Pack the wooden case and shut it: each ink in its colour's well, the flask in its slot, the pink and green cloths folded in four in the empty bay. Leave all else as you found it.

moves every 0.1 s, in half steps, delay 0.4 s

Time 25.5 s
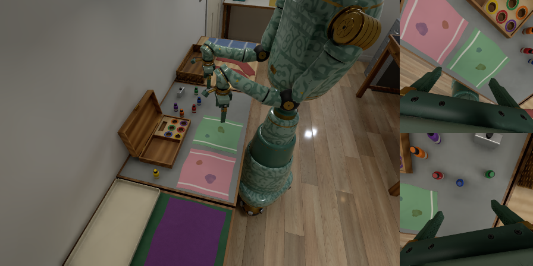C547 R512703549500600500485500599110e584649544 L526687462499600499486501599110e593647439

hold
R500500502
R500500508504496502500
R497500518510490504500
R495502528516482507500
R491502540522474509500
R488500550528466511500e517508529
R484498557534458513500e521510537
R480494559538450513500e525510539
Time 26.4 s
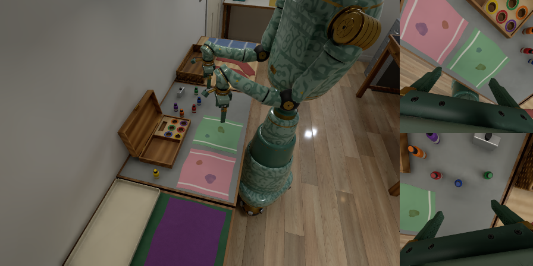C547 R512703551499600503482497598110e584649544 L526687462500600499486501599110e593647439

R476488559544442512500e529510541
R472482553550434512500e534508545
R469478541554426512500e540506551
R469474525560418512500
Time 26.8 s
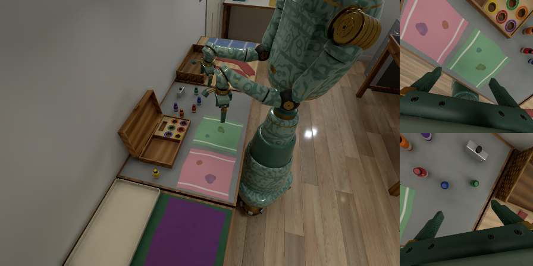C547 R509704561489597521460476588110e587651549 L526687462500600499486501599110e593647439

R470470505564410510500
R471468485564408510500
R471464467566408512500e542496557
R468456455567412518500e538494547
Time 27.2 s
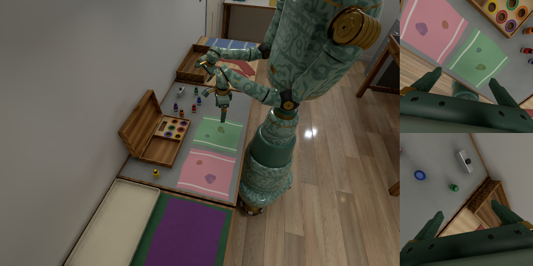C547 R503701572465584542430447548110e594652559 L526687462500600499486500599110e593647439

R466444449565416524500e529492539
R466432441563420528500e523490535
R468420431561424532500e515492529
R471402421559428540500e507494526
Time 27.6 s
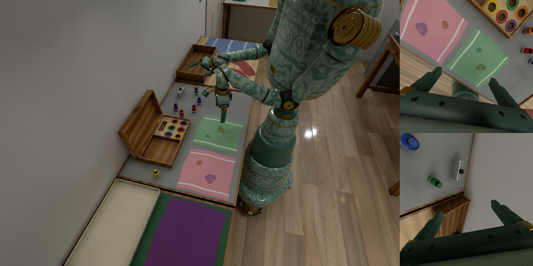C547 R496693569427556539432438461110e604652573 L526687462500600499486501599110e593647439

R477388413556428544500e499492524
R487378406554428546500e493492522
R501372406554430550500
R517372407554434550500
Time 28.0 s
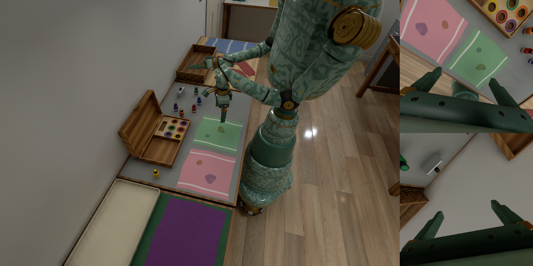C547 R490681557405530513474456414110e607650578 L526687462500600499486501599110e593647439

R531376413556436550500e477492519
R539382423558440550500e474494511
R548398438560446548500e472496507
R550416452564452546500e468492511
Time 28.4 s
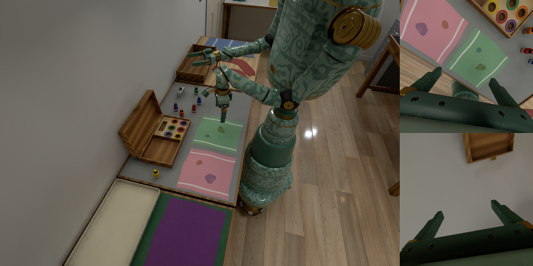C547 R487657538405501469531495405110e606649583 L526687462500600499486501599110e593647439

R551438470568458542500e468490513
R546458488569466538500e466488513
R538476509573474535500e469486515
R527486525573482531500e469486515
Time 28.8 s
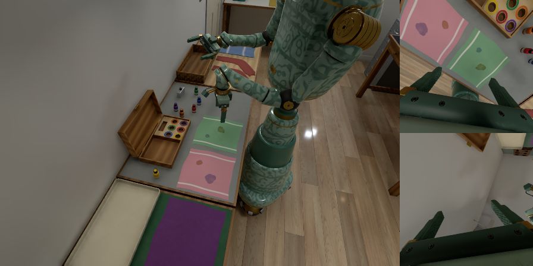C547 R497632521432495427561553440110e599646588 L526687462500600499486501599110e593647439

R515494541573490529500e471486515
R506506554571496526500e474488513
R500522564573498521500e478490511
R497540572575500515500e484492509
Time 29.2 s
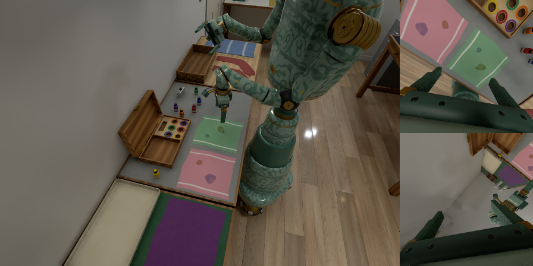C547 R505625519448517416552584484110e595645590 L526687462500600499486501599110e593647439

R495558578576500511500e492494504
R497574580576498505500e498498502
R501582580576496499500e502500500
R507580578572492493500e504502498
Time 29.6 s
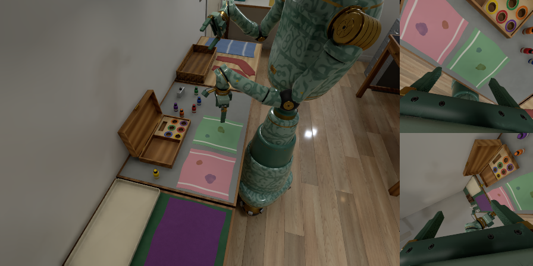C547 R507627529447548430535587533110e590642593 L526687462500600499486501599110e593647439

R513572574566490492500e504502498
R514562566560490490500e506504498
R514548558550492490500e504502496
R514534548540494491500e502502496
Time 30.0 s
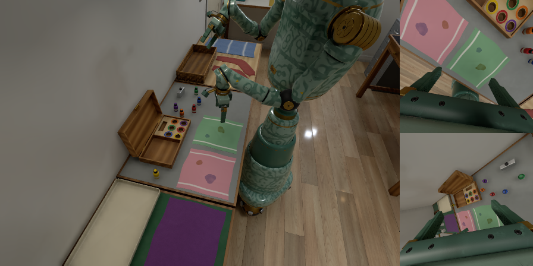C547 R507642545445575464529558576110e590642593 L526687462500600499486501599110e593647439

R513524536532494491500e502502498
R509516526522496493500e500502498
R504508514512498496500e500500498
R502504506e500502498
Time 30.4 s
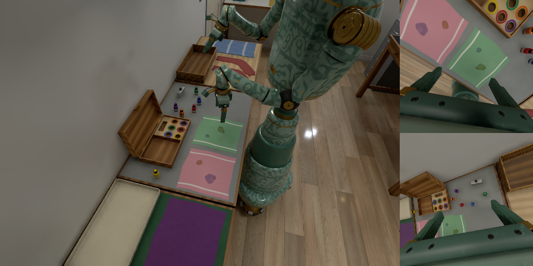C547 R510655559452587495524519595110e592642593 L526687462499600499486501599110e593647439

R500498502502500500500
hold
hold
hold
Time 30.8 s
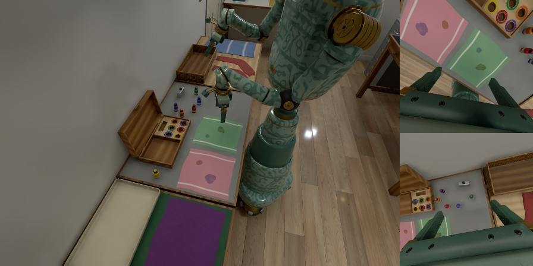C547 R512660565456589508521502598110e592642593 L526687462500600499486501599110e593647439

L500498500e491496470
Le478488443
L500498498e471480429
R502500498 Le467474429
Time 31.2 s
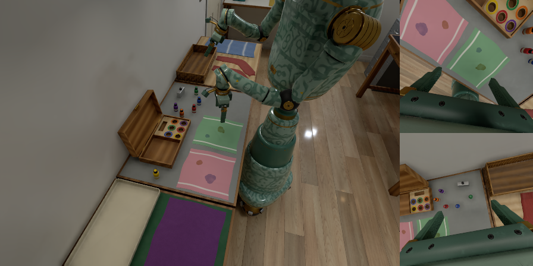C547 R511659565456589509521501598110e592643593 L526687462499600499486501599110e593647439

L500498500e464468431
Le462464435
L500498500e460458439
L504492490500500500460e472464445
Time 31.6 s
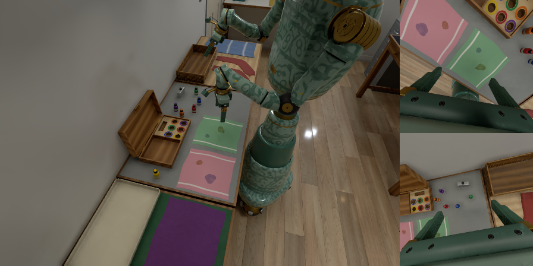C547 R511659565456589509521501598110e592642593 L526687462499600499486501599110e590645430

L509482474500500504460e496478450
L516470455500500506460
L522458437500500508474
L525450425498500510500
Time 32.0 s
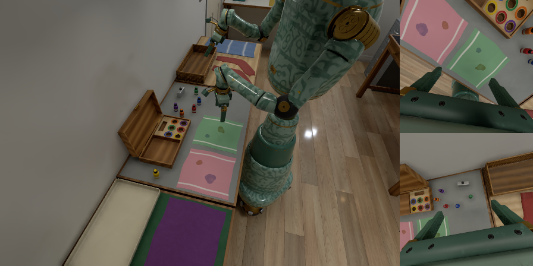C547 R512660565456589509521501598110e592643593 L526687462499600499486501599107e582637417

L527446419498500510500
L527444417498500510500
L527444417498500510500
L527446419498500510500e550464430
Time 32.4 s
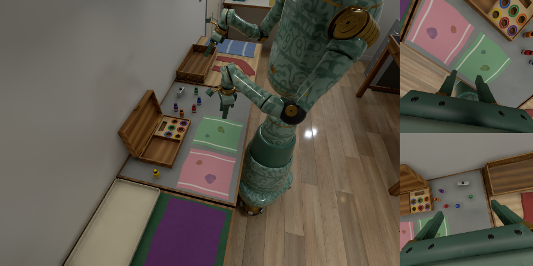C547 R512659565456589509521501598110e592643593 L530680452494600499486500599044e584634405

L527448423498500508500e550464438
L522456435498500508500
L516466451498498506500
L511480470
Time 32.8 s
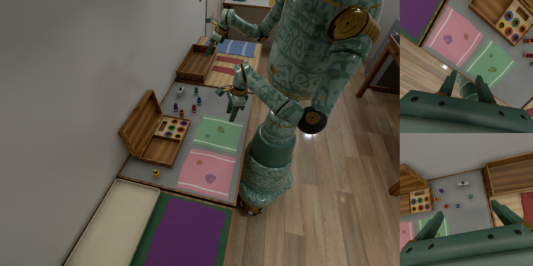C547 R512659565456589509521501598110e592643593 L536667433485599498486500599044e595625384

L504490486498500502500
hold
L500500500500500500500
hold
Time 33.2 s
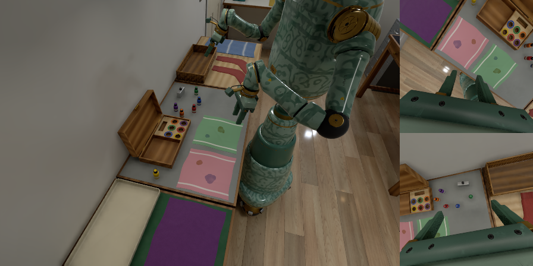C547 R512659565456589509521501598110e592642593 L539660423480598497485500599044e602620377

R500502500 L500502500
R500510500e500510502 L500510500e496496492
R500522500e498522502 L500522500e492500486
R500532500e498534502 L500532500e492512486
R500542500e500540504 L500540498e494522488
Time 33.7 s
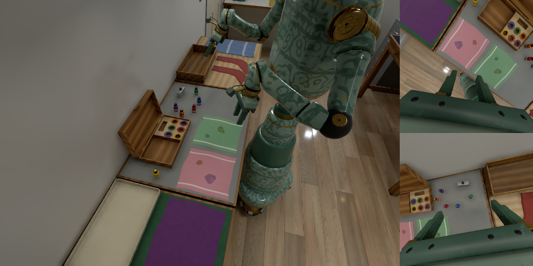C547 R512660565456589509521501598110e592643593 L540660422480598497485500599044e603619376

R500550502e502542504 L500550500e494528490
R500554502e504542504 L502554500e496532492
R500548500e502542504 L502548500e496534494
R502542500e498542502 L500540500e494534494
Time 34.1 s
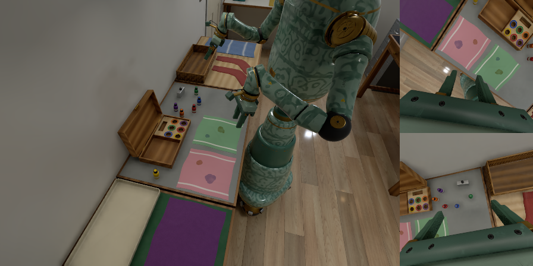C547 R512665565456589509521501598110e592646593 L540666422480598497485500599044e602620374

R502542500e498544502 L500540500e494536494
R500546500e498544502 L500546500e494538494
R500544500e498544502 L502546500e494538494
R500542500e498542502 L500542500e494538494
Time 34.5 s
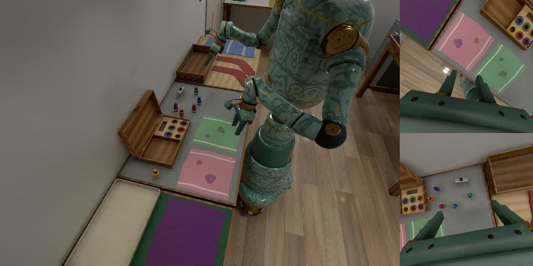C547 R512677565456589509521501598110e592658594 L540677422480598497485500599044e601628372

R502542500e498542504 L500542500e494538496
R502544500e498542504 L500544500500500498500e494538496
R500544500e498542504 L502542500e494538496
R500542500e496542504 L500542500e494536494
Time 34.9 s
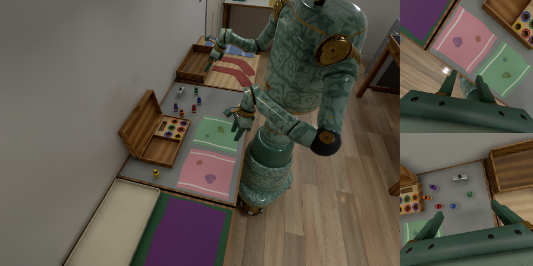C547 R511686565456589509521501598110e592667595 L540687422480598497485500599044e600636370

R500542500e496542504 L500542500e494536494
R500544500e498542504 L500544500e496538494
R500542500e498540504 L500542500e496538494
R502540500e496538506 L500540500e494536494
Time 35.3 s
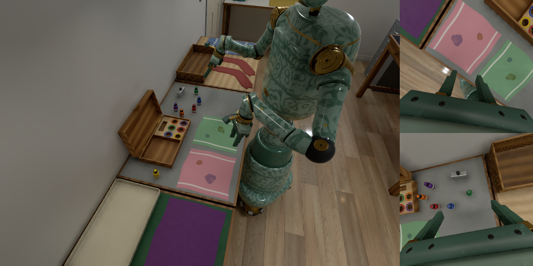C547 R512695565456589509521501598110e592674595 L540695422481598497485500599044e599643370

R502538500e494538508 L502538500e494534492
R500532500e490538508 L502532500e492532492
R500520500e490528508 L500520502500500502500e492522492
Re494510508 L500508500
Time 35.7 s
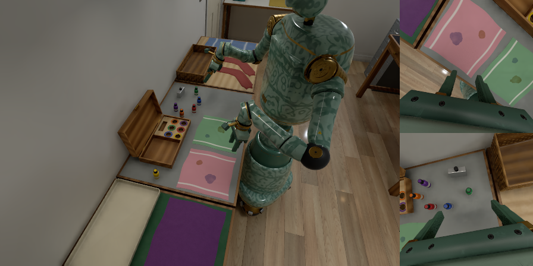C547 R512703565456589509522501598110e591682596 L539704422481598497485500599044e597650369

hold
hold
hold
hold
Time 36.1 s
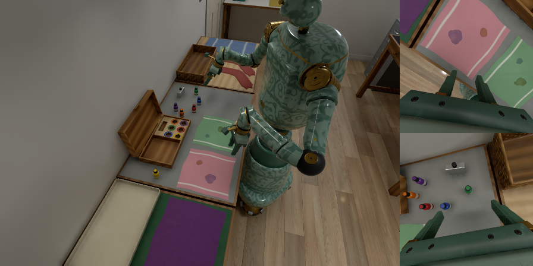C547 R512709565456589509521501598110e590690598 L539710422480598497485500599044e596657367

hold
B502504502
B506513506
B511525511
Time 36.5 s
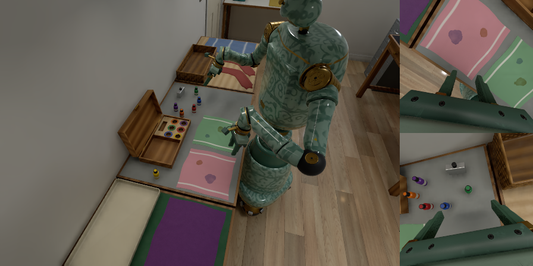C547 R512709565456589509521501598110e590689599 L540710422480598497485500599044e596657367

B516536516
B521545520
R500500498 B524553524
B525558526
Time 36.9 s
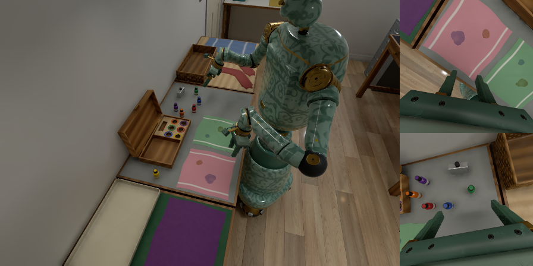C547 R510709561456589508520502598110e588690596 L540709418480598496484500599044e596657364

B526560527
B527562528
B527559527
B525555525
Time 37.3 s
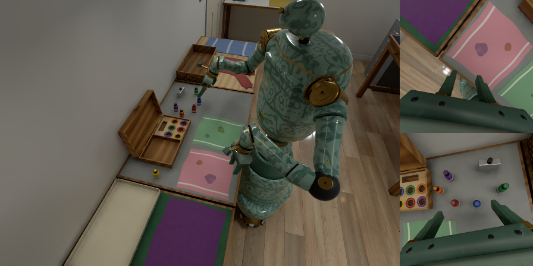C547 R500709532456589505514501599110e578690575 L539710392480598495478500598044e598657344

B522549522
L501498504 B518540518
B513530513
B508518508
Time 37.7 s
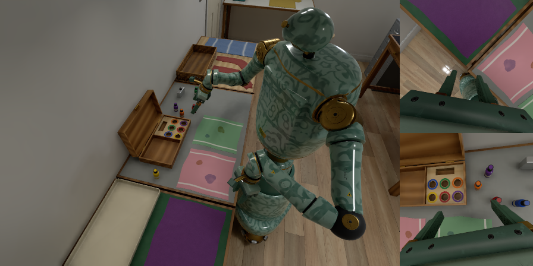C547 R491709496455589502506501600110e565690544 L541710358481598494470500596044e604657316

hold
hold
hold
hold
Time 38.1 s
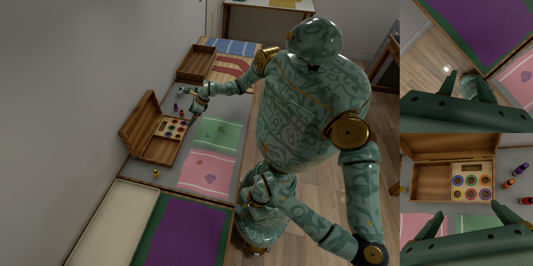C547 R487709472455589500502501600110e557690521 L543710338481598493466500594044e609657295

hold
hold
hold
R504502523500506500460
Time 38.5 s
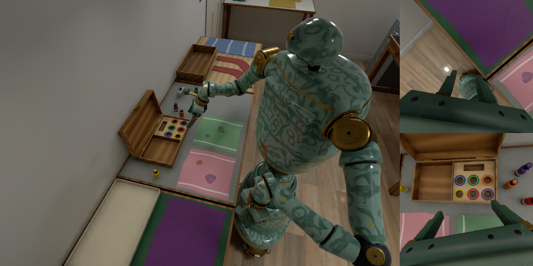C547 R487709472455589500501501600110e557690521 L543710338481598493466500594044e609657295

R508504548500512498460
R514508575500520498460
R517512594498526498474
R517514604498528498500
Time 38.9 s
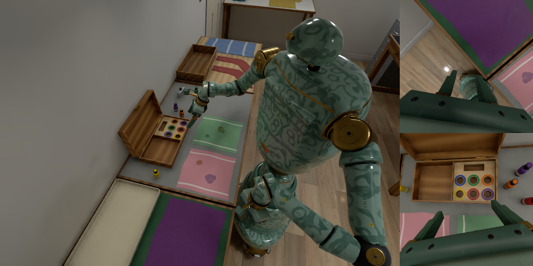C547 R487709474455589500503501600095e558689522 L543710338481598493466500594044e609657295

R519512607500528498500
R518512609500530498500
R518512609501530496500e553488513
R518512609501530496500
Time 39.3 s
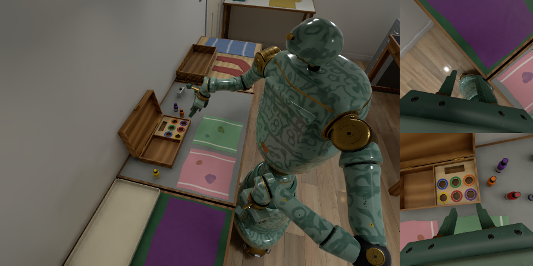C547 R490711490457590506517502598044e565686528 L543710338481598493466500594044e609657295

R520514609501530496500
R521514607500530498500
R521514607500530498500
R518512598501528496500
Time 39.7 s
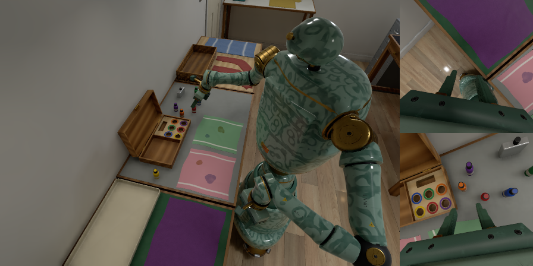C547 R493714512461591514537502593044e577682534 L543710338481598493466500594044e609657295

R515510582501524496500
R511512557502516498500
R507514534502510500500
R504510515
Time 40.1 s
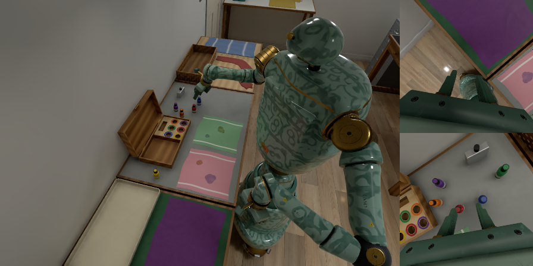C547 R497717535467592521556501583044e585680535 L543710338481598493466500594044e609657295

hold
hold
hold
hold
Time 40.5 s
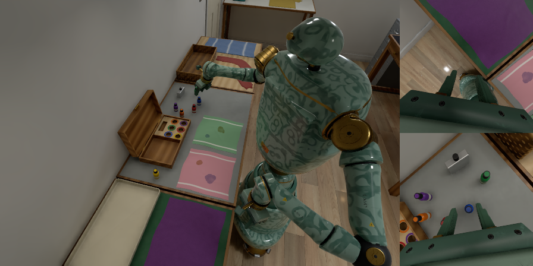C547 R499720546470592525565500576044e587680535 L543710338481598493466500594044e609657295

hold
R500498498
hold
R498500498
hold
R500500500
R502500500
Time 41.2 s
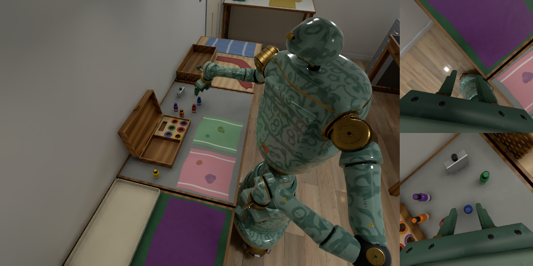C547 R499720546470592525565500576044e587680535 L543710338481598493466500594044e609657295

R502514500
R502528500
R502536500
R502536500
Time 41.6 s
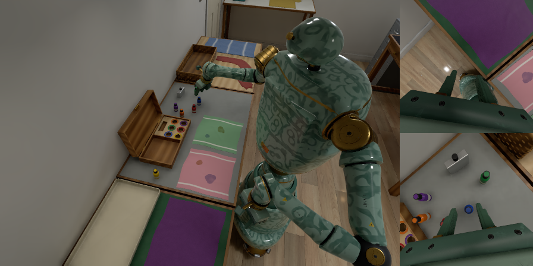C547 R499720545470592525565500576044e587680535 L543710338481598493466500594044e609657295

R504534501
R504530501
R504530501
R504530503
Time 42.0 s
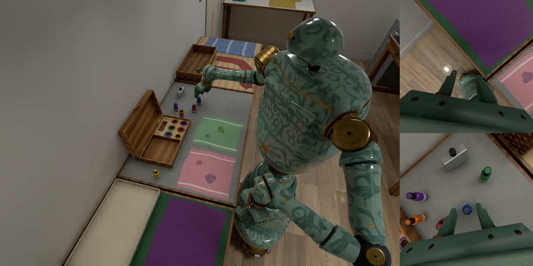C547 R499727545470592525565500576044e588681533 L543710338481598493466500594044e609657295

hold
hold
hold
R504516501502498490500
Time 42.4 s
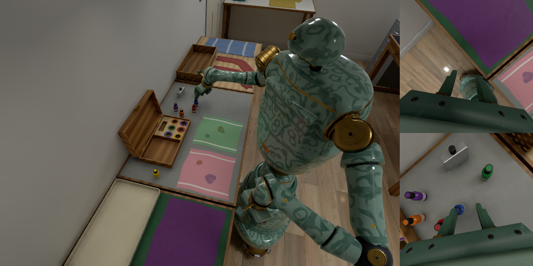C547 R499727545467591525565502576044e589682532 L544710338481598493466500594044e609657295

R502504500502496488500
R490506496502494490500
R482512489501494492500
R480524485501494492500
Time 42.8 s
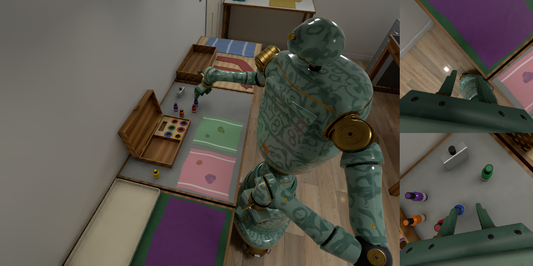C547 R499727545467591525565503576044e589682532 L543710338481598493466500594044e609657295

R482538487
R491552494501498494500
R499560504
R504554515
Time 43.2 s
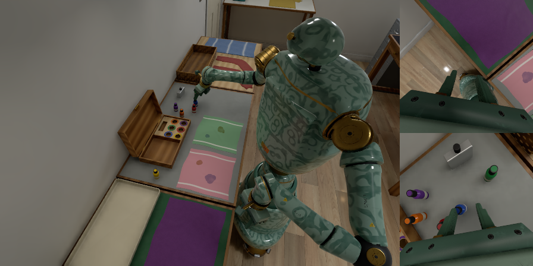C547 R497727543470592524562500579044e586682533 L543710338481598493466500594044e609657295

hold
hold
hold
R500500500500500500460
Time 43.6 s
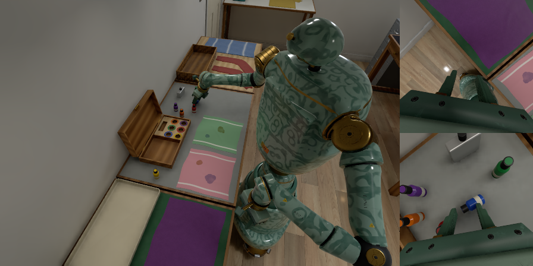C547 R495735542472593523561498580044e583683532 L543710339481598493466500594044e609657295

R500502500500500500460
R500500500500500500477
hold
R500494500
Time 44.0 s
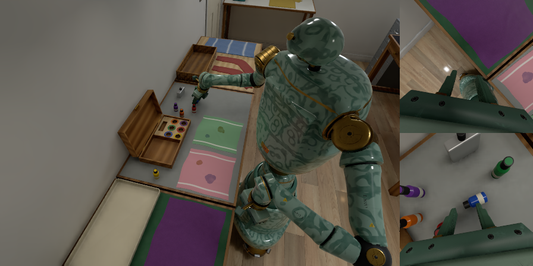C547 R495735542472593524560498580039e583683532 L543710338481598493466500594044e609657295

R502476500
R502454500
R500430498
R495412493
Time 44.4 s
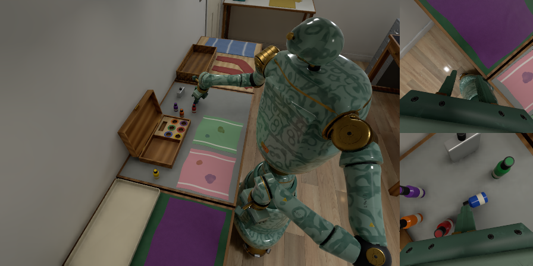C547 R495735542472593524560498580000e582683532 L543710338481598493466500594044e609657295

R486420475500494500500
R477442456500486500500
R463468431500478500500
R451486415500474500500
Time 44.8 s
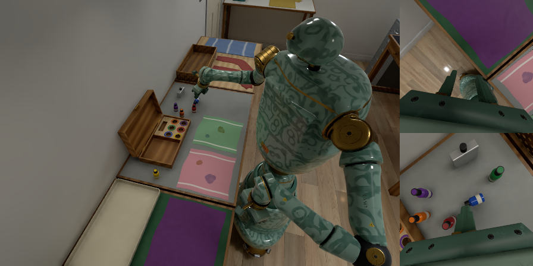C547 R495724542472593524560498580000e582681534 L543710338481598493466500594044e609657295

R447496404498472500500
R448498402498470500500e431506486
R448498400498468500500e429510478
R446500400498470500500e430510472
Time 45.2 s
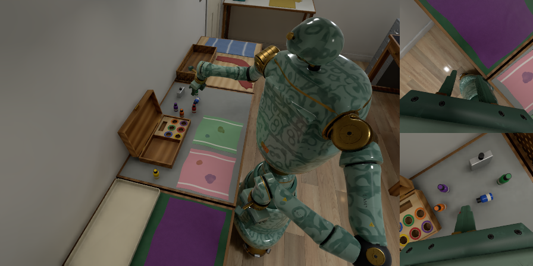C547 R488713528469593520549498587000e572678538 L543710338481598493466500594044e609657295

R446500400498470502500e431510464
R448498400498470502500e432514456
R450498400498470502500e436516449
R448500398498470502500e437516441
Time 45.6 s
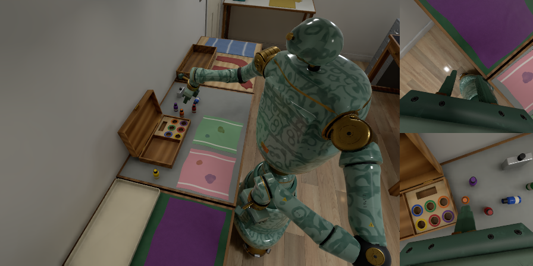C547 R477713508466593513529498596000e557679534 L543710338481598493466500594044e609657295

R448500402498470502500e440512437
R452502409498472500500e447510438
R464514427498478500500
R474528449498484502500
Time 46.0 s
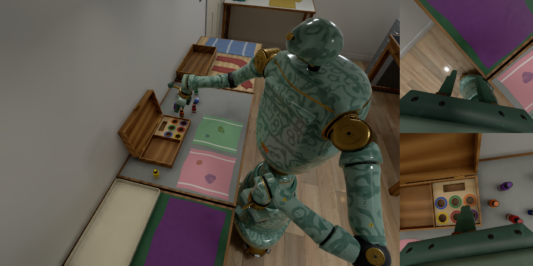C547 R466713487464593505509498600000e543682523 L543710338481598493466500594044e609657295

R486538473
R496540489
R500528498
hold
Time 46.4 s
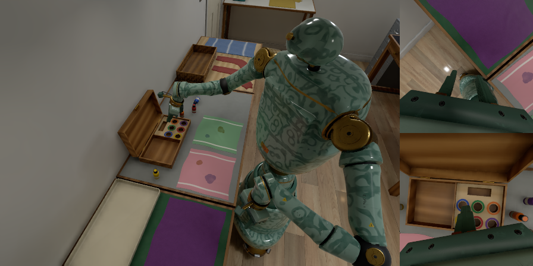C547 R458716472464593498493499600000e535684513 L543710338481598493466500594044e609657295

hold
hold
R502498500500500500540
R502500500500500500540
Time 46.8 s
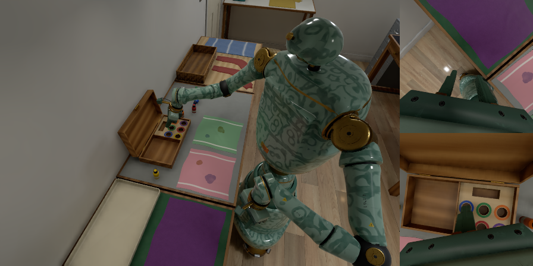C547 R457722471463593497491499600000e536685512 L543710338481598493466500594044e609657295

R500500500500500500528
hold
R508498512500502500500
R521498532500508500500
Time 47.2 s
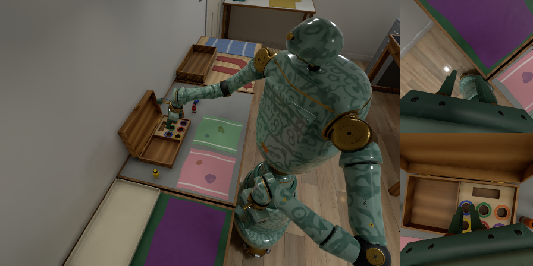C547 R457721471463593497491500600031e536685512 L543710338481598493466500594044e609657295

R537498559500518500500
R550498579500524502500
R557498593500528502500
R563498598500530500500
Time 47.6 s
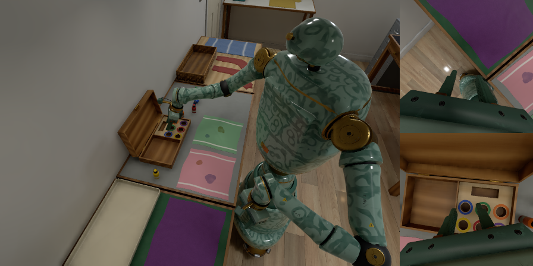C547 R459721474463593498494499600044e538685514 L543710338481598493466500594044e609657295

R564498602500532500500
R564498602500530500500e580482552
R564500600502530500500
R564500602502532500500
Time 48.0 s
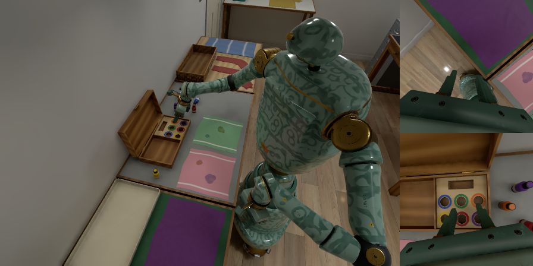C547 R469721489462593504510500599044e547684524 L543710338481598493466500594044e609657295

R559500595502530500500
R551502582500526500500
R539512559500520500500
R521528532
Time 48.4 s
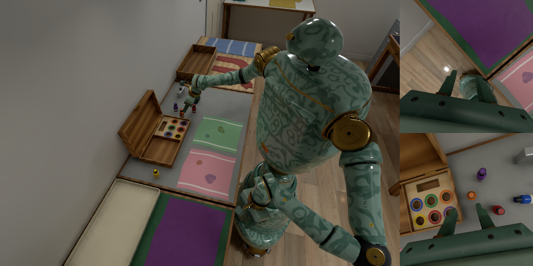C547 R482721510464592512532500595044e564680535 L543710338481598493466500594044e609657295

R508528513
R504516503
R502504500502500500500
hold
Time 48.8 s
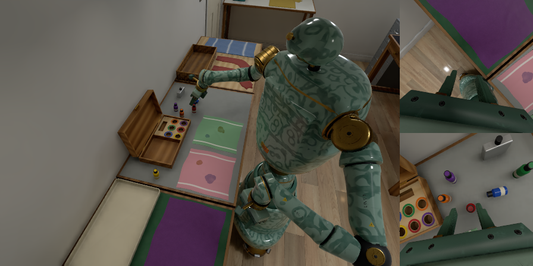C547 R491722525465592517547501588044e578677538 L543710338481598493466500594044e609657295

hold
R500510502
R500522502
R499526504
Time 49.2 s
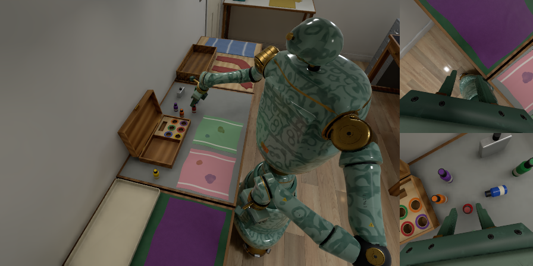C547 R492725526466592518547500588044e580678537 L543710338481598493466500594044e609657295

R500524502
R498514502
hold
hold
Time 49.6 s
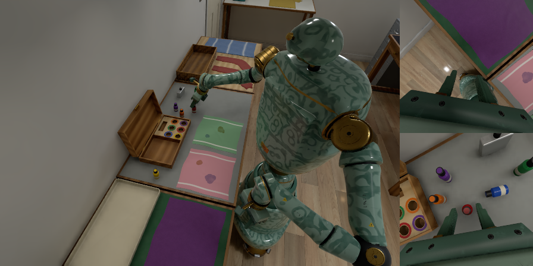C547 R492728526466592518547500588044e580679537 L543710338481598493466500594044e609657295

hold
R502498500500500500460
R502500500500500500460
R500500500500500500468
hold
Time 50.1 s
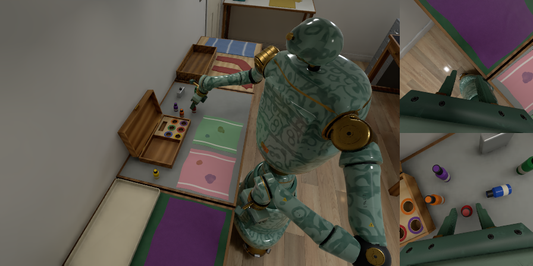C547 R492731526466592518547500588044e580680536 L543710338481598493466500594044e609657295

R500490500
R500468500
R500440498
R501418496
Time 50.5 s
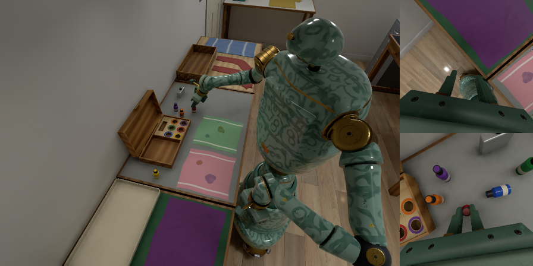C547 R492731526465592519547500588018e580680536 L543710338481598493466500594044e609657295

R496416487500498500500
R489432470500492500500
R479454446500484500500
R469474422500474500500
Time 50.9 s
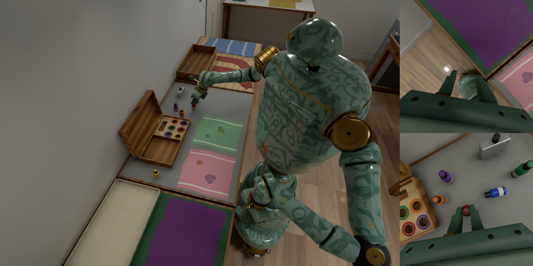C547 R492720526465592518547500588018e579677539 L543710338481598493466500594044e609657295

R463490405500470500500e430496494
R460496398498468500500e426504483
R461498396498468500500e425510473
R461498394498466500500e427516463
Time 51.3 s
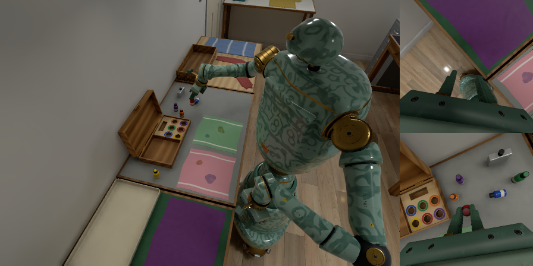C547 R488710518464592516540500592017e573673542 L543710338481598493466500594044e609657295

R464502401498468502500
R468510413498470502500
R477524433498478500500
R485544457498488500500
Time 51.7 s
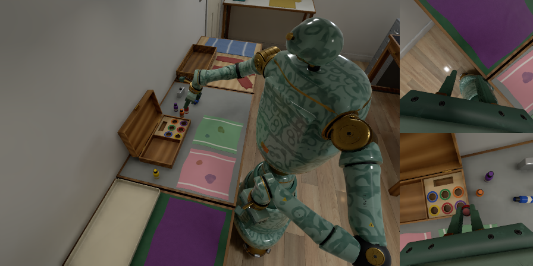C547 R480709497462592508518499598017e557673539 L543710338481598493466500594044e609657295

R493554479
R499552494
R500538498
hold
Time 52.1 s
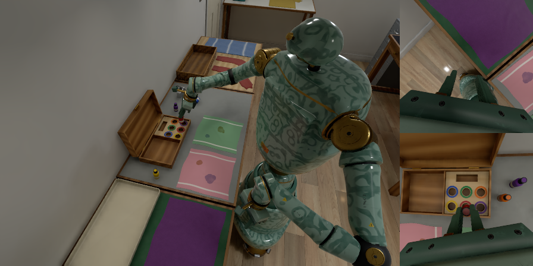C547 R474714480462592500500500600017e546679529 L543710338481598493466500594044e609657295

hold
hold
hold
R502500502
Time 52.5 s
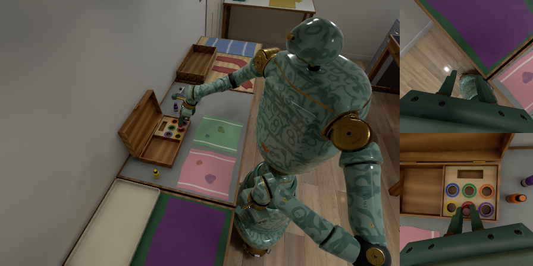C547 R474722479461592499499500600017e549682527 L543710338481598493466500594044e609657295

hold
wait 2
R500500500
R500506500
R500510500
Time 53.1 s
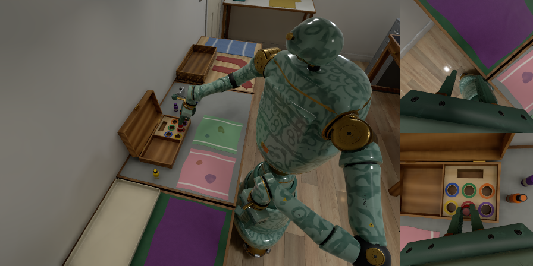C547 R474722479461592499499501600017e549682527 L543710338481598493466500594044e609657295

R502510500
R502510500
R500510500
R500510500
R500510500
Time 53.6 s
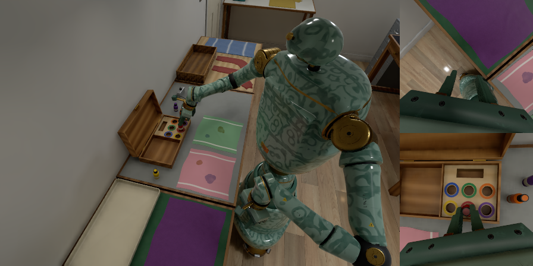C547 R474724479461592499499500600017e549683527 L543710338481598493466500594044e609657295

R500510500
R500510500
R502510500
R502510500
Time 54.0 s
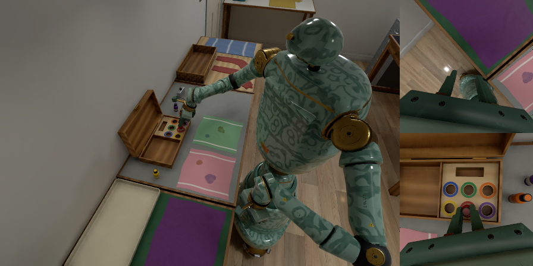C547 R474726479461592499499500600017e550683526 L543710338481598493466500594044e609657295

R500510500
R500512500
R500500500
hold
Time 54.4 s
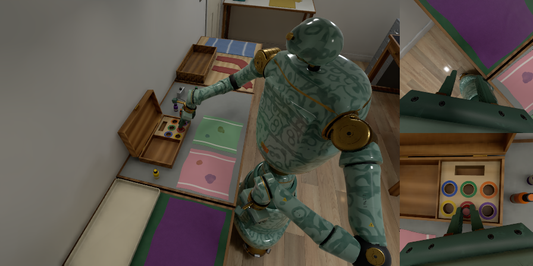C547 R474729479461592499499501600017e551684526 L543710338481598493466500594044e609657295

hold
hold
hold
hold
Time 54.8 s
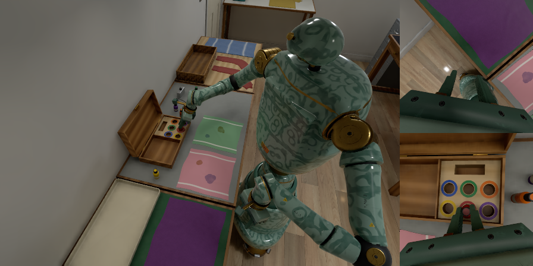C547 R474729479461592499499501600017e551684526 L543710338481598493466500594044e609657295

R500500500500500500539
hold
hold
hold
R502496500
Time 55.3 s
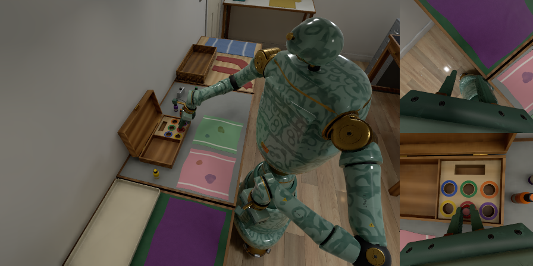C547 R474729479461592499499501600017e551684526 L543710338481598493466500594044e609657295

R502478500
R500454500
R502438502
R503434509502498498500
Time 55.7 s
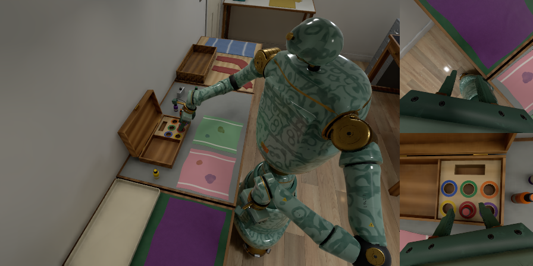C547 R474729479461592499499501600056e551684526 L543710338481598493466500594044e609657295

R510452526508488491500
R517476545514476480500
R525494569519464469500
R529500590525456462500
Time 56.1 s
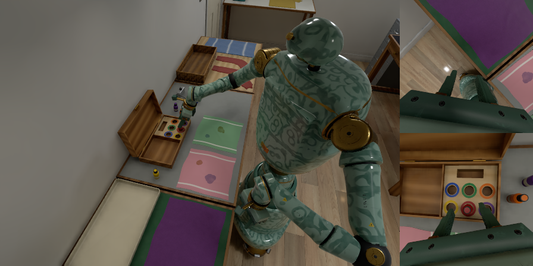C547 R474721479461592499499501600056e549682527 L543710338481598493466500594044e609657295

R534502601527452458500e489440541
R535502605528450456500e490444533
R535500607530450456500e491448527
R534498609530450456500e492452523
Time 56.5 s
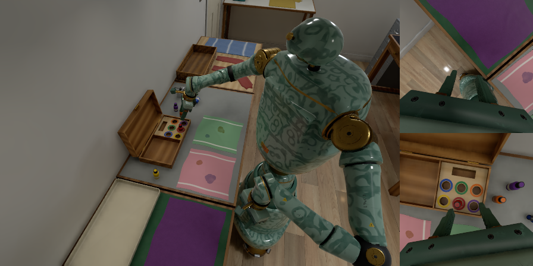C547 R477715488473596502483493598056e545673534 L543710338481598493466500594044e609657295

R534498609530450456500e493462517
R532498609530450456500
R529502602529452458500
R527506592527454462500
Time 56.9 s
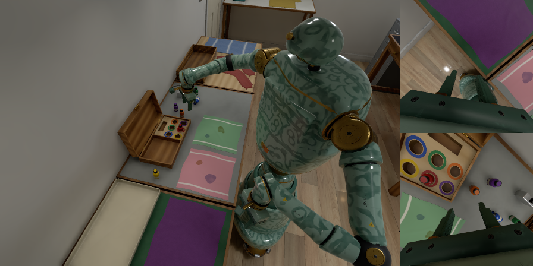C547 R484715509498599517447485583056e544661542 L543710338481598493466500594044e609657295

R521518570521466471500
R514530549513480482500
R507544530508490489500e511538486
R504552513503496496500e511546482
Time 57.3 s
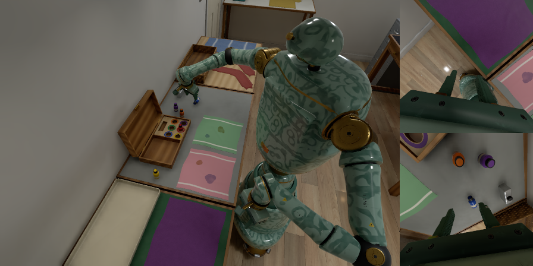C547 R490715531517590539418491556056e543654545 L543710338481598493466500594044e609657295

R503552505
R502548500
R500530500
R500512500
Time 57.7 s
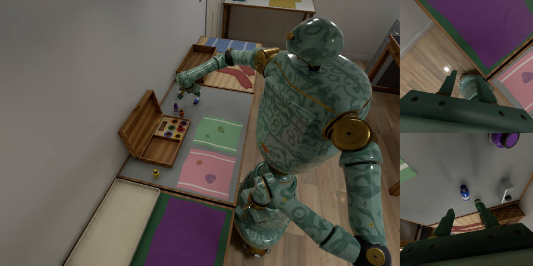C547 R493720542523583551409500541056e544658544 L543710338481598493466500594044e609657295

hold
hold
R503508507500504500500
R506518513500506500500
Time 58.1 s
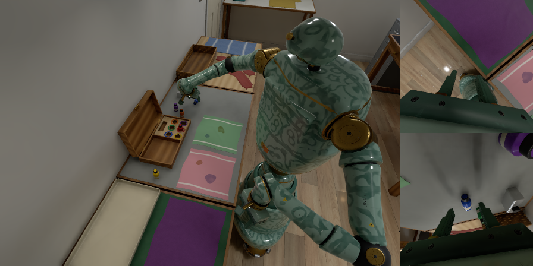C547 R493730543523583552408500540056e545665541 L543710338481598493466500594044e609657295

R508524515500506500500
R507526517
R507526517
R510524516
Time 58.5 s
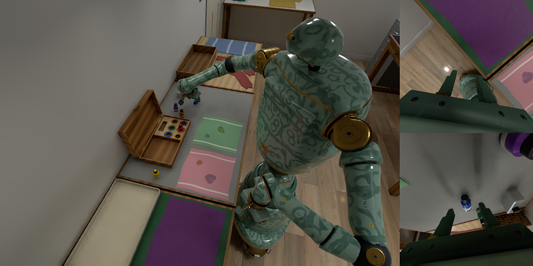C547 R493730543523583551409500541056e545665540 L543710338481598493466500594044e609657295

R508524515
R508522515
R505514509
hold
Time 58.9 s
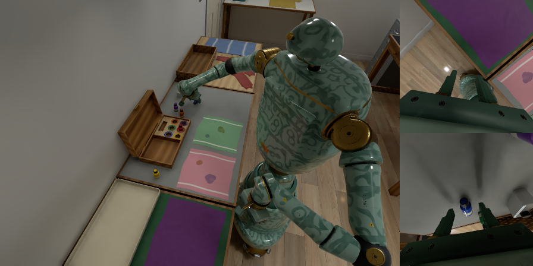C547 R495736547525583551410500544056e546667540 L543710338481598493466500594044e609657295

hold
R500500500500500500460
R500500500500500500460
R500500500500500500460
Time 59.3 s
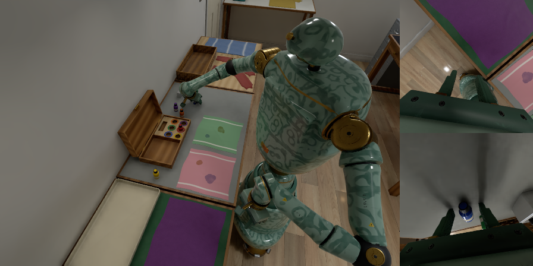C547 R496740550525583551410500543057e548668539 L543710338481598493466500594044e609657295

R500500500500500500490
R500496500500500500490
R500476500500500502490
R500454500497502506500
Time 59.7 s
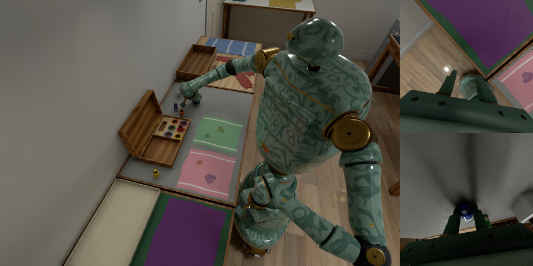C547 R496740550525583551410500543026e547668539 L543710338481598493466500594044e609657295

R499452496481508519500e526452541
R495462491462514532500e547444548
R492466487452518543500e572456545
R489462484450520546500e589488527
R490460488450520546500
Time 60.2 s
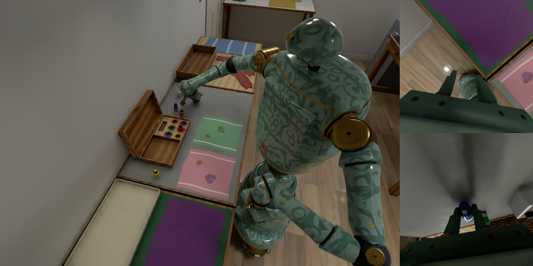C547 R496736550523583550410499544026e548665542 L543710338481598493466500594044e609657295

R491462494450520546500
R494466499452520545500
R498468502456518543500
R501472504459518540500
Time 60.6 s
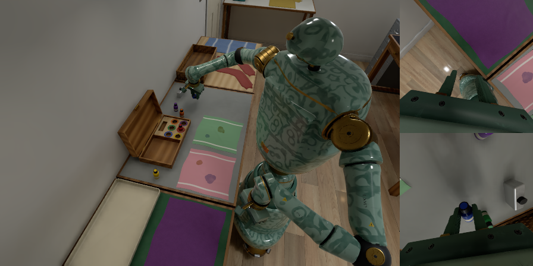C547 R495728547502598520418490556026e562657550 L543710338481598493466500594044e609657295

R505474507461516538500
R507476509461516536500
R508480512461516536500
R508486512459516538500
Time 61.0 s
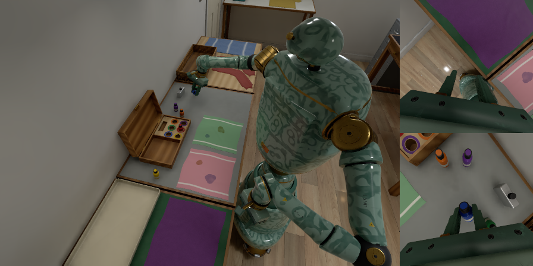C547 R493720546468593485432488572026e584669544 L543710338481598493466500594044e609657295

R506492511459514538500e515550448
R506508511471510528500
R507526509485506516500
R505542507495504505500
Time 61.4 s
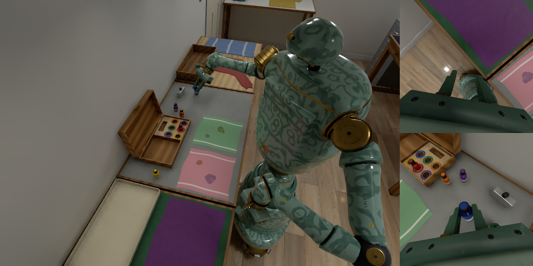C547 R494715548442575467444493582026e593678536 L543710338481598493466500594044e609657295

R504552503
R500556500
R500556500
R500552500
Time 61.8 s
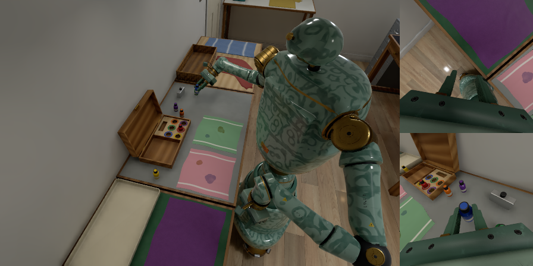C547 R496718550428556459450499587026e592684529 L543710338481598493466500594044e609657295

R502546500
R502526500
R500508500
hold
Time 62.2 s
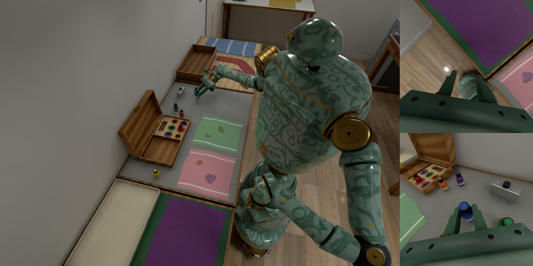C547 R496728550428556459450500587026e589687526 L543710338481598493466500594044e609657295

hold
hold
hold
hold
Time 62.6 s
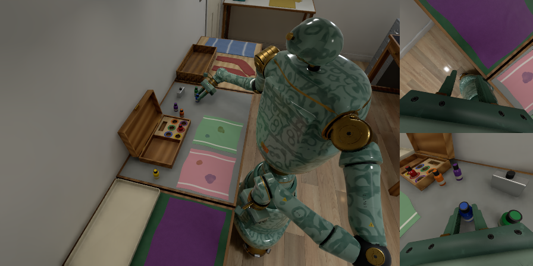C547 R496735550428557459450500587026e587689525 L543710338481598493466500594044e609657295

R502498502
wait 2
R500500500
hold
R500502500
R500506500498500500500
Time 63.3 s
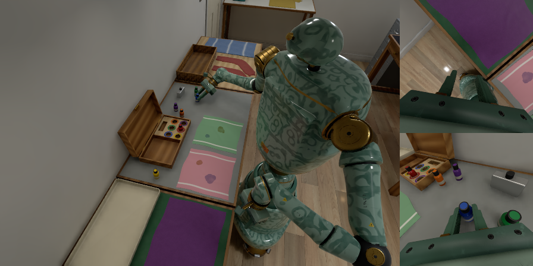C547 R496734551428557459450499587026e587688525 L543710338481598493466500594044e609657295

R500510500
R500510500
R500500500
hold
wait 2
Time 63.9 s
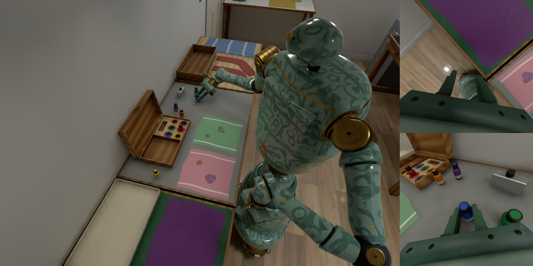C547 R496736551428556459450500587026e586689525 L543710338481598493466500594044e609657295

hold
hold
R502500500500500500530
hold
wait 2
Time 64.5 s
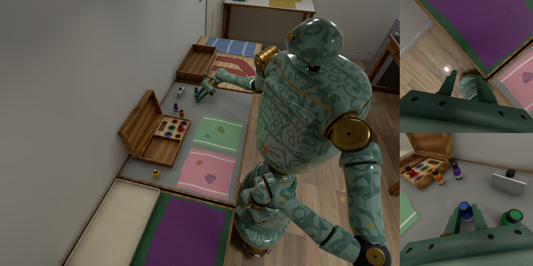C547 R496736551428556459450500587026e586689525 L543710338481598493466500594044e609657295

R500498500
R509490506
R526480515
R537466520500498500500
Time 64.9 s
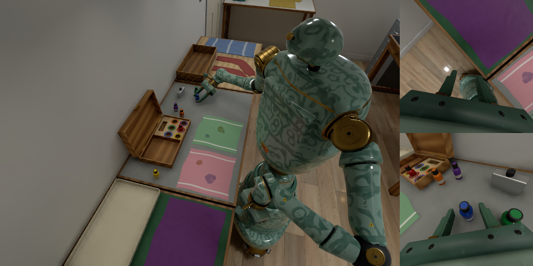C547 R496736551428556459450500587056e586689525 L543710338481598493466500594044e609657295

R537454520
R528436517
R519418509
R510418504
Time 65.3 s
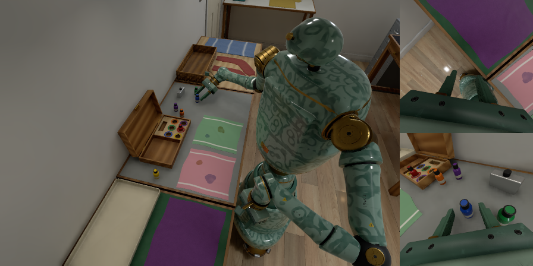C547 R499733553429557459450500587056e589688526 L543710338481598493466500594044e609657295

R504436501
R500460500
R500482500
hold
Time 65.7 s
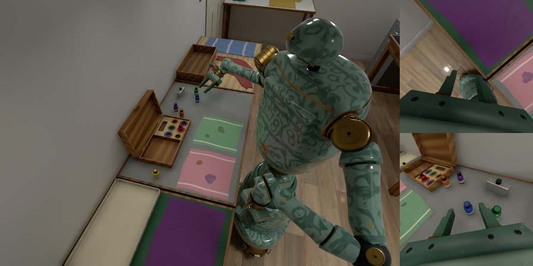C547 R504719556429557459450500587056e596682530 L543710338481598493466500594044e609657295

hold
hold
hold
hold
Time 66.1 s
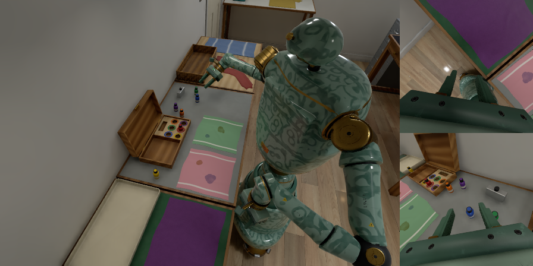C547 R505712556429557459450500587056e599679532 L543710338481598493466500594044e609657295

hold
R496504499499514494488
R490510498498528486500
R487512496498544477500e521504485
R485514495498554473500e520502487
R483514495499560471500e513498494
R483514493497564469500e498500502
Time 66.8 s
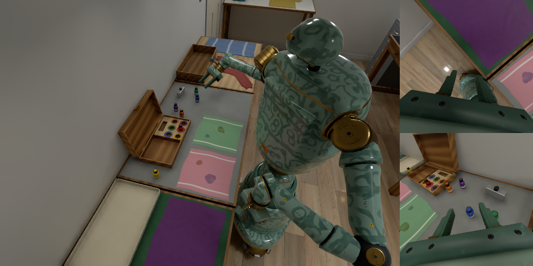C547 R504712556428558461453501588047e600679532 L543710338481598493466500594044e609657295

R485514493497564469500e479506505
R487516494497564469500e462510508
R487514494495564469500e445512511
R489514494495564469500e433514513
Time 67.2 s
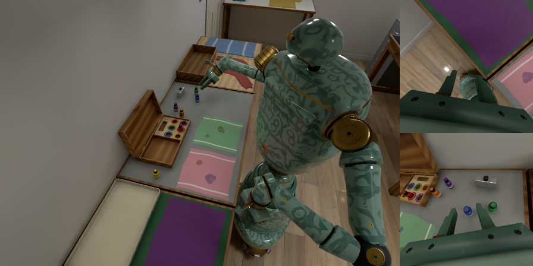C547 R501715555431571486488508599044e604679530 L543710338481598493466500594044e609657295

R493514495497558471500e429512510
R495516495498552475500
R496524497499532484500
R496532497
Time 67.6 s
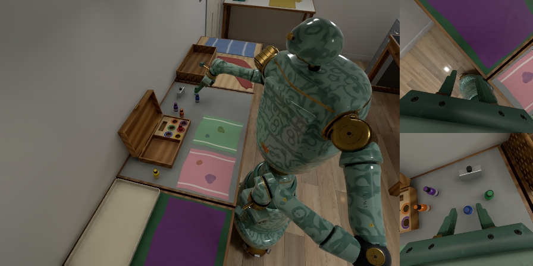C547 R498719553448585513535508593044e596681531 L543710338481598493466500594044e609657295

R498524498
hold
hold
hold
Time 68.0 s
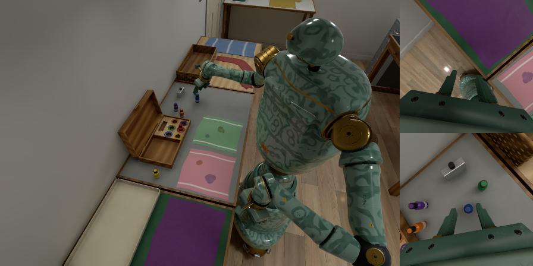C547 R496723552471592526566499575044e583684532 L543710338481598493466500594044e609657295

R502512500
R504522503
R503526505
R501522504
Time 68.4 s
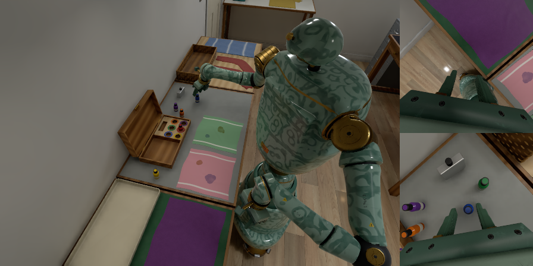C547 R496726552471592526566499575044e583684531 L543710338481598493466500594044e609657295

R502514502
hold
hold
hold
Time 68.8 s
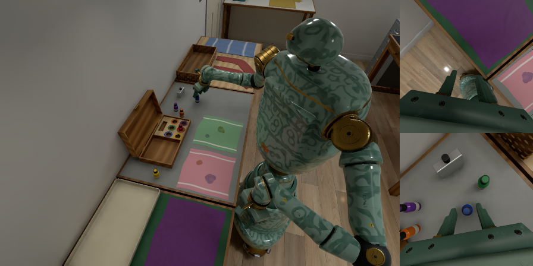C547 R497730552471592526566500575044e584685530 L543710338481598493466500594044e609657295

R500498500500502500460
R500498500500502500460
R500500500500500500460
R500500500
hold
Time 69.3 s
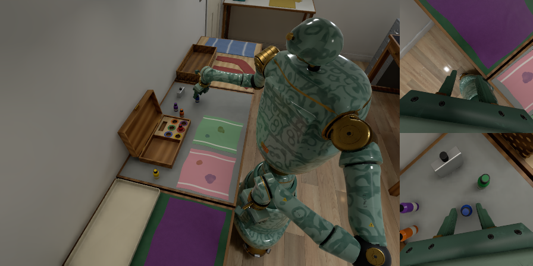C547 R497731553471592526567500575044e584685530 L543710338481598493466500594044e609657295

R500500500500500500480
hold
hold
R500488500
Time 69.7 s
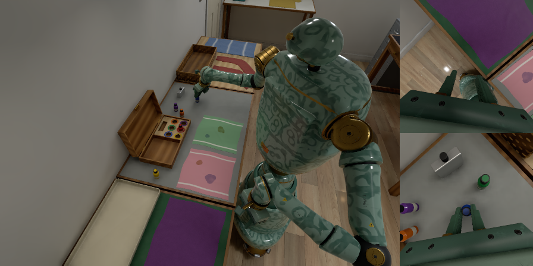C547 R497731552471592526567499575018e584685530 L543710338481598493466500594044e609657295

R500466500
R500438498
R499414496
R493412483500496500500
R482432462500490500500
R468456438500482500500
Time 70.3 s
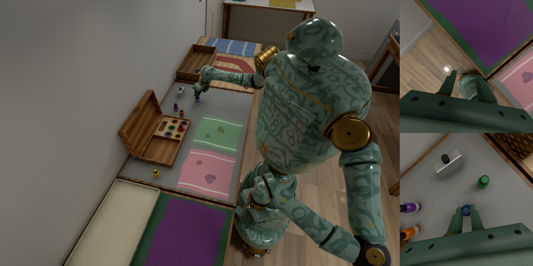C547 R497728553471592526567500575018e584685531 L543710338481598493466500594044e609657295

R457480416500474498500
R452492403500470500500
R449498396498470500500
R451498396498470500500
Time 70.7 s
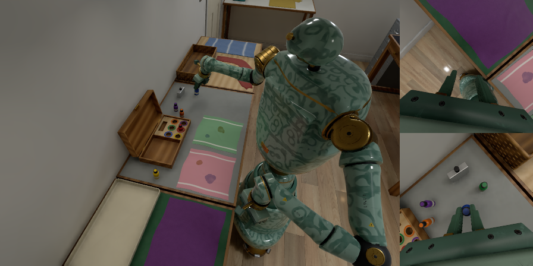C547 R494711547469592525563500578018e579680536 L543710338481598493466500594044e609657295

R451498396498470500500e438504485
R449498394498470502500
R449498394498470502500
R451500396498470502500
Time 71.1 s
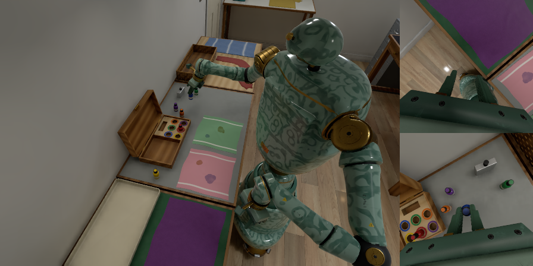C547 R485709529466592520548499588018e571679536 L543710338481598493466500594044e609657295

R451500394498470502500e431514454
R449498394498470500500e432516444
R449498394498470500500e433514438
R452500399498470502500
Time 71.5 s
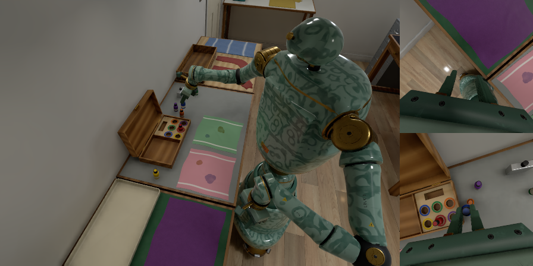C547 R474709505463592511526499597018e553680531 L543710338481598493466500594044e609657295

R457508406500470502500
R466522425500476502500
R478542452
R490552476498496502500
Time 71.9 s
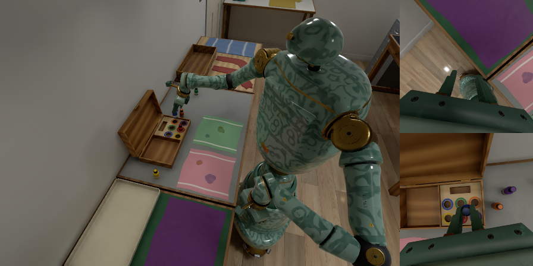C547 R463709484462592502505500600018e539683519 L543710338481598493466500594044e609657295

R497552491
R500540500
hold
hold
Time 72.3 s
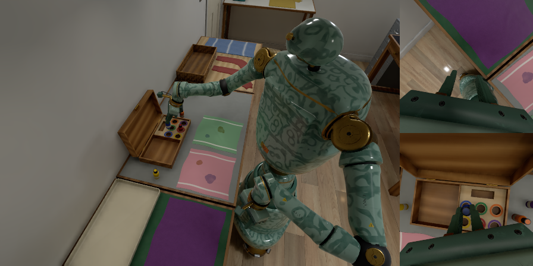C547 R457714471461592498492499600018e535684512 L543710338481598493466500594044e609657295

hold
R502502498
R502506498
R503510496
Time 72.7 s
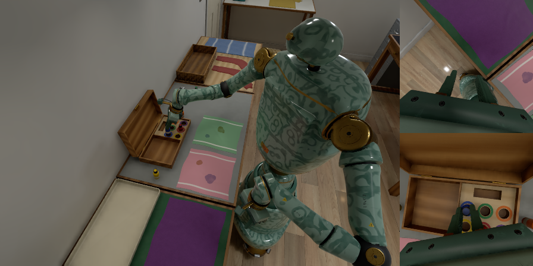C547 R457722470461592496492500600018e537686511 L543710338481598493466500594044e609657295

R502512498
R502512498
R500510500
R500510500
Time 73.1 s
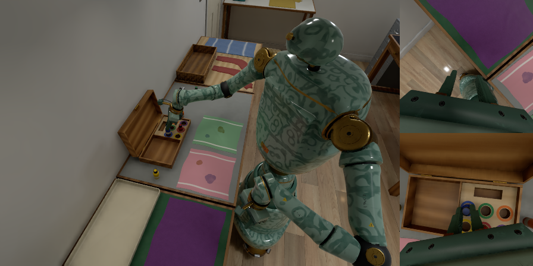C547 R457723470461592496492500600018e537686511 L543710338481598493466500594044e609657295

R500510500
R502510500
R500510500
R500510500
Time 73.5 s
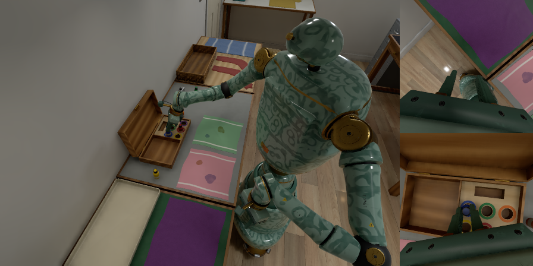C547 R457726469461592496491500600018e538687511 L543710338481598493466500594044e609657295

R500510500
R502510500
R502510500
R502510502
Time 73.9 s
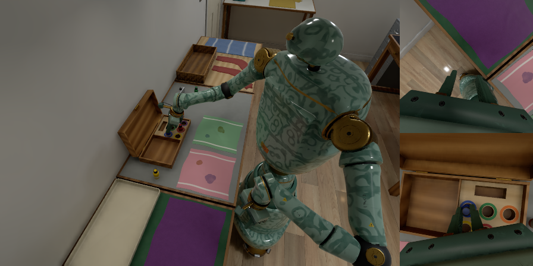C547 R457728469461592496492500600018e539687510 L543710338481598493466500594044e609657295

R500500500
hold
R500500500
hold
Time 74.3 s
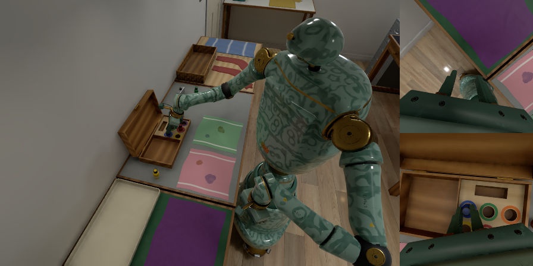C547 R457729469460592496492500600018e539688510 L543710338481598493466500594044e609657295

hold
hold
R500500502500500500527
hold
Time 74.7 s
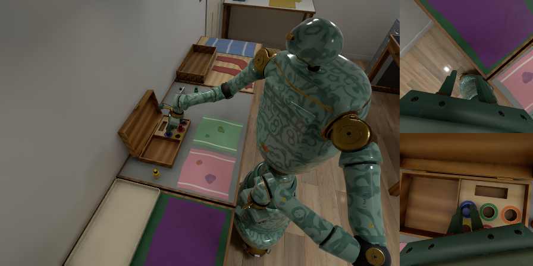C547 R457729469461592496492500600018e539688510 L543710338481598493466500594044e609657295

hold
hold
R502486500
R502466500
R506454513500502500500
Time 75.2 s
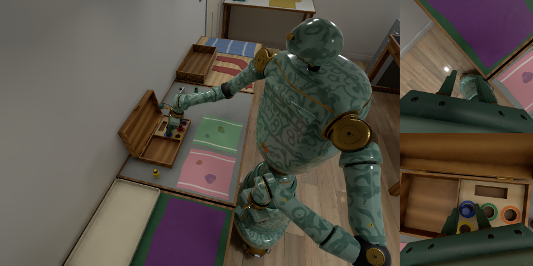C547 R457729469461592496492500600045e539688510 L543710338481598493466500594044e609657295

R512462535500508500500
R522476561500516500500
R530490584500522498500
R536498597500526498500
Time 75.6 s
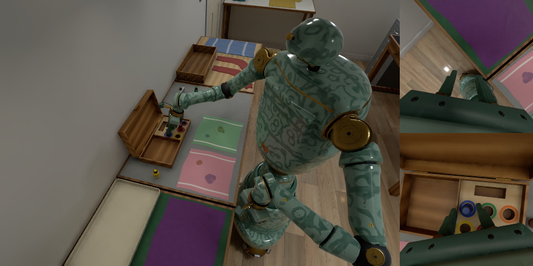C547 R457726469461592496492500600045e538687511 L543710338481598493466500594044e609657295

R537500604500528500500
R539500608500528500500
R539500608500528500500
R539500606500528498500
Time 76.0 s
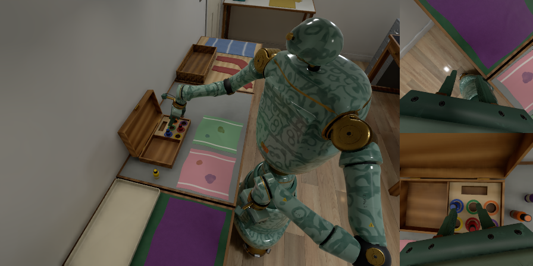C547 R461721481461592500502500600045e543685519 L543710338481598493466500594044e609657295

R539500608502528498500e555484534
R539500608502528500500e555488525
R541502606500528500500e553490521
R541502608500528498500
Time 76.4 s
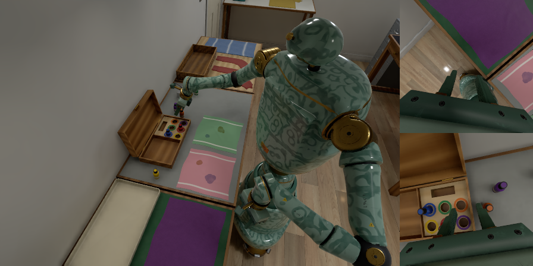C547 R470721506462592509524501597045e557680533 L543710338481598493466500594044e609657295

R541502608500528498500
R541500608502530498500
R543500609502530500500
R541500606502528500500
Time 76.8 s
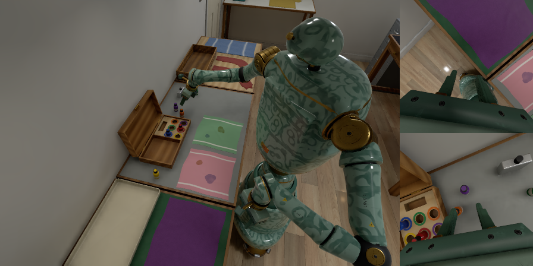C547 R477720525464592515541501591045e566678537 L543710338481598493466500594044e609657295

R541502604500528498500
R536504597500526498500
R532506585502524500500
R525514559502516500500
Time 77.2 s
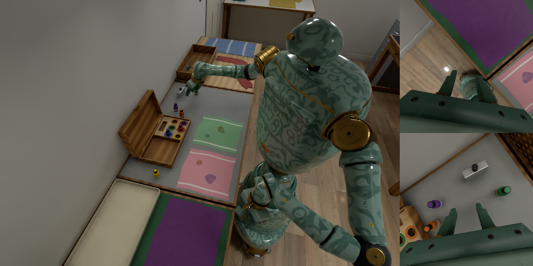C547 R486720548468592522559501581045e575676540 L543710338481598493466500594044e609657295

R513526531
R504528511
R500516502500502500500
hold
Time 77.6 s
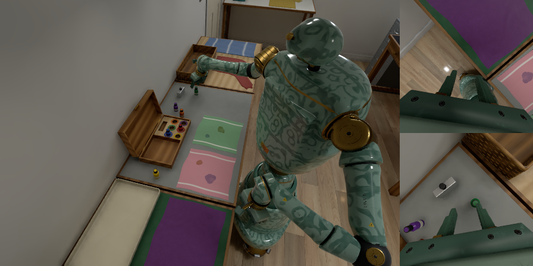C547 R493721568473592528573500569045e579675541 L543710338481598493466500594044e609657295

hold
hold
R502512500
R502522502
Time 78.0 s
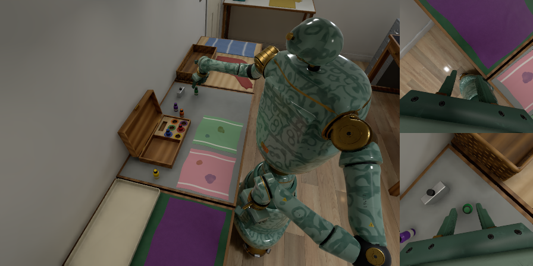C547 R495725572474592529575500566045e579676540 L543710338481598493466500594044e609657295

R502526502
R500522502
R500514502
hold
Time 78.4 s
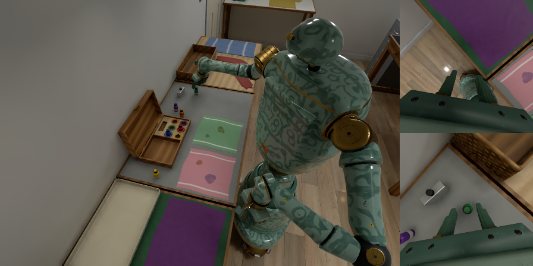C547 R495727572475592529575500566045e579676540 L543710338481598493466500594044e609657295

hold
hold
R502500500500500500460
R500500500500500500460
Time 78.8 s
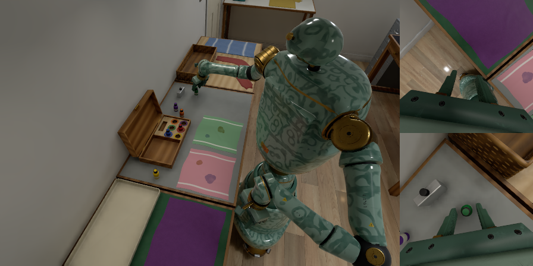C547 R495731573474592529575500566045e579677539 L543710338481598493466500594044e609657295

R500498500500500500460
R502500498500500500482
hold
R500500500
R500488500
R500464500
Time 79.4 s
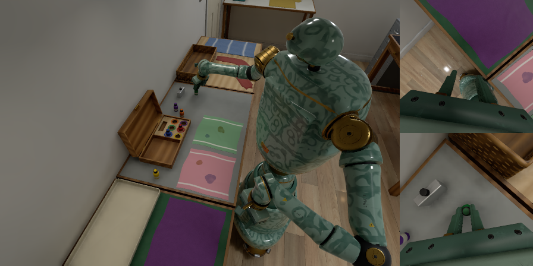C547 R495731573474592529575500566018e579677539 L543710338481598493466500594044e609657295

R498434498
R499410496
R493412481500496498500
R483432455500486498500
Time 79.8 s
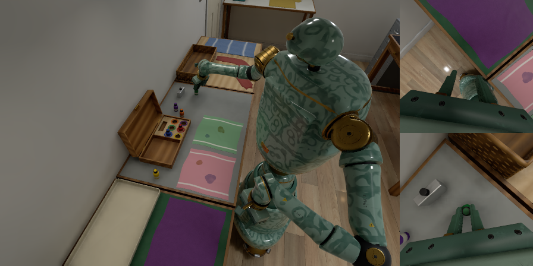C547 R495729573474592529575500566018e579676539 L543710338481598493466500594044e609657295

R472458428500480500500
R463482407500474500500
R457494393500472500500
R456498389500470500500
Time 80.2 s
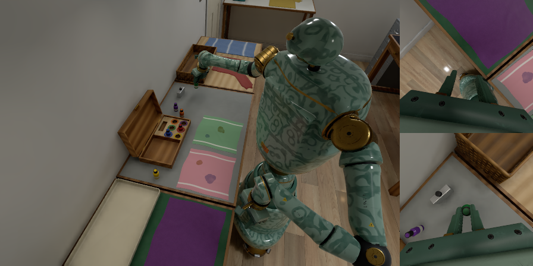C547 R494713570474592529574500568018e579671543 L543710338481598493466500594044e609657295

R458498389498470500500
R458500389498470500500
R456498387498470500500e444498495
R456498387498468500500
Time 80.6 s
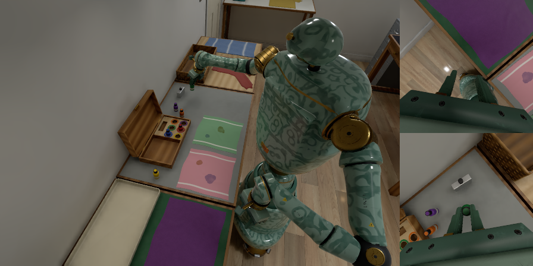C547 R487709553470592525562499579017e575670544 L543710338481598493466500594044e609657295

R458498387498470502500
R458500387498470502500e435506477
R458498387498470502500e433516464
R458498387498470500500e433524452
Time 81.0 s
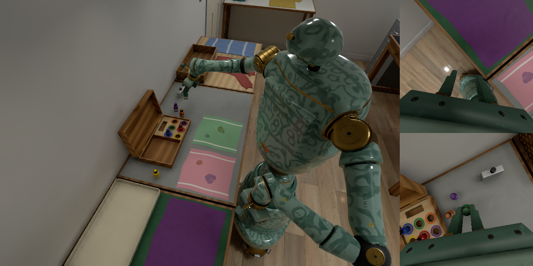C547 R477709527465592517542499591017e561669544 L543710338481598493466500594044e609657295

R459502392498470500500
R461506396498470502500
R470520416500476502500
R481540446500486502500
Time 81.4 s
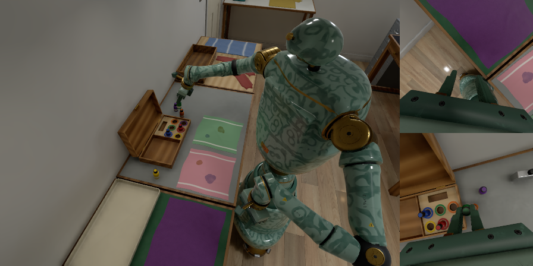C547 R468709504462592509522499598017e547671537 L543710338481598493466500594044e609657295

R489552472
R496552489
R500540498500498500500
R502520500
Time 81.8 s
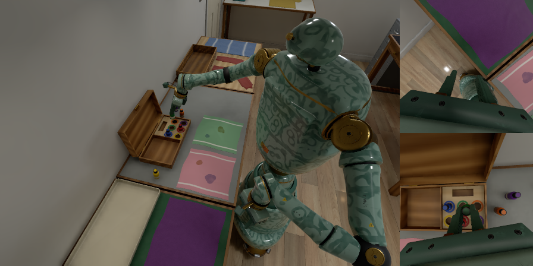C547 R462711486462592502505499600017e539676528 L543710338481598493466500594044e609657295

R500504500
R500500500
hold
R500502500
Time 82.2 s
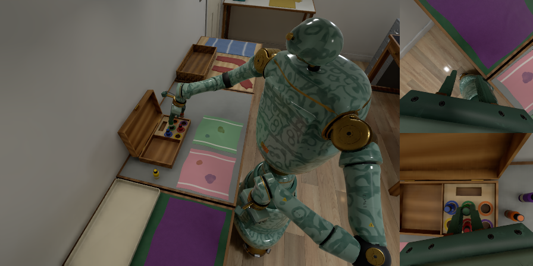C547 R460722483461592501502500600017e540680524 L543710338481598493466500594044e609657295

R502506500
R502508500
R502508500
R500510500
R500510500
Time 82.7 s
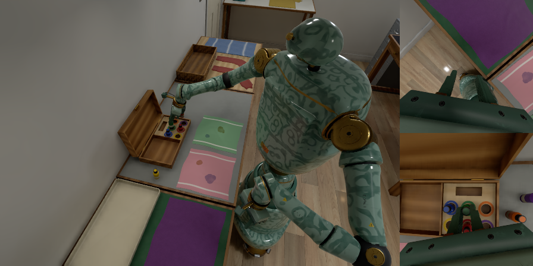C547 R460722483461592501501500600017e540680524 L543710338481598493466500594044e609657295

R500510500
R502510500
R502510500
R500508500
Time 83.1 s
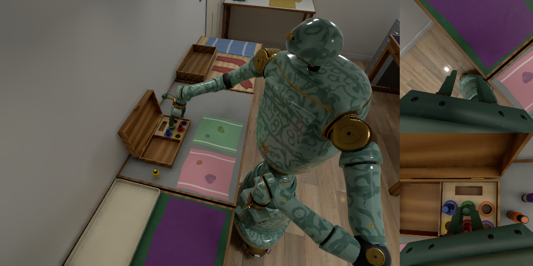C547 R460724483461592501501500600017e541681523 L543710338481598493466500594044e609657295

R500508500
R500510500
R502510500
R502508500
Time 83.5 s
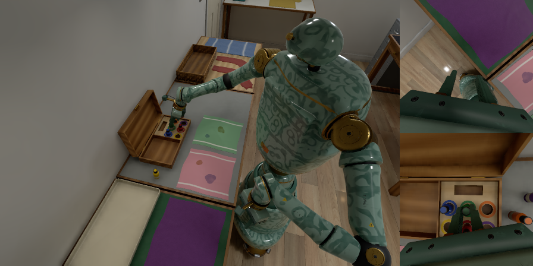C547 R461727483461592501501500600017e541681523 L543710338481598493466500594044e609657295

R500508500
R500510500
R500500500
hold
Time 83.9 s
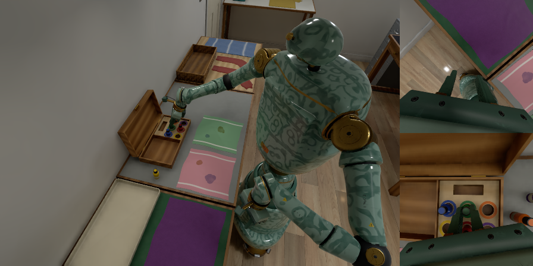C547 R461729483461592501501500600017e542682523 L543710338481598493466500594044e609657295

hold
hold
hold
hold
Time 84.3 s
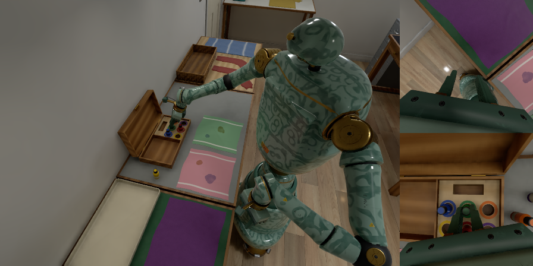C547 R461729483461592501501500600017e542682522 L543710338481598493466500594044e609657295

R500500500500500500527
hold
hold
hold
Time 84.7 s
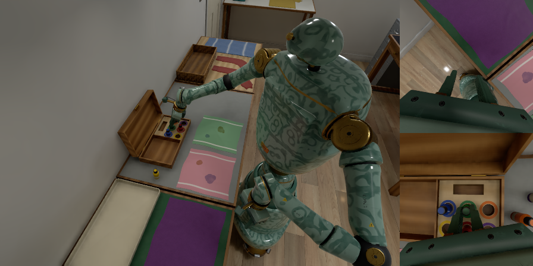C547 R460729483461592501501500600017e542682522 L543710338481598493466500594044e609657295

hold
R502484500
R502464502
R504456513500504500500
R511464528500508500500
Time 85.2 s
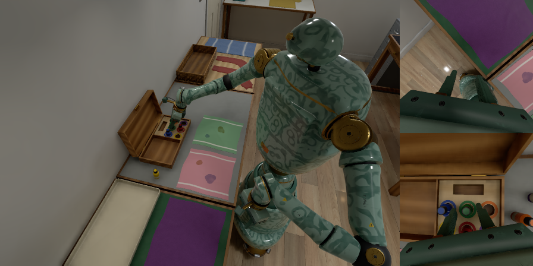C547 R460729482461592501501500600044e542682522 L543710338481598493466500594044e609657295

R522478552500514500500
R531490578500522500500
R537498593500526500500
R540500598500526500500
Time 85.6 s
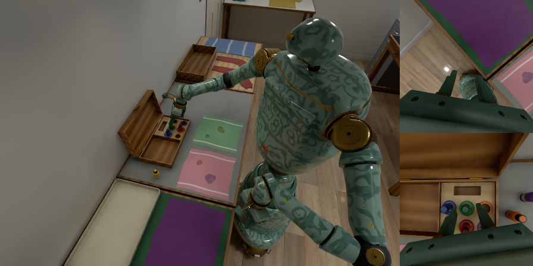C547 R462722485461592502504500600044e542679526 L543710338481598493466500594044e609657295

R536502587500524500500
R528504572500522500500
R518514548500514500500
R510528524
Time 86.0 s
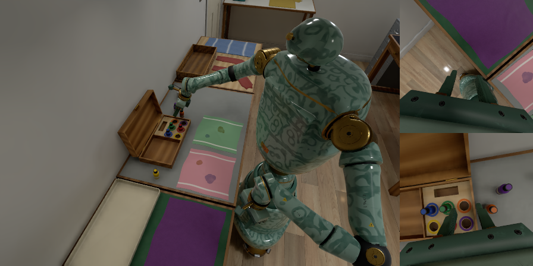C547 R468721501462592507519500598044e548675534 L543710338481598493466500594044e609657295

R503528509
hold
hold
hold
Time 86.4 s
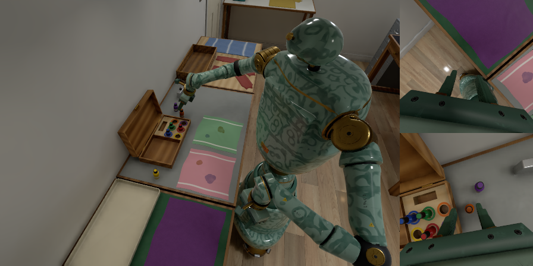C547 R473723514463592512531501595044e557670541 L543710338481598493466500594044e609657295

hold
R500500500
R502510500
R502520500
R502526500
R500522500
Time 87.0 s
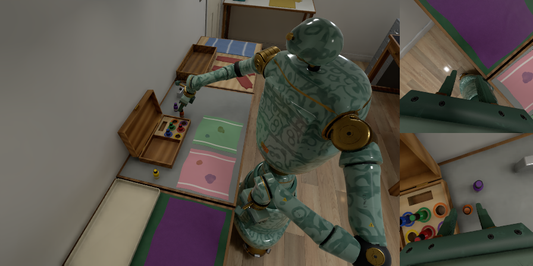C547 R473726515463592512531500595044e558672541 L543710338481598493466500594044e609657295

R500514500
hold
hold
hold
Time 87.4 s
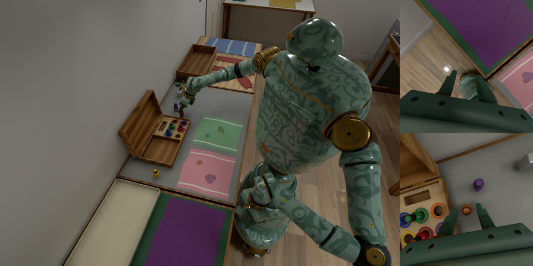C547 R473729515463592512531500595044e558673540 L543710338481598493466500594044e609657295

hold
R502500500500500500460
R502500500500500500460
R500498500500500500477
hold
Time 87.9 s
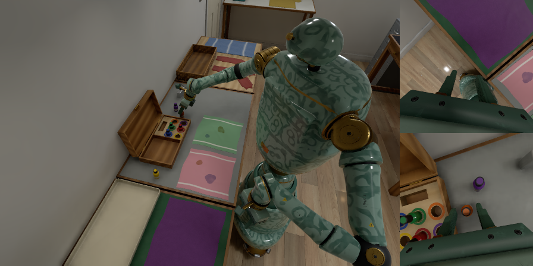C547 R473731515463592512531500595044e559674539 L543710338481598493466500594044e609657295

R500496502
R500476500
R500450500e496486510
R501424496
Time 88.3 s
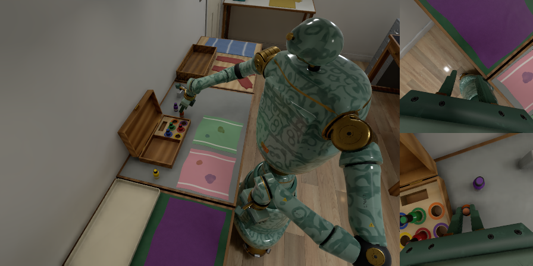C547 R473731515463592512531500595018e559674539 L543710338481598493466500594044e609657295

R498410489
R485420471500494500500
R474444449500486500500
R463474429500478500500
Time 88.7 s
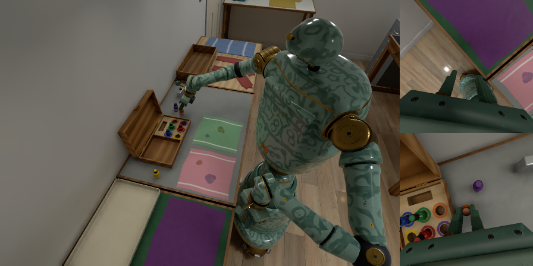C547 R473722514463592512531500595018e558671541 L543710338481598493466500594044e609657295

R462500423500476500500
R470528440500482500500
R482548462
R494556485498496502500
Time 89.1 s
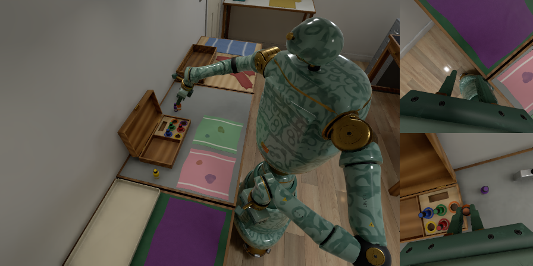C547 R468710505462592509523500597017e548667541 L543710338481598493466500594044e609657295

R499550496
R502530500
hold
hold
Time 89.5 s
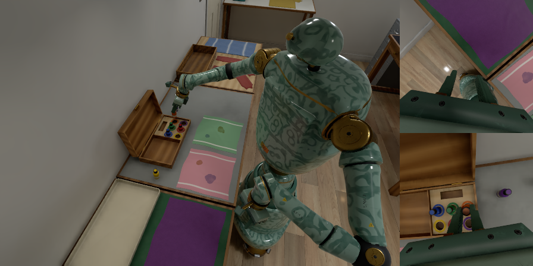C547 R464716496462592506515499599017e544672535 L543710338481598493466500594044e609657295

hold
R500502500
R500508500
R502510500e503510492
R502510502
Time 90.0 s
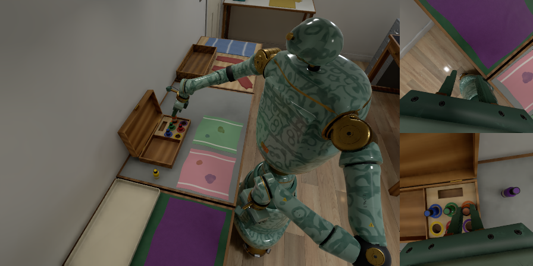C547 R464722496461592505514500599017e545675533 L543710338481598493466500594044e609657295

R502510500
R500510500
R500512500
R500510500
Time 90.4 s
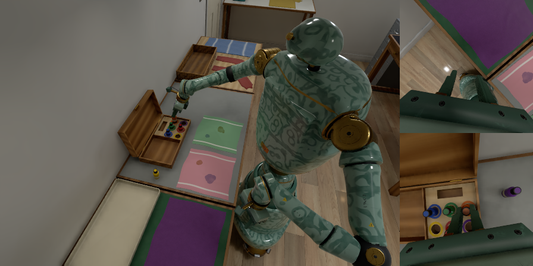C547 R464723496461592505514500599017e546675532 L543710338481598493466500594044e609657295

R502510500
R502510500
R500512500
R500512500
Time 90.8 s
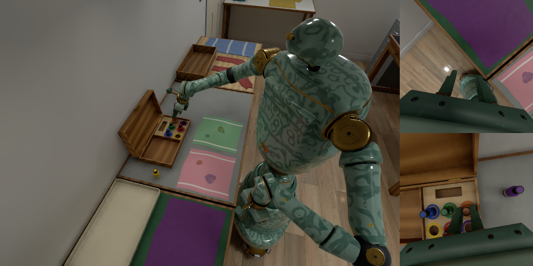C547 R464726496461592505514500599017e547677531 L543710338481598493466500594044e609657295

R500510500
R502510500
R502508500
R500500500
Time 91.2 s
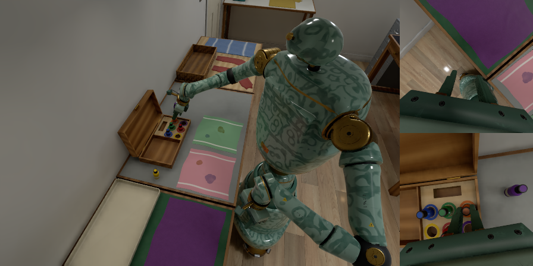C547 R464728496461592505514500599017e547677531 L543710338481598493466500594044e609657295

hold
hold
R502500500
hold
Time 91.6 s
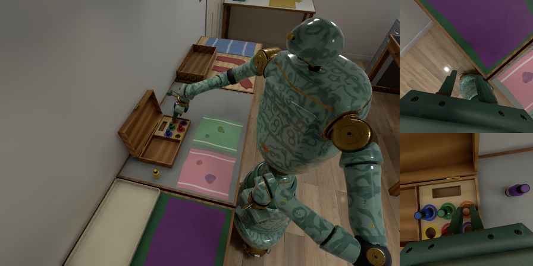C547 R464729496460592505514500599017e547678531 L543710338481598493466500594044e609657295

hold
R500500500500500500527
hold
hold
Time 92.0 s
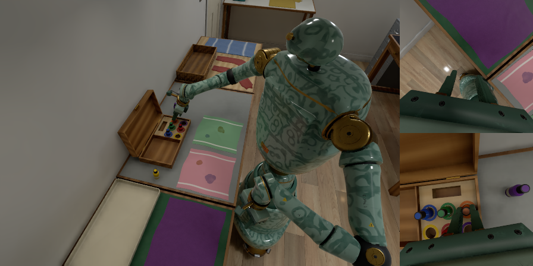C547 R464729496461592505514500599017e547678531 L543710338481598493466500594044e609657295

hold
R502496500
R502478500
R501460496
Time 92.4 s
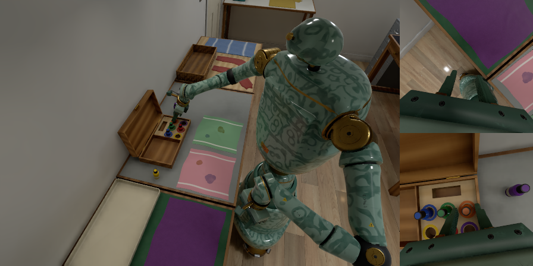C547 R464729496461592505514500599044e547678531 L543710338481598493466500594044e609657295

R495456479500496500500
R491466456500490502500
R488484429499484504500
R485494406499480506500
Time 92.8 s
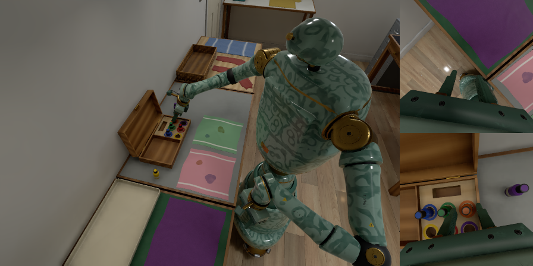C547 R464726496461592505514500599044e546677532 L543710338481598493466500594044e609657295

R483498394499478506500
R482498389499478506500
R482498391499478508500
R484498392497476508500
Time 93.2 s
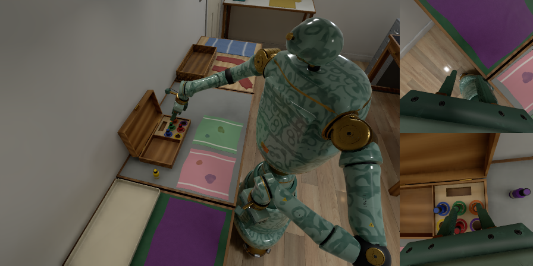C547 R462721485459591502506501600044e541679526 L543710338481598493466500594044e609657295

R484498392497476508500
R482498391497478508500
R482498389499478508500
R484498390499476506500
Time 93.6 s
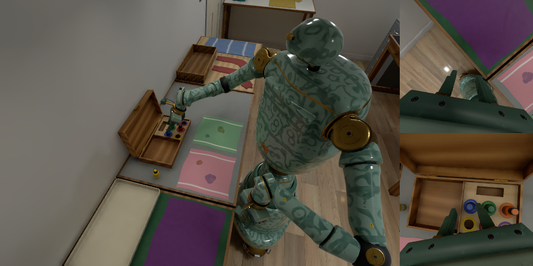C547 R458721462455589494489501599044e534684512 L543710338481598493466500594044e609657295

R484498392499476506500
R483498394497476508500
R484498392497478508500
R485498396497478508500
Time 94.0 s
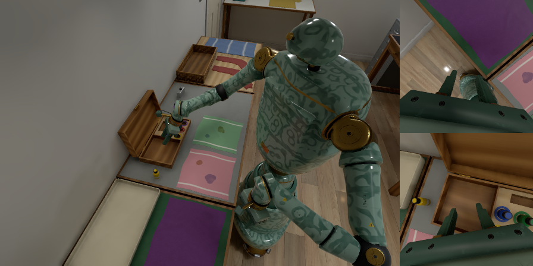C547 R455720442453587486475501597044e530685501 L543710338481598493466500594044e609657295

R487502409497480506500
R490508429499484506500
R495520459499490504500
R499528484
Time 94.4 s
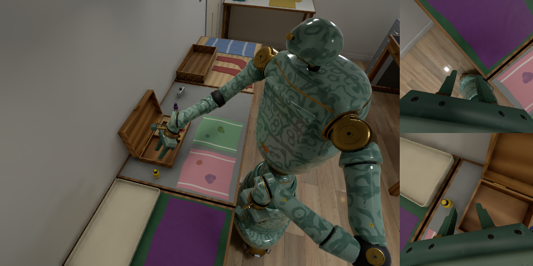C547 R451720416452584477457500590044e523683482 L543710338481598493466500594044e609657295

R500522498498500500500
R500510502
hold
hold
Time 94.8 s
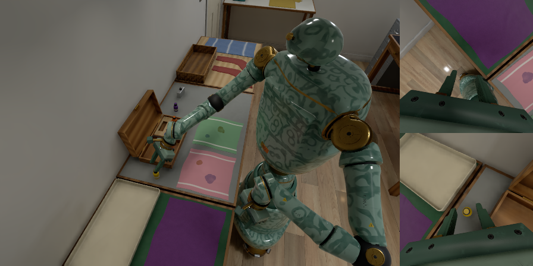C547 R449722403452583472448499586044e521682475 L543710338481598493466500594044e609657295

R502510500
R500520500
R500524500
R498520500
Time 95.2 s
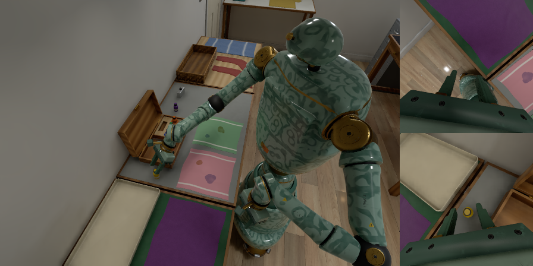C547 R449725403452583471448500586044e522682474 L543710338481598493466500594044e609657295

R500512500
R502504500
hold
hold
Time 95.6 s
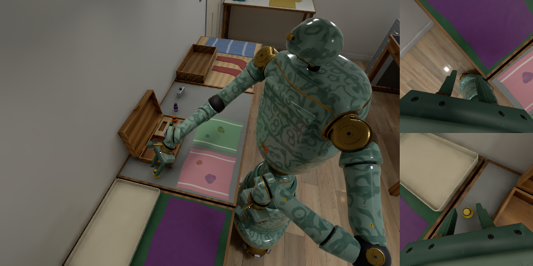C547 R449729403452583471448500586044e522682474 L543710338481598493466500594044e609657295

R500498500500500500460
R500498500500500500460
R500498500500500500461
hold
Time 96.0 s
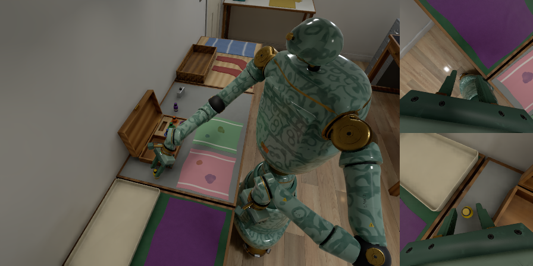C547 R449730403452583471448500586044e522683474 L543710338481598493466500594044e609657295

R500498502
R500478502
R502452500
R502424502
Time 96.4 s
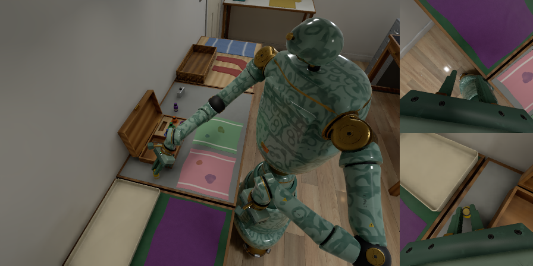C547 R449730403452583471448500586017e522682474 L543710338481598493466500594044e609657295

R503408509
R509420530500504500500
R518442552500510500500e501502543
R527468580500516500500
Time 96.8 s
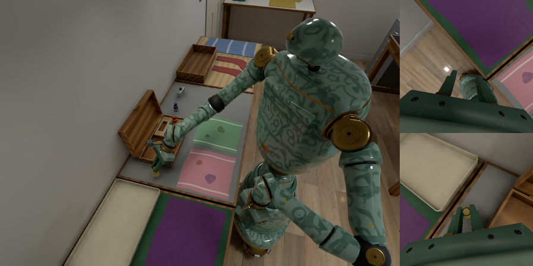C547 R449721403452583471448500586017e521682475 L543710338481598493466500594044e609657295

R532486599500520500500
R537500608500520498500
R538502610502520498500
R539502608502520498500
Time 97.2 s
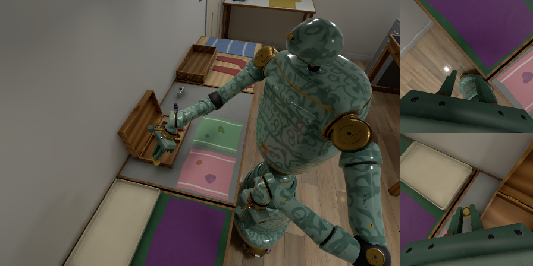C547 R451709410450582473452500588017e521681480 L543710338481598493466500594044e609657295

R536500610500520500500
R536500610500520500500
R539502608500522500500
R536508601502522500500
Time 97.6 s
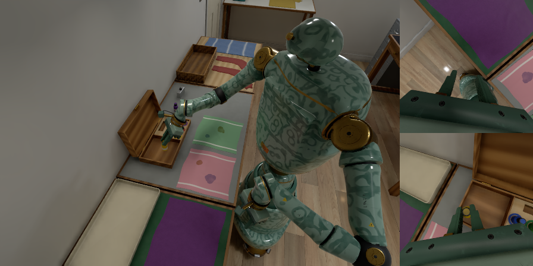C547 R459708432447583480465500594017e528685496 L543710338481598493466500594044e609657295

R530516588502518498500
R522534563502512498500
R512550537500506500500
R505556517
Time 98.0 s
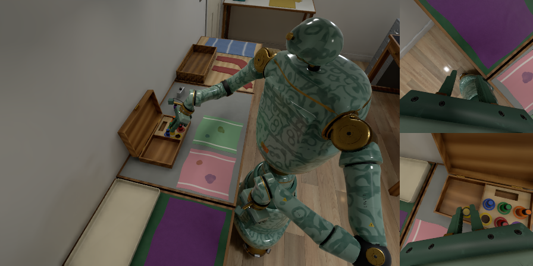C547 R466708454445582488479501598017e538685513 L543710338481598493466500594044e609657295

R503546505
R502528500
hold
hold
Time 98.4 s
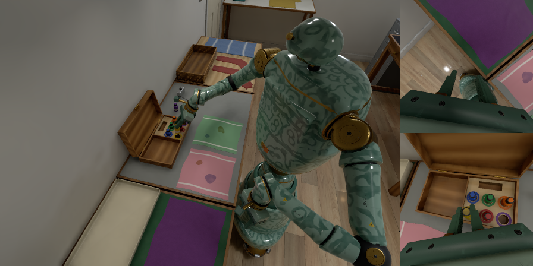C547 R470718466444583492487500599017e548684524 L543710338481598493466500594044e609657295

hold
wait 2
R500498500
hold
R500498500
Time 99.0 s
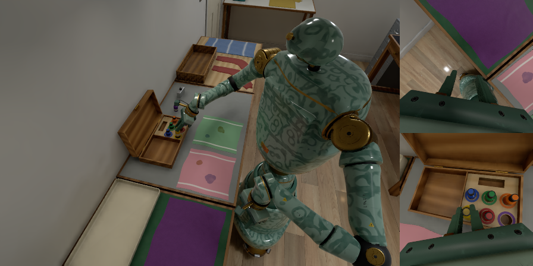C547 R470721466444583492486500599017e549685524 L543710338481598493466500594044e609657295

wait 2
R500502500
R500506500
R502510498
R502510498
R502510500
R500510500
R500510500
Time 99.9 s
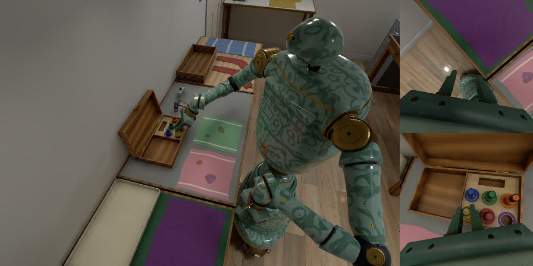C547 R470722466444583492487500599017e549685523 L543710338481598493466500594044e609657295

R500510500
R502510500
R502510500
R502510500
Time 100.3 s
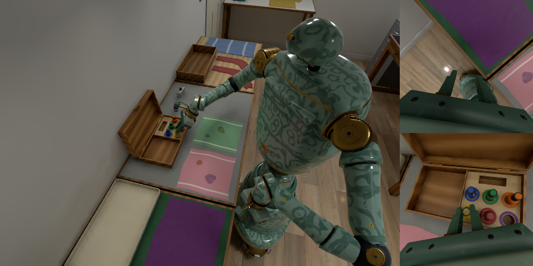C547 R470725466444583492486500599017e550686523 L543710338481598493466500594044e609657295

R500510502
R500510502
R500510500
R502508500
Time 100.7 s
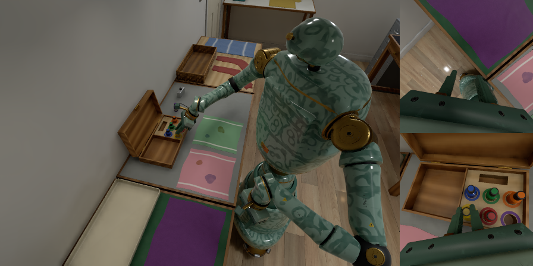C547 R470727466444583492486500599017e550686523 L543710338481598493466500594044e609657295

R500498500
hold
R500500500
hold
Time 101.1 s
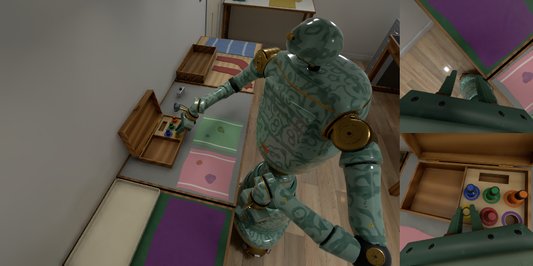C547 R470728466444582492487500599017e551686523 L543710338481598493466500594044e609657295

hold
hold
R500500500500500500527
hold
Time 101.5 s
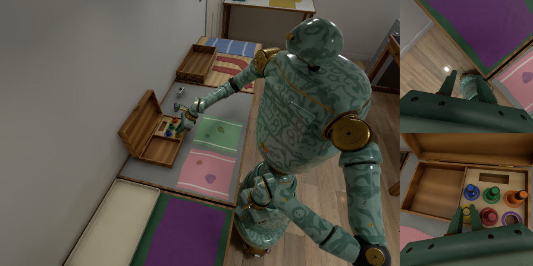C547 R470728466444583492486500599017e551686523 L543710338481598493466500594044e609657295

hold
hold
R500488500
R502466502
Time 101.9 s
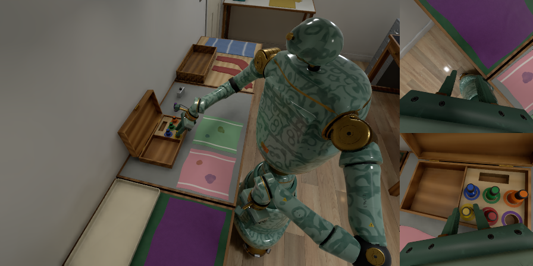C547 R470728466444583492486500599044e551686523 L543710338481598493466500594044e609657295

R500456512500502498500
R497464532501508496500
R492478558499514494500
R489490587499522492500
R486498607498526489500
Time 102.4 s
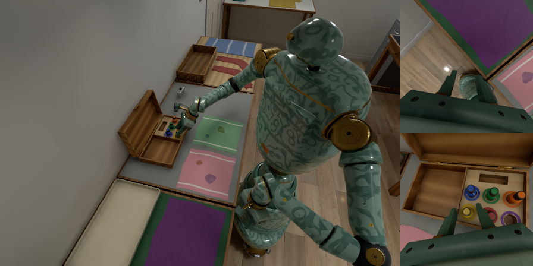C547 R470724466444583492487500599044e550685524 L543710338481598493466500594044e609657295

R487500613498528489500
R487500615500528490500
R486500617500530490500
R486500617500530490500
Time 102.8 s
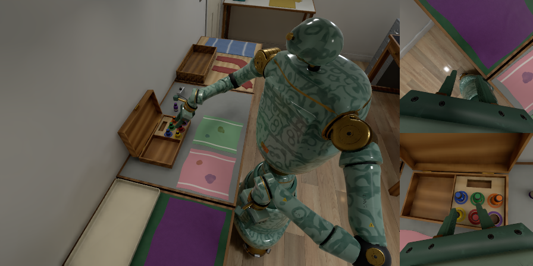C547 R468720480448585499499501600044e551680531 L543710338481598493466500594044e609657295

R487500615500528490500
R488502606500526490500
R491504592500524490500
R493512566499518494500
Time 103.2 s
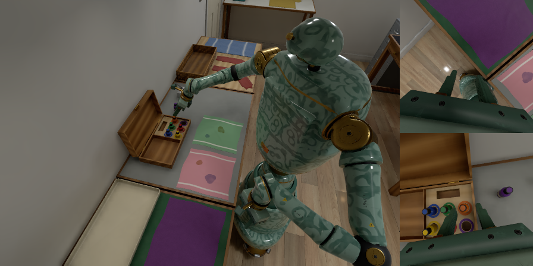C547 R465720505455589508520502598044e552672538 L543710338481598493466500594044e609657295

R496524536
R500528514
R502516502502500500500
hold
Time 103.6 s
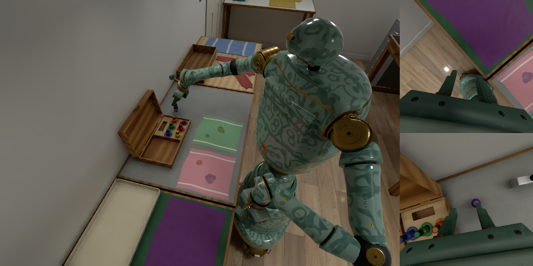C547 R463721524463592514535501594044e552669541 L543710338481598493466500594044e609657295

hold
hold
R500510502
R500520502
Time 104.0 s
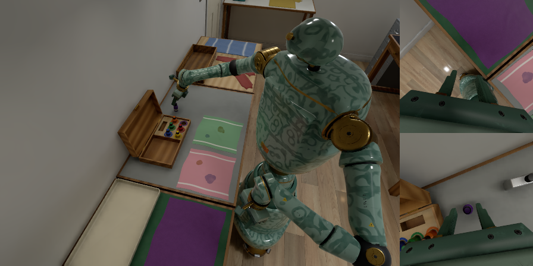C547 R463726529464592515539500592044e552670540 L543710338481598493466500594044e609657295

R500526502
R500524502
R500514502
hold
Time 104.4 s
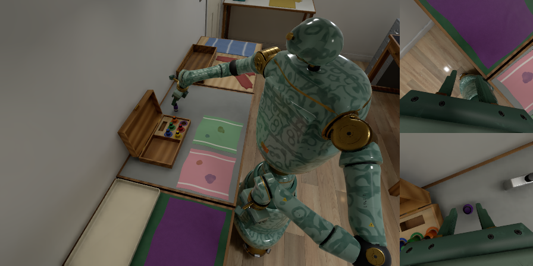C547 R463727529464592515539500592044e552670539 L543710338481598493466500594044e609657295

hold
R502498500500500500460
R502498500500500500460
R500500500500500500468
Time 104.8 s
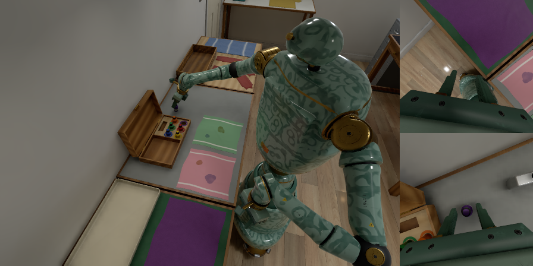C547 R463731529464592515539500592044e552672538 L543710338481598493466500594044e609657295

hold
R500498500
R500478500
R500454500
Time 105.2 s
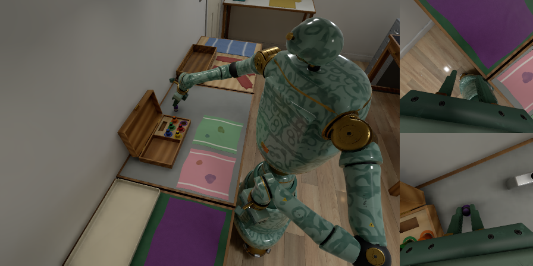C547 R463731529464592515539500592017e552672539 L543710338481598493466500594044e609657295

R502426498
R505414493
R510420477500496498500
R518440456500490498500
R528466432500484500500
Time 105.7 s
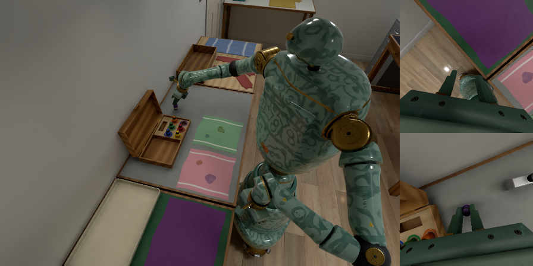C547 R463725529464592515539500592017e552668541 L543710338481598493466500594044e609657295

R535484411498480500500e502504498
R539496401498478500500e497512491
R539500399500478500500e492516488
R536508407500478500500e492520485
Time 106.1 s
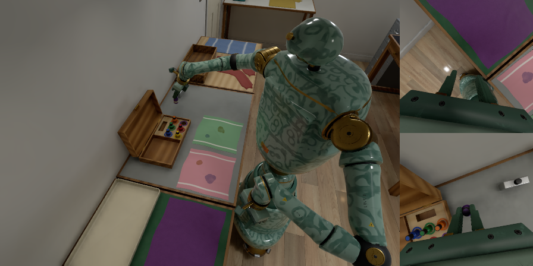C547 R465710523464592514535499594017e551662545 L543710338481598493466500594044e609657295

R532516418498480498500e495526481
R521534447498486500500
R513550470
R506554487
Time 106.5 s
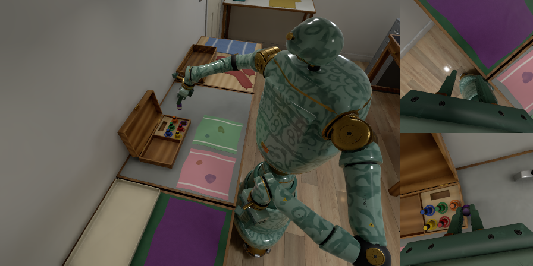C547 R472709505462592509522500598017e551664544 L543710338481598493466500594044e609657295

R503544496500500500500
R500526500
hold
hold
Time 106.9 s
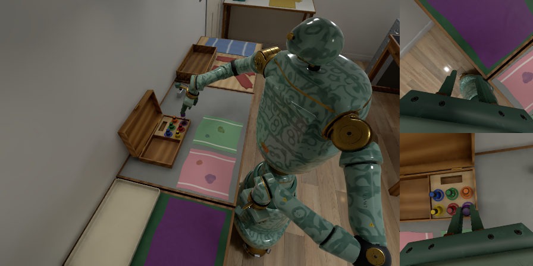C547 R477716493461592505512500599017e551670539 L543710338481598493466500594044e609657295

hold
R502500500
R502506502
R502510502
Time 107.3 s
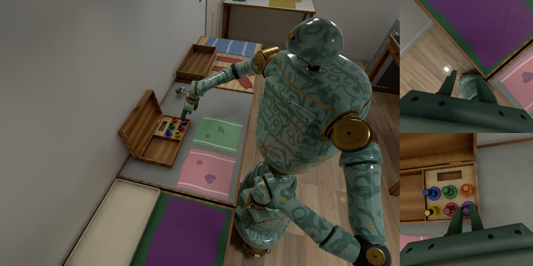C547 R477722492461592505512500599017e553673538 L543710338481598493466500594044e609657295

R502510500
R502510500
R500510500
R500510500
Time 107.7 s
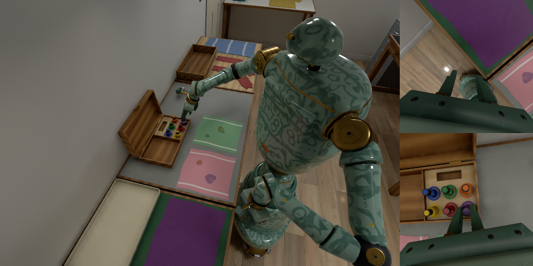C547 R477723492461592504512500599017e553673537 L543710338481598493466500594044e609657295

R500510500
R502510500
R502510500
R500510500
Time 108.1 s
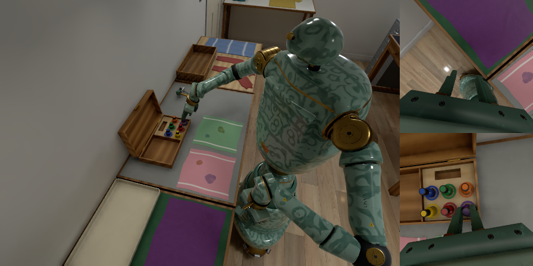C547 R477725492461592505512500599017e554674537 L543710338481598493466500594044e609657295

R500510500
R500510500
R502510500
R502508500
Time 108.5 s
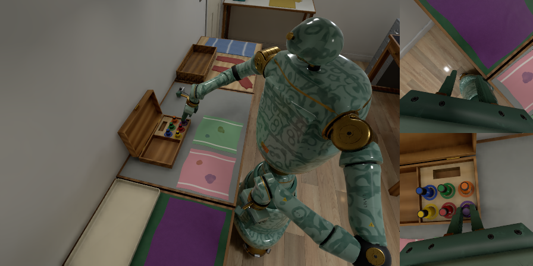C547 R477727492461592505512500599017e554675536 L543710338481598493466500594044e609657295

R500500500
hold
R500500500
hold
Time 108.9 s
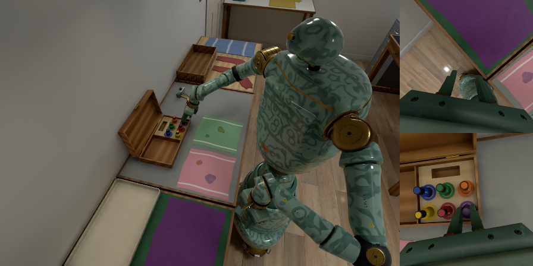C547 R477729492461592505512500599017e555676536 L543710338481598493466500594044e609657295

hold
hold
R502500500500500500533
hold
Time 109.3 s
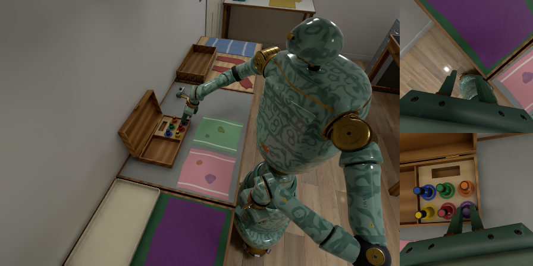C547 R477729492461592505512500599017e554676536 L543710338481598493466500594044e609657295

hold
hold
R500490500
R500468502
R498456512
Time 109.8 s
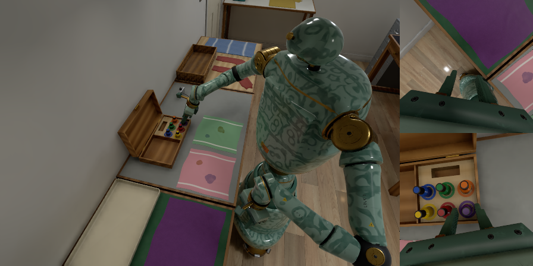C547 R478729492461592505512500599050e555676536 L543710338481598493466500594044e609657295

R497460532500502500500
R494474560500506500500
R490488585500508502500
R486496605500510502500
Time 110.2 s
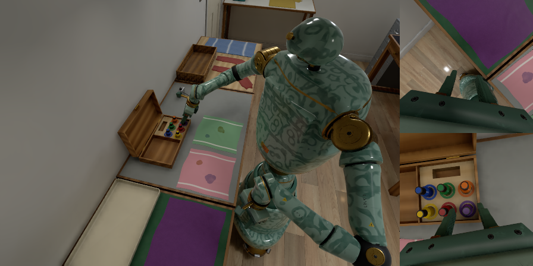C547 R477726493461592505512500599050e554675537 L543710338481598493466500594044e609657295

R487500613502510502500e532472526
R487498615502510502500e532482517
R487498615502510502500
R487500615502510502500
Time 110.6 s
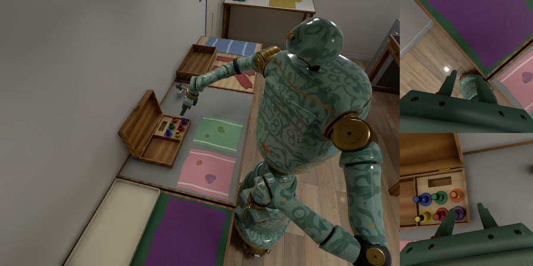C547 R476721507461592506516500599050e558665545 L543710338481598493466500594044e609657295

R487500615502510502500
R486500617502510502500
R487500615502510502500
R487500611502510502500
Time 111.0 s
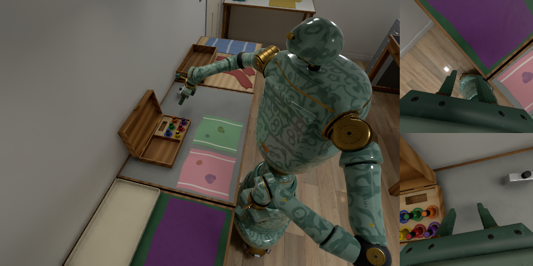C547 R473720528460591509522500597050e562662548 L543710338481598493466500594044e609657295

R490500598502510502500
R491504578502508502500
R496516546
R499522520502502500500
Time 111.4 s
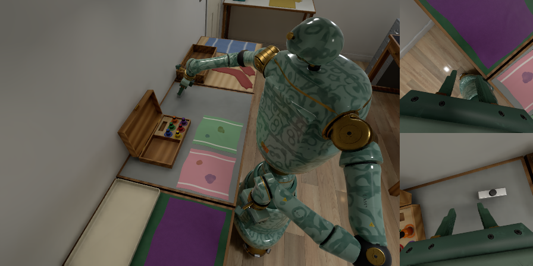C547 R470721552460591512529501596050e564660549 L543710338481598493466500594044e609657295

R499514506
hold
hold
R502500500500500500540
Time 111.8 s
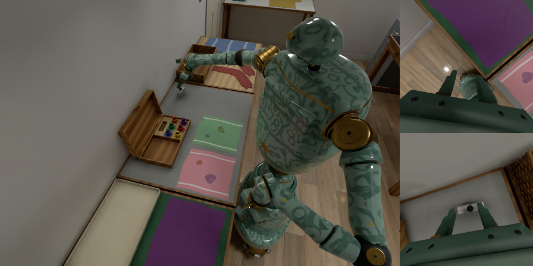C547 R468723569459590514534501594050e560660549 L543710338481598493466500594044e609657295

R502500500500500500540
R500500500500500500540
R500498498500500500515
hold
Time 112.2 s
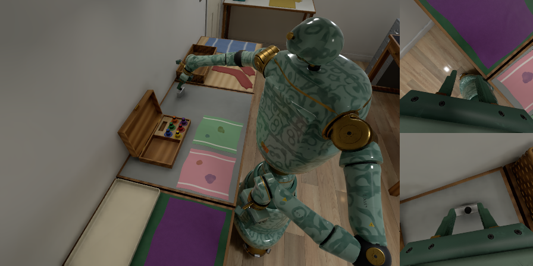C547 R468724570459590515534500594059e560660548 L543710338481598493466500594044e609657295

hold
R500500500
R500510502
R500522502
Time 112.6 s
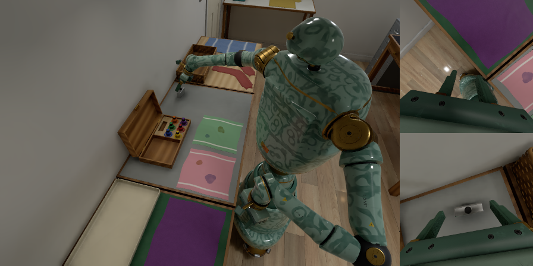C547 R468724569459590515534500594104e560660548 L543710338481598493466500594044e609657295

R502530502
R502532500
R502530500502502500500
R502526500
R500516502
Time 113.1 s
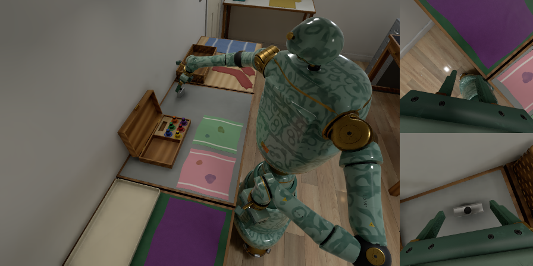C547 R468727570460590515534500594104e559662547 L543710338481598493466500594044e609657295

R500506500
hold
hold
R500500500500500502466
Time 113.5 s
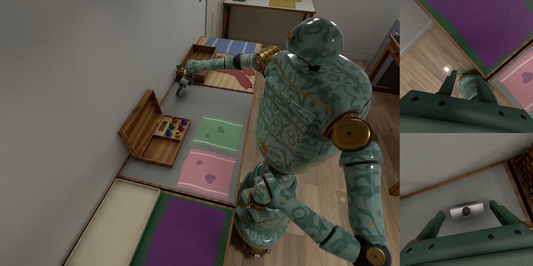C547 R468733570460590516535499594104e559664546 L543710338481598493466500594044e609657295

hold
R502500500500500500500
R502498500
hold
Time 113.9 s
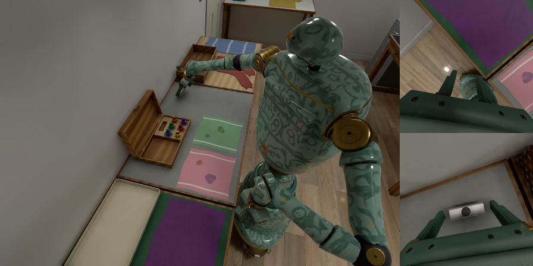C547 R468733570459590516535499594104e559665545 L543710338481598493466500594044e609657295

R500480500
R500456500
R500428498
R501412496
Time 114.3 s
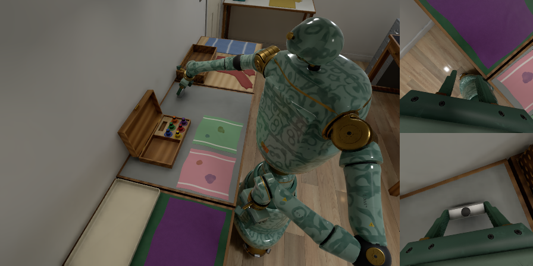C547 R468734570459590516535500594079e559665546 L543710338481598493466500594044e609657295

R496416477
R489436456500498500500
R481460430500496500500
R477482409
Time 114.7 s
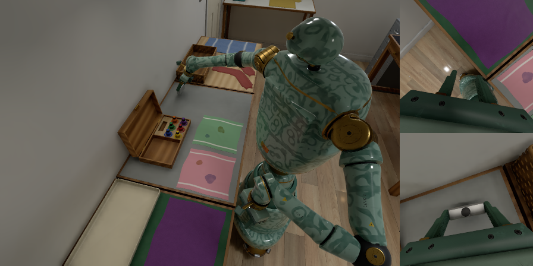C547 R468721570459590516535499594079e561659549 L543710338481598493466500594044e609657295

R475494398498496500500
R473498394e461492493
R473498394498496500500e453496488
R474498392500496500500e452502484
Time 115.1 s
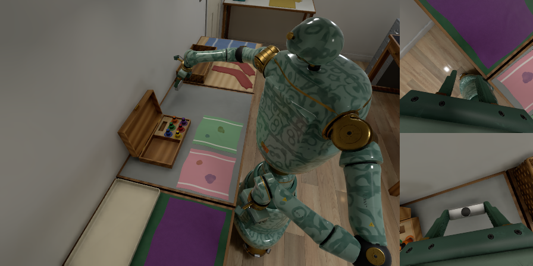C547 R466712559459590515534499594079e561655551 L543710338481598493466500594044e609657295

R474496392498494502500e453516476
R475498394e455536464
R475498394498496500500
R473498394500496500500
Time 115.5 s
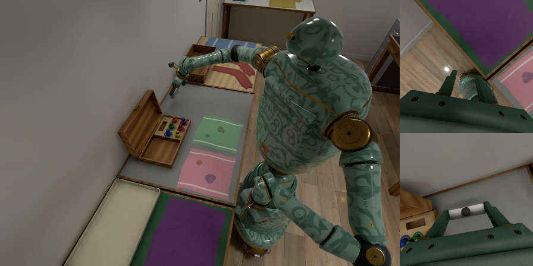C547 R460712537459590514532499595079e553653550 L543710338481598493466500594044e609657295

R473498394500496502500
R473498394500496502500
R476504401498496502500
R480512413498496500500
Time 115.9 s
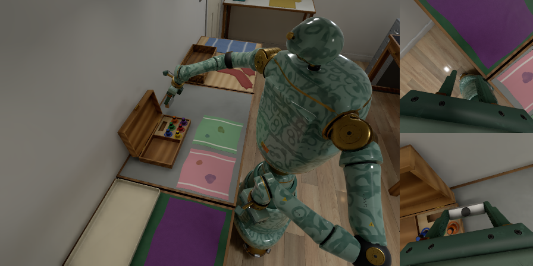C547 R454712512459590513529500596079e540662539 L543710338481598493466500594044e609657295

R486530439
R492546464
R496552485
R501550496
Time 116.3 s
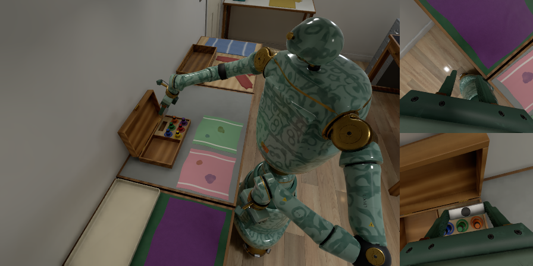C547 R449712493458590511526500596079e533669529 L543710338481598493466500594044e609657295

R502532500
hold
hold
R502498502
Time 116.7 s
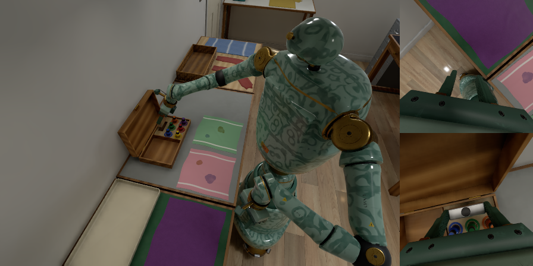C547 R447722486458590511525500597079e530674521 L543710338481598493466500594044e609657295

hold
R502502500
R500506500
R500510500
R500510500
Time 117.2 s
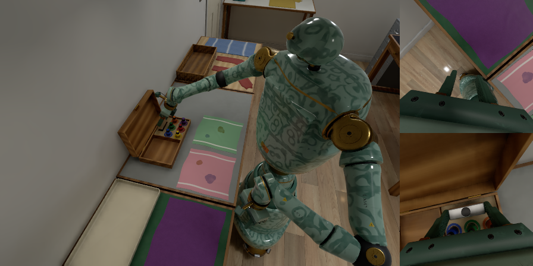C547 R447725486458590511525500597079e531676520 L543710338481598493466500594044e609657295

R502510500
R502510502
R502510502
R502510500
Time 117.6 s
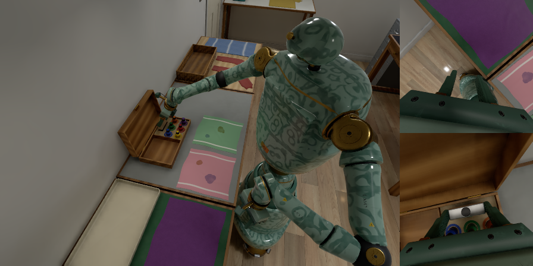C547 R447726486458590511525500597079e531676520 L543710338481598493466500594044e609657295

R502510500
R500510500
R500510500
R500510500
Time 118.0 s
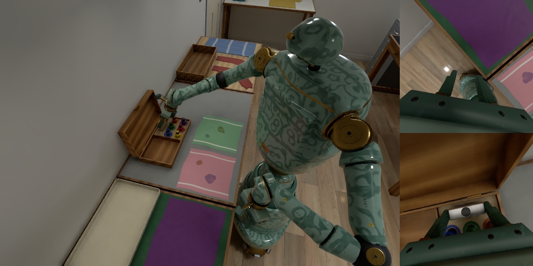C547 R447728487458590511525501597079e532677519 L543710338481598493466500594044e609657295

R502510500
R502510500
R502508500
R500498500
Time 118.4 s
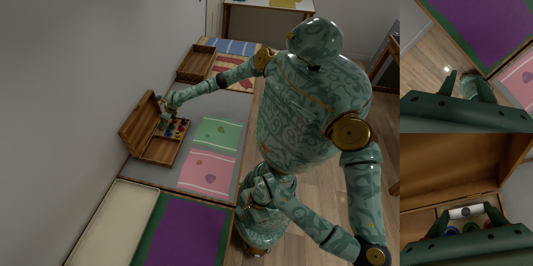C547 R447731487458590511525500597079e532677519 L543710338481598493466500594044e609657295

hold
hold
hold
hold
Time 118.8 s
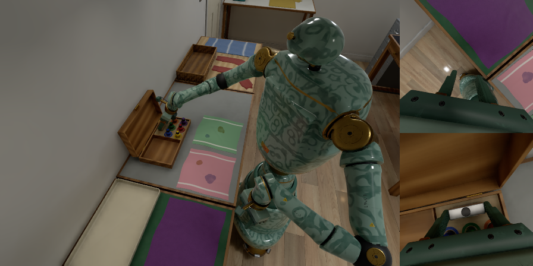C547 R447732487457590511525500597079e532678518 L543710338481598493466500594044e609657295

hold
R502500500500500500515 L500500500500500500492
hold
hold
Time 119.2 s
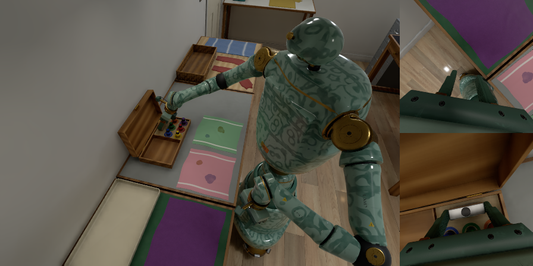C547 R447732487458590511525500597079e532678518 L543710338481598493466500594044e609657295

L502498500
hold
hold
hold
hold
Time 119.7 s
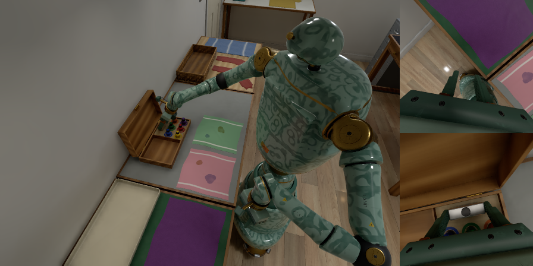C547 R447732487458590511525500597079e532678519 L543710338481598493466500594036e609657295

R500490500 L497500504500502500500
R500468500 L490500511500510500500
R502444498 L483500519500518500500
R505424493 L475502526500526500500
R509424485502494500500 L468504533498532498500
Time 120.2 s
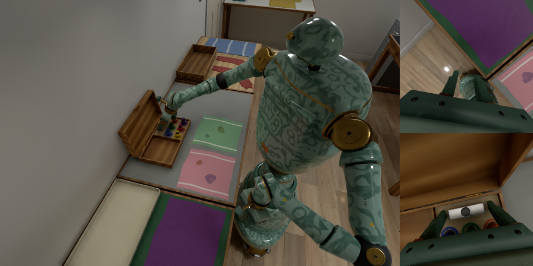C547 R447732487458590511525500597094e532678519 L543710338481598493466500594036e609657295

R512446478502478498500 L463502540498536498500
R515470472505460495500 L458502544500540500500
R520484463507448493500 L458502546500542500500
R526490456507442493500 L458502544500542500500
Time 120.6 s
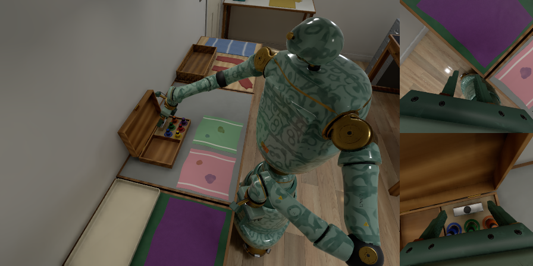C547 R448722486458590511525500597094e531675521 L540710342481598495477500597036e605659297

R531496448507438493500 L458502544500542498500
R532500444510434491500 L458502546500542500500
R534500443510434491500 L460504546500542500500
R534500443507434493500 L458504546500542500500
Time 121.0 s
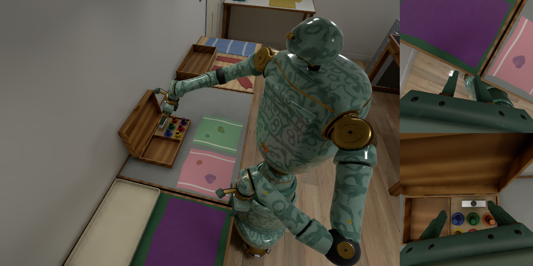C547 R452713479459591502495496600094e530672524 L530711352481598501509501600036e592664303

R536502445507434493500 L458502544500542500500
R536500445508434491500 L460502544500542500500
R536500445510434491500 L460502544500542500500
R536500445509434493500 L460502546500542500500
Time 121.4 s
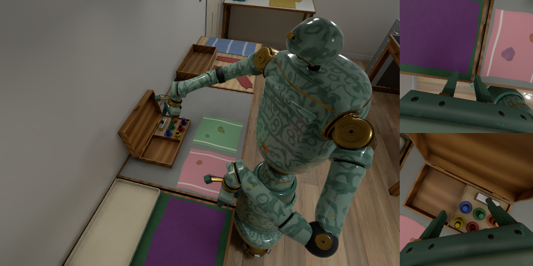C547 R459713467466594489450491586094e528671523 L521712361484598506539501592036e582666310

R537500447507434493500 L458502546500542500500e456508547
R537500447508434491500 L460502544500542500500e457506550
R537500447510434491500 L460502544500542500500e459502550
R535500449510436491500 L463502540500538500500
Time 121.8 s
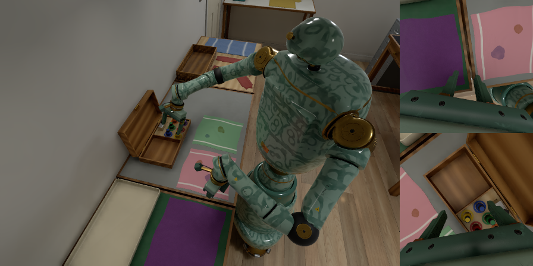C547 R465714457477596482418491557094e526671520 L513713369487599510562501578036e575667316

R535500451507438493500 L468502535500532500500
R532500457507444493500e483506457 L473502530500528500500
R526500468505456495500 L482500521500520502500
R516498478503470496500 L487498514500514502500
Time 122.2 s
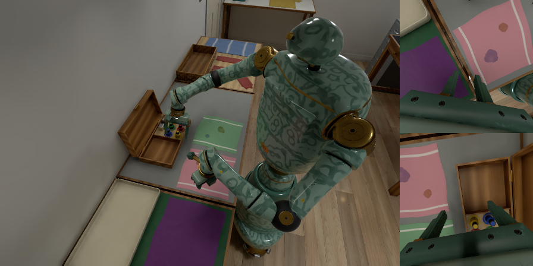C547 R472714446492598481401494512094e521671513 L505713378491599513583500555036e566668326

R508498489 L495498507
hold
hold
R502498500500500500500
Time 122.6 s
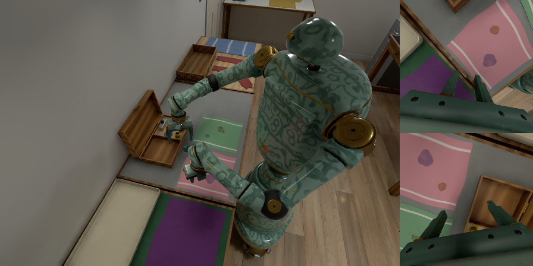C547 R479714437505599485405500469094e517672503 L498714385495599514593500536036e559667334

B500500498
B500500490
B500500478
R500500502 B499500465
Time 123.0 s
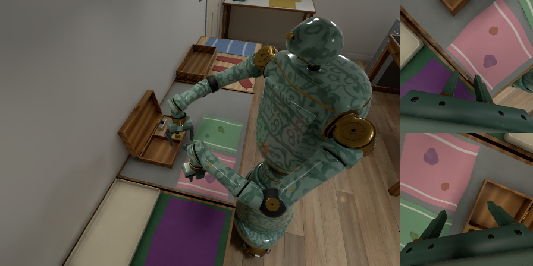C547 R480714436505599485406500466094e517672503 L498714386495599514594500534036e559667335

B499499453
B499499442
B499500434
B499500427
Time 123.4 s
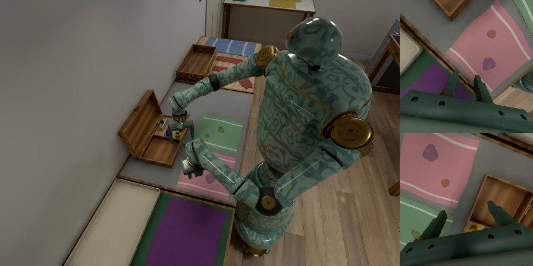C547 R480714441505599485405500470094e519671506 L496714390495599515595500530036e556667336

B499499422
B499499420
B498499422
B498499426
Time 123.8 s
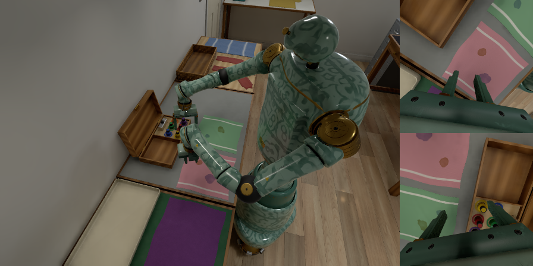C547 R485714464502599484401500487094e533671520 L492714411498599515599500513036e543667346

B499499432
B499500439
B499500449
B499500460
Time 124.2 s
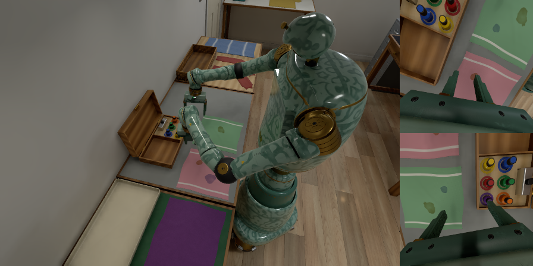C547 R497714492498599484400500510094e556671535 L491714439502599515600500490036e526667364

B500500474
B500500488
hold
hold
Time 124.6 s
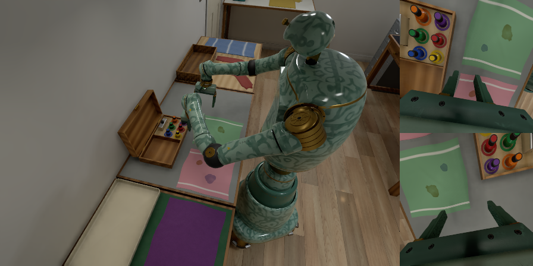C547 R510714511496599485404500527094e580671544 L496714460504599515596500473036e515667383

hold
hold
hold
Le492488497
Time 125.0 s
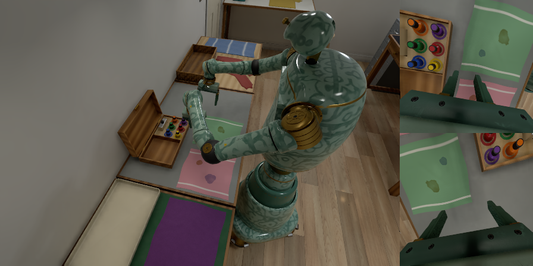C547 R512714513495599485404500529094e582672545 L496714462504599515596500471036e514667385

Le483472493
Le478462491
Le481466494
hold
hold
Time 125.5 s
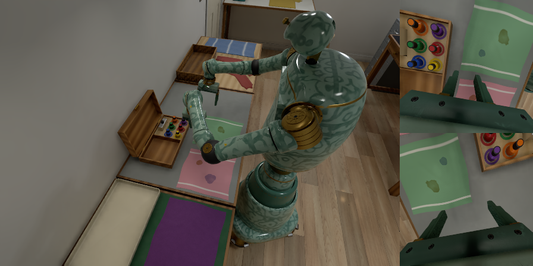C547 R512714513495599485404500529094e582671545 L496714462504599515596500471036e514666385

hold
R501520502500500500460 L499518503
R499542503500500500460 L498542505
R497556504500502500460 L498558505
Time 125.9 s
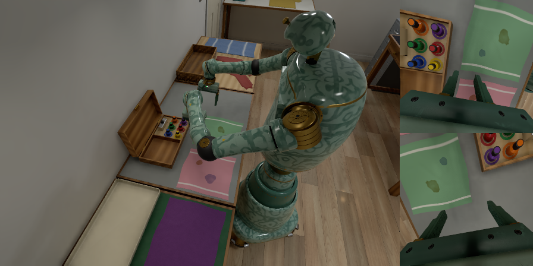C547 R512714513495599485404500529094e582671545 L496714462504599515596500471036e510660383

R497560506500502500478 L497560506
R497562506 L497562506
R497562504503500501500 L497562506500502500500
R497556504 L496556505
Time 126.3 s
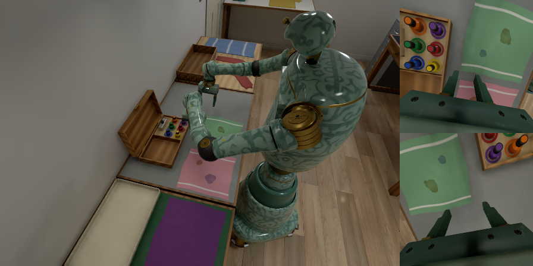C547 R512720513496599485404500529054e583675542 L496720463505599514596500471036e512664385

R497544504 L497544504
R499524503 L499524503
hold
L502500499
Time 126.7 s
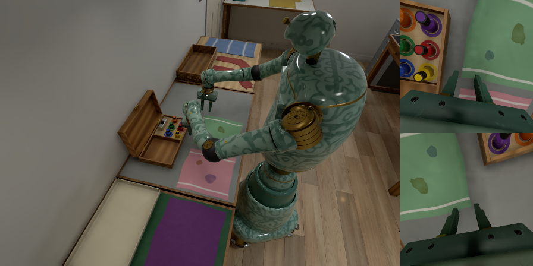C547 R511733514496599486405500530036e584679538 L495733464505599514595499470036e516669389

R502498499500502500500
hold
hold
R500500500
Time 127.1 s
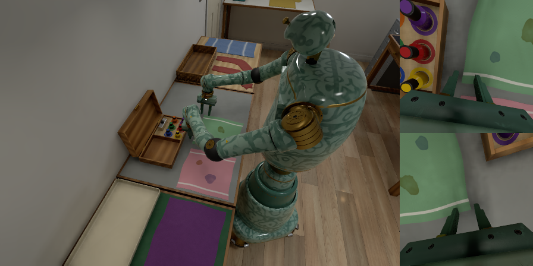C547 R511738515496599486405500530036e584680537 L495737465505599514595500469036e518670390

hold
L500498500
hold
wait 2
R500508496 L504508498
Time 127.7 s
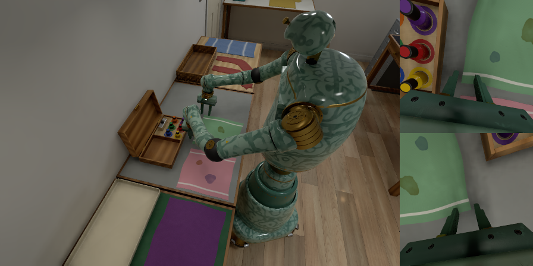C547 R511738515496599486405500531036e584680537 L495737464505599514595500470036e518670390

R498518492 L505520497
R497524490 L504526495498502501500
R498520492501502502500 L504524495
R500512496 L505514497501502502500
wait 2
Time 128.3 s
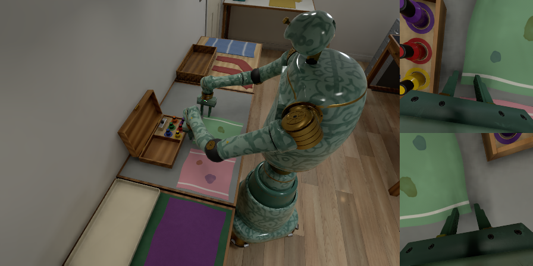C547 R510741514496599486405500531036e584681535 L495741464505599514595500469036e519671390

hold
R501508497498500501500
R501506497 L501508497
R501504497
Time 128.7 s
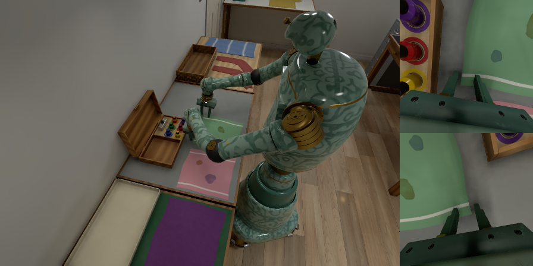C547 R510741513495599487405500532036e583681535 L496741464504599514595501468036e519672390

L501506497
hold
hold
R501504497500500500492 L501506497500500500492
hold
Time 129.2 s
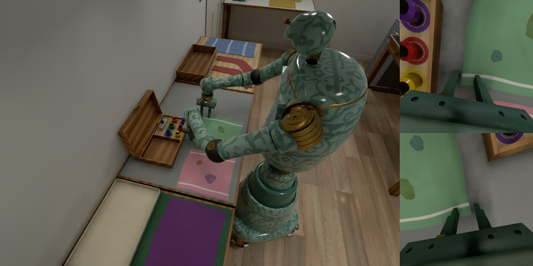C547 R510741513495599486405500531036e584681535 L496741464504599514595500468036e519672390

R500504500500500500492 L501506497500500500492
R500504500 L499506498
R500504500500500500492 L499506498498500501492
hold
R500504500501500502495 L499506498500500500495
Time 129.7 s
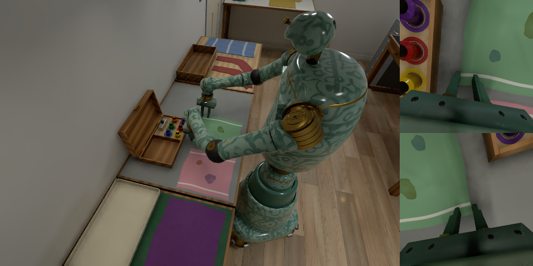C547 R510741513495599486405500531028e583681535 L496741464505599515595500468028e519672390

hold
R500504500500500500497 L499506498500500500497
hold
hold
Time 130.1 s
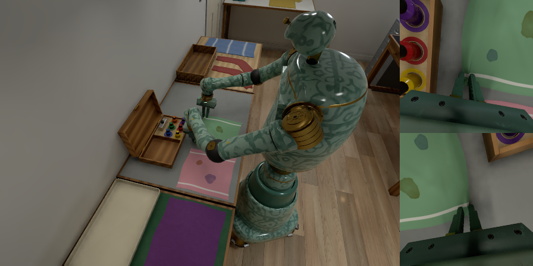C547 R510741513496599486405500532006e583681535 L496741464505599514595500468005e519672390

hold
R500504500500500500497
hold
hold
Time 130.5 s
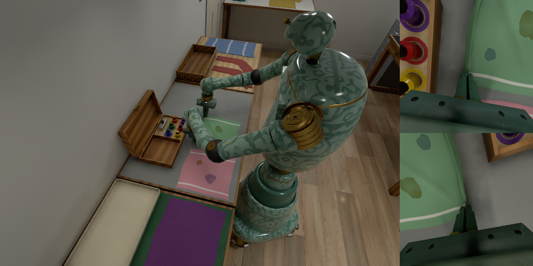C547 R510741513495599486405500532002e583681535 L496741464505599514595500468002e519672390

R508480498 L506482495
R520456494 L518458491
R535436489 L535436489
R550428483 L550428483
R564438480 L563436478
R575452475 L575450475
R585468472 L583468473497500499500
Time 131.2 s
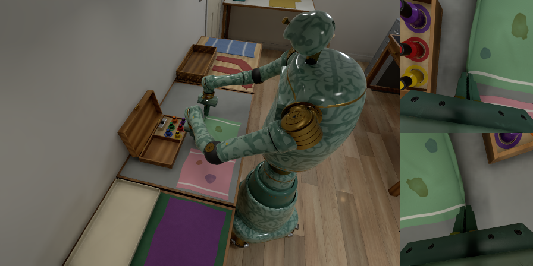C547 R514733512495599486405499532002e587680539 L499734462504599515595501468002e517670385

R590482469e557494527 L588482470
R592500468e561500518 L588500470
R590516469e565502512 L588516470
R581532474e563506504 L581532474
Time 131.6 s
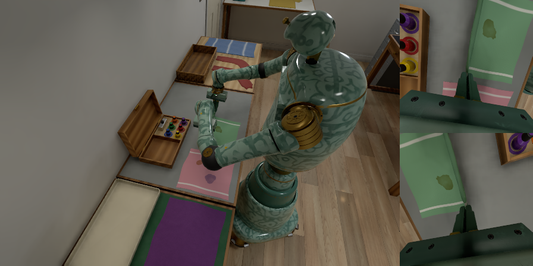C547 R526723508494599486405499532002e593677545 L512723458504599515595501468002e515668378

R571546477 L571546477
R554552483 L553552481
R536550488 L536550488
R523548492 L523548492
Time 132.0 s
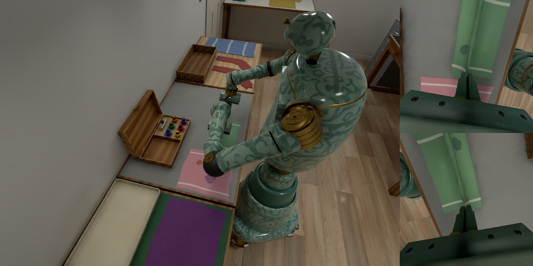C547 R544724502495599486405499532002e605676550 L530724452504599514595500469002e516670373

R515540494 L517542493
R510526497 L509526495
L504508498
hold
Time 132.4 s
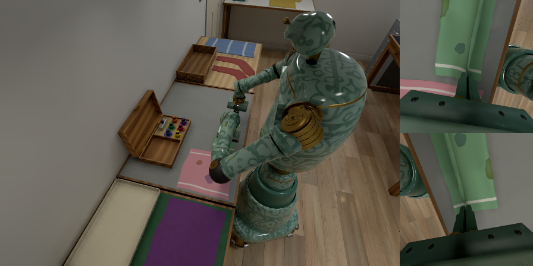C547 R555735498495599486405500532002e616678548 L540735449505599514595500468002e522677370

hold
R500498500500500500534 L500500500500500500534
hold
R500500500
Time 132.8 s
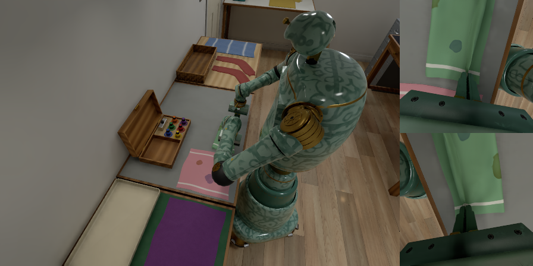C547 R556739498495599486405500532002e618680547 L542739448505599514595500468002e524680369

hold
hold
hold
R502500499 L504498498
R513500495 L521498493
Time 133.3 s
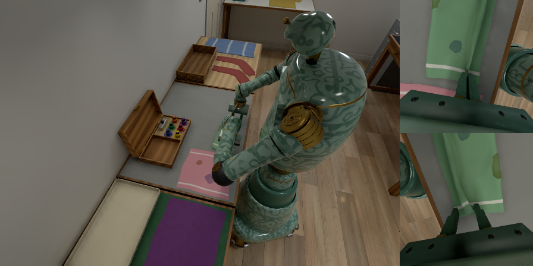C547 R556739498495599486405500532036e618680547 L542739448505599514595500468030e524680369

R527498491 L538500487
R538498487 L552500482
R542500485 L555498480
R543500487 L548484484498500501500
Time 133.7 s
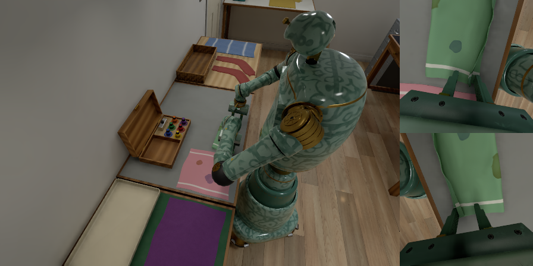C547 R556739498495599486405500532036e619680547 L542739448505599514595500469036e525680369

R540496486 L531470491
R533486490 L515458503500498500500
R521474493 L503456514500492500500
R511462499 L493466522500476500500
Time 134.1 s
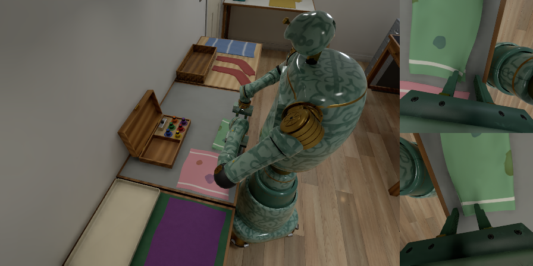C547 R563739496495599486405500532036e623678548 L551739445505599514595500468036e527682368

R500456509e496486513 L488484524503458501500
R488456524500504500500 L484492533503444501500
R477462539500510500500 L480494540503438501500e516514535
R466466552500514500500 L477496548504436503500e518514540
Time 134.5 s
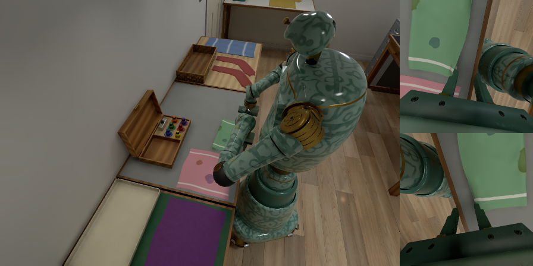C547 R570735493495599486405500532036e626675550 L555731446503599515596501473036e525680372

R462470561500516500500 L476496549504434503500e516512544
R459472564500516500500 L477496546504434503500e515510546
R461474563500516500500 L477496546504436503500e518508547
R461472563500516500500 L477498546504436503500
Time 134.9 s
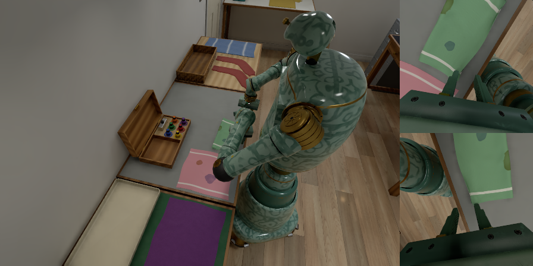C547 R568728498494599486406500535036e625671553 L552729452498599516600501508036e526682376

R459472564500516500500 L477496546504434503500
R459472564500516500500 L479498542504434503500
R461472563500514500500 L481502537503436501500
R464474557501514502500 L484506531503442501500
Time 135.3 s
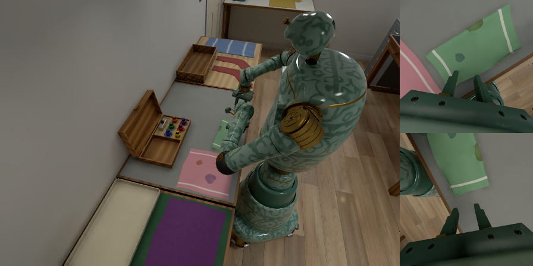C547 R559722511493599487411500546036e624664558 L547728462489598515585502552036e530684386

R468478551501512502500 L488510524504454503500
R476484537500510500500 L490520519502474504500
R484488526500506500500 L492530515
R491494514 L497522508
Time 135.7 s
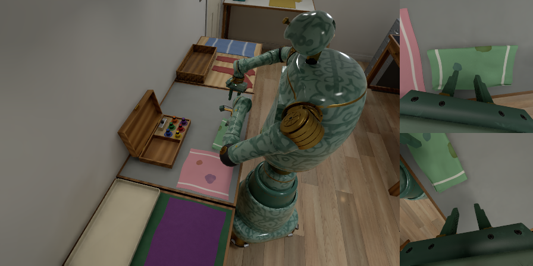C547 R550715526492599487417500556036e621658562 L542729472481598509547501588036e535685398

hold
L499500498502500499500
hold
hold
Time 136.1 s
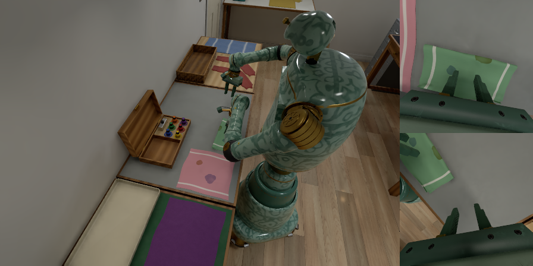C547 R546713533491599488421500561036e619656562 L540733475478597506531501595036e538686401

hold
hold
hold
hold
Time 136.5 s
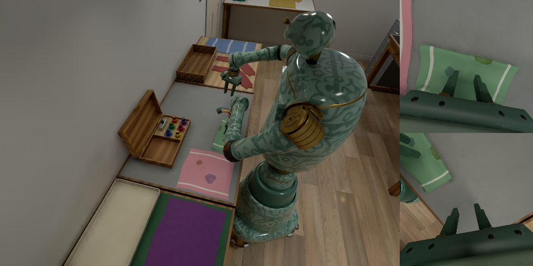C547 R545712533490599488421500561036e619656562 L540734476479597507532500595036e538686401

hold
L503510501
L505520502
L505524502
L504524500499500498500
L503524501
L503522501
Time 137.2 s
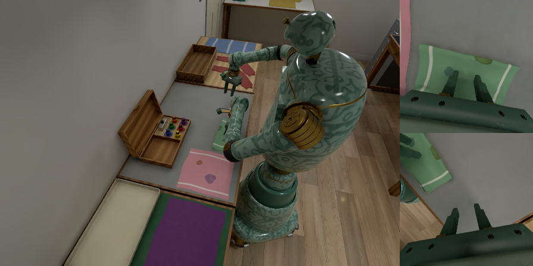C547 R545713533490599488421500561036e619656562 L540736476479597507532500595036e538686401

L502514499
hold
hold
hold
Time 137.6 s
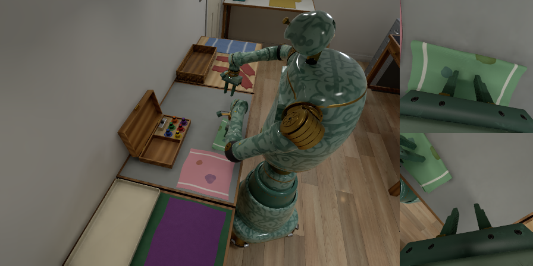C547 R545712533490599488421500561036e619656562 L541740476479598506532501595036e539687401

L504506498
hold
L504504498
hold
L501504497
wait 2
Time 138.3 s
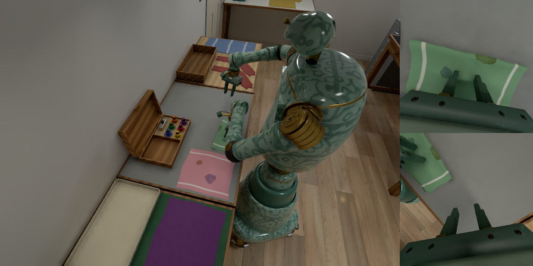C547 R545713533490599488421500561036e619656562 L541740476479598507532500595036e540687401

L501504497499500498492
hold
L501504497500500500492
hold
L499504498500500500492
hold
L499504498500500500494
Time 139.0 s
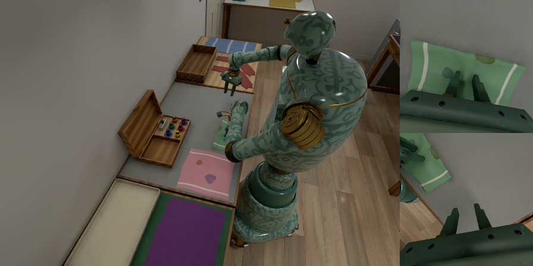C547 R545713533490599488421500561036e619656562 L541740476480598507532500595021e540687401

hold
L501504497500500500497
hold
hold
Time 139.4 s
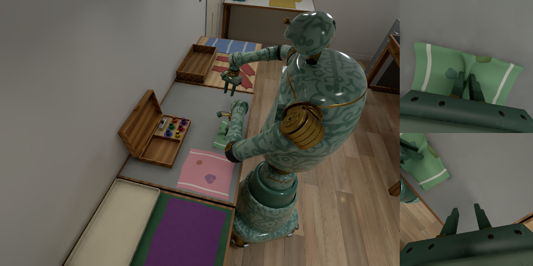C547 R545713533490599488421500561036e619656562 L541740476480598507532500595008e539687401

hold
L499504498500500500497
hold
hold
L501504497498500501530
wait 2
L501502497
hold
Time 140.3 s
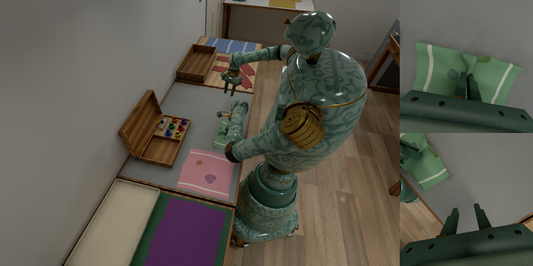C547 R545713533490599488421500561036e619656562 L541740476480598507532500595005e539687401

hold
hold
L500502500
hold
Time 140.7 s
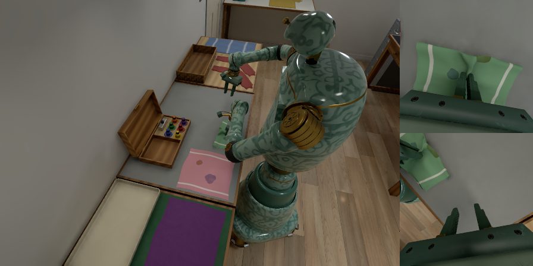C547 R545713533490599488421500561036e619656562 L541740476479598507532500595024e540687401

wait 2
L501492502
L500484504501498497500
L501480506
L503482505
L502488504
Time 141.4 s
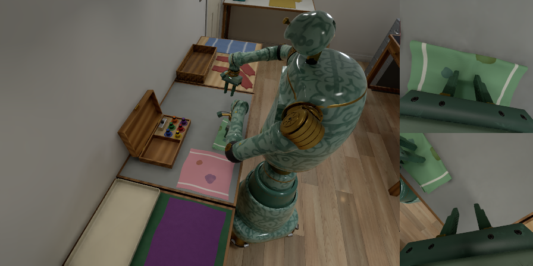C547 R545713533490599488421500561036e619656562 L541740476479598507532500595035e540687401

R502500499
hold
hold
L502508499
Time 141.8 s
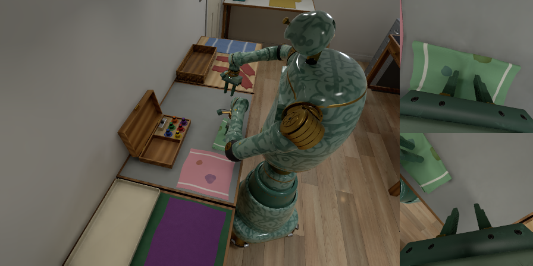C547 R545713533490599488421500561036e619656562 L541737477480598507532500595035e539687402

L504516500
L504520500499502498500
L504518500
hold
L502504499
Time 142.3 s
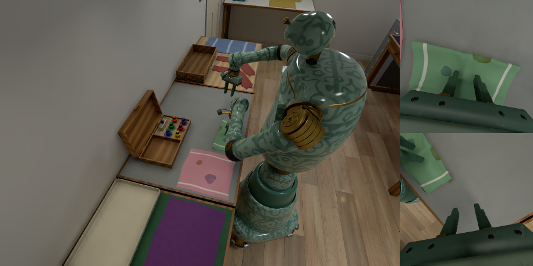C547 R545713533490599488421500561036e619656562 L541738478480598507531500595035e540686402

hold
hold
L502502499500500500492
hold
L502502499500500500492
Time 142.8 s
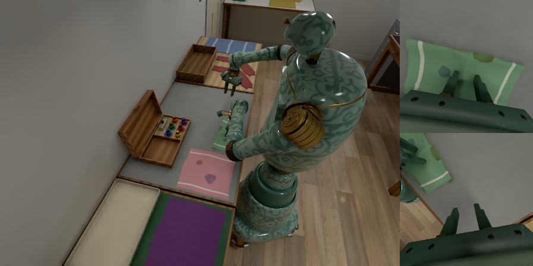C547 R545713533490599488421500561036e619656562 L542740478481598507532500595035e540687402

hold
L499502498500500500492
hold
L499502498500500500495
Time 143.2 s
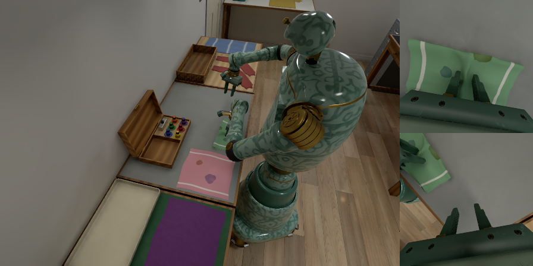C547 R545713533490599488421500561036e619656562 L542740478481598507532500595020e540687402

hold
L500502500500500500497
hold
hold
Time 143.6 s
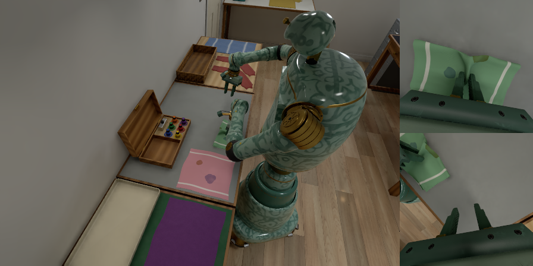C547 R545713533490599488421500561036e619656562 L542740478481598507532500595005e540687402

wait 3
L499480498
L499456498
L500444500
L500452500
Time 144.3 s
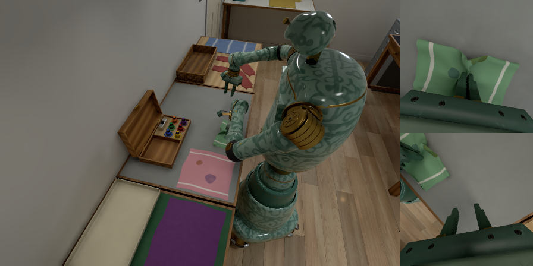C547 R545713533490599488421500561036e619656562 L542740478481598507532500595003e540687402

L500470500
L500488500
hold
hold
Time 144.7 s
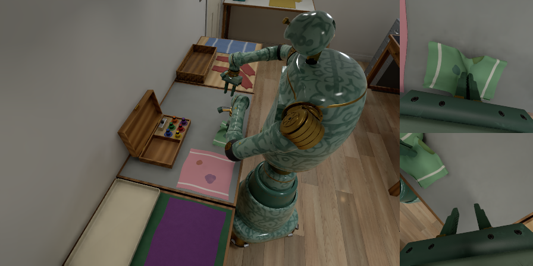C547 R545713533490599488421500561036e619656562 L542731478481598507532499595003e539686403

hold
hold
hold
hold
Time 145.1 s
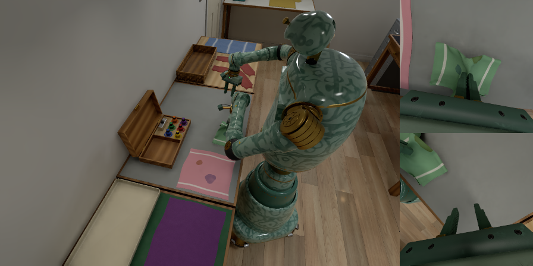C547 R545713533490599488421500561036e619656562 L542729478481598507532500595003e539686403

L501502497
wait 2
L500498500
L500496500
L495480494
L489458483
L482438473e471484488
L477424469e451468487
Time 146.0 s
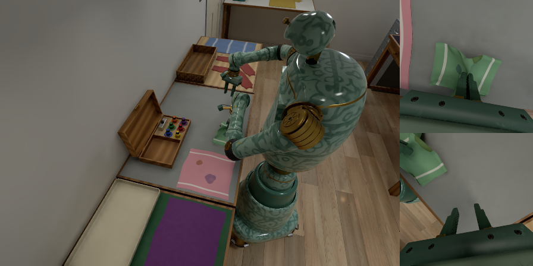C547 R545713533490599488421500561036e619656562 L542729477481598507532500595003e539686403

L468424460e421440478
L459432447498500501500e409426464
L446450431498498501500
L435470419498498501500
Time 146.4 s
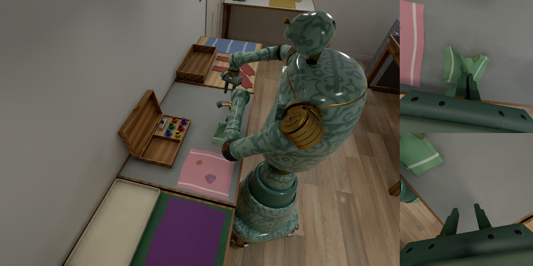C547 R545713533490599488421500561036e619656562 L539718473481598507532499595003e533683400

L427484412499498503500
L425492408500498504500e488498398
L424496406e500504396
L424498406500498504500e507500400
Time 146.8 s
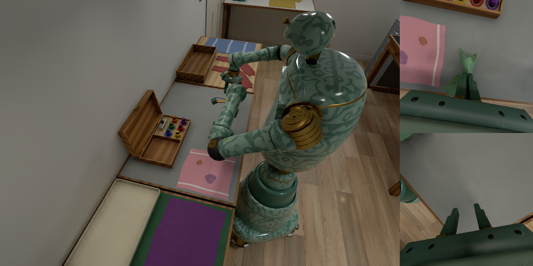C547 R545713533490599488421500561036e619656562 L530708462480598507532500595003e520673393

L425498408500496504500e510496402
L423496409500496504500e517492408
L423496409500498504500e520490413
L424496411500498504500e521486419
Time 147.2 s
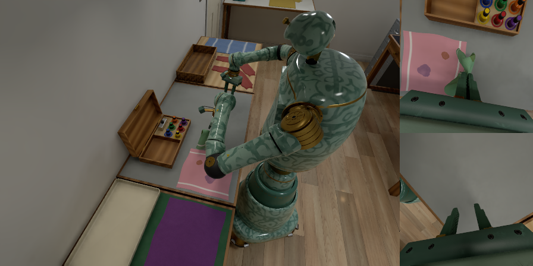C547 R545713533490599488421500561036e619656562 L514706443478597508531500595003e517672372

L418496416500498504500e520486431
L411496424500498504500
L404498437500496504500
L396498448503496505500e505498488
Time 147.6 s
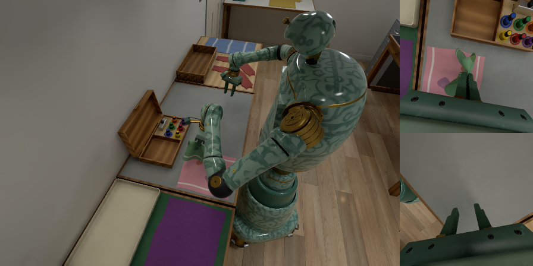C547 R545713533490599488421500561036e619656562 L498706424475597508529500596003e520670352

L390500462503498505500e497504511
L389502477503498505500
L388504493501498506500
L394506508501498506500
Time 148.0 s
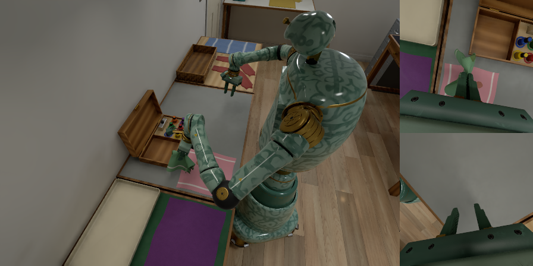C547 R545713533490599488421500561036e619656562 L476705408473596508527500596003e524667341

L417510532
R500498500500502500500 L446514557
L479522576
R502500499500500500500 L500526586
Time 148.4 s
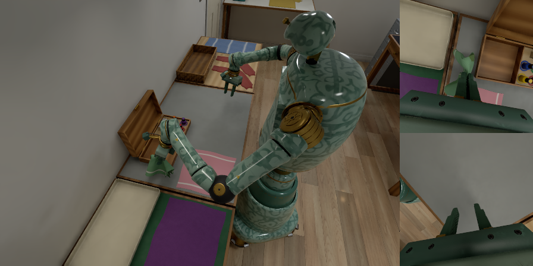C547 R545713533490599488421500561036e619656562 L456706405471595508527500596003e520667346

R502500499 L510530585501498502500
L514532579
L516534570
L520536569
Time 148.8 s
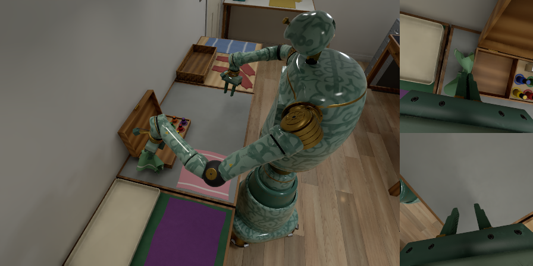C547 R545713533490599488421500562036e619656562 L446711419469595508526501596003e515667364

L519538562
L517538559
L514534549
L512532541
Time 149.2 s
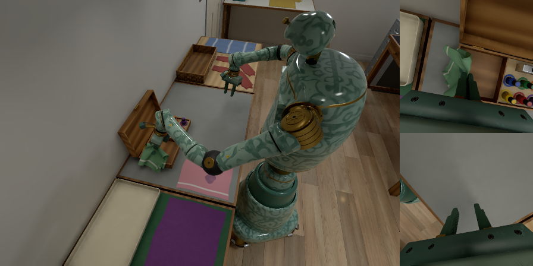C547 R545713533491599488421500562036e619656562 L448717432469595508526500597003e515668373

L511530535
L511528535
L509530536500500500500
L509530534
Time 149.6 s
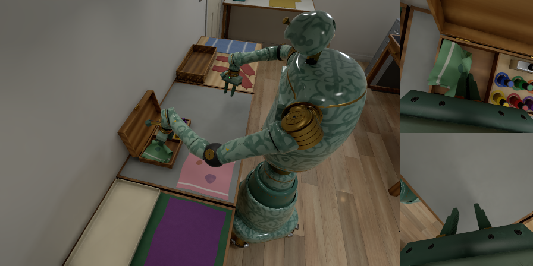C547 R545713533491599488421500562036e619656562 L451725443469595508526500597003e516670384

L509530531
L509528527
L507518519
hold
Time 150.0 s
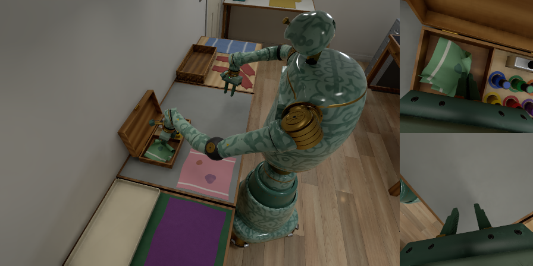C547 R545713533491599488421500562036e619656562 L453732452469595508526500597003e518670394

hold
hold
L502500499500500500517
hold
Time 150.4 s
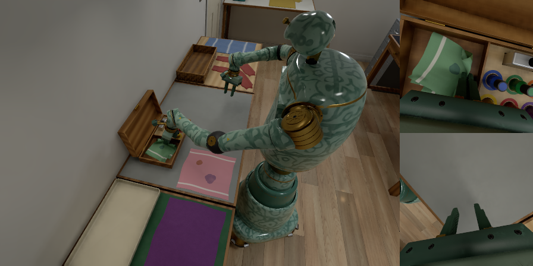C547 R545713533491599488421500562036e619656562 L455736456468595508526501597003e520669399

hold
L500498500
R499498498
R491500487500498500500 L499486498
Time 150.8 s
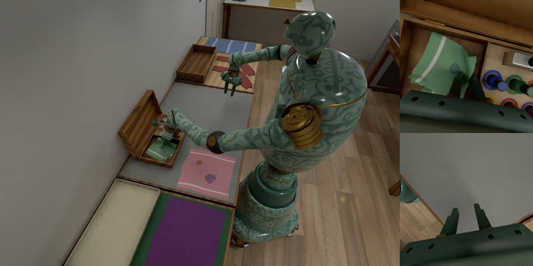C547 R545713533491599488421500562036e619656562 L455736456468595508526501597020e520669399

R482502469500496500500 L499472498502500499500
R468504447500494500500 L502464504
R458506432500492500500 L506464515
R452508421500490500500 L512454514
R448508417500490500500 L517442507
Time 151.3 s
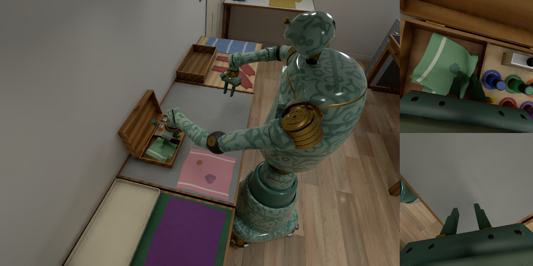C547 R544713532491599488421500561036e618657562 L455735456468595508526500597020e520669398

R449506414500490500500e421544453 L518446486497508499500
R449506414500490500500 L518460470497518499500e490506451
R447506415501490502500 L519478450496536497500
R447506415501490502500 L520492431494552497500
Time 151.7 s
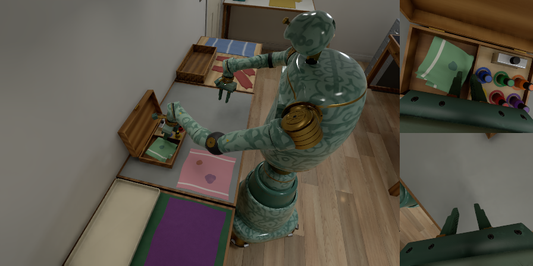C547 R534715515492599487416500555036e602668555 L457724458469595509526500597020e518669396

R449506414500490500500 L522500416493562495500
R450506416498490501500 L523504414493566495500
R447506415498490501500e436516429 L525504410493568495500
R448508417501490502500e441514425 L525504410494566497500
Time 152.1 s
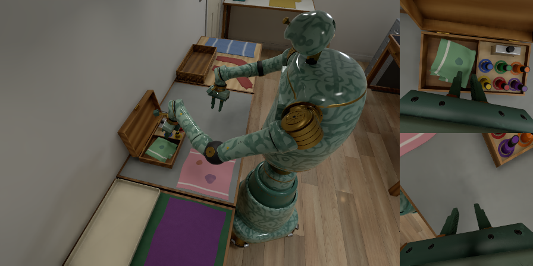C547 R522716497493599487413500549036e585675543 L461719448472595513548502588020e517671382

R449508414501490502500e442508422 L525506408493566495500
R449506414498490501500 L525504408493566495500
R450506416498490501500 L525504410493566495500
R448508417499490503500 L527504409494568497500
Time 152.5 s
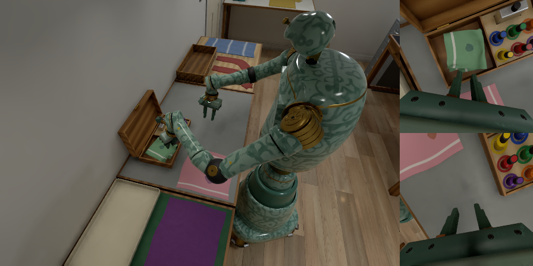C547 R511718479494599487409500542036e571678529 L466719431483597519583504556020e519672362

R448510417499490503500 L525508410492566497500
R452514421498490501500 L522510416491562496500
R461526437500492500500 L518520434493552495500
R472540456 L514532452496538497500
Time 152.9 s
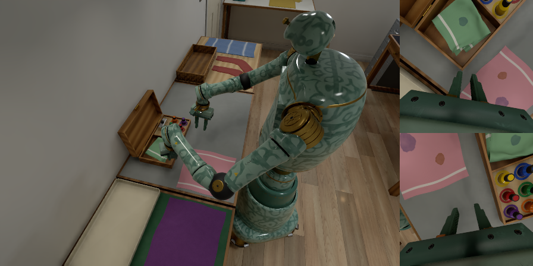C547 R502719464495599486407501536036e562677517 L470720414493598519598503518020e521671351

R484552474499498503500 L508546469497522499500
R492556488 L504556482
R497554499 L503556494
R499548503 L501550497
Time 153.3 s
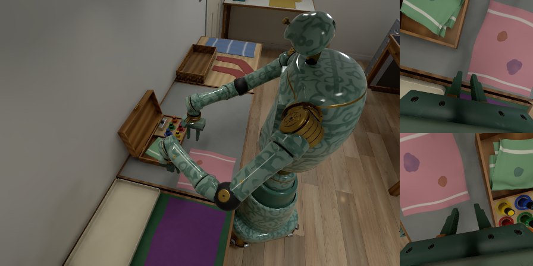C547 R492725448497599487404501529036e553673497 L475725398503599515597501474020e525669340

R501530502 L501530497
L502512499
hold
hold
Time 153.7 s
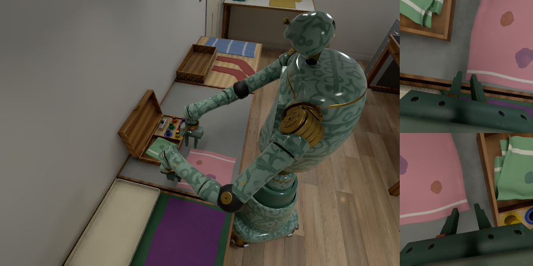C547 R491736446496599486404501529036e554674492 L475736395504599514596500471020e528673341

hold
hold
R503508496 L509506500502498499516
R504516491500498500500 L515512499
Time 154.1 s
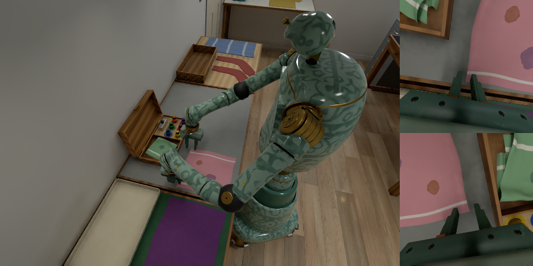C547 R491738446496599486404500529036e554674492 L475738395504599514596500471020e528673341

R505520488 L519516497500498500500
R504518491500498500500 L516514496500498500500
R503512494 L511510499
hold
hold
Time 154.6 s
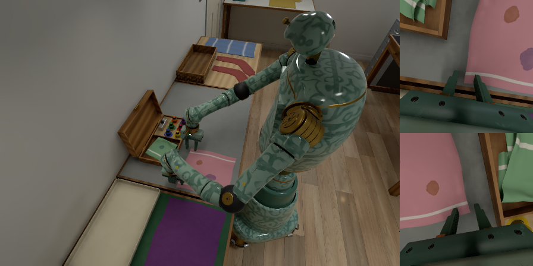C547 R491739445496599486404500529036e554675491 L477739395504599514596500472036e529674341

hold
hold
L500502500
hold
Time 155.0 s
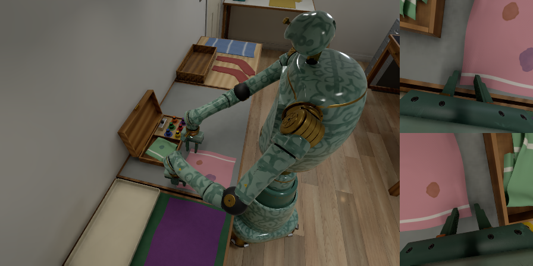C547 R491741444496599486404500528036e554674489 L479741395504599515596500472036e531675340

L500504500
R503504501
L502506499
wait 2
R500504500500500500492 L500506500500500500492
hold
R500504500500500500492 L502506499500500500492
hold
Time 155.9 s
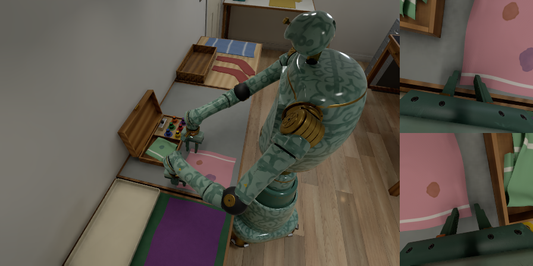C547 R492741444496599486404500528036e554675489 L479741395504599515596500472036e531675340

R501504502500500500492 L500506500500500500492
hold
R501504502500500500495 L500506500501500502494
hold
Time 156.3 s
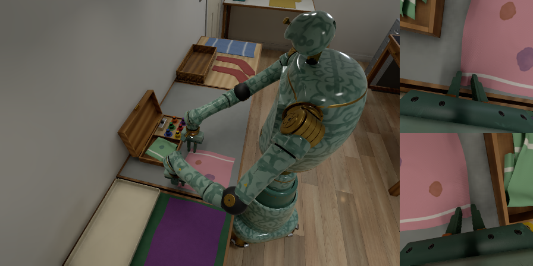C547 R492741444496599486404500528021e554675489 L479741395505599514596499472022e530675340

R499506503500500500497 L500506500500500500497
hold
R499506503 L500506500500500500497
hold
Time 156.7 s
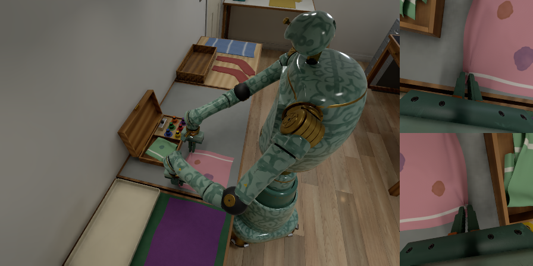C547 R492741444496599485404500527007e554675489 L479741395504599515596500472008e530675340

R501506502500500500497
hold
hold
R509482500 L508482498
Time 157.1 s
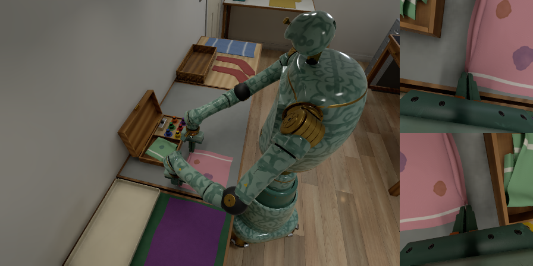C547 R492741444496599485404500527003e554675489 L479741395504599515596500472002e531675340

R519458497 L518458495
R534436491 L533436490
R550430488 L549430486
R563438483 L565438482
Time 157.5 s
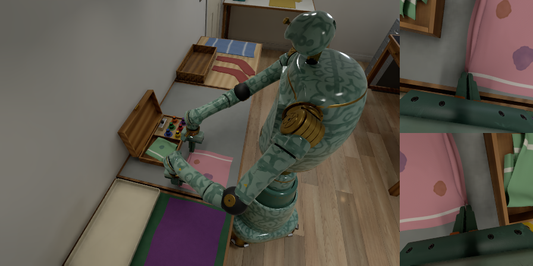C547 R492741444496599485404500527002e554675490 L479741395504599515596500473002e531675340

R573452480502500499500 L575452479
R583468477 L582468475
R589482476 L588482475499500498500
R591500475 L593500474
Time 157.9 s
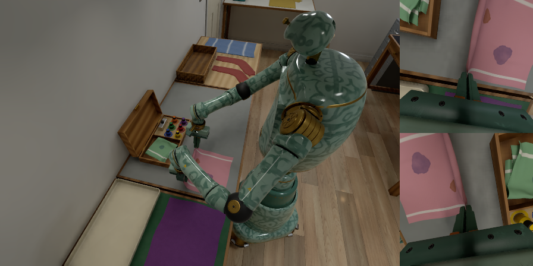C547 R501727441495599485404500528002e558679497 L489727392503599515596501473002e533667328

R589514476 L588514475
R581532478 L580532476
R570546479 L570546479
R553552486 L553552486
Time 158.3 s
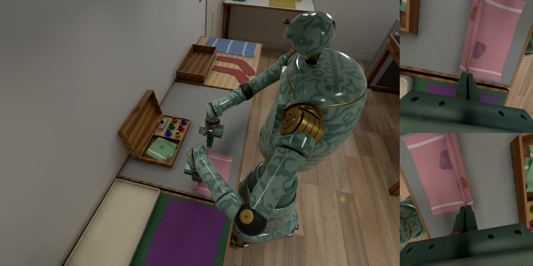C547 R517722437495599485404499528002e562682501 L504723388504599515596501473002e539662319

R537550490 L537550490
R524546494 L523546492
R518540495 L515540494
R510524497 L510524497
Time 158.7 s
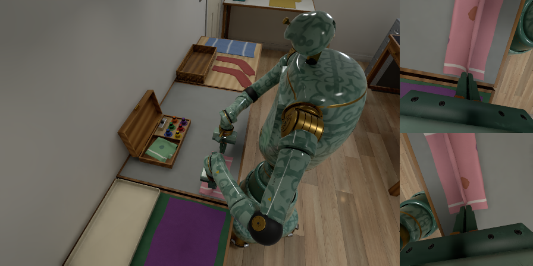C547 R532730432496599486404500528002e570688502 L520730383505599515596500473002e547657312

hold
hold
hold
hold
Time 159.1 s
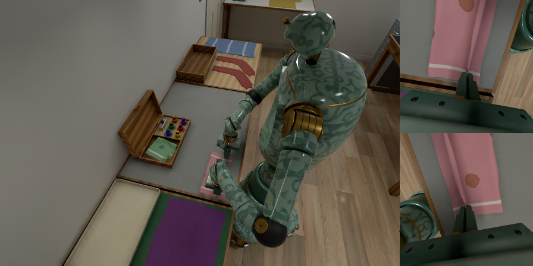C547 R537739431496599485404500527002e576692501 L525739382505599515596500473002e551660311

hold
R499500503 L500500500
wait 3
R500500500500500500534 L500500500500500500534
hold
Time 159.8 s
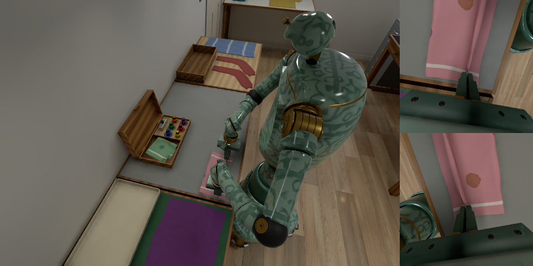C547 R537739431496599485404500527002e576692502 L525739382505599515596500473002e551660311

hold
hold
R512498496 L510498497
R534498491 L528500492
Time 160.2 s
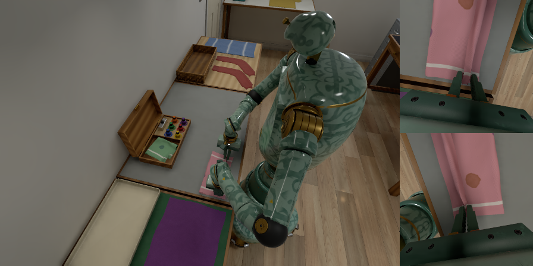C547 R537739431496599485404500527035e576692502 L525739382505599515596500473036e551660311

R552498487 L544500489
R561500482 L553500484
R553488484 L551494485
R539468489e513508491 L543486487
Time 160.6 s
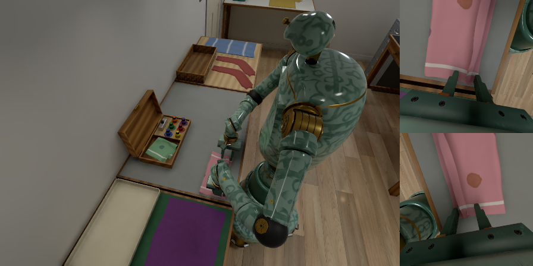C547 R539739431496599485404500527036e576692502 L526739381505599515596500473036e551660311

R521454505 L529472494
R509450527499504498500 L515456503
R501458558502506499500 L504456512500492500500
R495470590502510499500 L493470517501478502500
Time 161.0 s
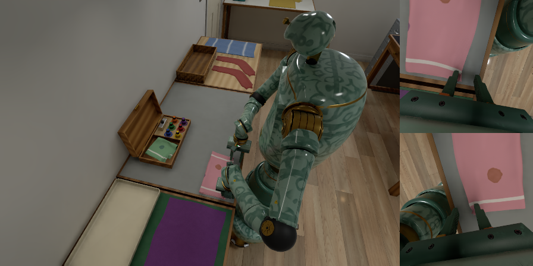C547 R550737428495599485404500527036e581695501 L536739378504599515596500473036e554655308

R494478609502512499500 L488484524504464503500
R493482616500512500500e532478596 L484490531504452503500
R492482619500512500500e540474594 L483494536505446502500e509542513
R494482618502512499500e543466591 L477496539506442503500e512552519
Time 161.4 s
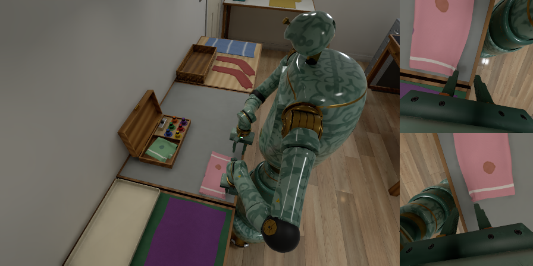C547 R551727438495599486405500532036e582693510 L539730380503599516598501480036e554650306

R493482616502512499500e543460588 L476496542506440503500
R492482615500512500500e548456583 L476496542507440505500
R491482617500512500500e552452579 L476498542507438505500
R493482616502512499500e553448572 L476498542505440504500
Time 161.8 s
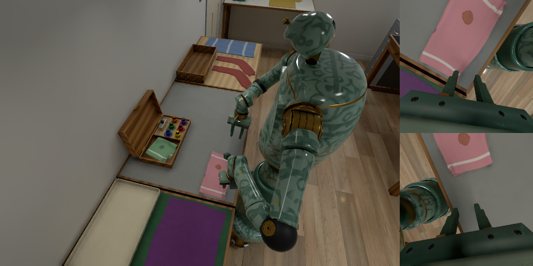C547 R550724463494599486408500540036e590688530 L535729387494598519598502518036e555658308

R495480615502512499500e554444564 L476496542505440504500
R493480616500512500500e555442557 L478496541506438503500
R493482616500512500500 L478498536507438505500
R494482614502512499500 L481502532507442505500
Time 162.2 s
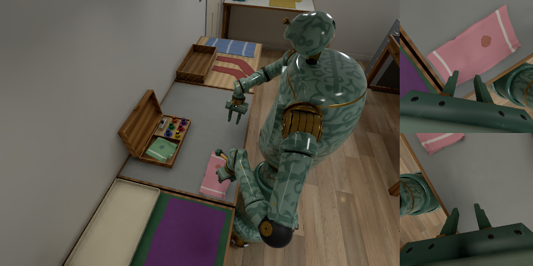C547 R548720487493599487412500548036e600678547 L530728396483597518582503558036e557671316

R494482614502512499500 L483506529506446503500
R494482609500512500500 L486510525504456503500
R493484596500510500500 L490518519502470504500
R496488574500508500500 L492528515501486502500
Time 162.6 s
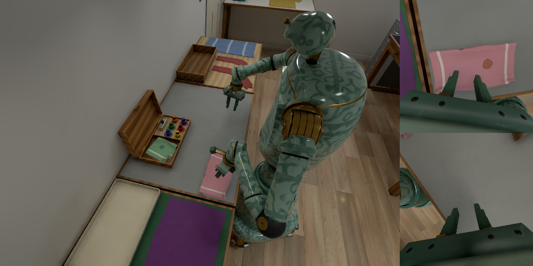C547 R547716508492599487416500554036e609669555 L525728403474596514553502584036e559681324

R497492547 L496526509
R499496521 L497512504
L500502500
hold
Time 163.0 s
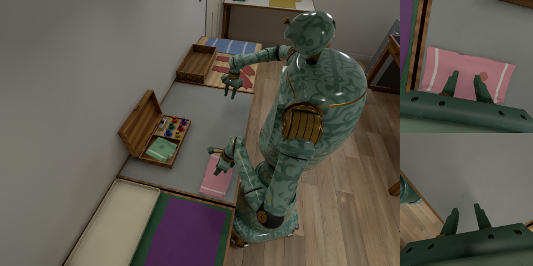C547 R545713529491599488421501561036e617657562 L523731408469595509528500596036e563690335

hold
hold
hold
R501500497
hold
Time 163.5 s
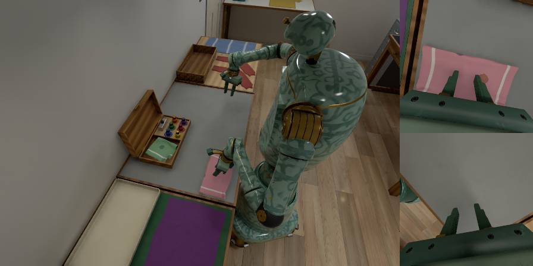C547 R545712533491599488421501562036e619654563 L522734409469595509528500596036e563691336

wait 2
L504512503
L505526506
L507532505500502500500
L507528505
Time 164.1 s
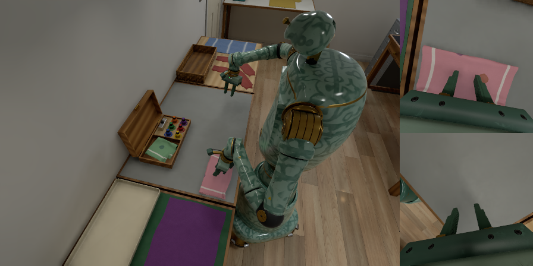C547 R545713533491599488421501562036e618654563 L522734409469595509528500596036e563691336

L505516502
L503506501
hold
hold
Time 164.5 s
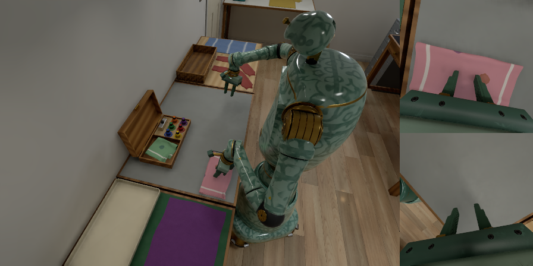C547 R545713533491599488421501562036e618654563 L523739410469595509528500596036e564691337

hold
hold
L500502500
L500504500
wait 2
R500500500 L500504500500500500492
hold
L500504500500500500492
hold
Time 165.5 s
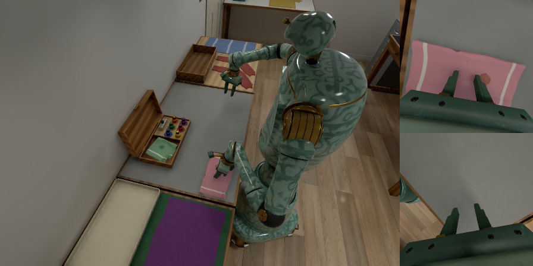C547 R545713533491599488421500562036e618654563 L523740410469595509529500596036e564691337

L501504497500500500492
hold
L499504498500500500495
hold
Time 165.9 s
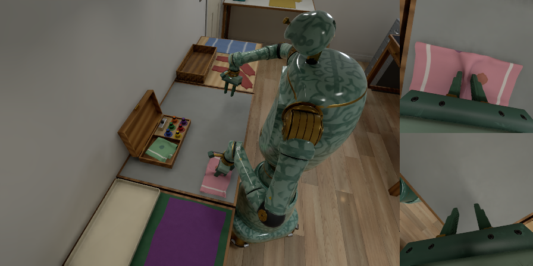C547 R545713533491599488421500562036e619654563 L523740410469595509529500596020e564691337

L500504500500500500497
hold
L502504499499500498497
hold
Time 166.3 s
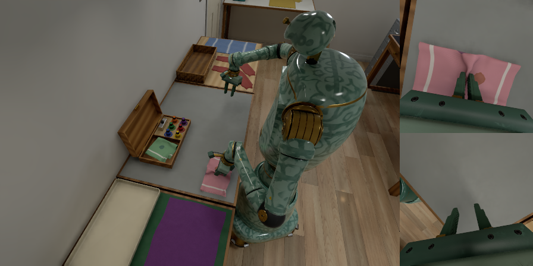C547 R545713533491599488421501562036e619654563 L523740410469594510529500596007e564691336

hold
L500504500500500500500
hold
hold
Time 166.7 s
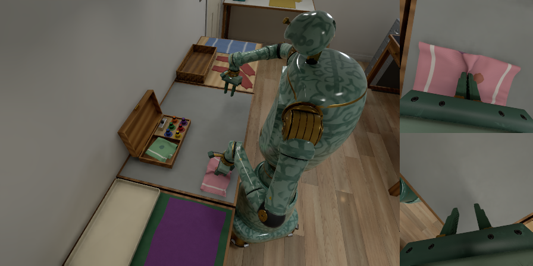C547 R545713533491599488421500562036e619654563 L523740410469595509528500596003e564691336

L500478500
L502456499
L502446499
L500452500
L500470500
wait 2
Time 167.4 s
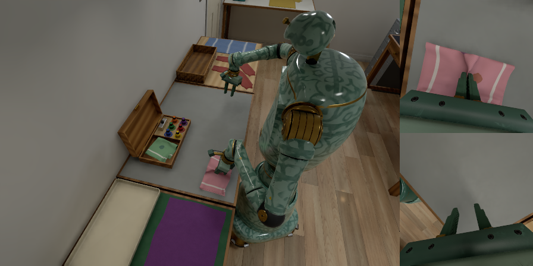C547 R545713533491599488421501562036e619654563 L523734410469595510528500596003e564692337

hold
L500500500
L498496501
L488478499
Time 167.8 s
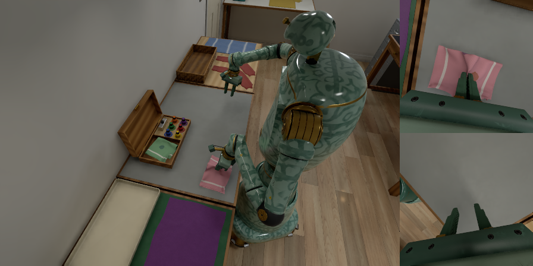C547 R545713533491599488421501562036e619654563 L523729410469595509528500596003e564692338

L478456498
L467436497
L458426497e456498523
L445430495e441492521
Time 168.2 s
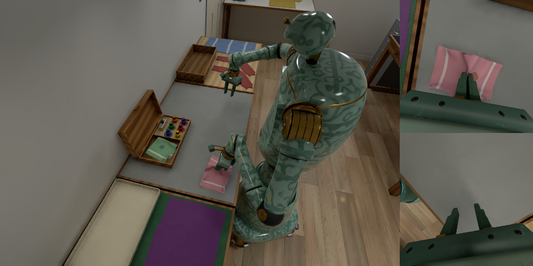C547 R545713533491599488421501562036e619654563 L523729410469595509528500596003e564692338

L431438493e435484518
L412456492500500500500e439482516
L396472491e444480518
L391486489e452484520
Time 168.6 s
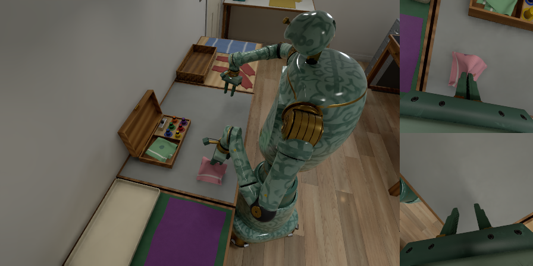C547 R545713533491599488421500562036e619654563 L514714409469595509528500596003e555692343

L388492488501498502500e457486525
L388496488e458486528
L389498490e458482531
L388498488501498502500e454478533
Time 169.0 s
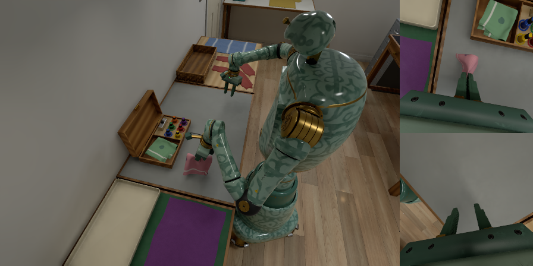C547 R545713533491599488421500562036e619654563 L496707407470595509528500596003e545689345

L386498489
L389500495
L394502503
L416506525
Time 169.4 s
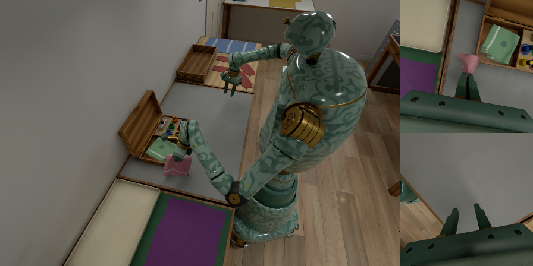C547 R545713533491599488421500562036e619654563 L473707405470595509528500596003e536685351

L443512550500498504500
L473520570
L495526581501500502500
L507530579
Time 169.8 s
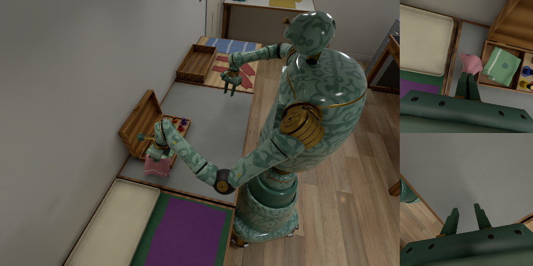C547 R545713533491599488421500562036e619654563 L450707405470595508527500596003e524678360

L513530572
L515532569
L516534566
L517536563
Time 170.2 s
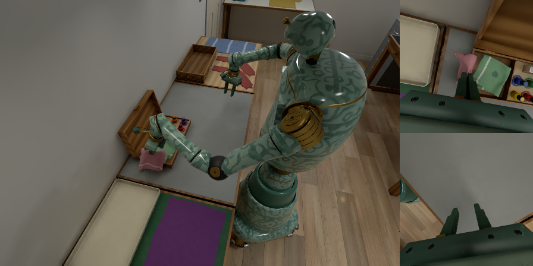C547 R545713533491599488421500562036e619654563 L445712422469595509526500596003e519675375

L517536559
L516532548
L512528541
L510526537
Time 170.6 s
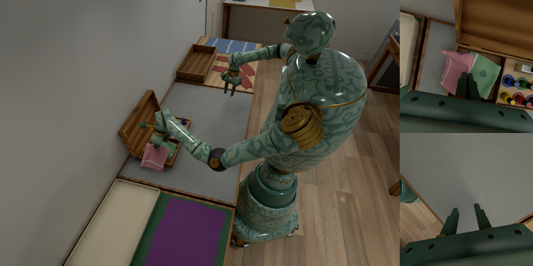C547 R545713533491599488421500562036e618654563 L448718434469595509527500596003e520675382

L509528536500500500500
L510528533
L511528535
L510528533
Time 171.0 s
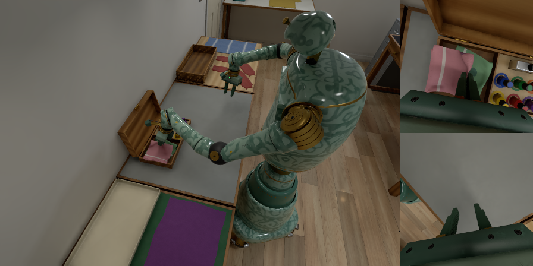C547 R545713533491599488421501562036e618654563 L451725444469595509527500596003e521675390

L509524527
L507514517
hold
hold
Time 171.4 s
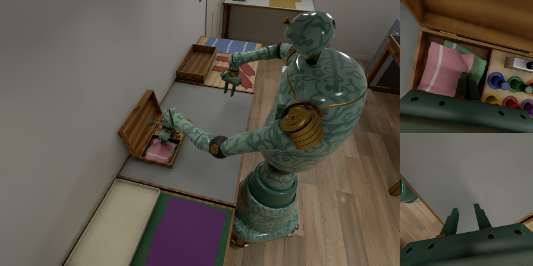C547 R545713533491599488421501562036e619654563 L453732452469595508527500596003e522673398

hold
L500500500500500500517
hold
L500498500
hold
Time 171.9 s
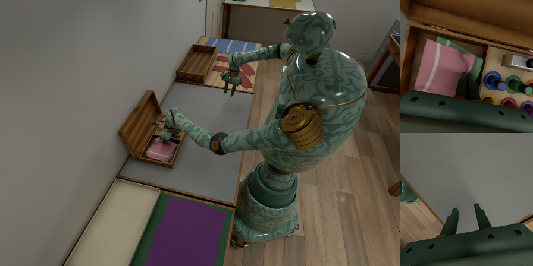C547 R545713533491599488421501562036e619654563 L454734454469595509527500596003e523673400

L502496499
L504486507500498500500
L506474515
L508460520
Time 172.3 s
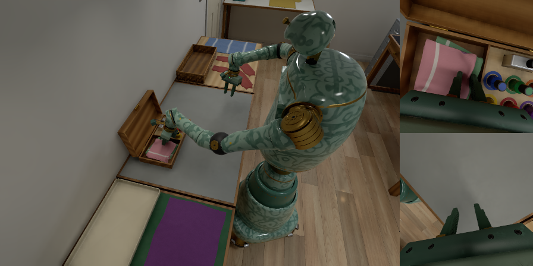C547 R545713533491599488421501562036e619654563 L453734454469595509527500596020e523672400

L513450516
L516430510501500502500
L515412503501500506500
L509400504503500514500e499508485
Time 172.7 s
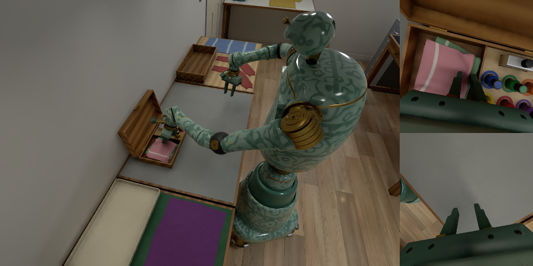C547 R545713533491599488421501562036e619654563 L454731456468595508526500597020e523672401

L501396511505500522500e497502486
L489396514508500528500
L476396519509500529500
L457412522507500530500
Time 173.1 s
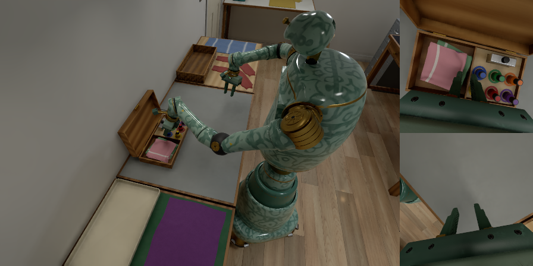C547 R545713533491599488421501562036e619654563 L457717459466594509526500597020e524674400

L440430524507500530500
L431450523508498528500
L425464521508498525500
L425476521508500523500
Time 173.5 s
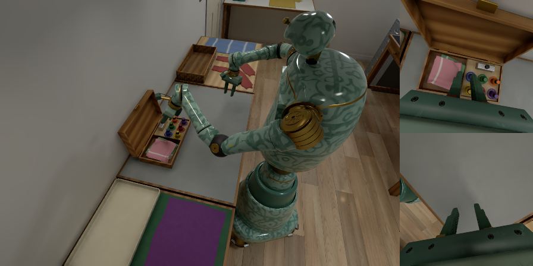C547 R545713533491599488421501562036e619654563 L454693462448584515526499597020e521671399

L427482520506502524500
L439486516506500520500
L453490513505500513500
L474494507502500508500
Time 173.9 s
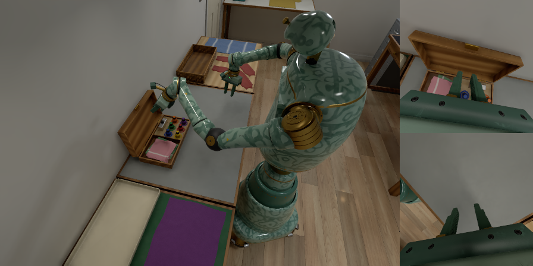C547 R545713533491599488421501562036e619654563 L441684467434574517525500597020e517665400

hold
L499500498
hold
L500500500501500502540
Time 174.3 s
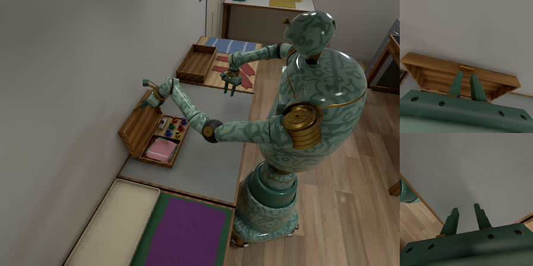C547 R545713533491599488421501562036e619654563 L427681470425563520525500597020e514657404

L500500500501500502540
L502500499500500500524
hold
L500500500
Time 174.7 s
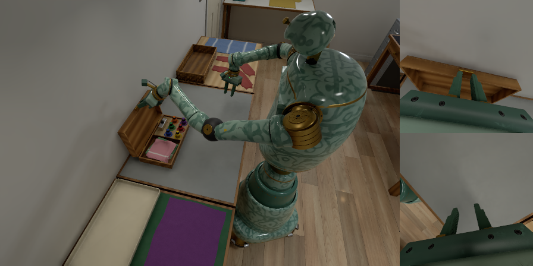C547 R545713533491599488421501562036e619654563 L427681470424562520525500597023e515657404

L489506501
L479512504
L474516507503502501500
L475518508
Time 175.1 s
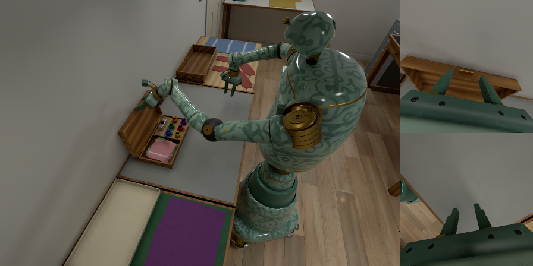C547 R545713533491599488421501562036e619654563 L427682470424562520525500597062e515657404

L478518505
L482514505
L490508503
hold
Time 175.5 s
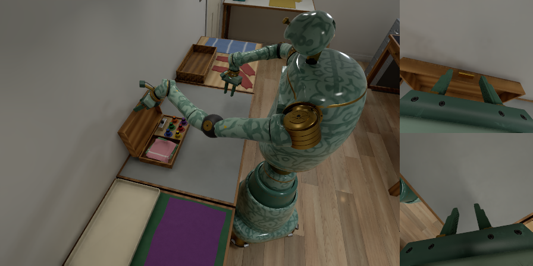C547 R545713533491599488421501562036e619654563 L422684471424562521526499597062e514652408

hold
hold
L501500497500500500497
hold
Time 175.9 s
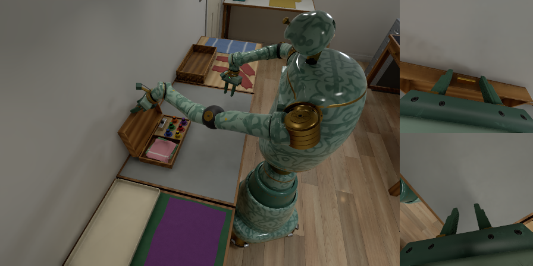C547 R545713533491599488421501562036e619654563 L419687472424562521526499596062e515648412

L502500499500500500497
hold
L500498500500500500497
L500498500
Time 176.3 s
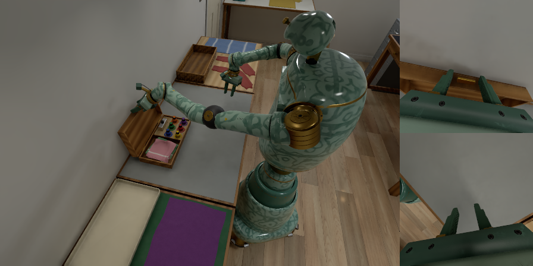C547 R545713533491599488421501562036e619654563 L419687472424562521526499596059e515648412

L500498500500500500497
hold
L502498499500500500497
hold
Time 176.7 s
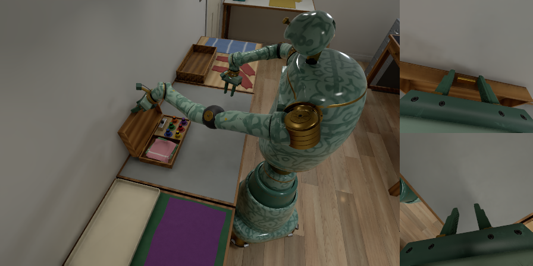C547 R545713533491599488421501562036e619654563 L419687472424562521526499596053e515648412

L502500499500500500497
hold
L500500500500500500497
hold
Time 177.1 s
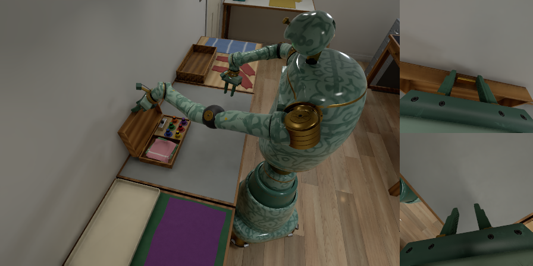C547 R545713533491599488421501562036e619654563 L419687472424562521526499596047e515648412

L499498498500500500497
hold
L505498497
L523494492
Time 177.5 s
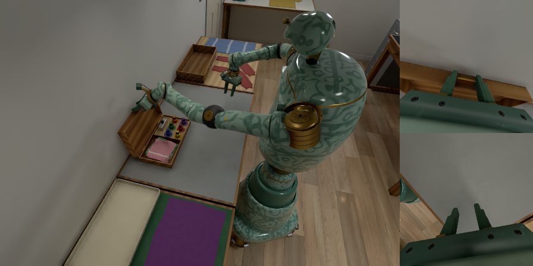C547 R545713533491599488421501562036e619654563 L419687472424562521526499596041e515647413

L546490485497498499500
L571492477
L589496472
L597506470500500500500
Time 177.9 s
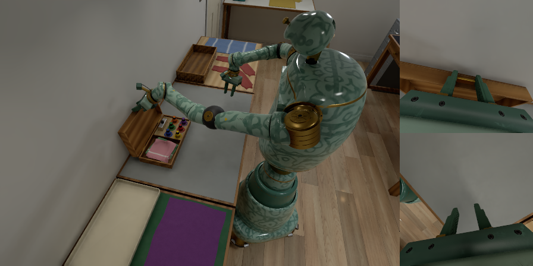C547 R545713533491599488421501562036e619654563 L421687472424562521526500596040e515651409

L594518469
L593530470
L588540470
L585552472
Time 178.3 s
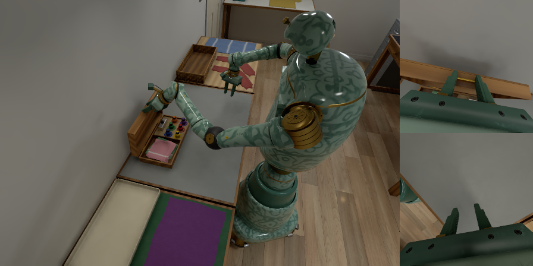C547 R545713533491599488421501562036e619654563 L439686468424562520526500597040e519669398

L578562473498498501500
L572572474
L562580477
L552586478
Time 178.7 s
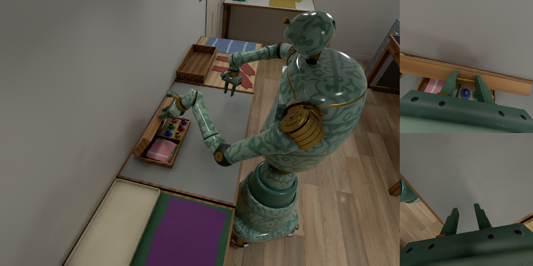C547 R545713533491599488421501562036e619654563 L458693463424562521526500596040e530684390

L542586481
L530578484
L517566489
L507550492
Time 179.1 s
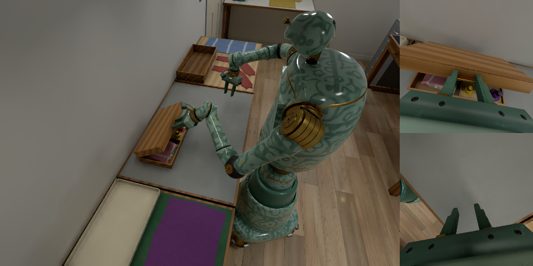C547 R545713533491599488421501562036e619654563 L471706459424561521526500597040e539691384

L502534495
L501526497
L499520498
L497514499501498497500
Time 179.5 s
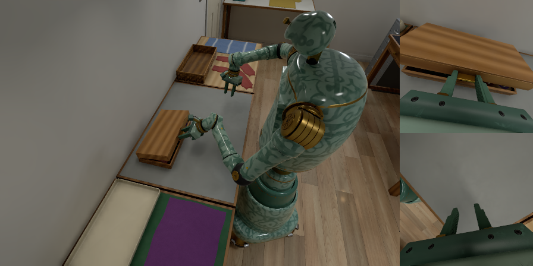C547 R545713533491599488421500562036e619654563 L478721457424561521527500596040e546696378

L497508499
L497506499501500497500
L497506499
L497508499
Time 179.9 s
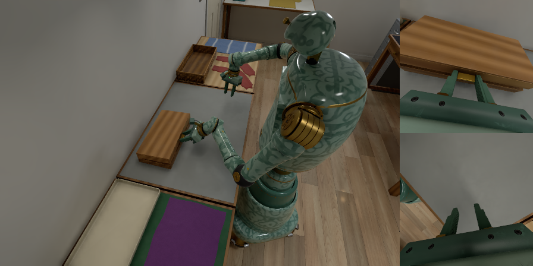C547 R545713533491599488421500562036e618654563 L479726457424562521527500596040e547696378

L499506498499500498500
L500506500
L500506500
L500506500
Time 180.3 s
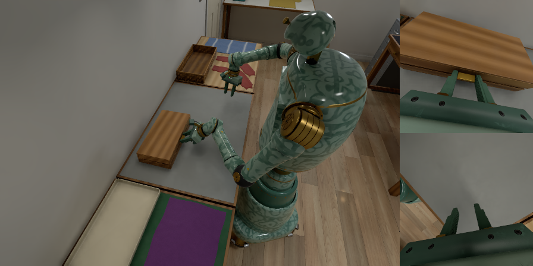C547 R545713533491599488421500562036e619654563 L479727457425563521527499596040e547696378

L500504500
L500506500
L500508500
hold
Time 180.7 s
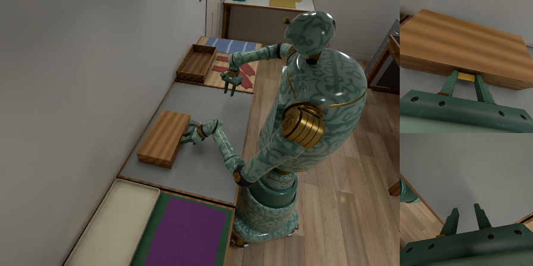C547 R545713533491599488421500562036e619654563 L479728457425563521527499596040e548696378

L500506500501500497500
hold
hold
L500504500500500500522
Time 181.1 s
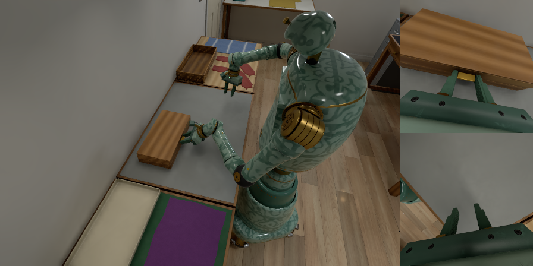C547 R545713533491599488421500562036e619654563 L479729457425563521527499596040e548696378

hold
hold
hold
hold
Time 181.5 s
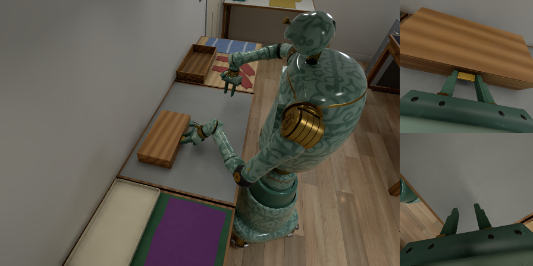C547 R545713533491599488421501562036e619654563 L479729457426563521527499596058e548696378

L500498500e487494496
Le473488491
L504496498e474488489
L517486493e499500489
L533472490499500498500
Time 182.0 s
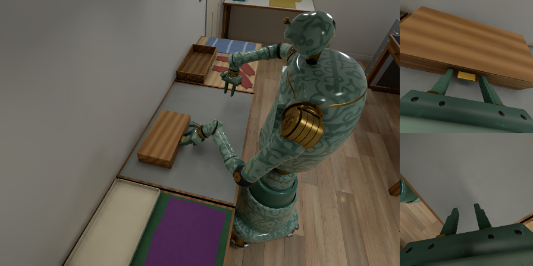C547 R545713533491599488421501562036e619654563 L479730457426563521527499596062e547696377

L545460486498500496500
L552454487498500492500
L560444485496500484500
L569436482492498477500
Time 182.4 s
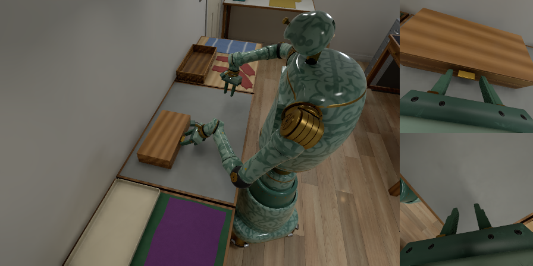C547 R545713533491599488421501562036e619654563 L482727456426564521527499596062e546696375

L574432482491498473500
L570436484491498473500e561512570
L554448488491500478500
L537464490493500486500
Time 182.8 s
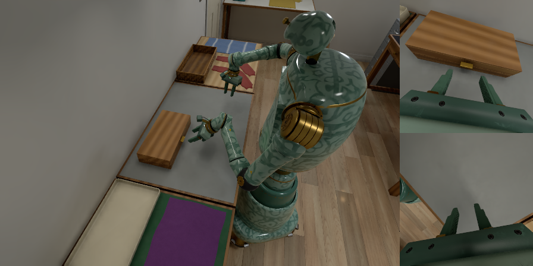C547 R545713533491599488421501562036e619654563 L495715452433572519526499596062e554699377

L520482494496498493500
hold
hold
hold
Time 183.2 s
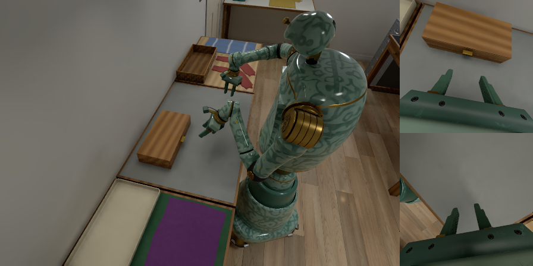C547 R545713533491599488421501562036e619654563 L505705450444581516526500596062e563701386

hold
hold
hold
hold
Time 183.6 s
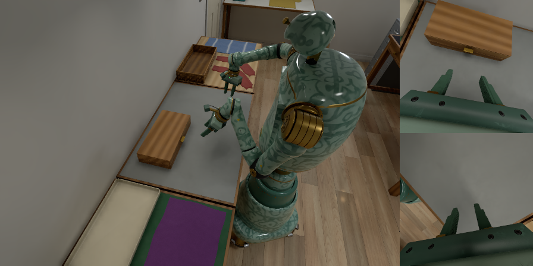C547 R545713533491599488421501562036e619654563 L507704449445583514525500597062e567701390

hold
hold
hold
hold
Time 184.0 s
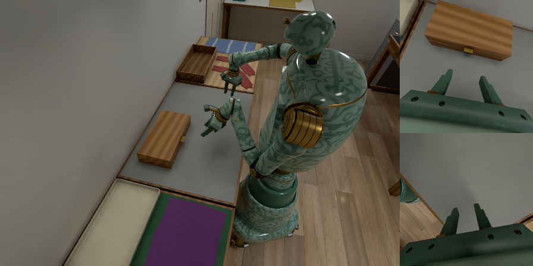C547 R545713533491599488421501562036e619654563 L507704449445583514525500597062e567701391

hold
hold
hold
hold
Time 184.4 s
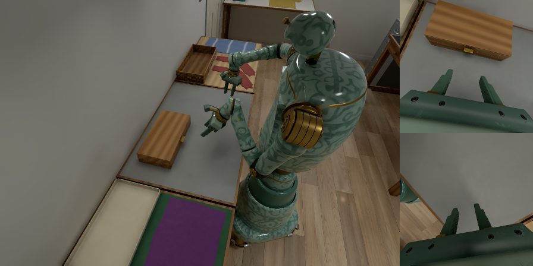C547 R545713533491599488421501562036e619654563 L507704449445583514525500597062e567701391

done
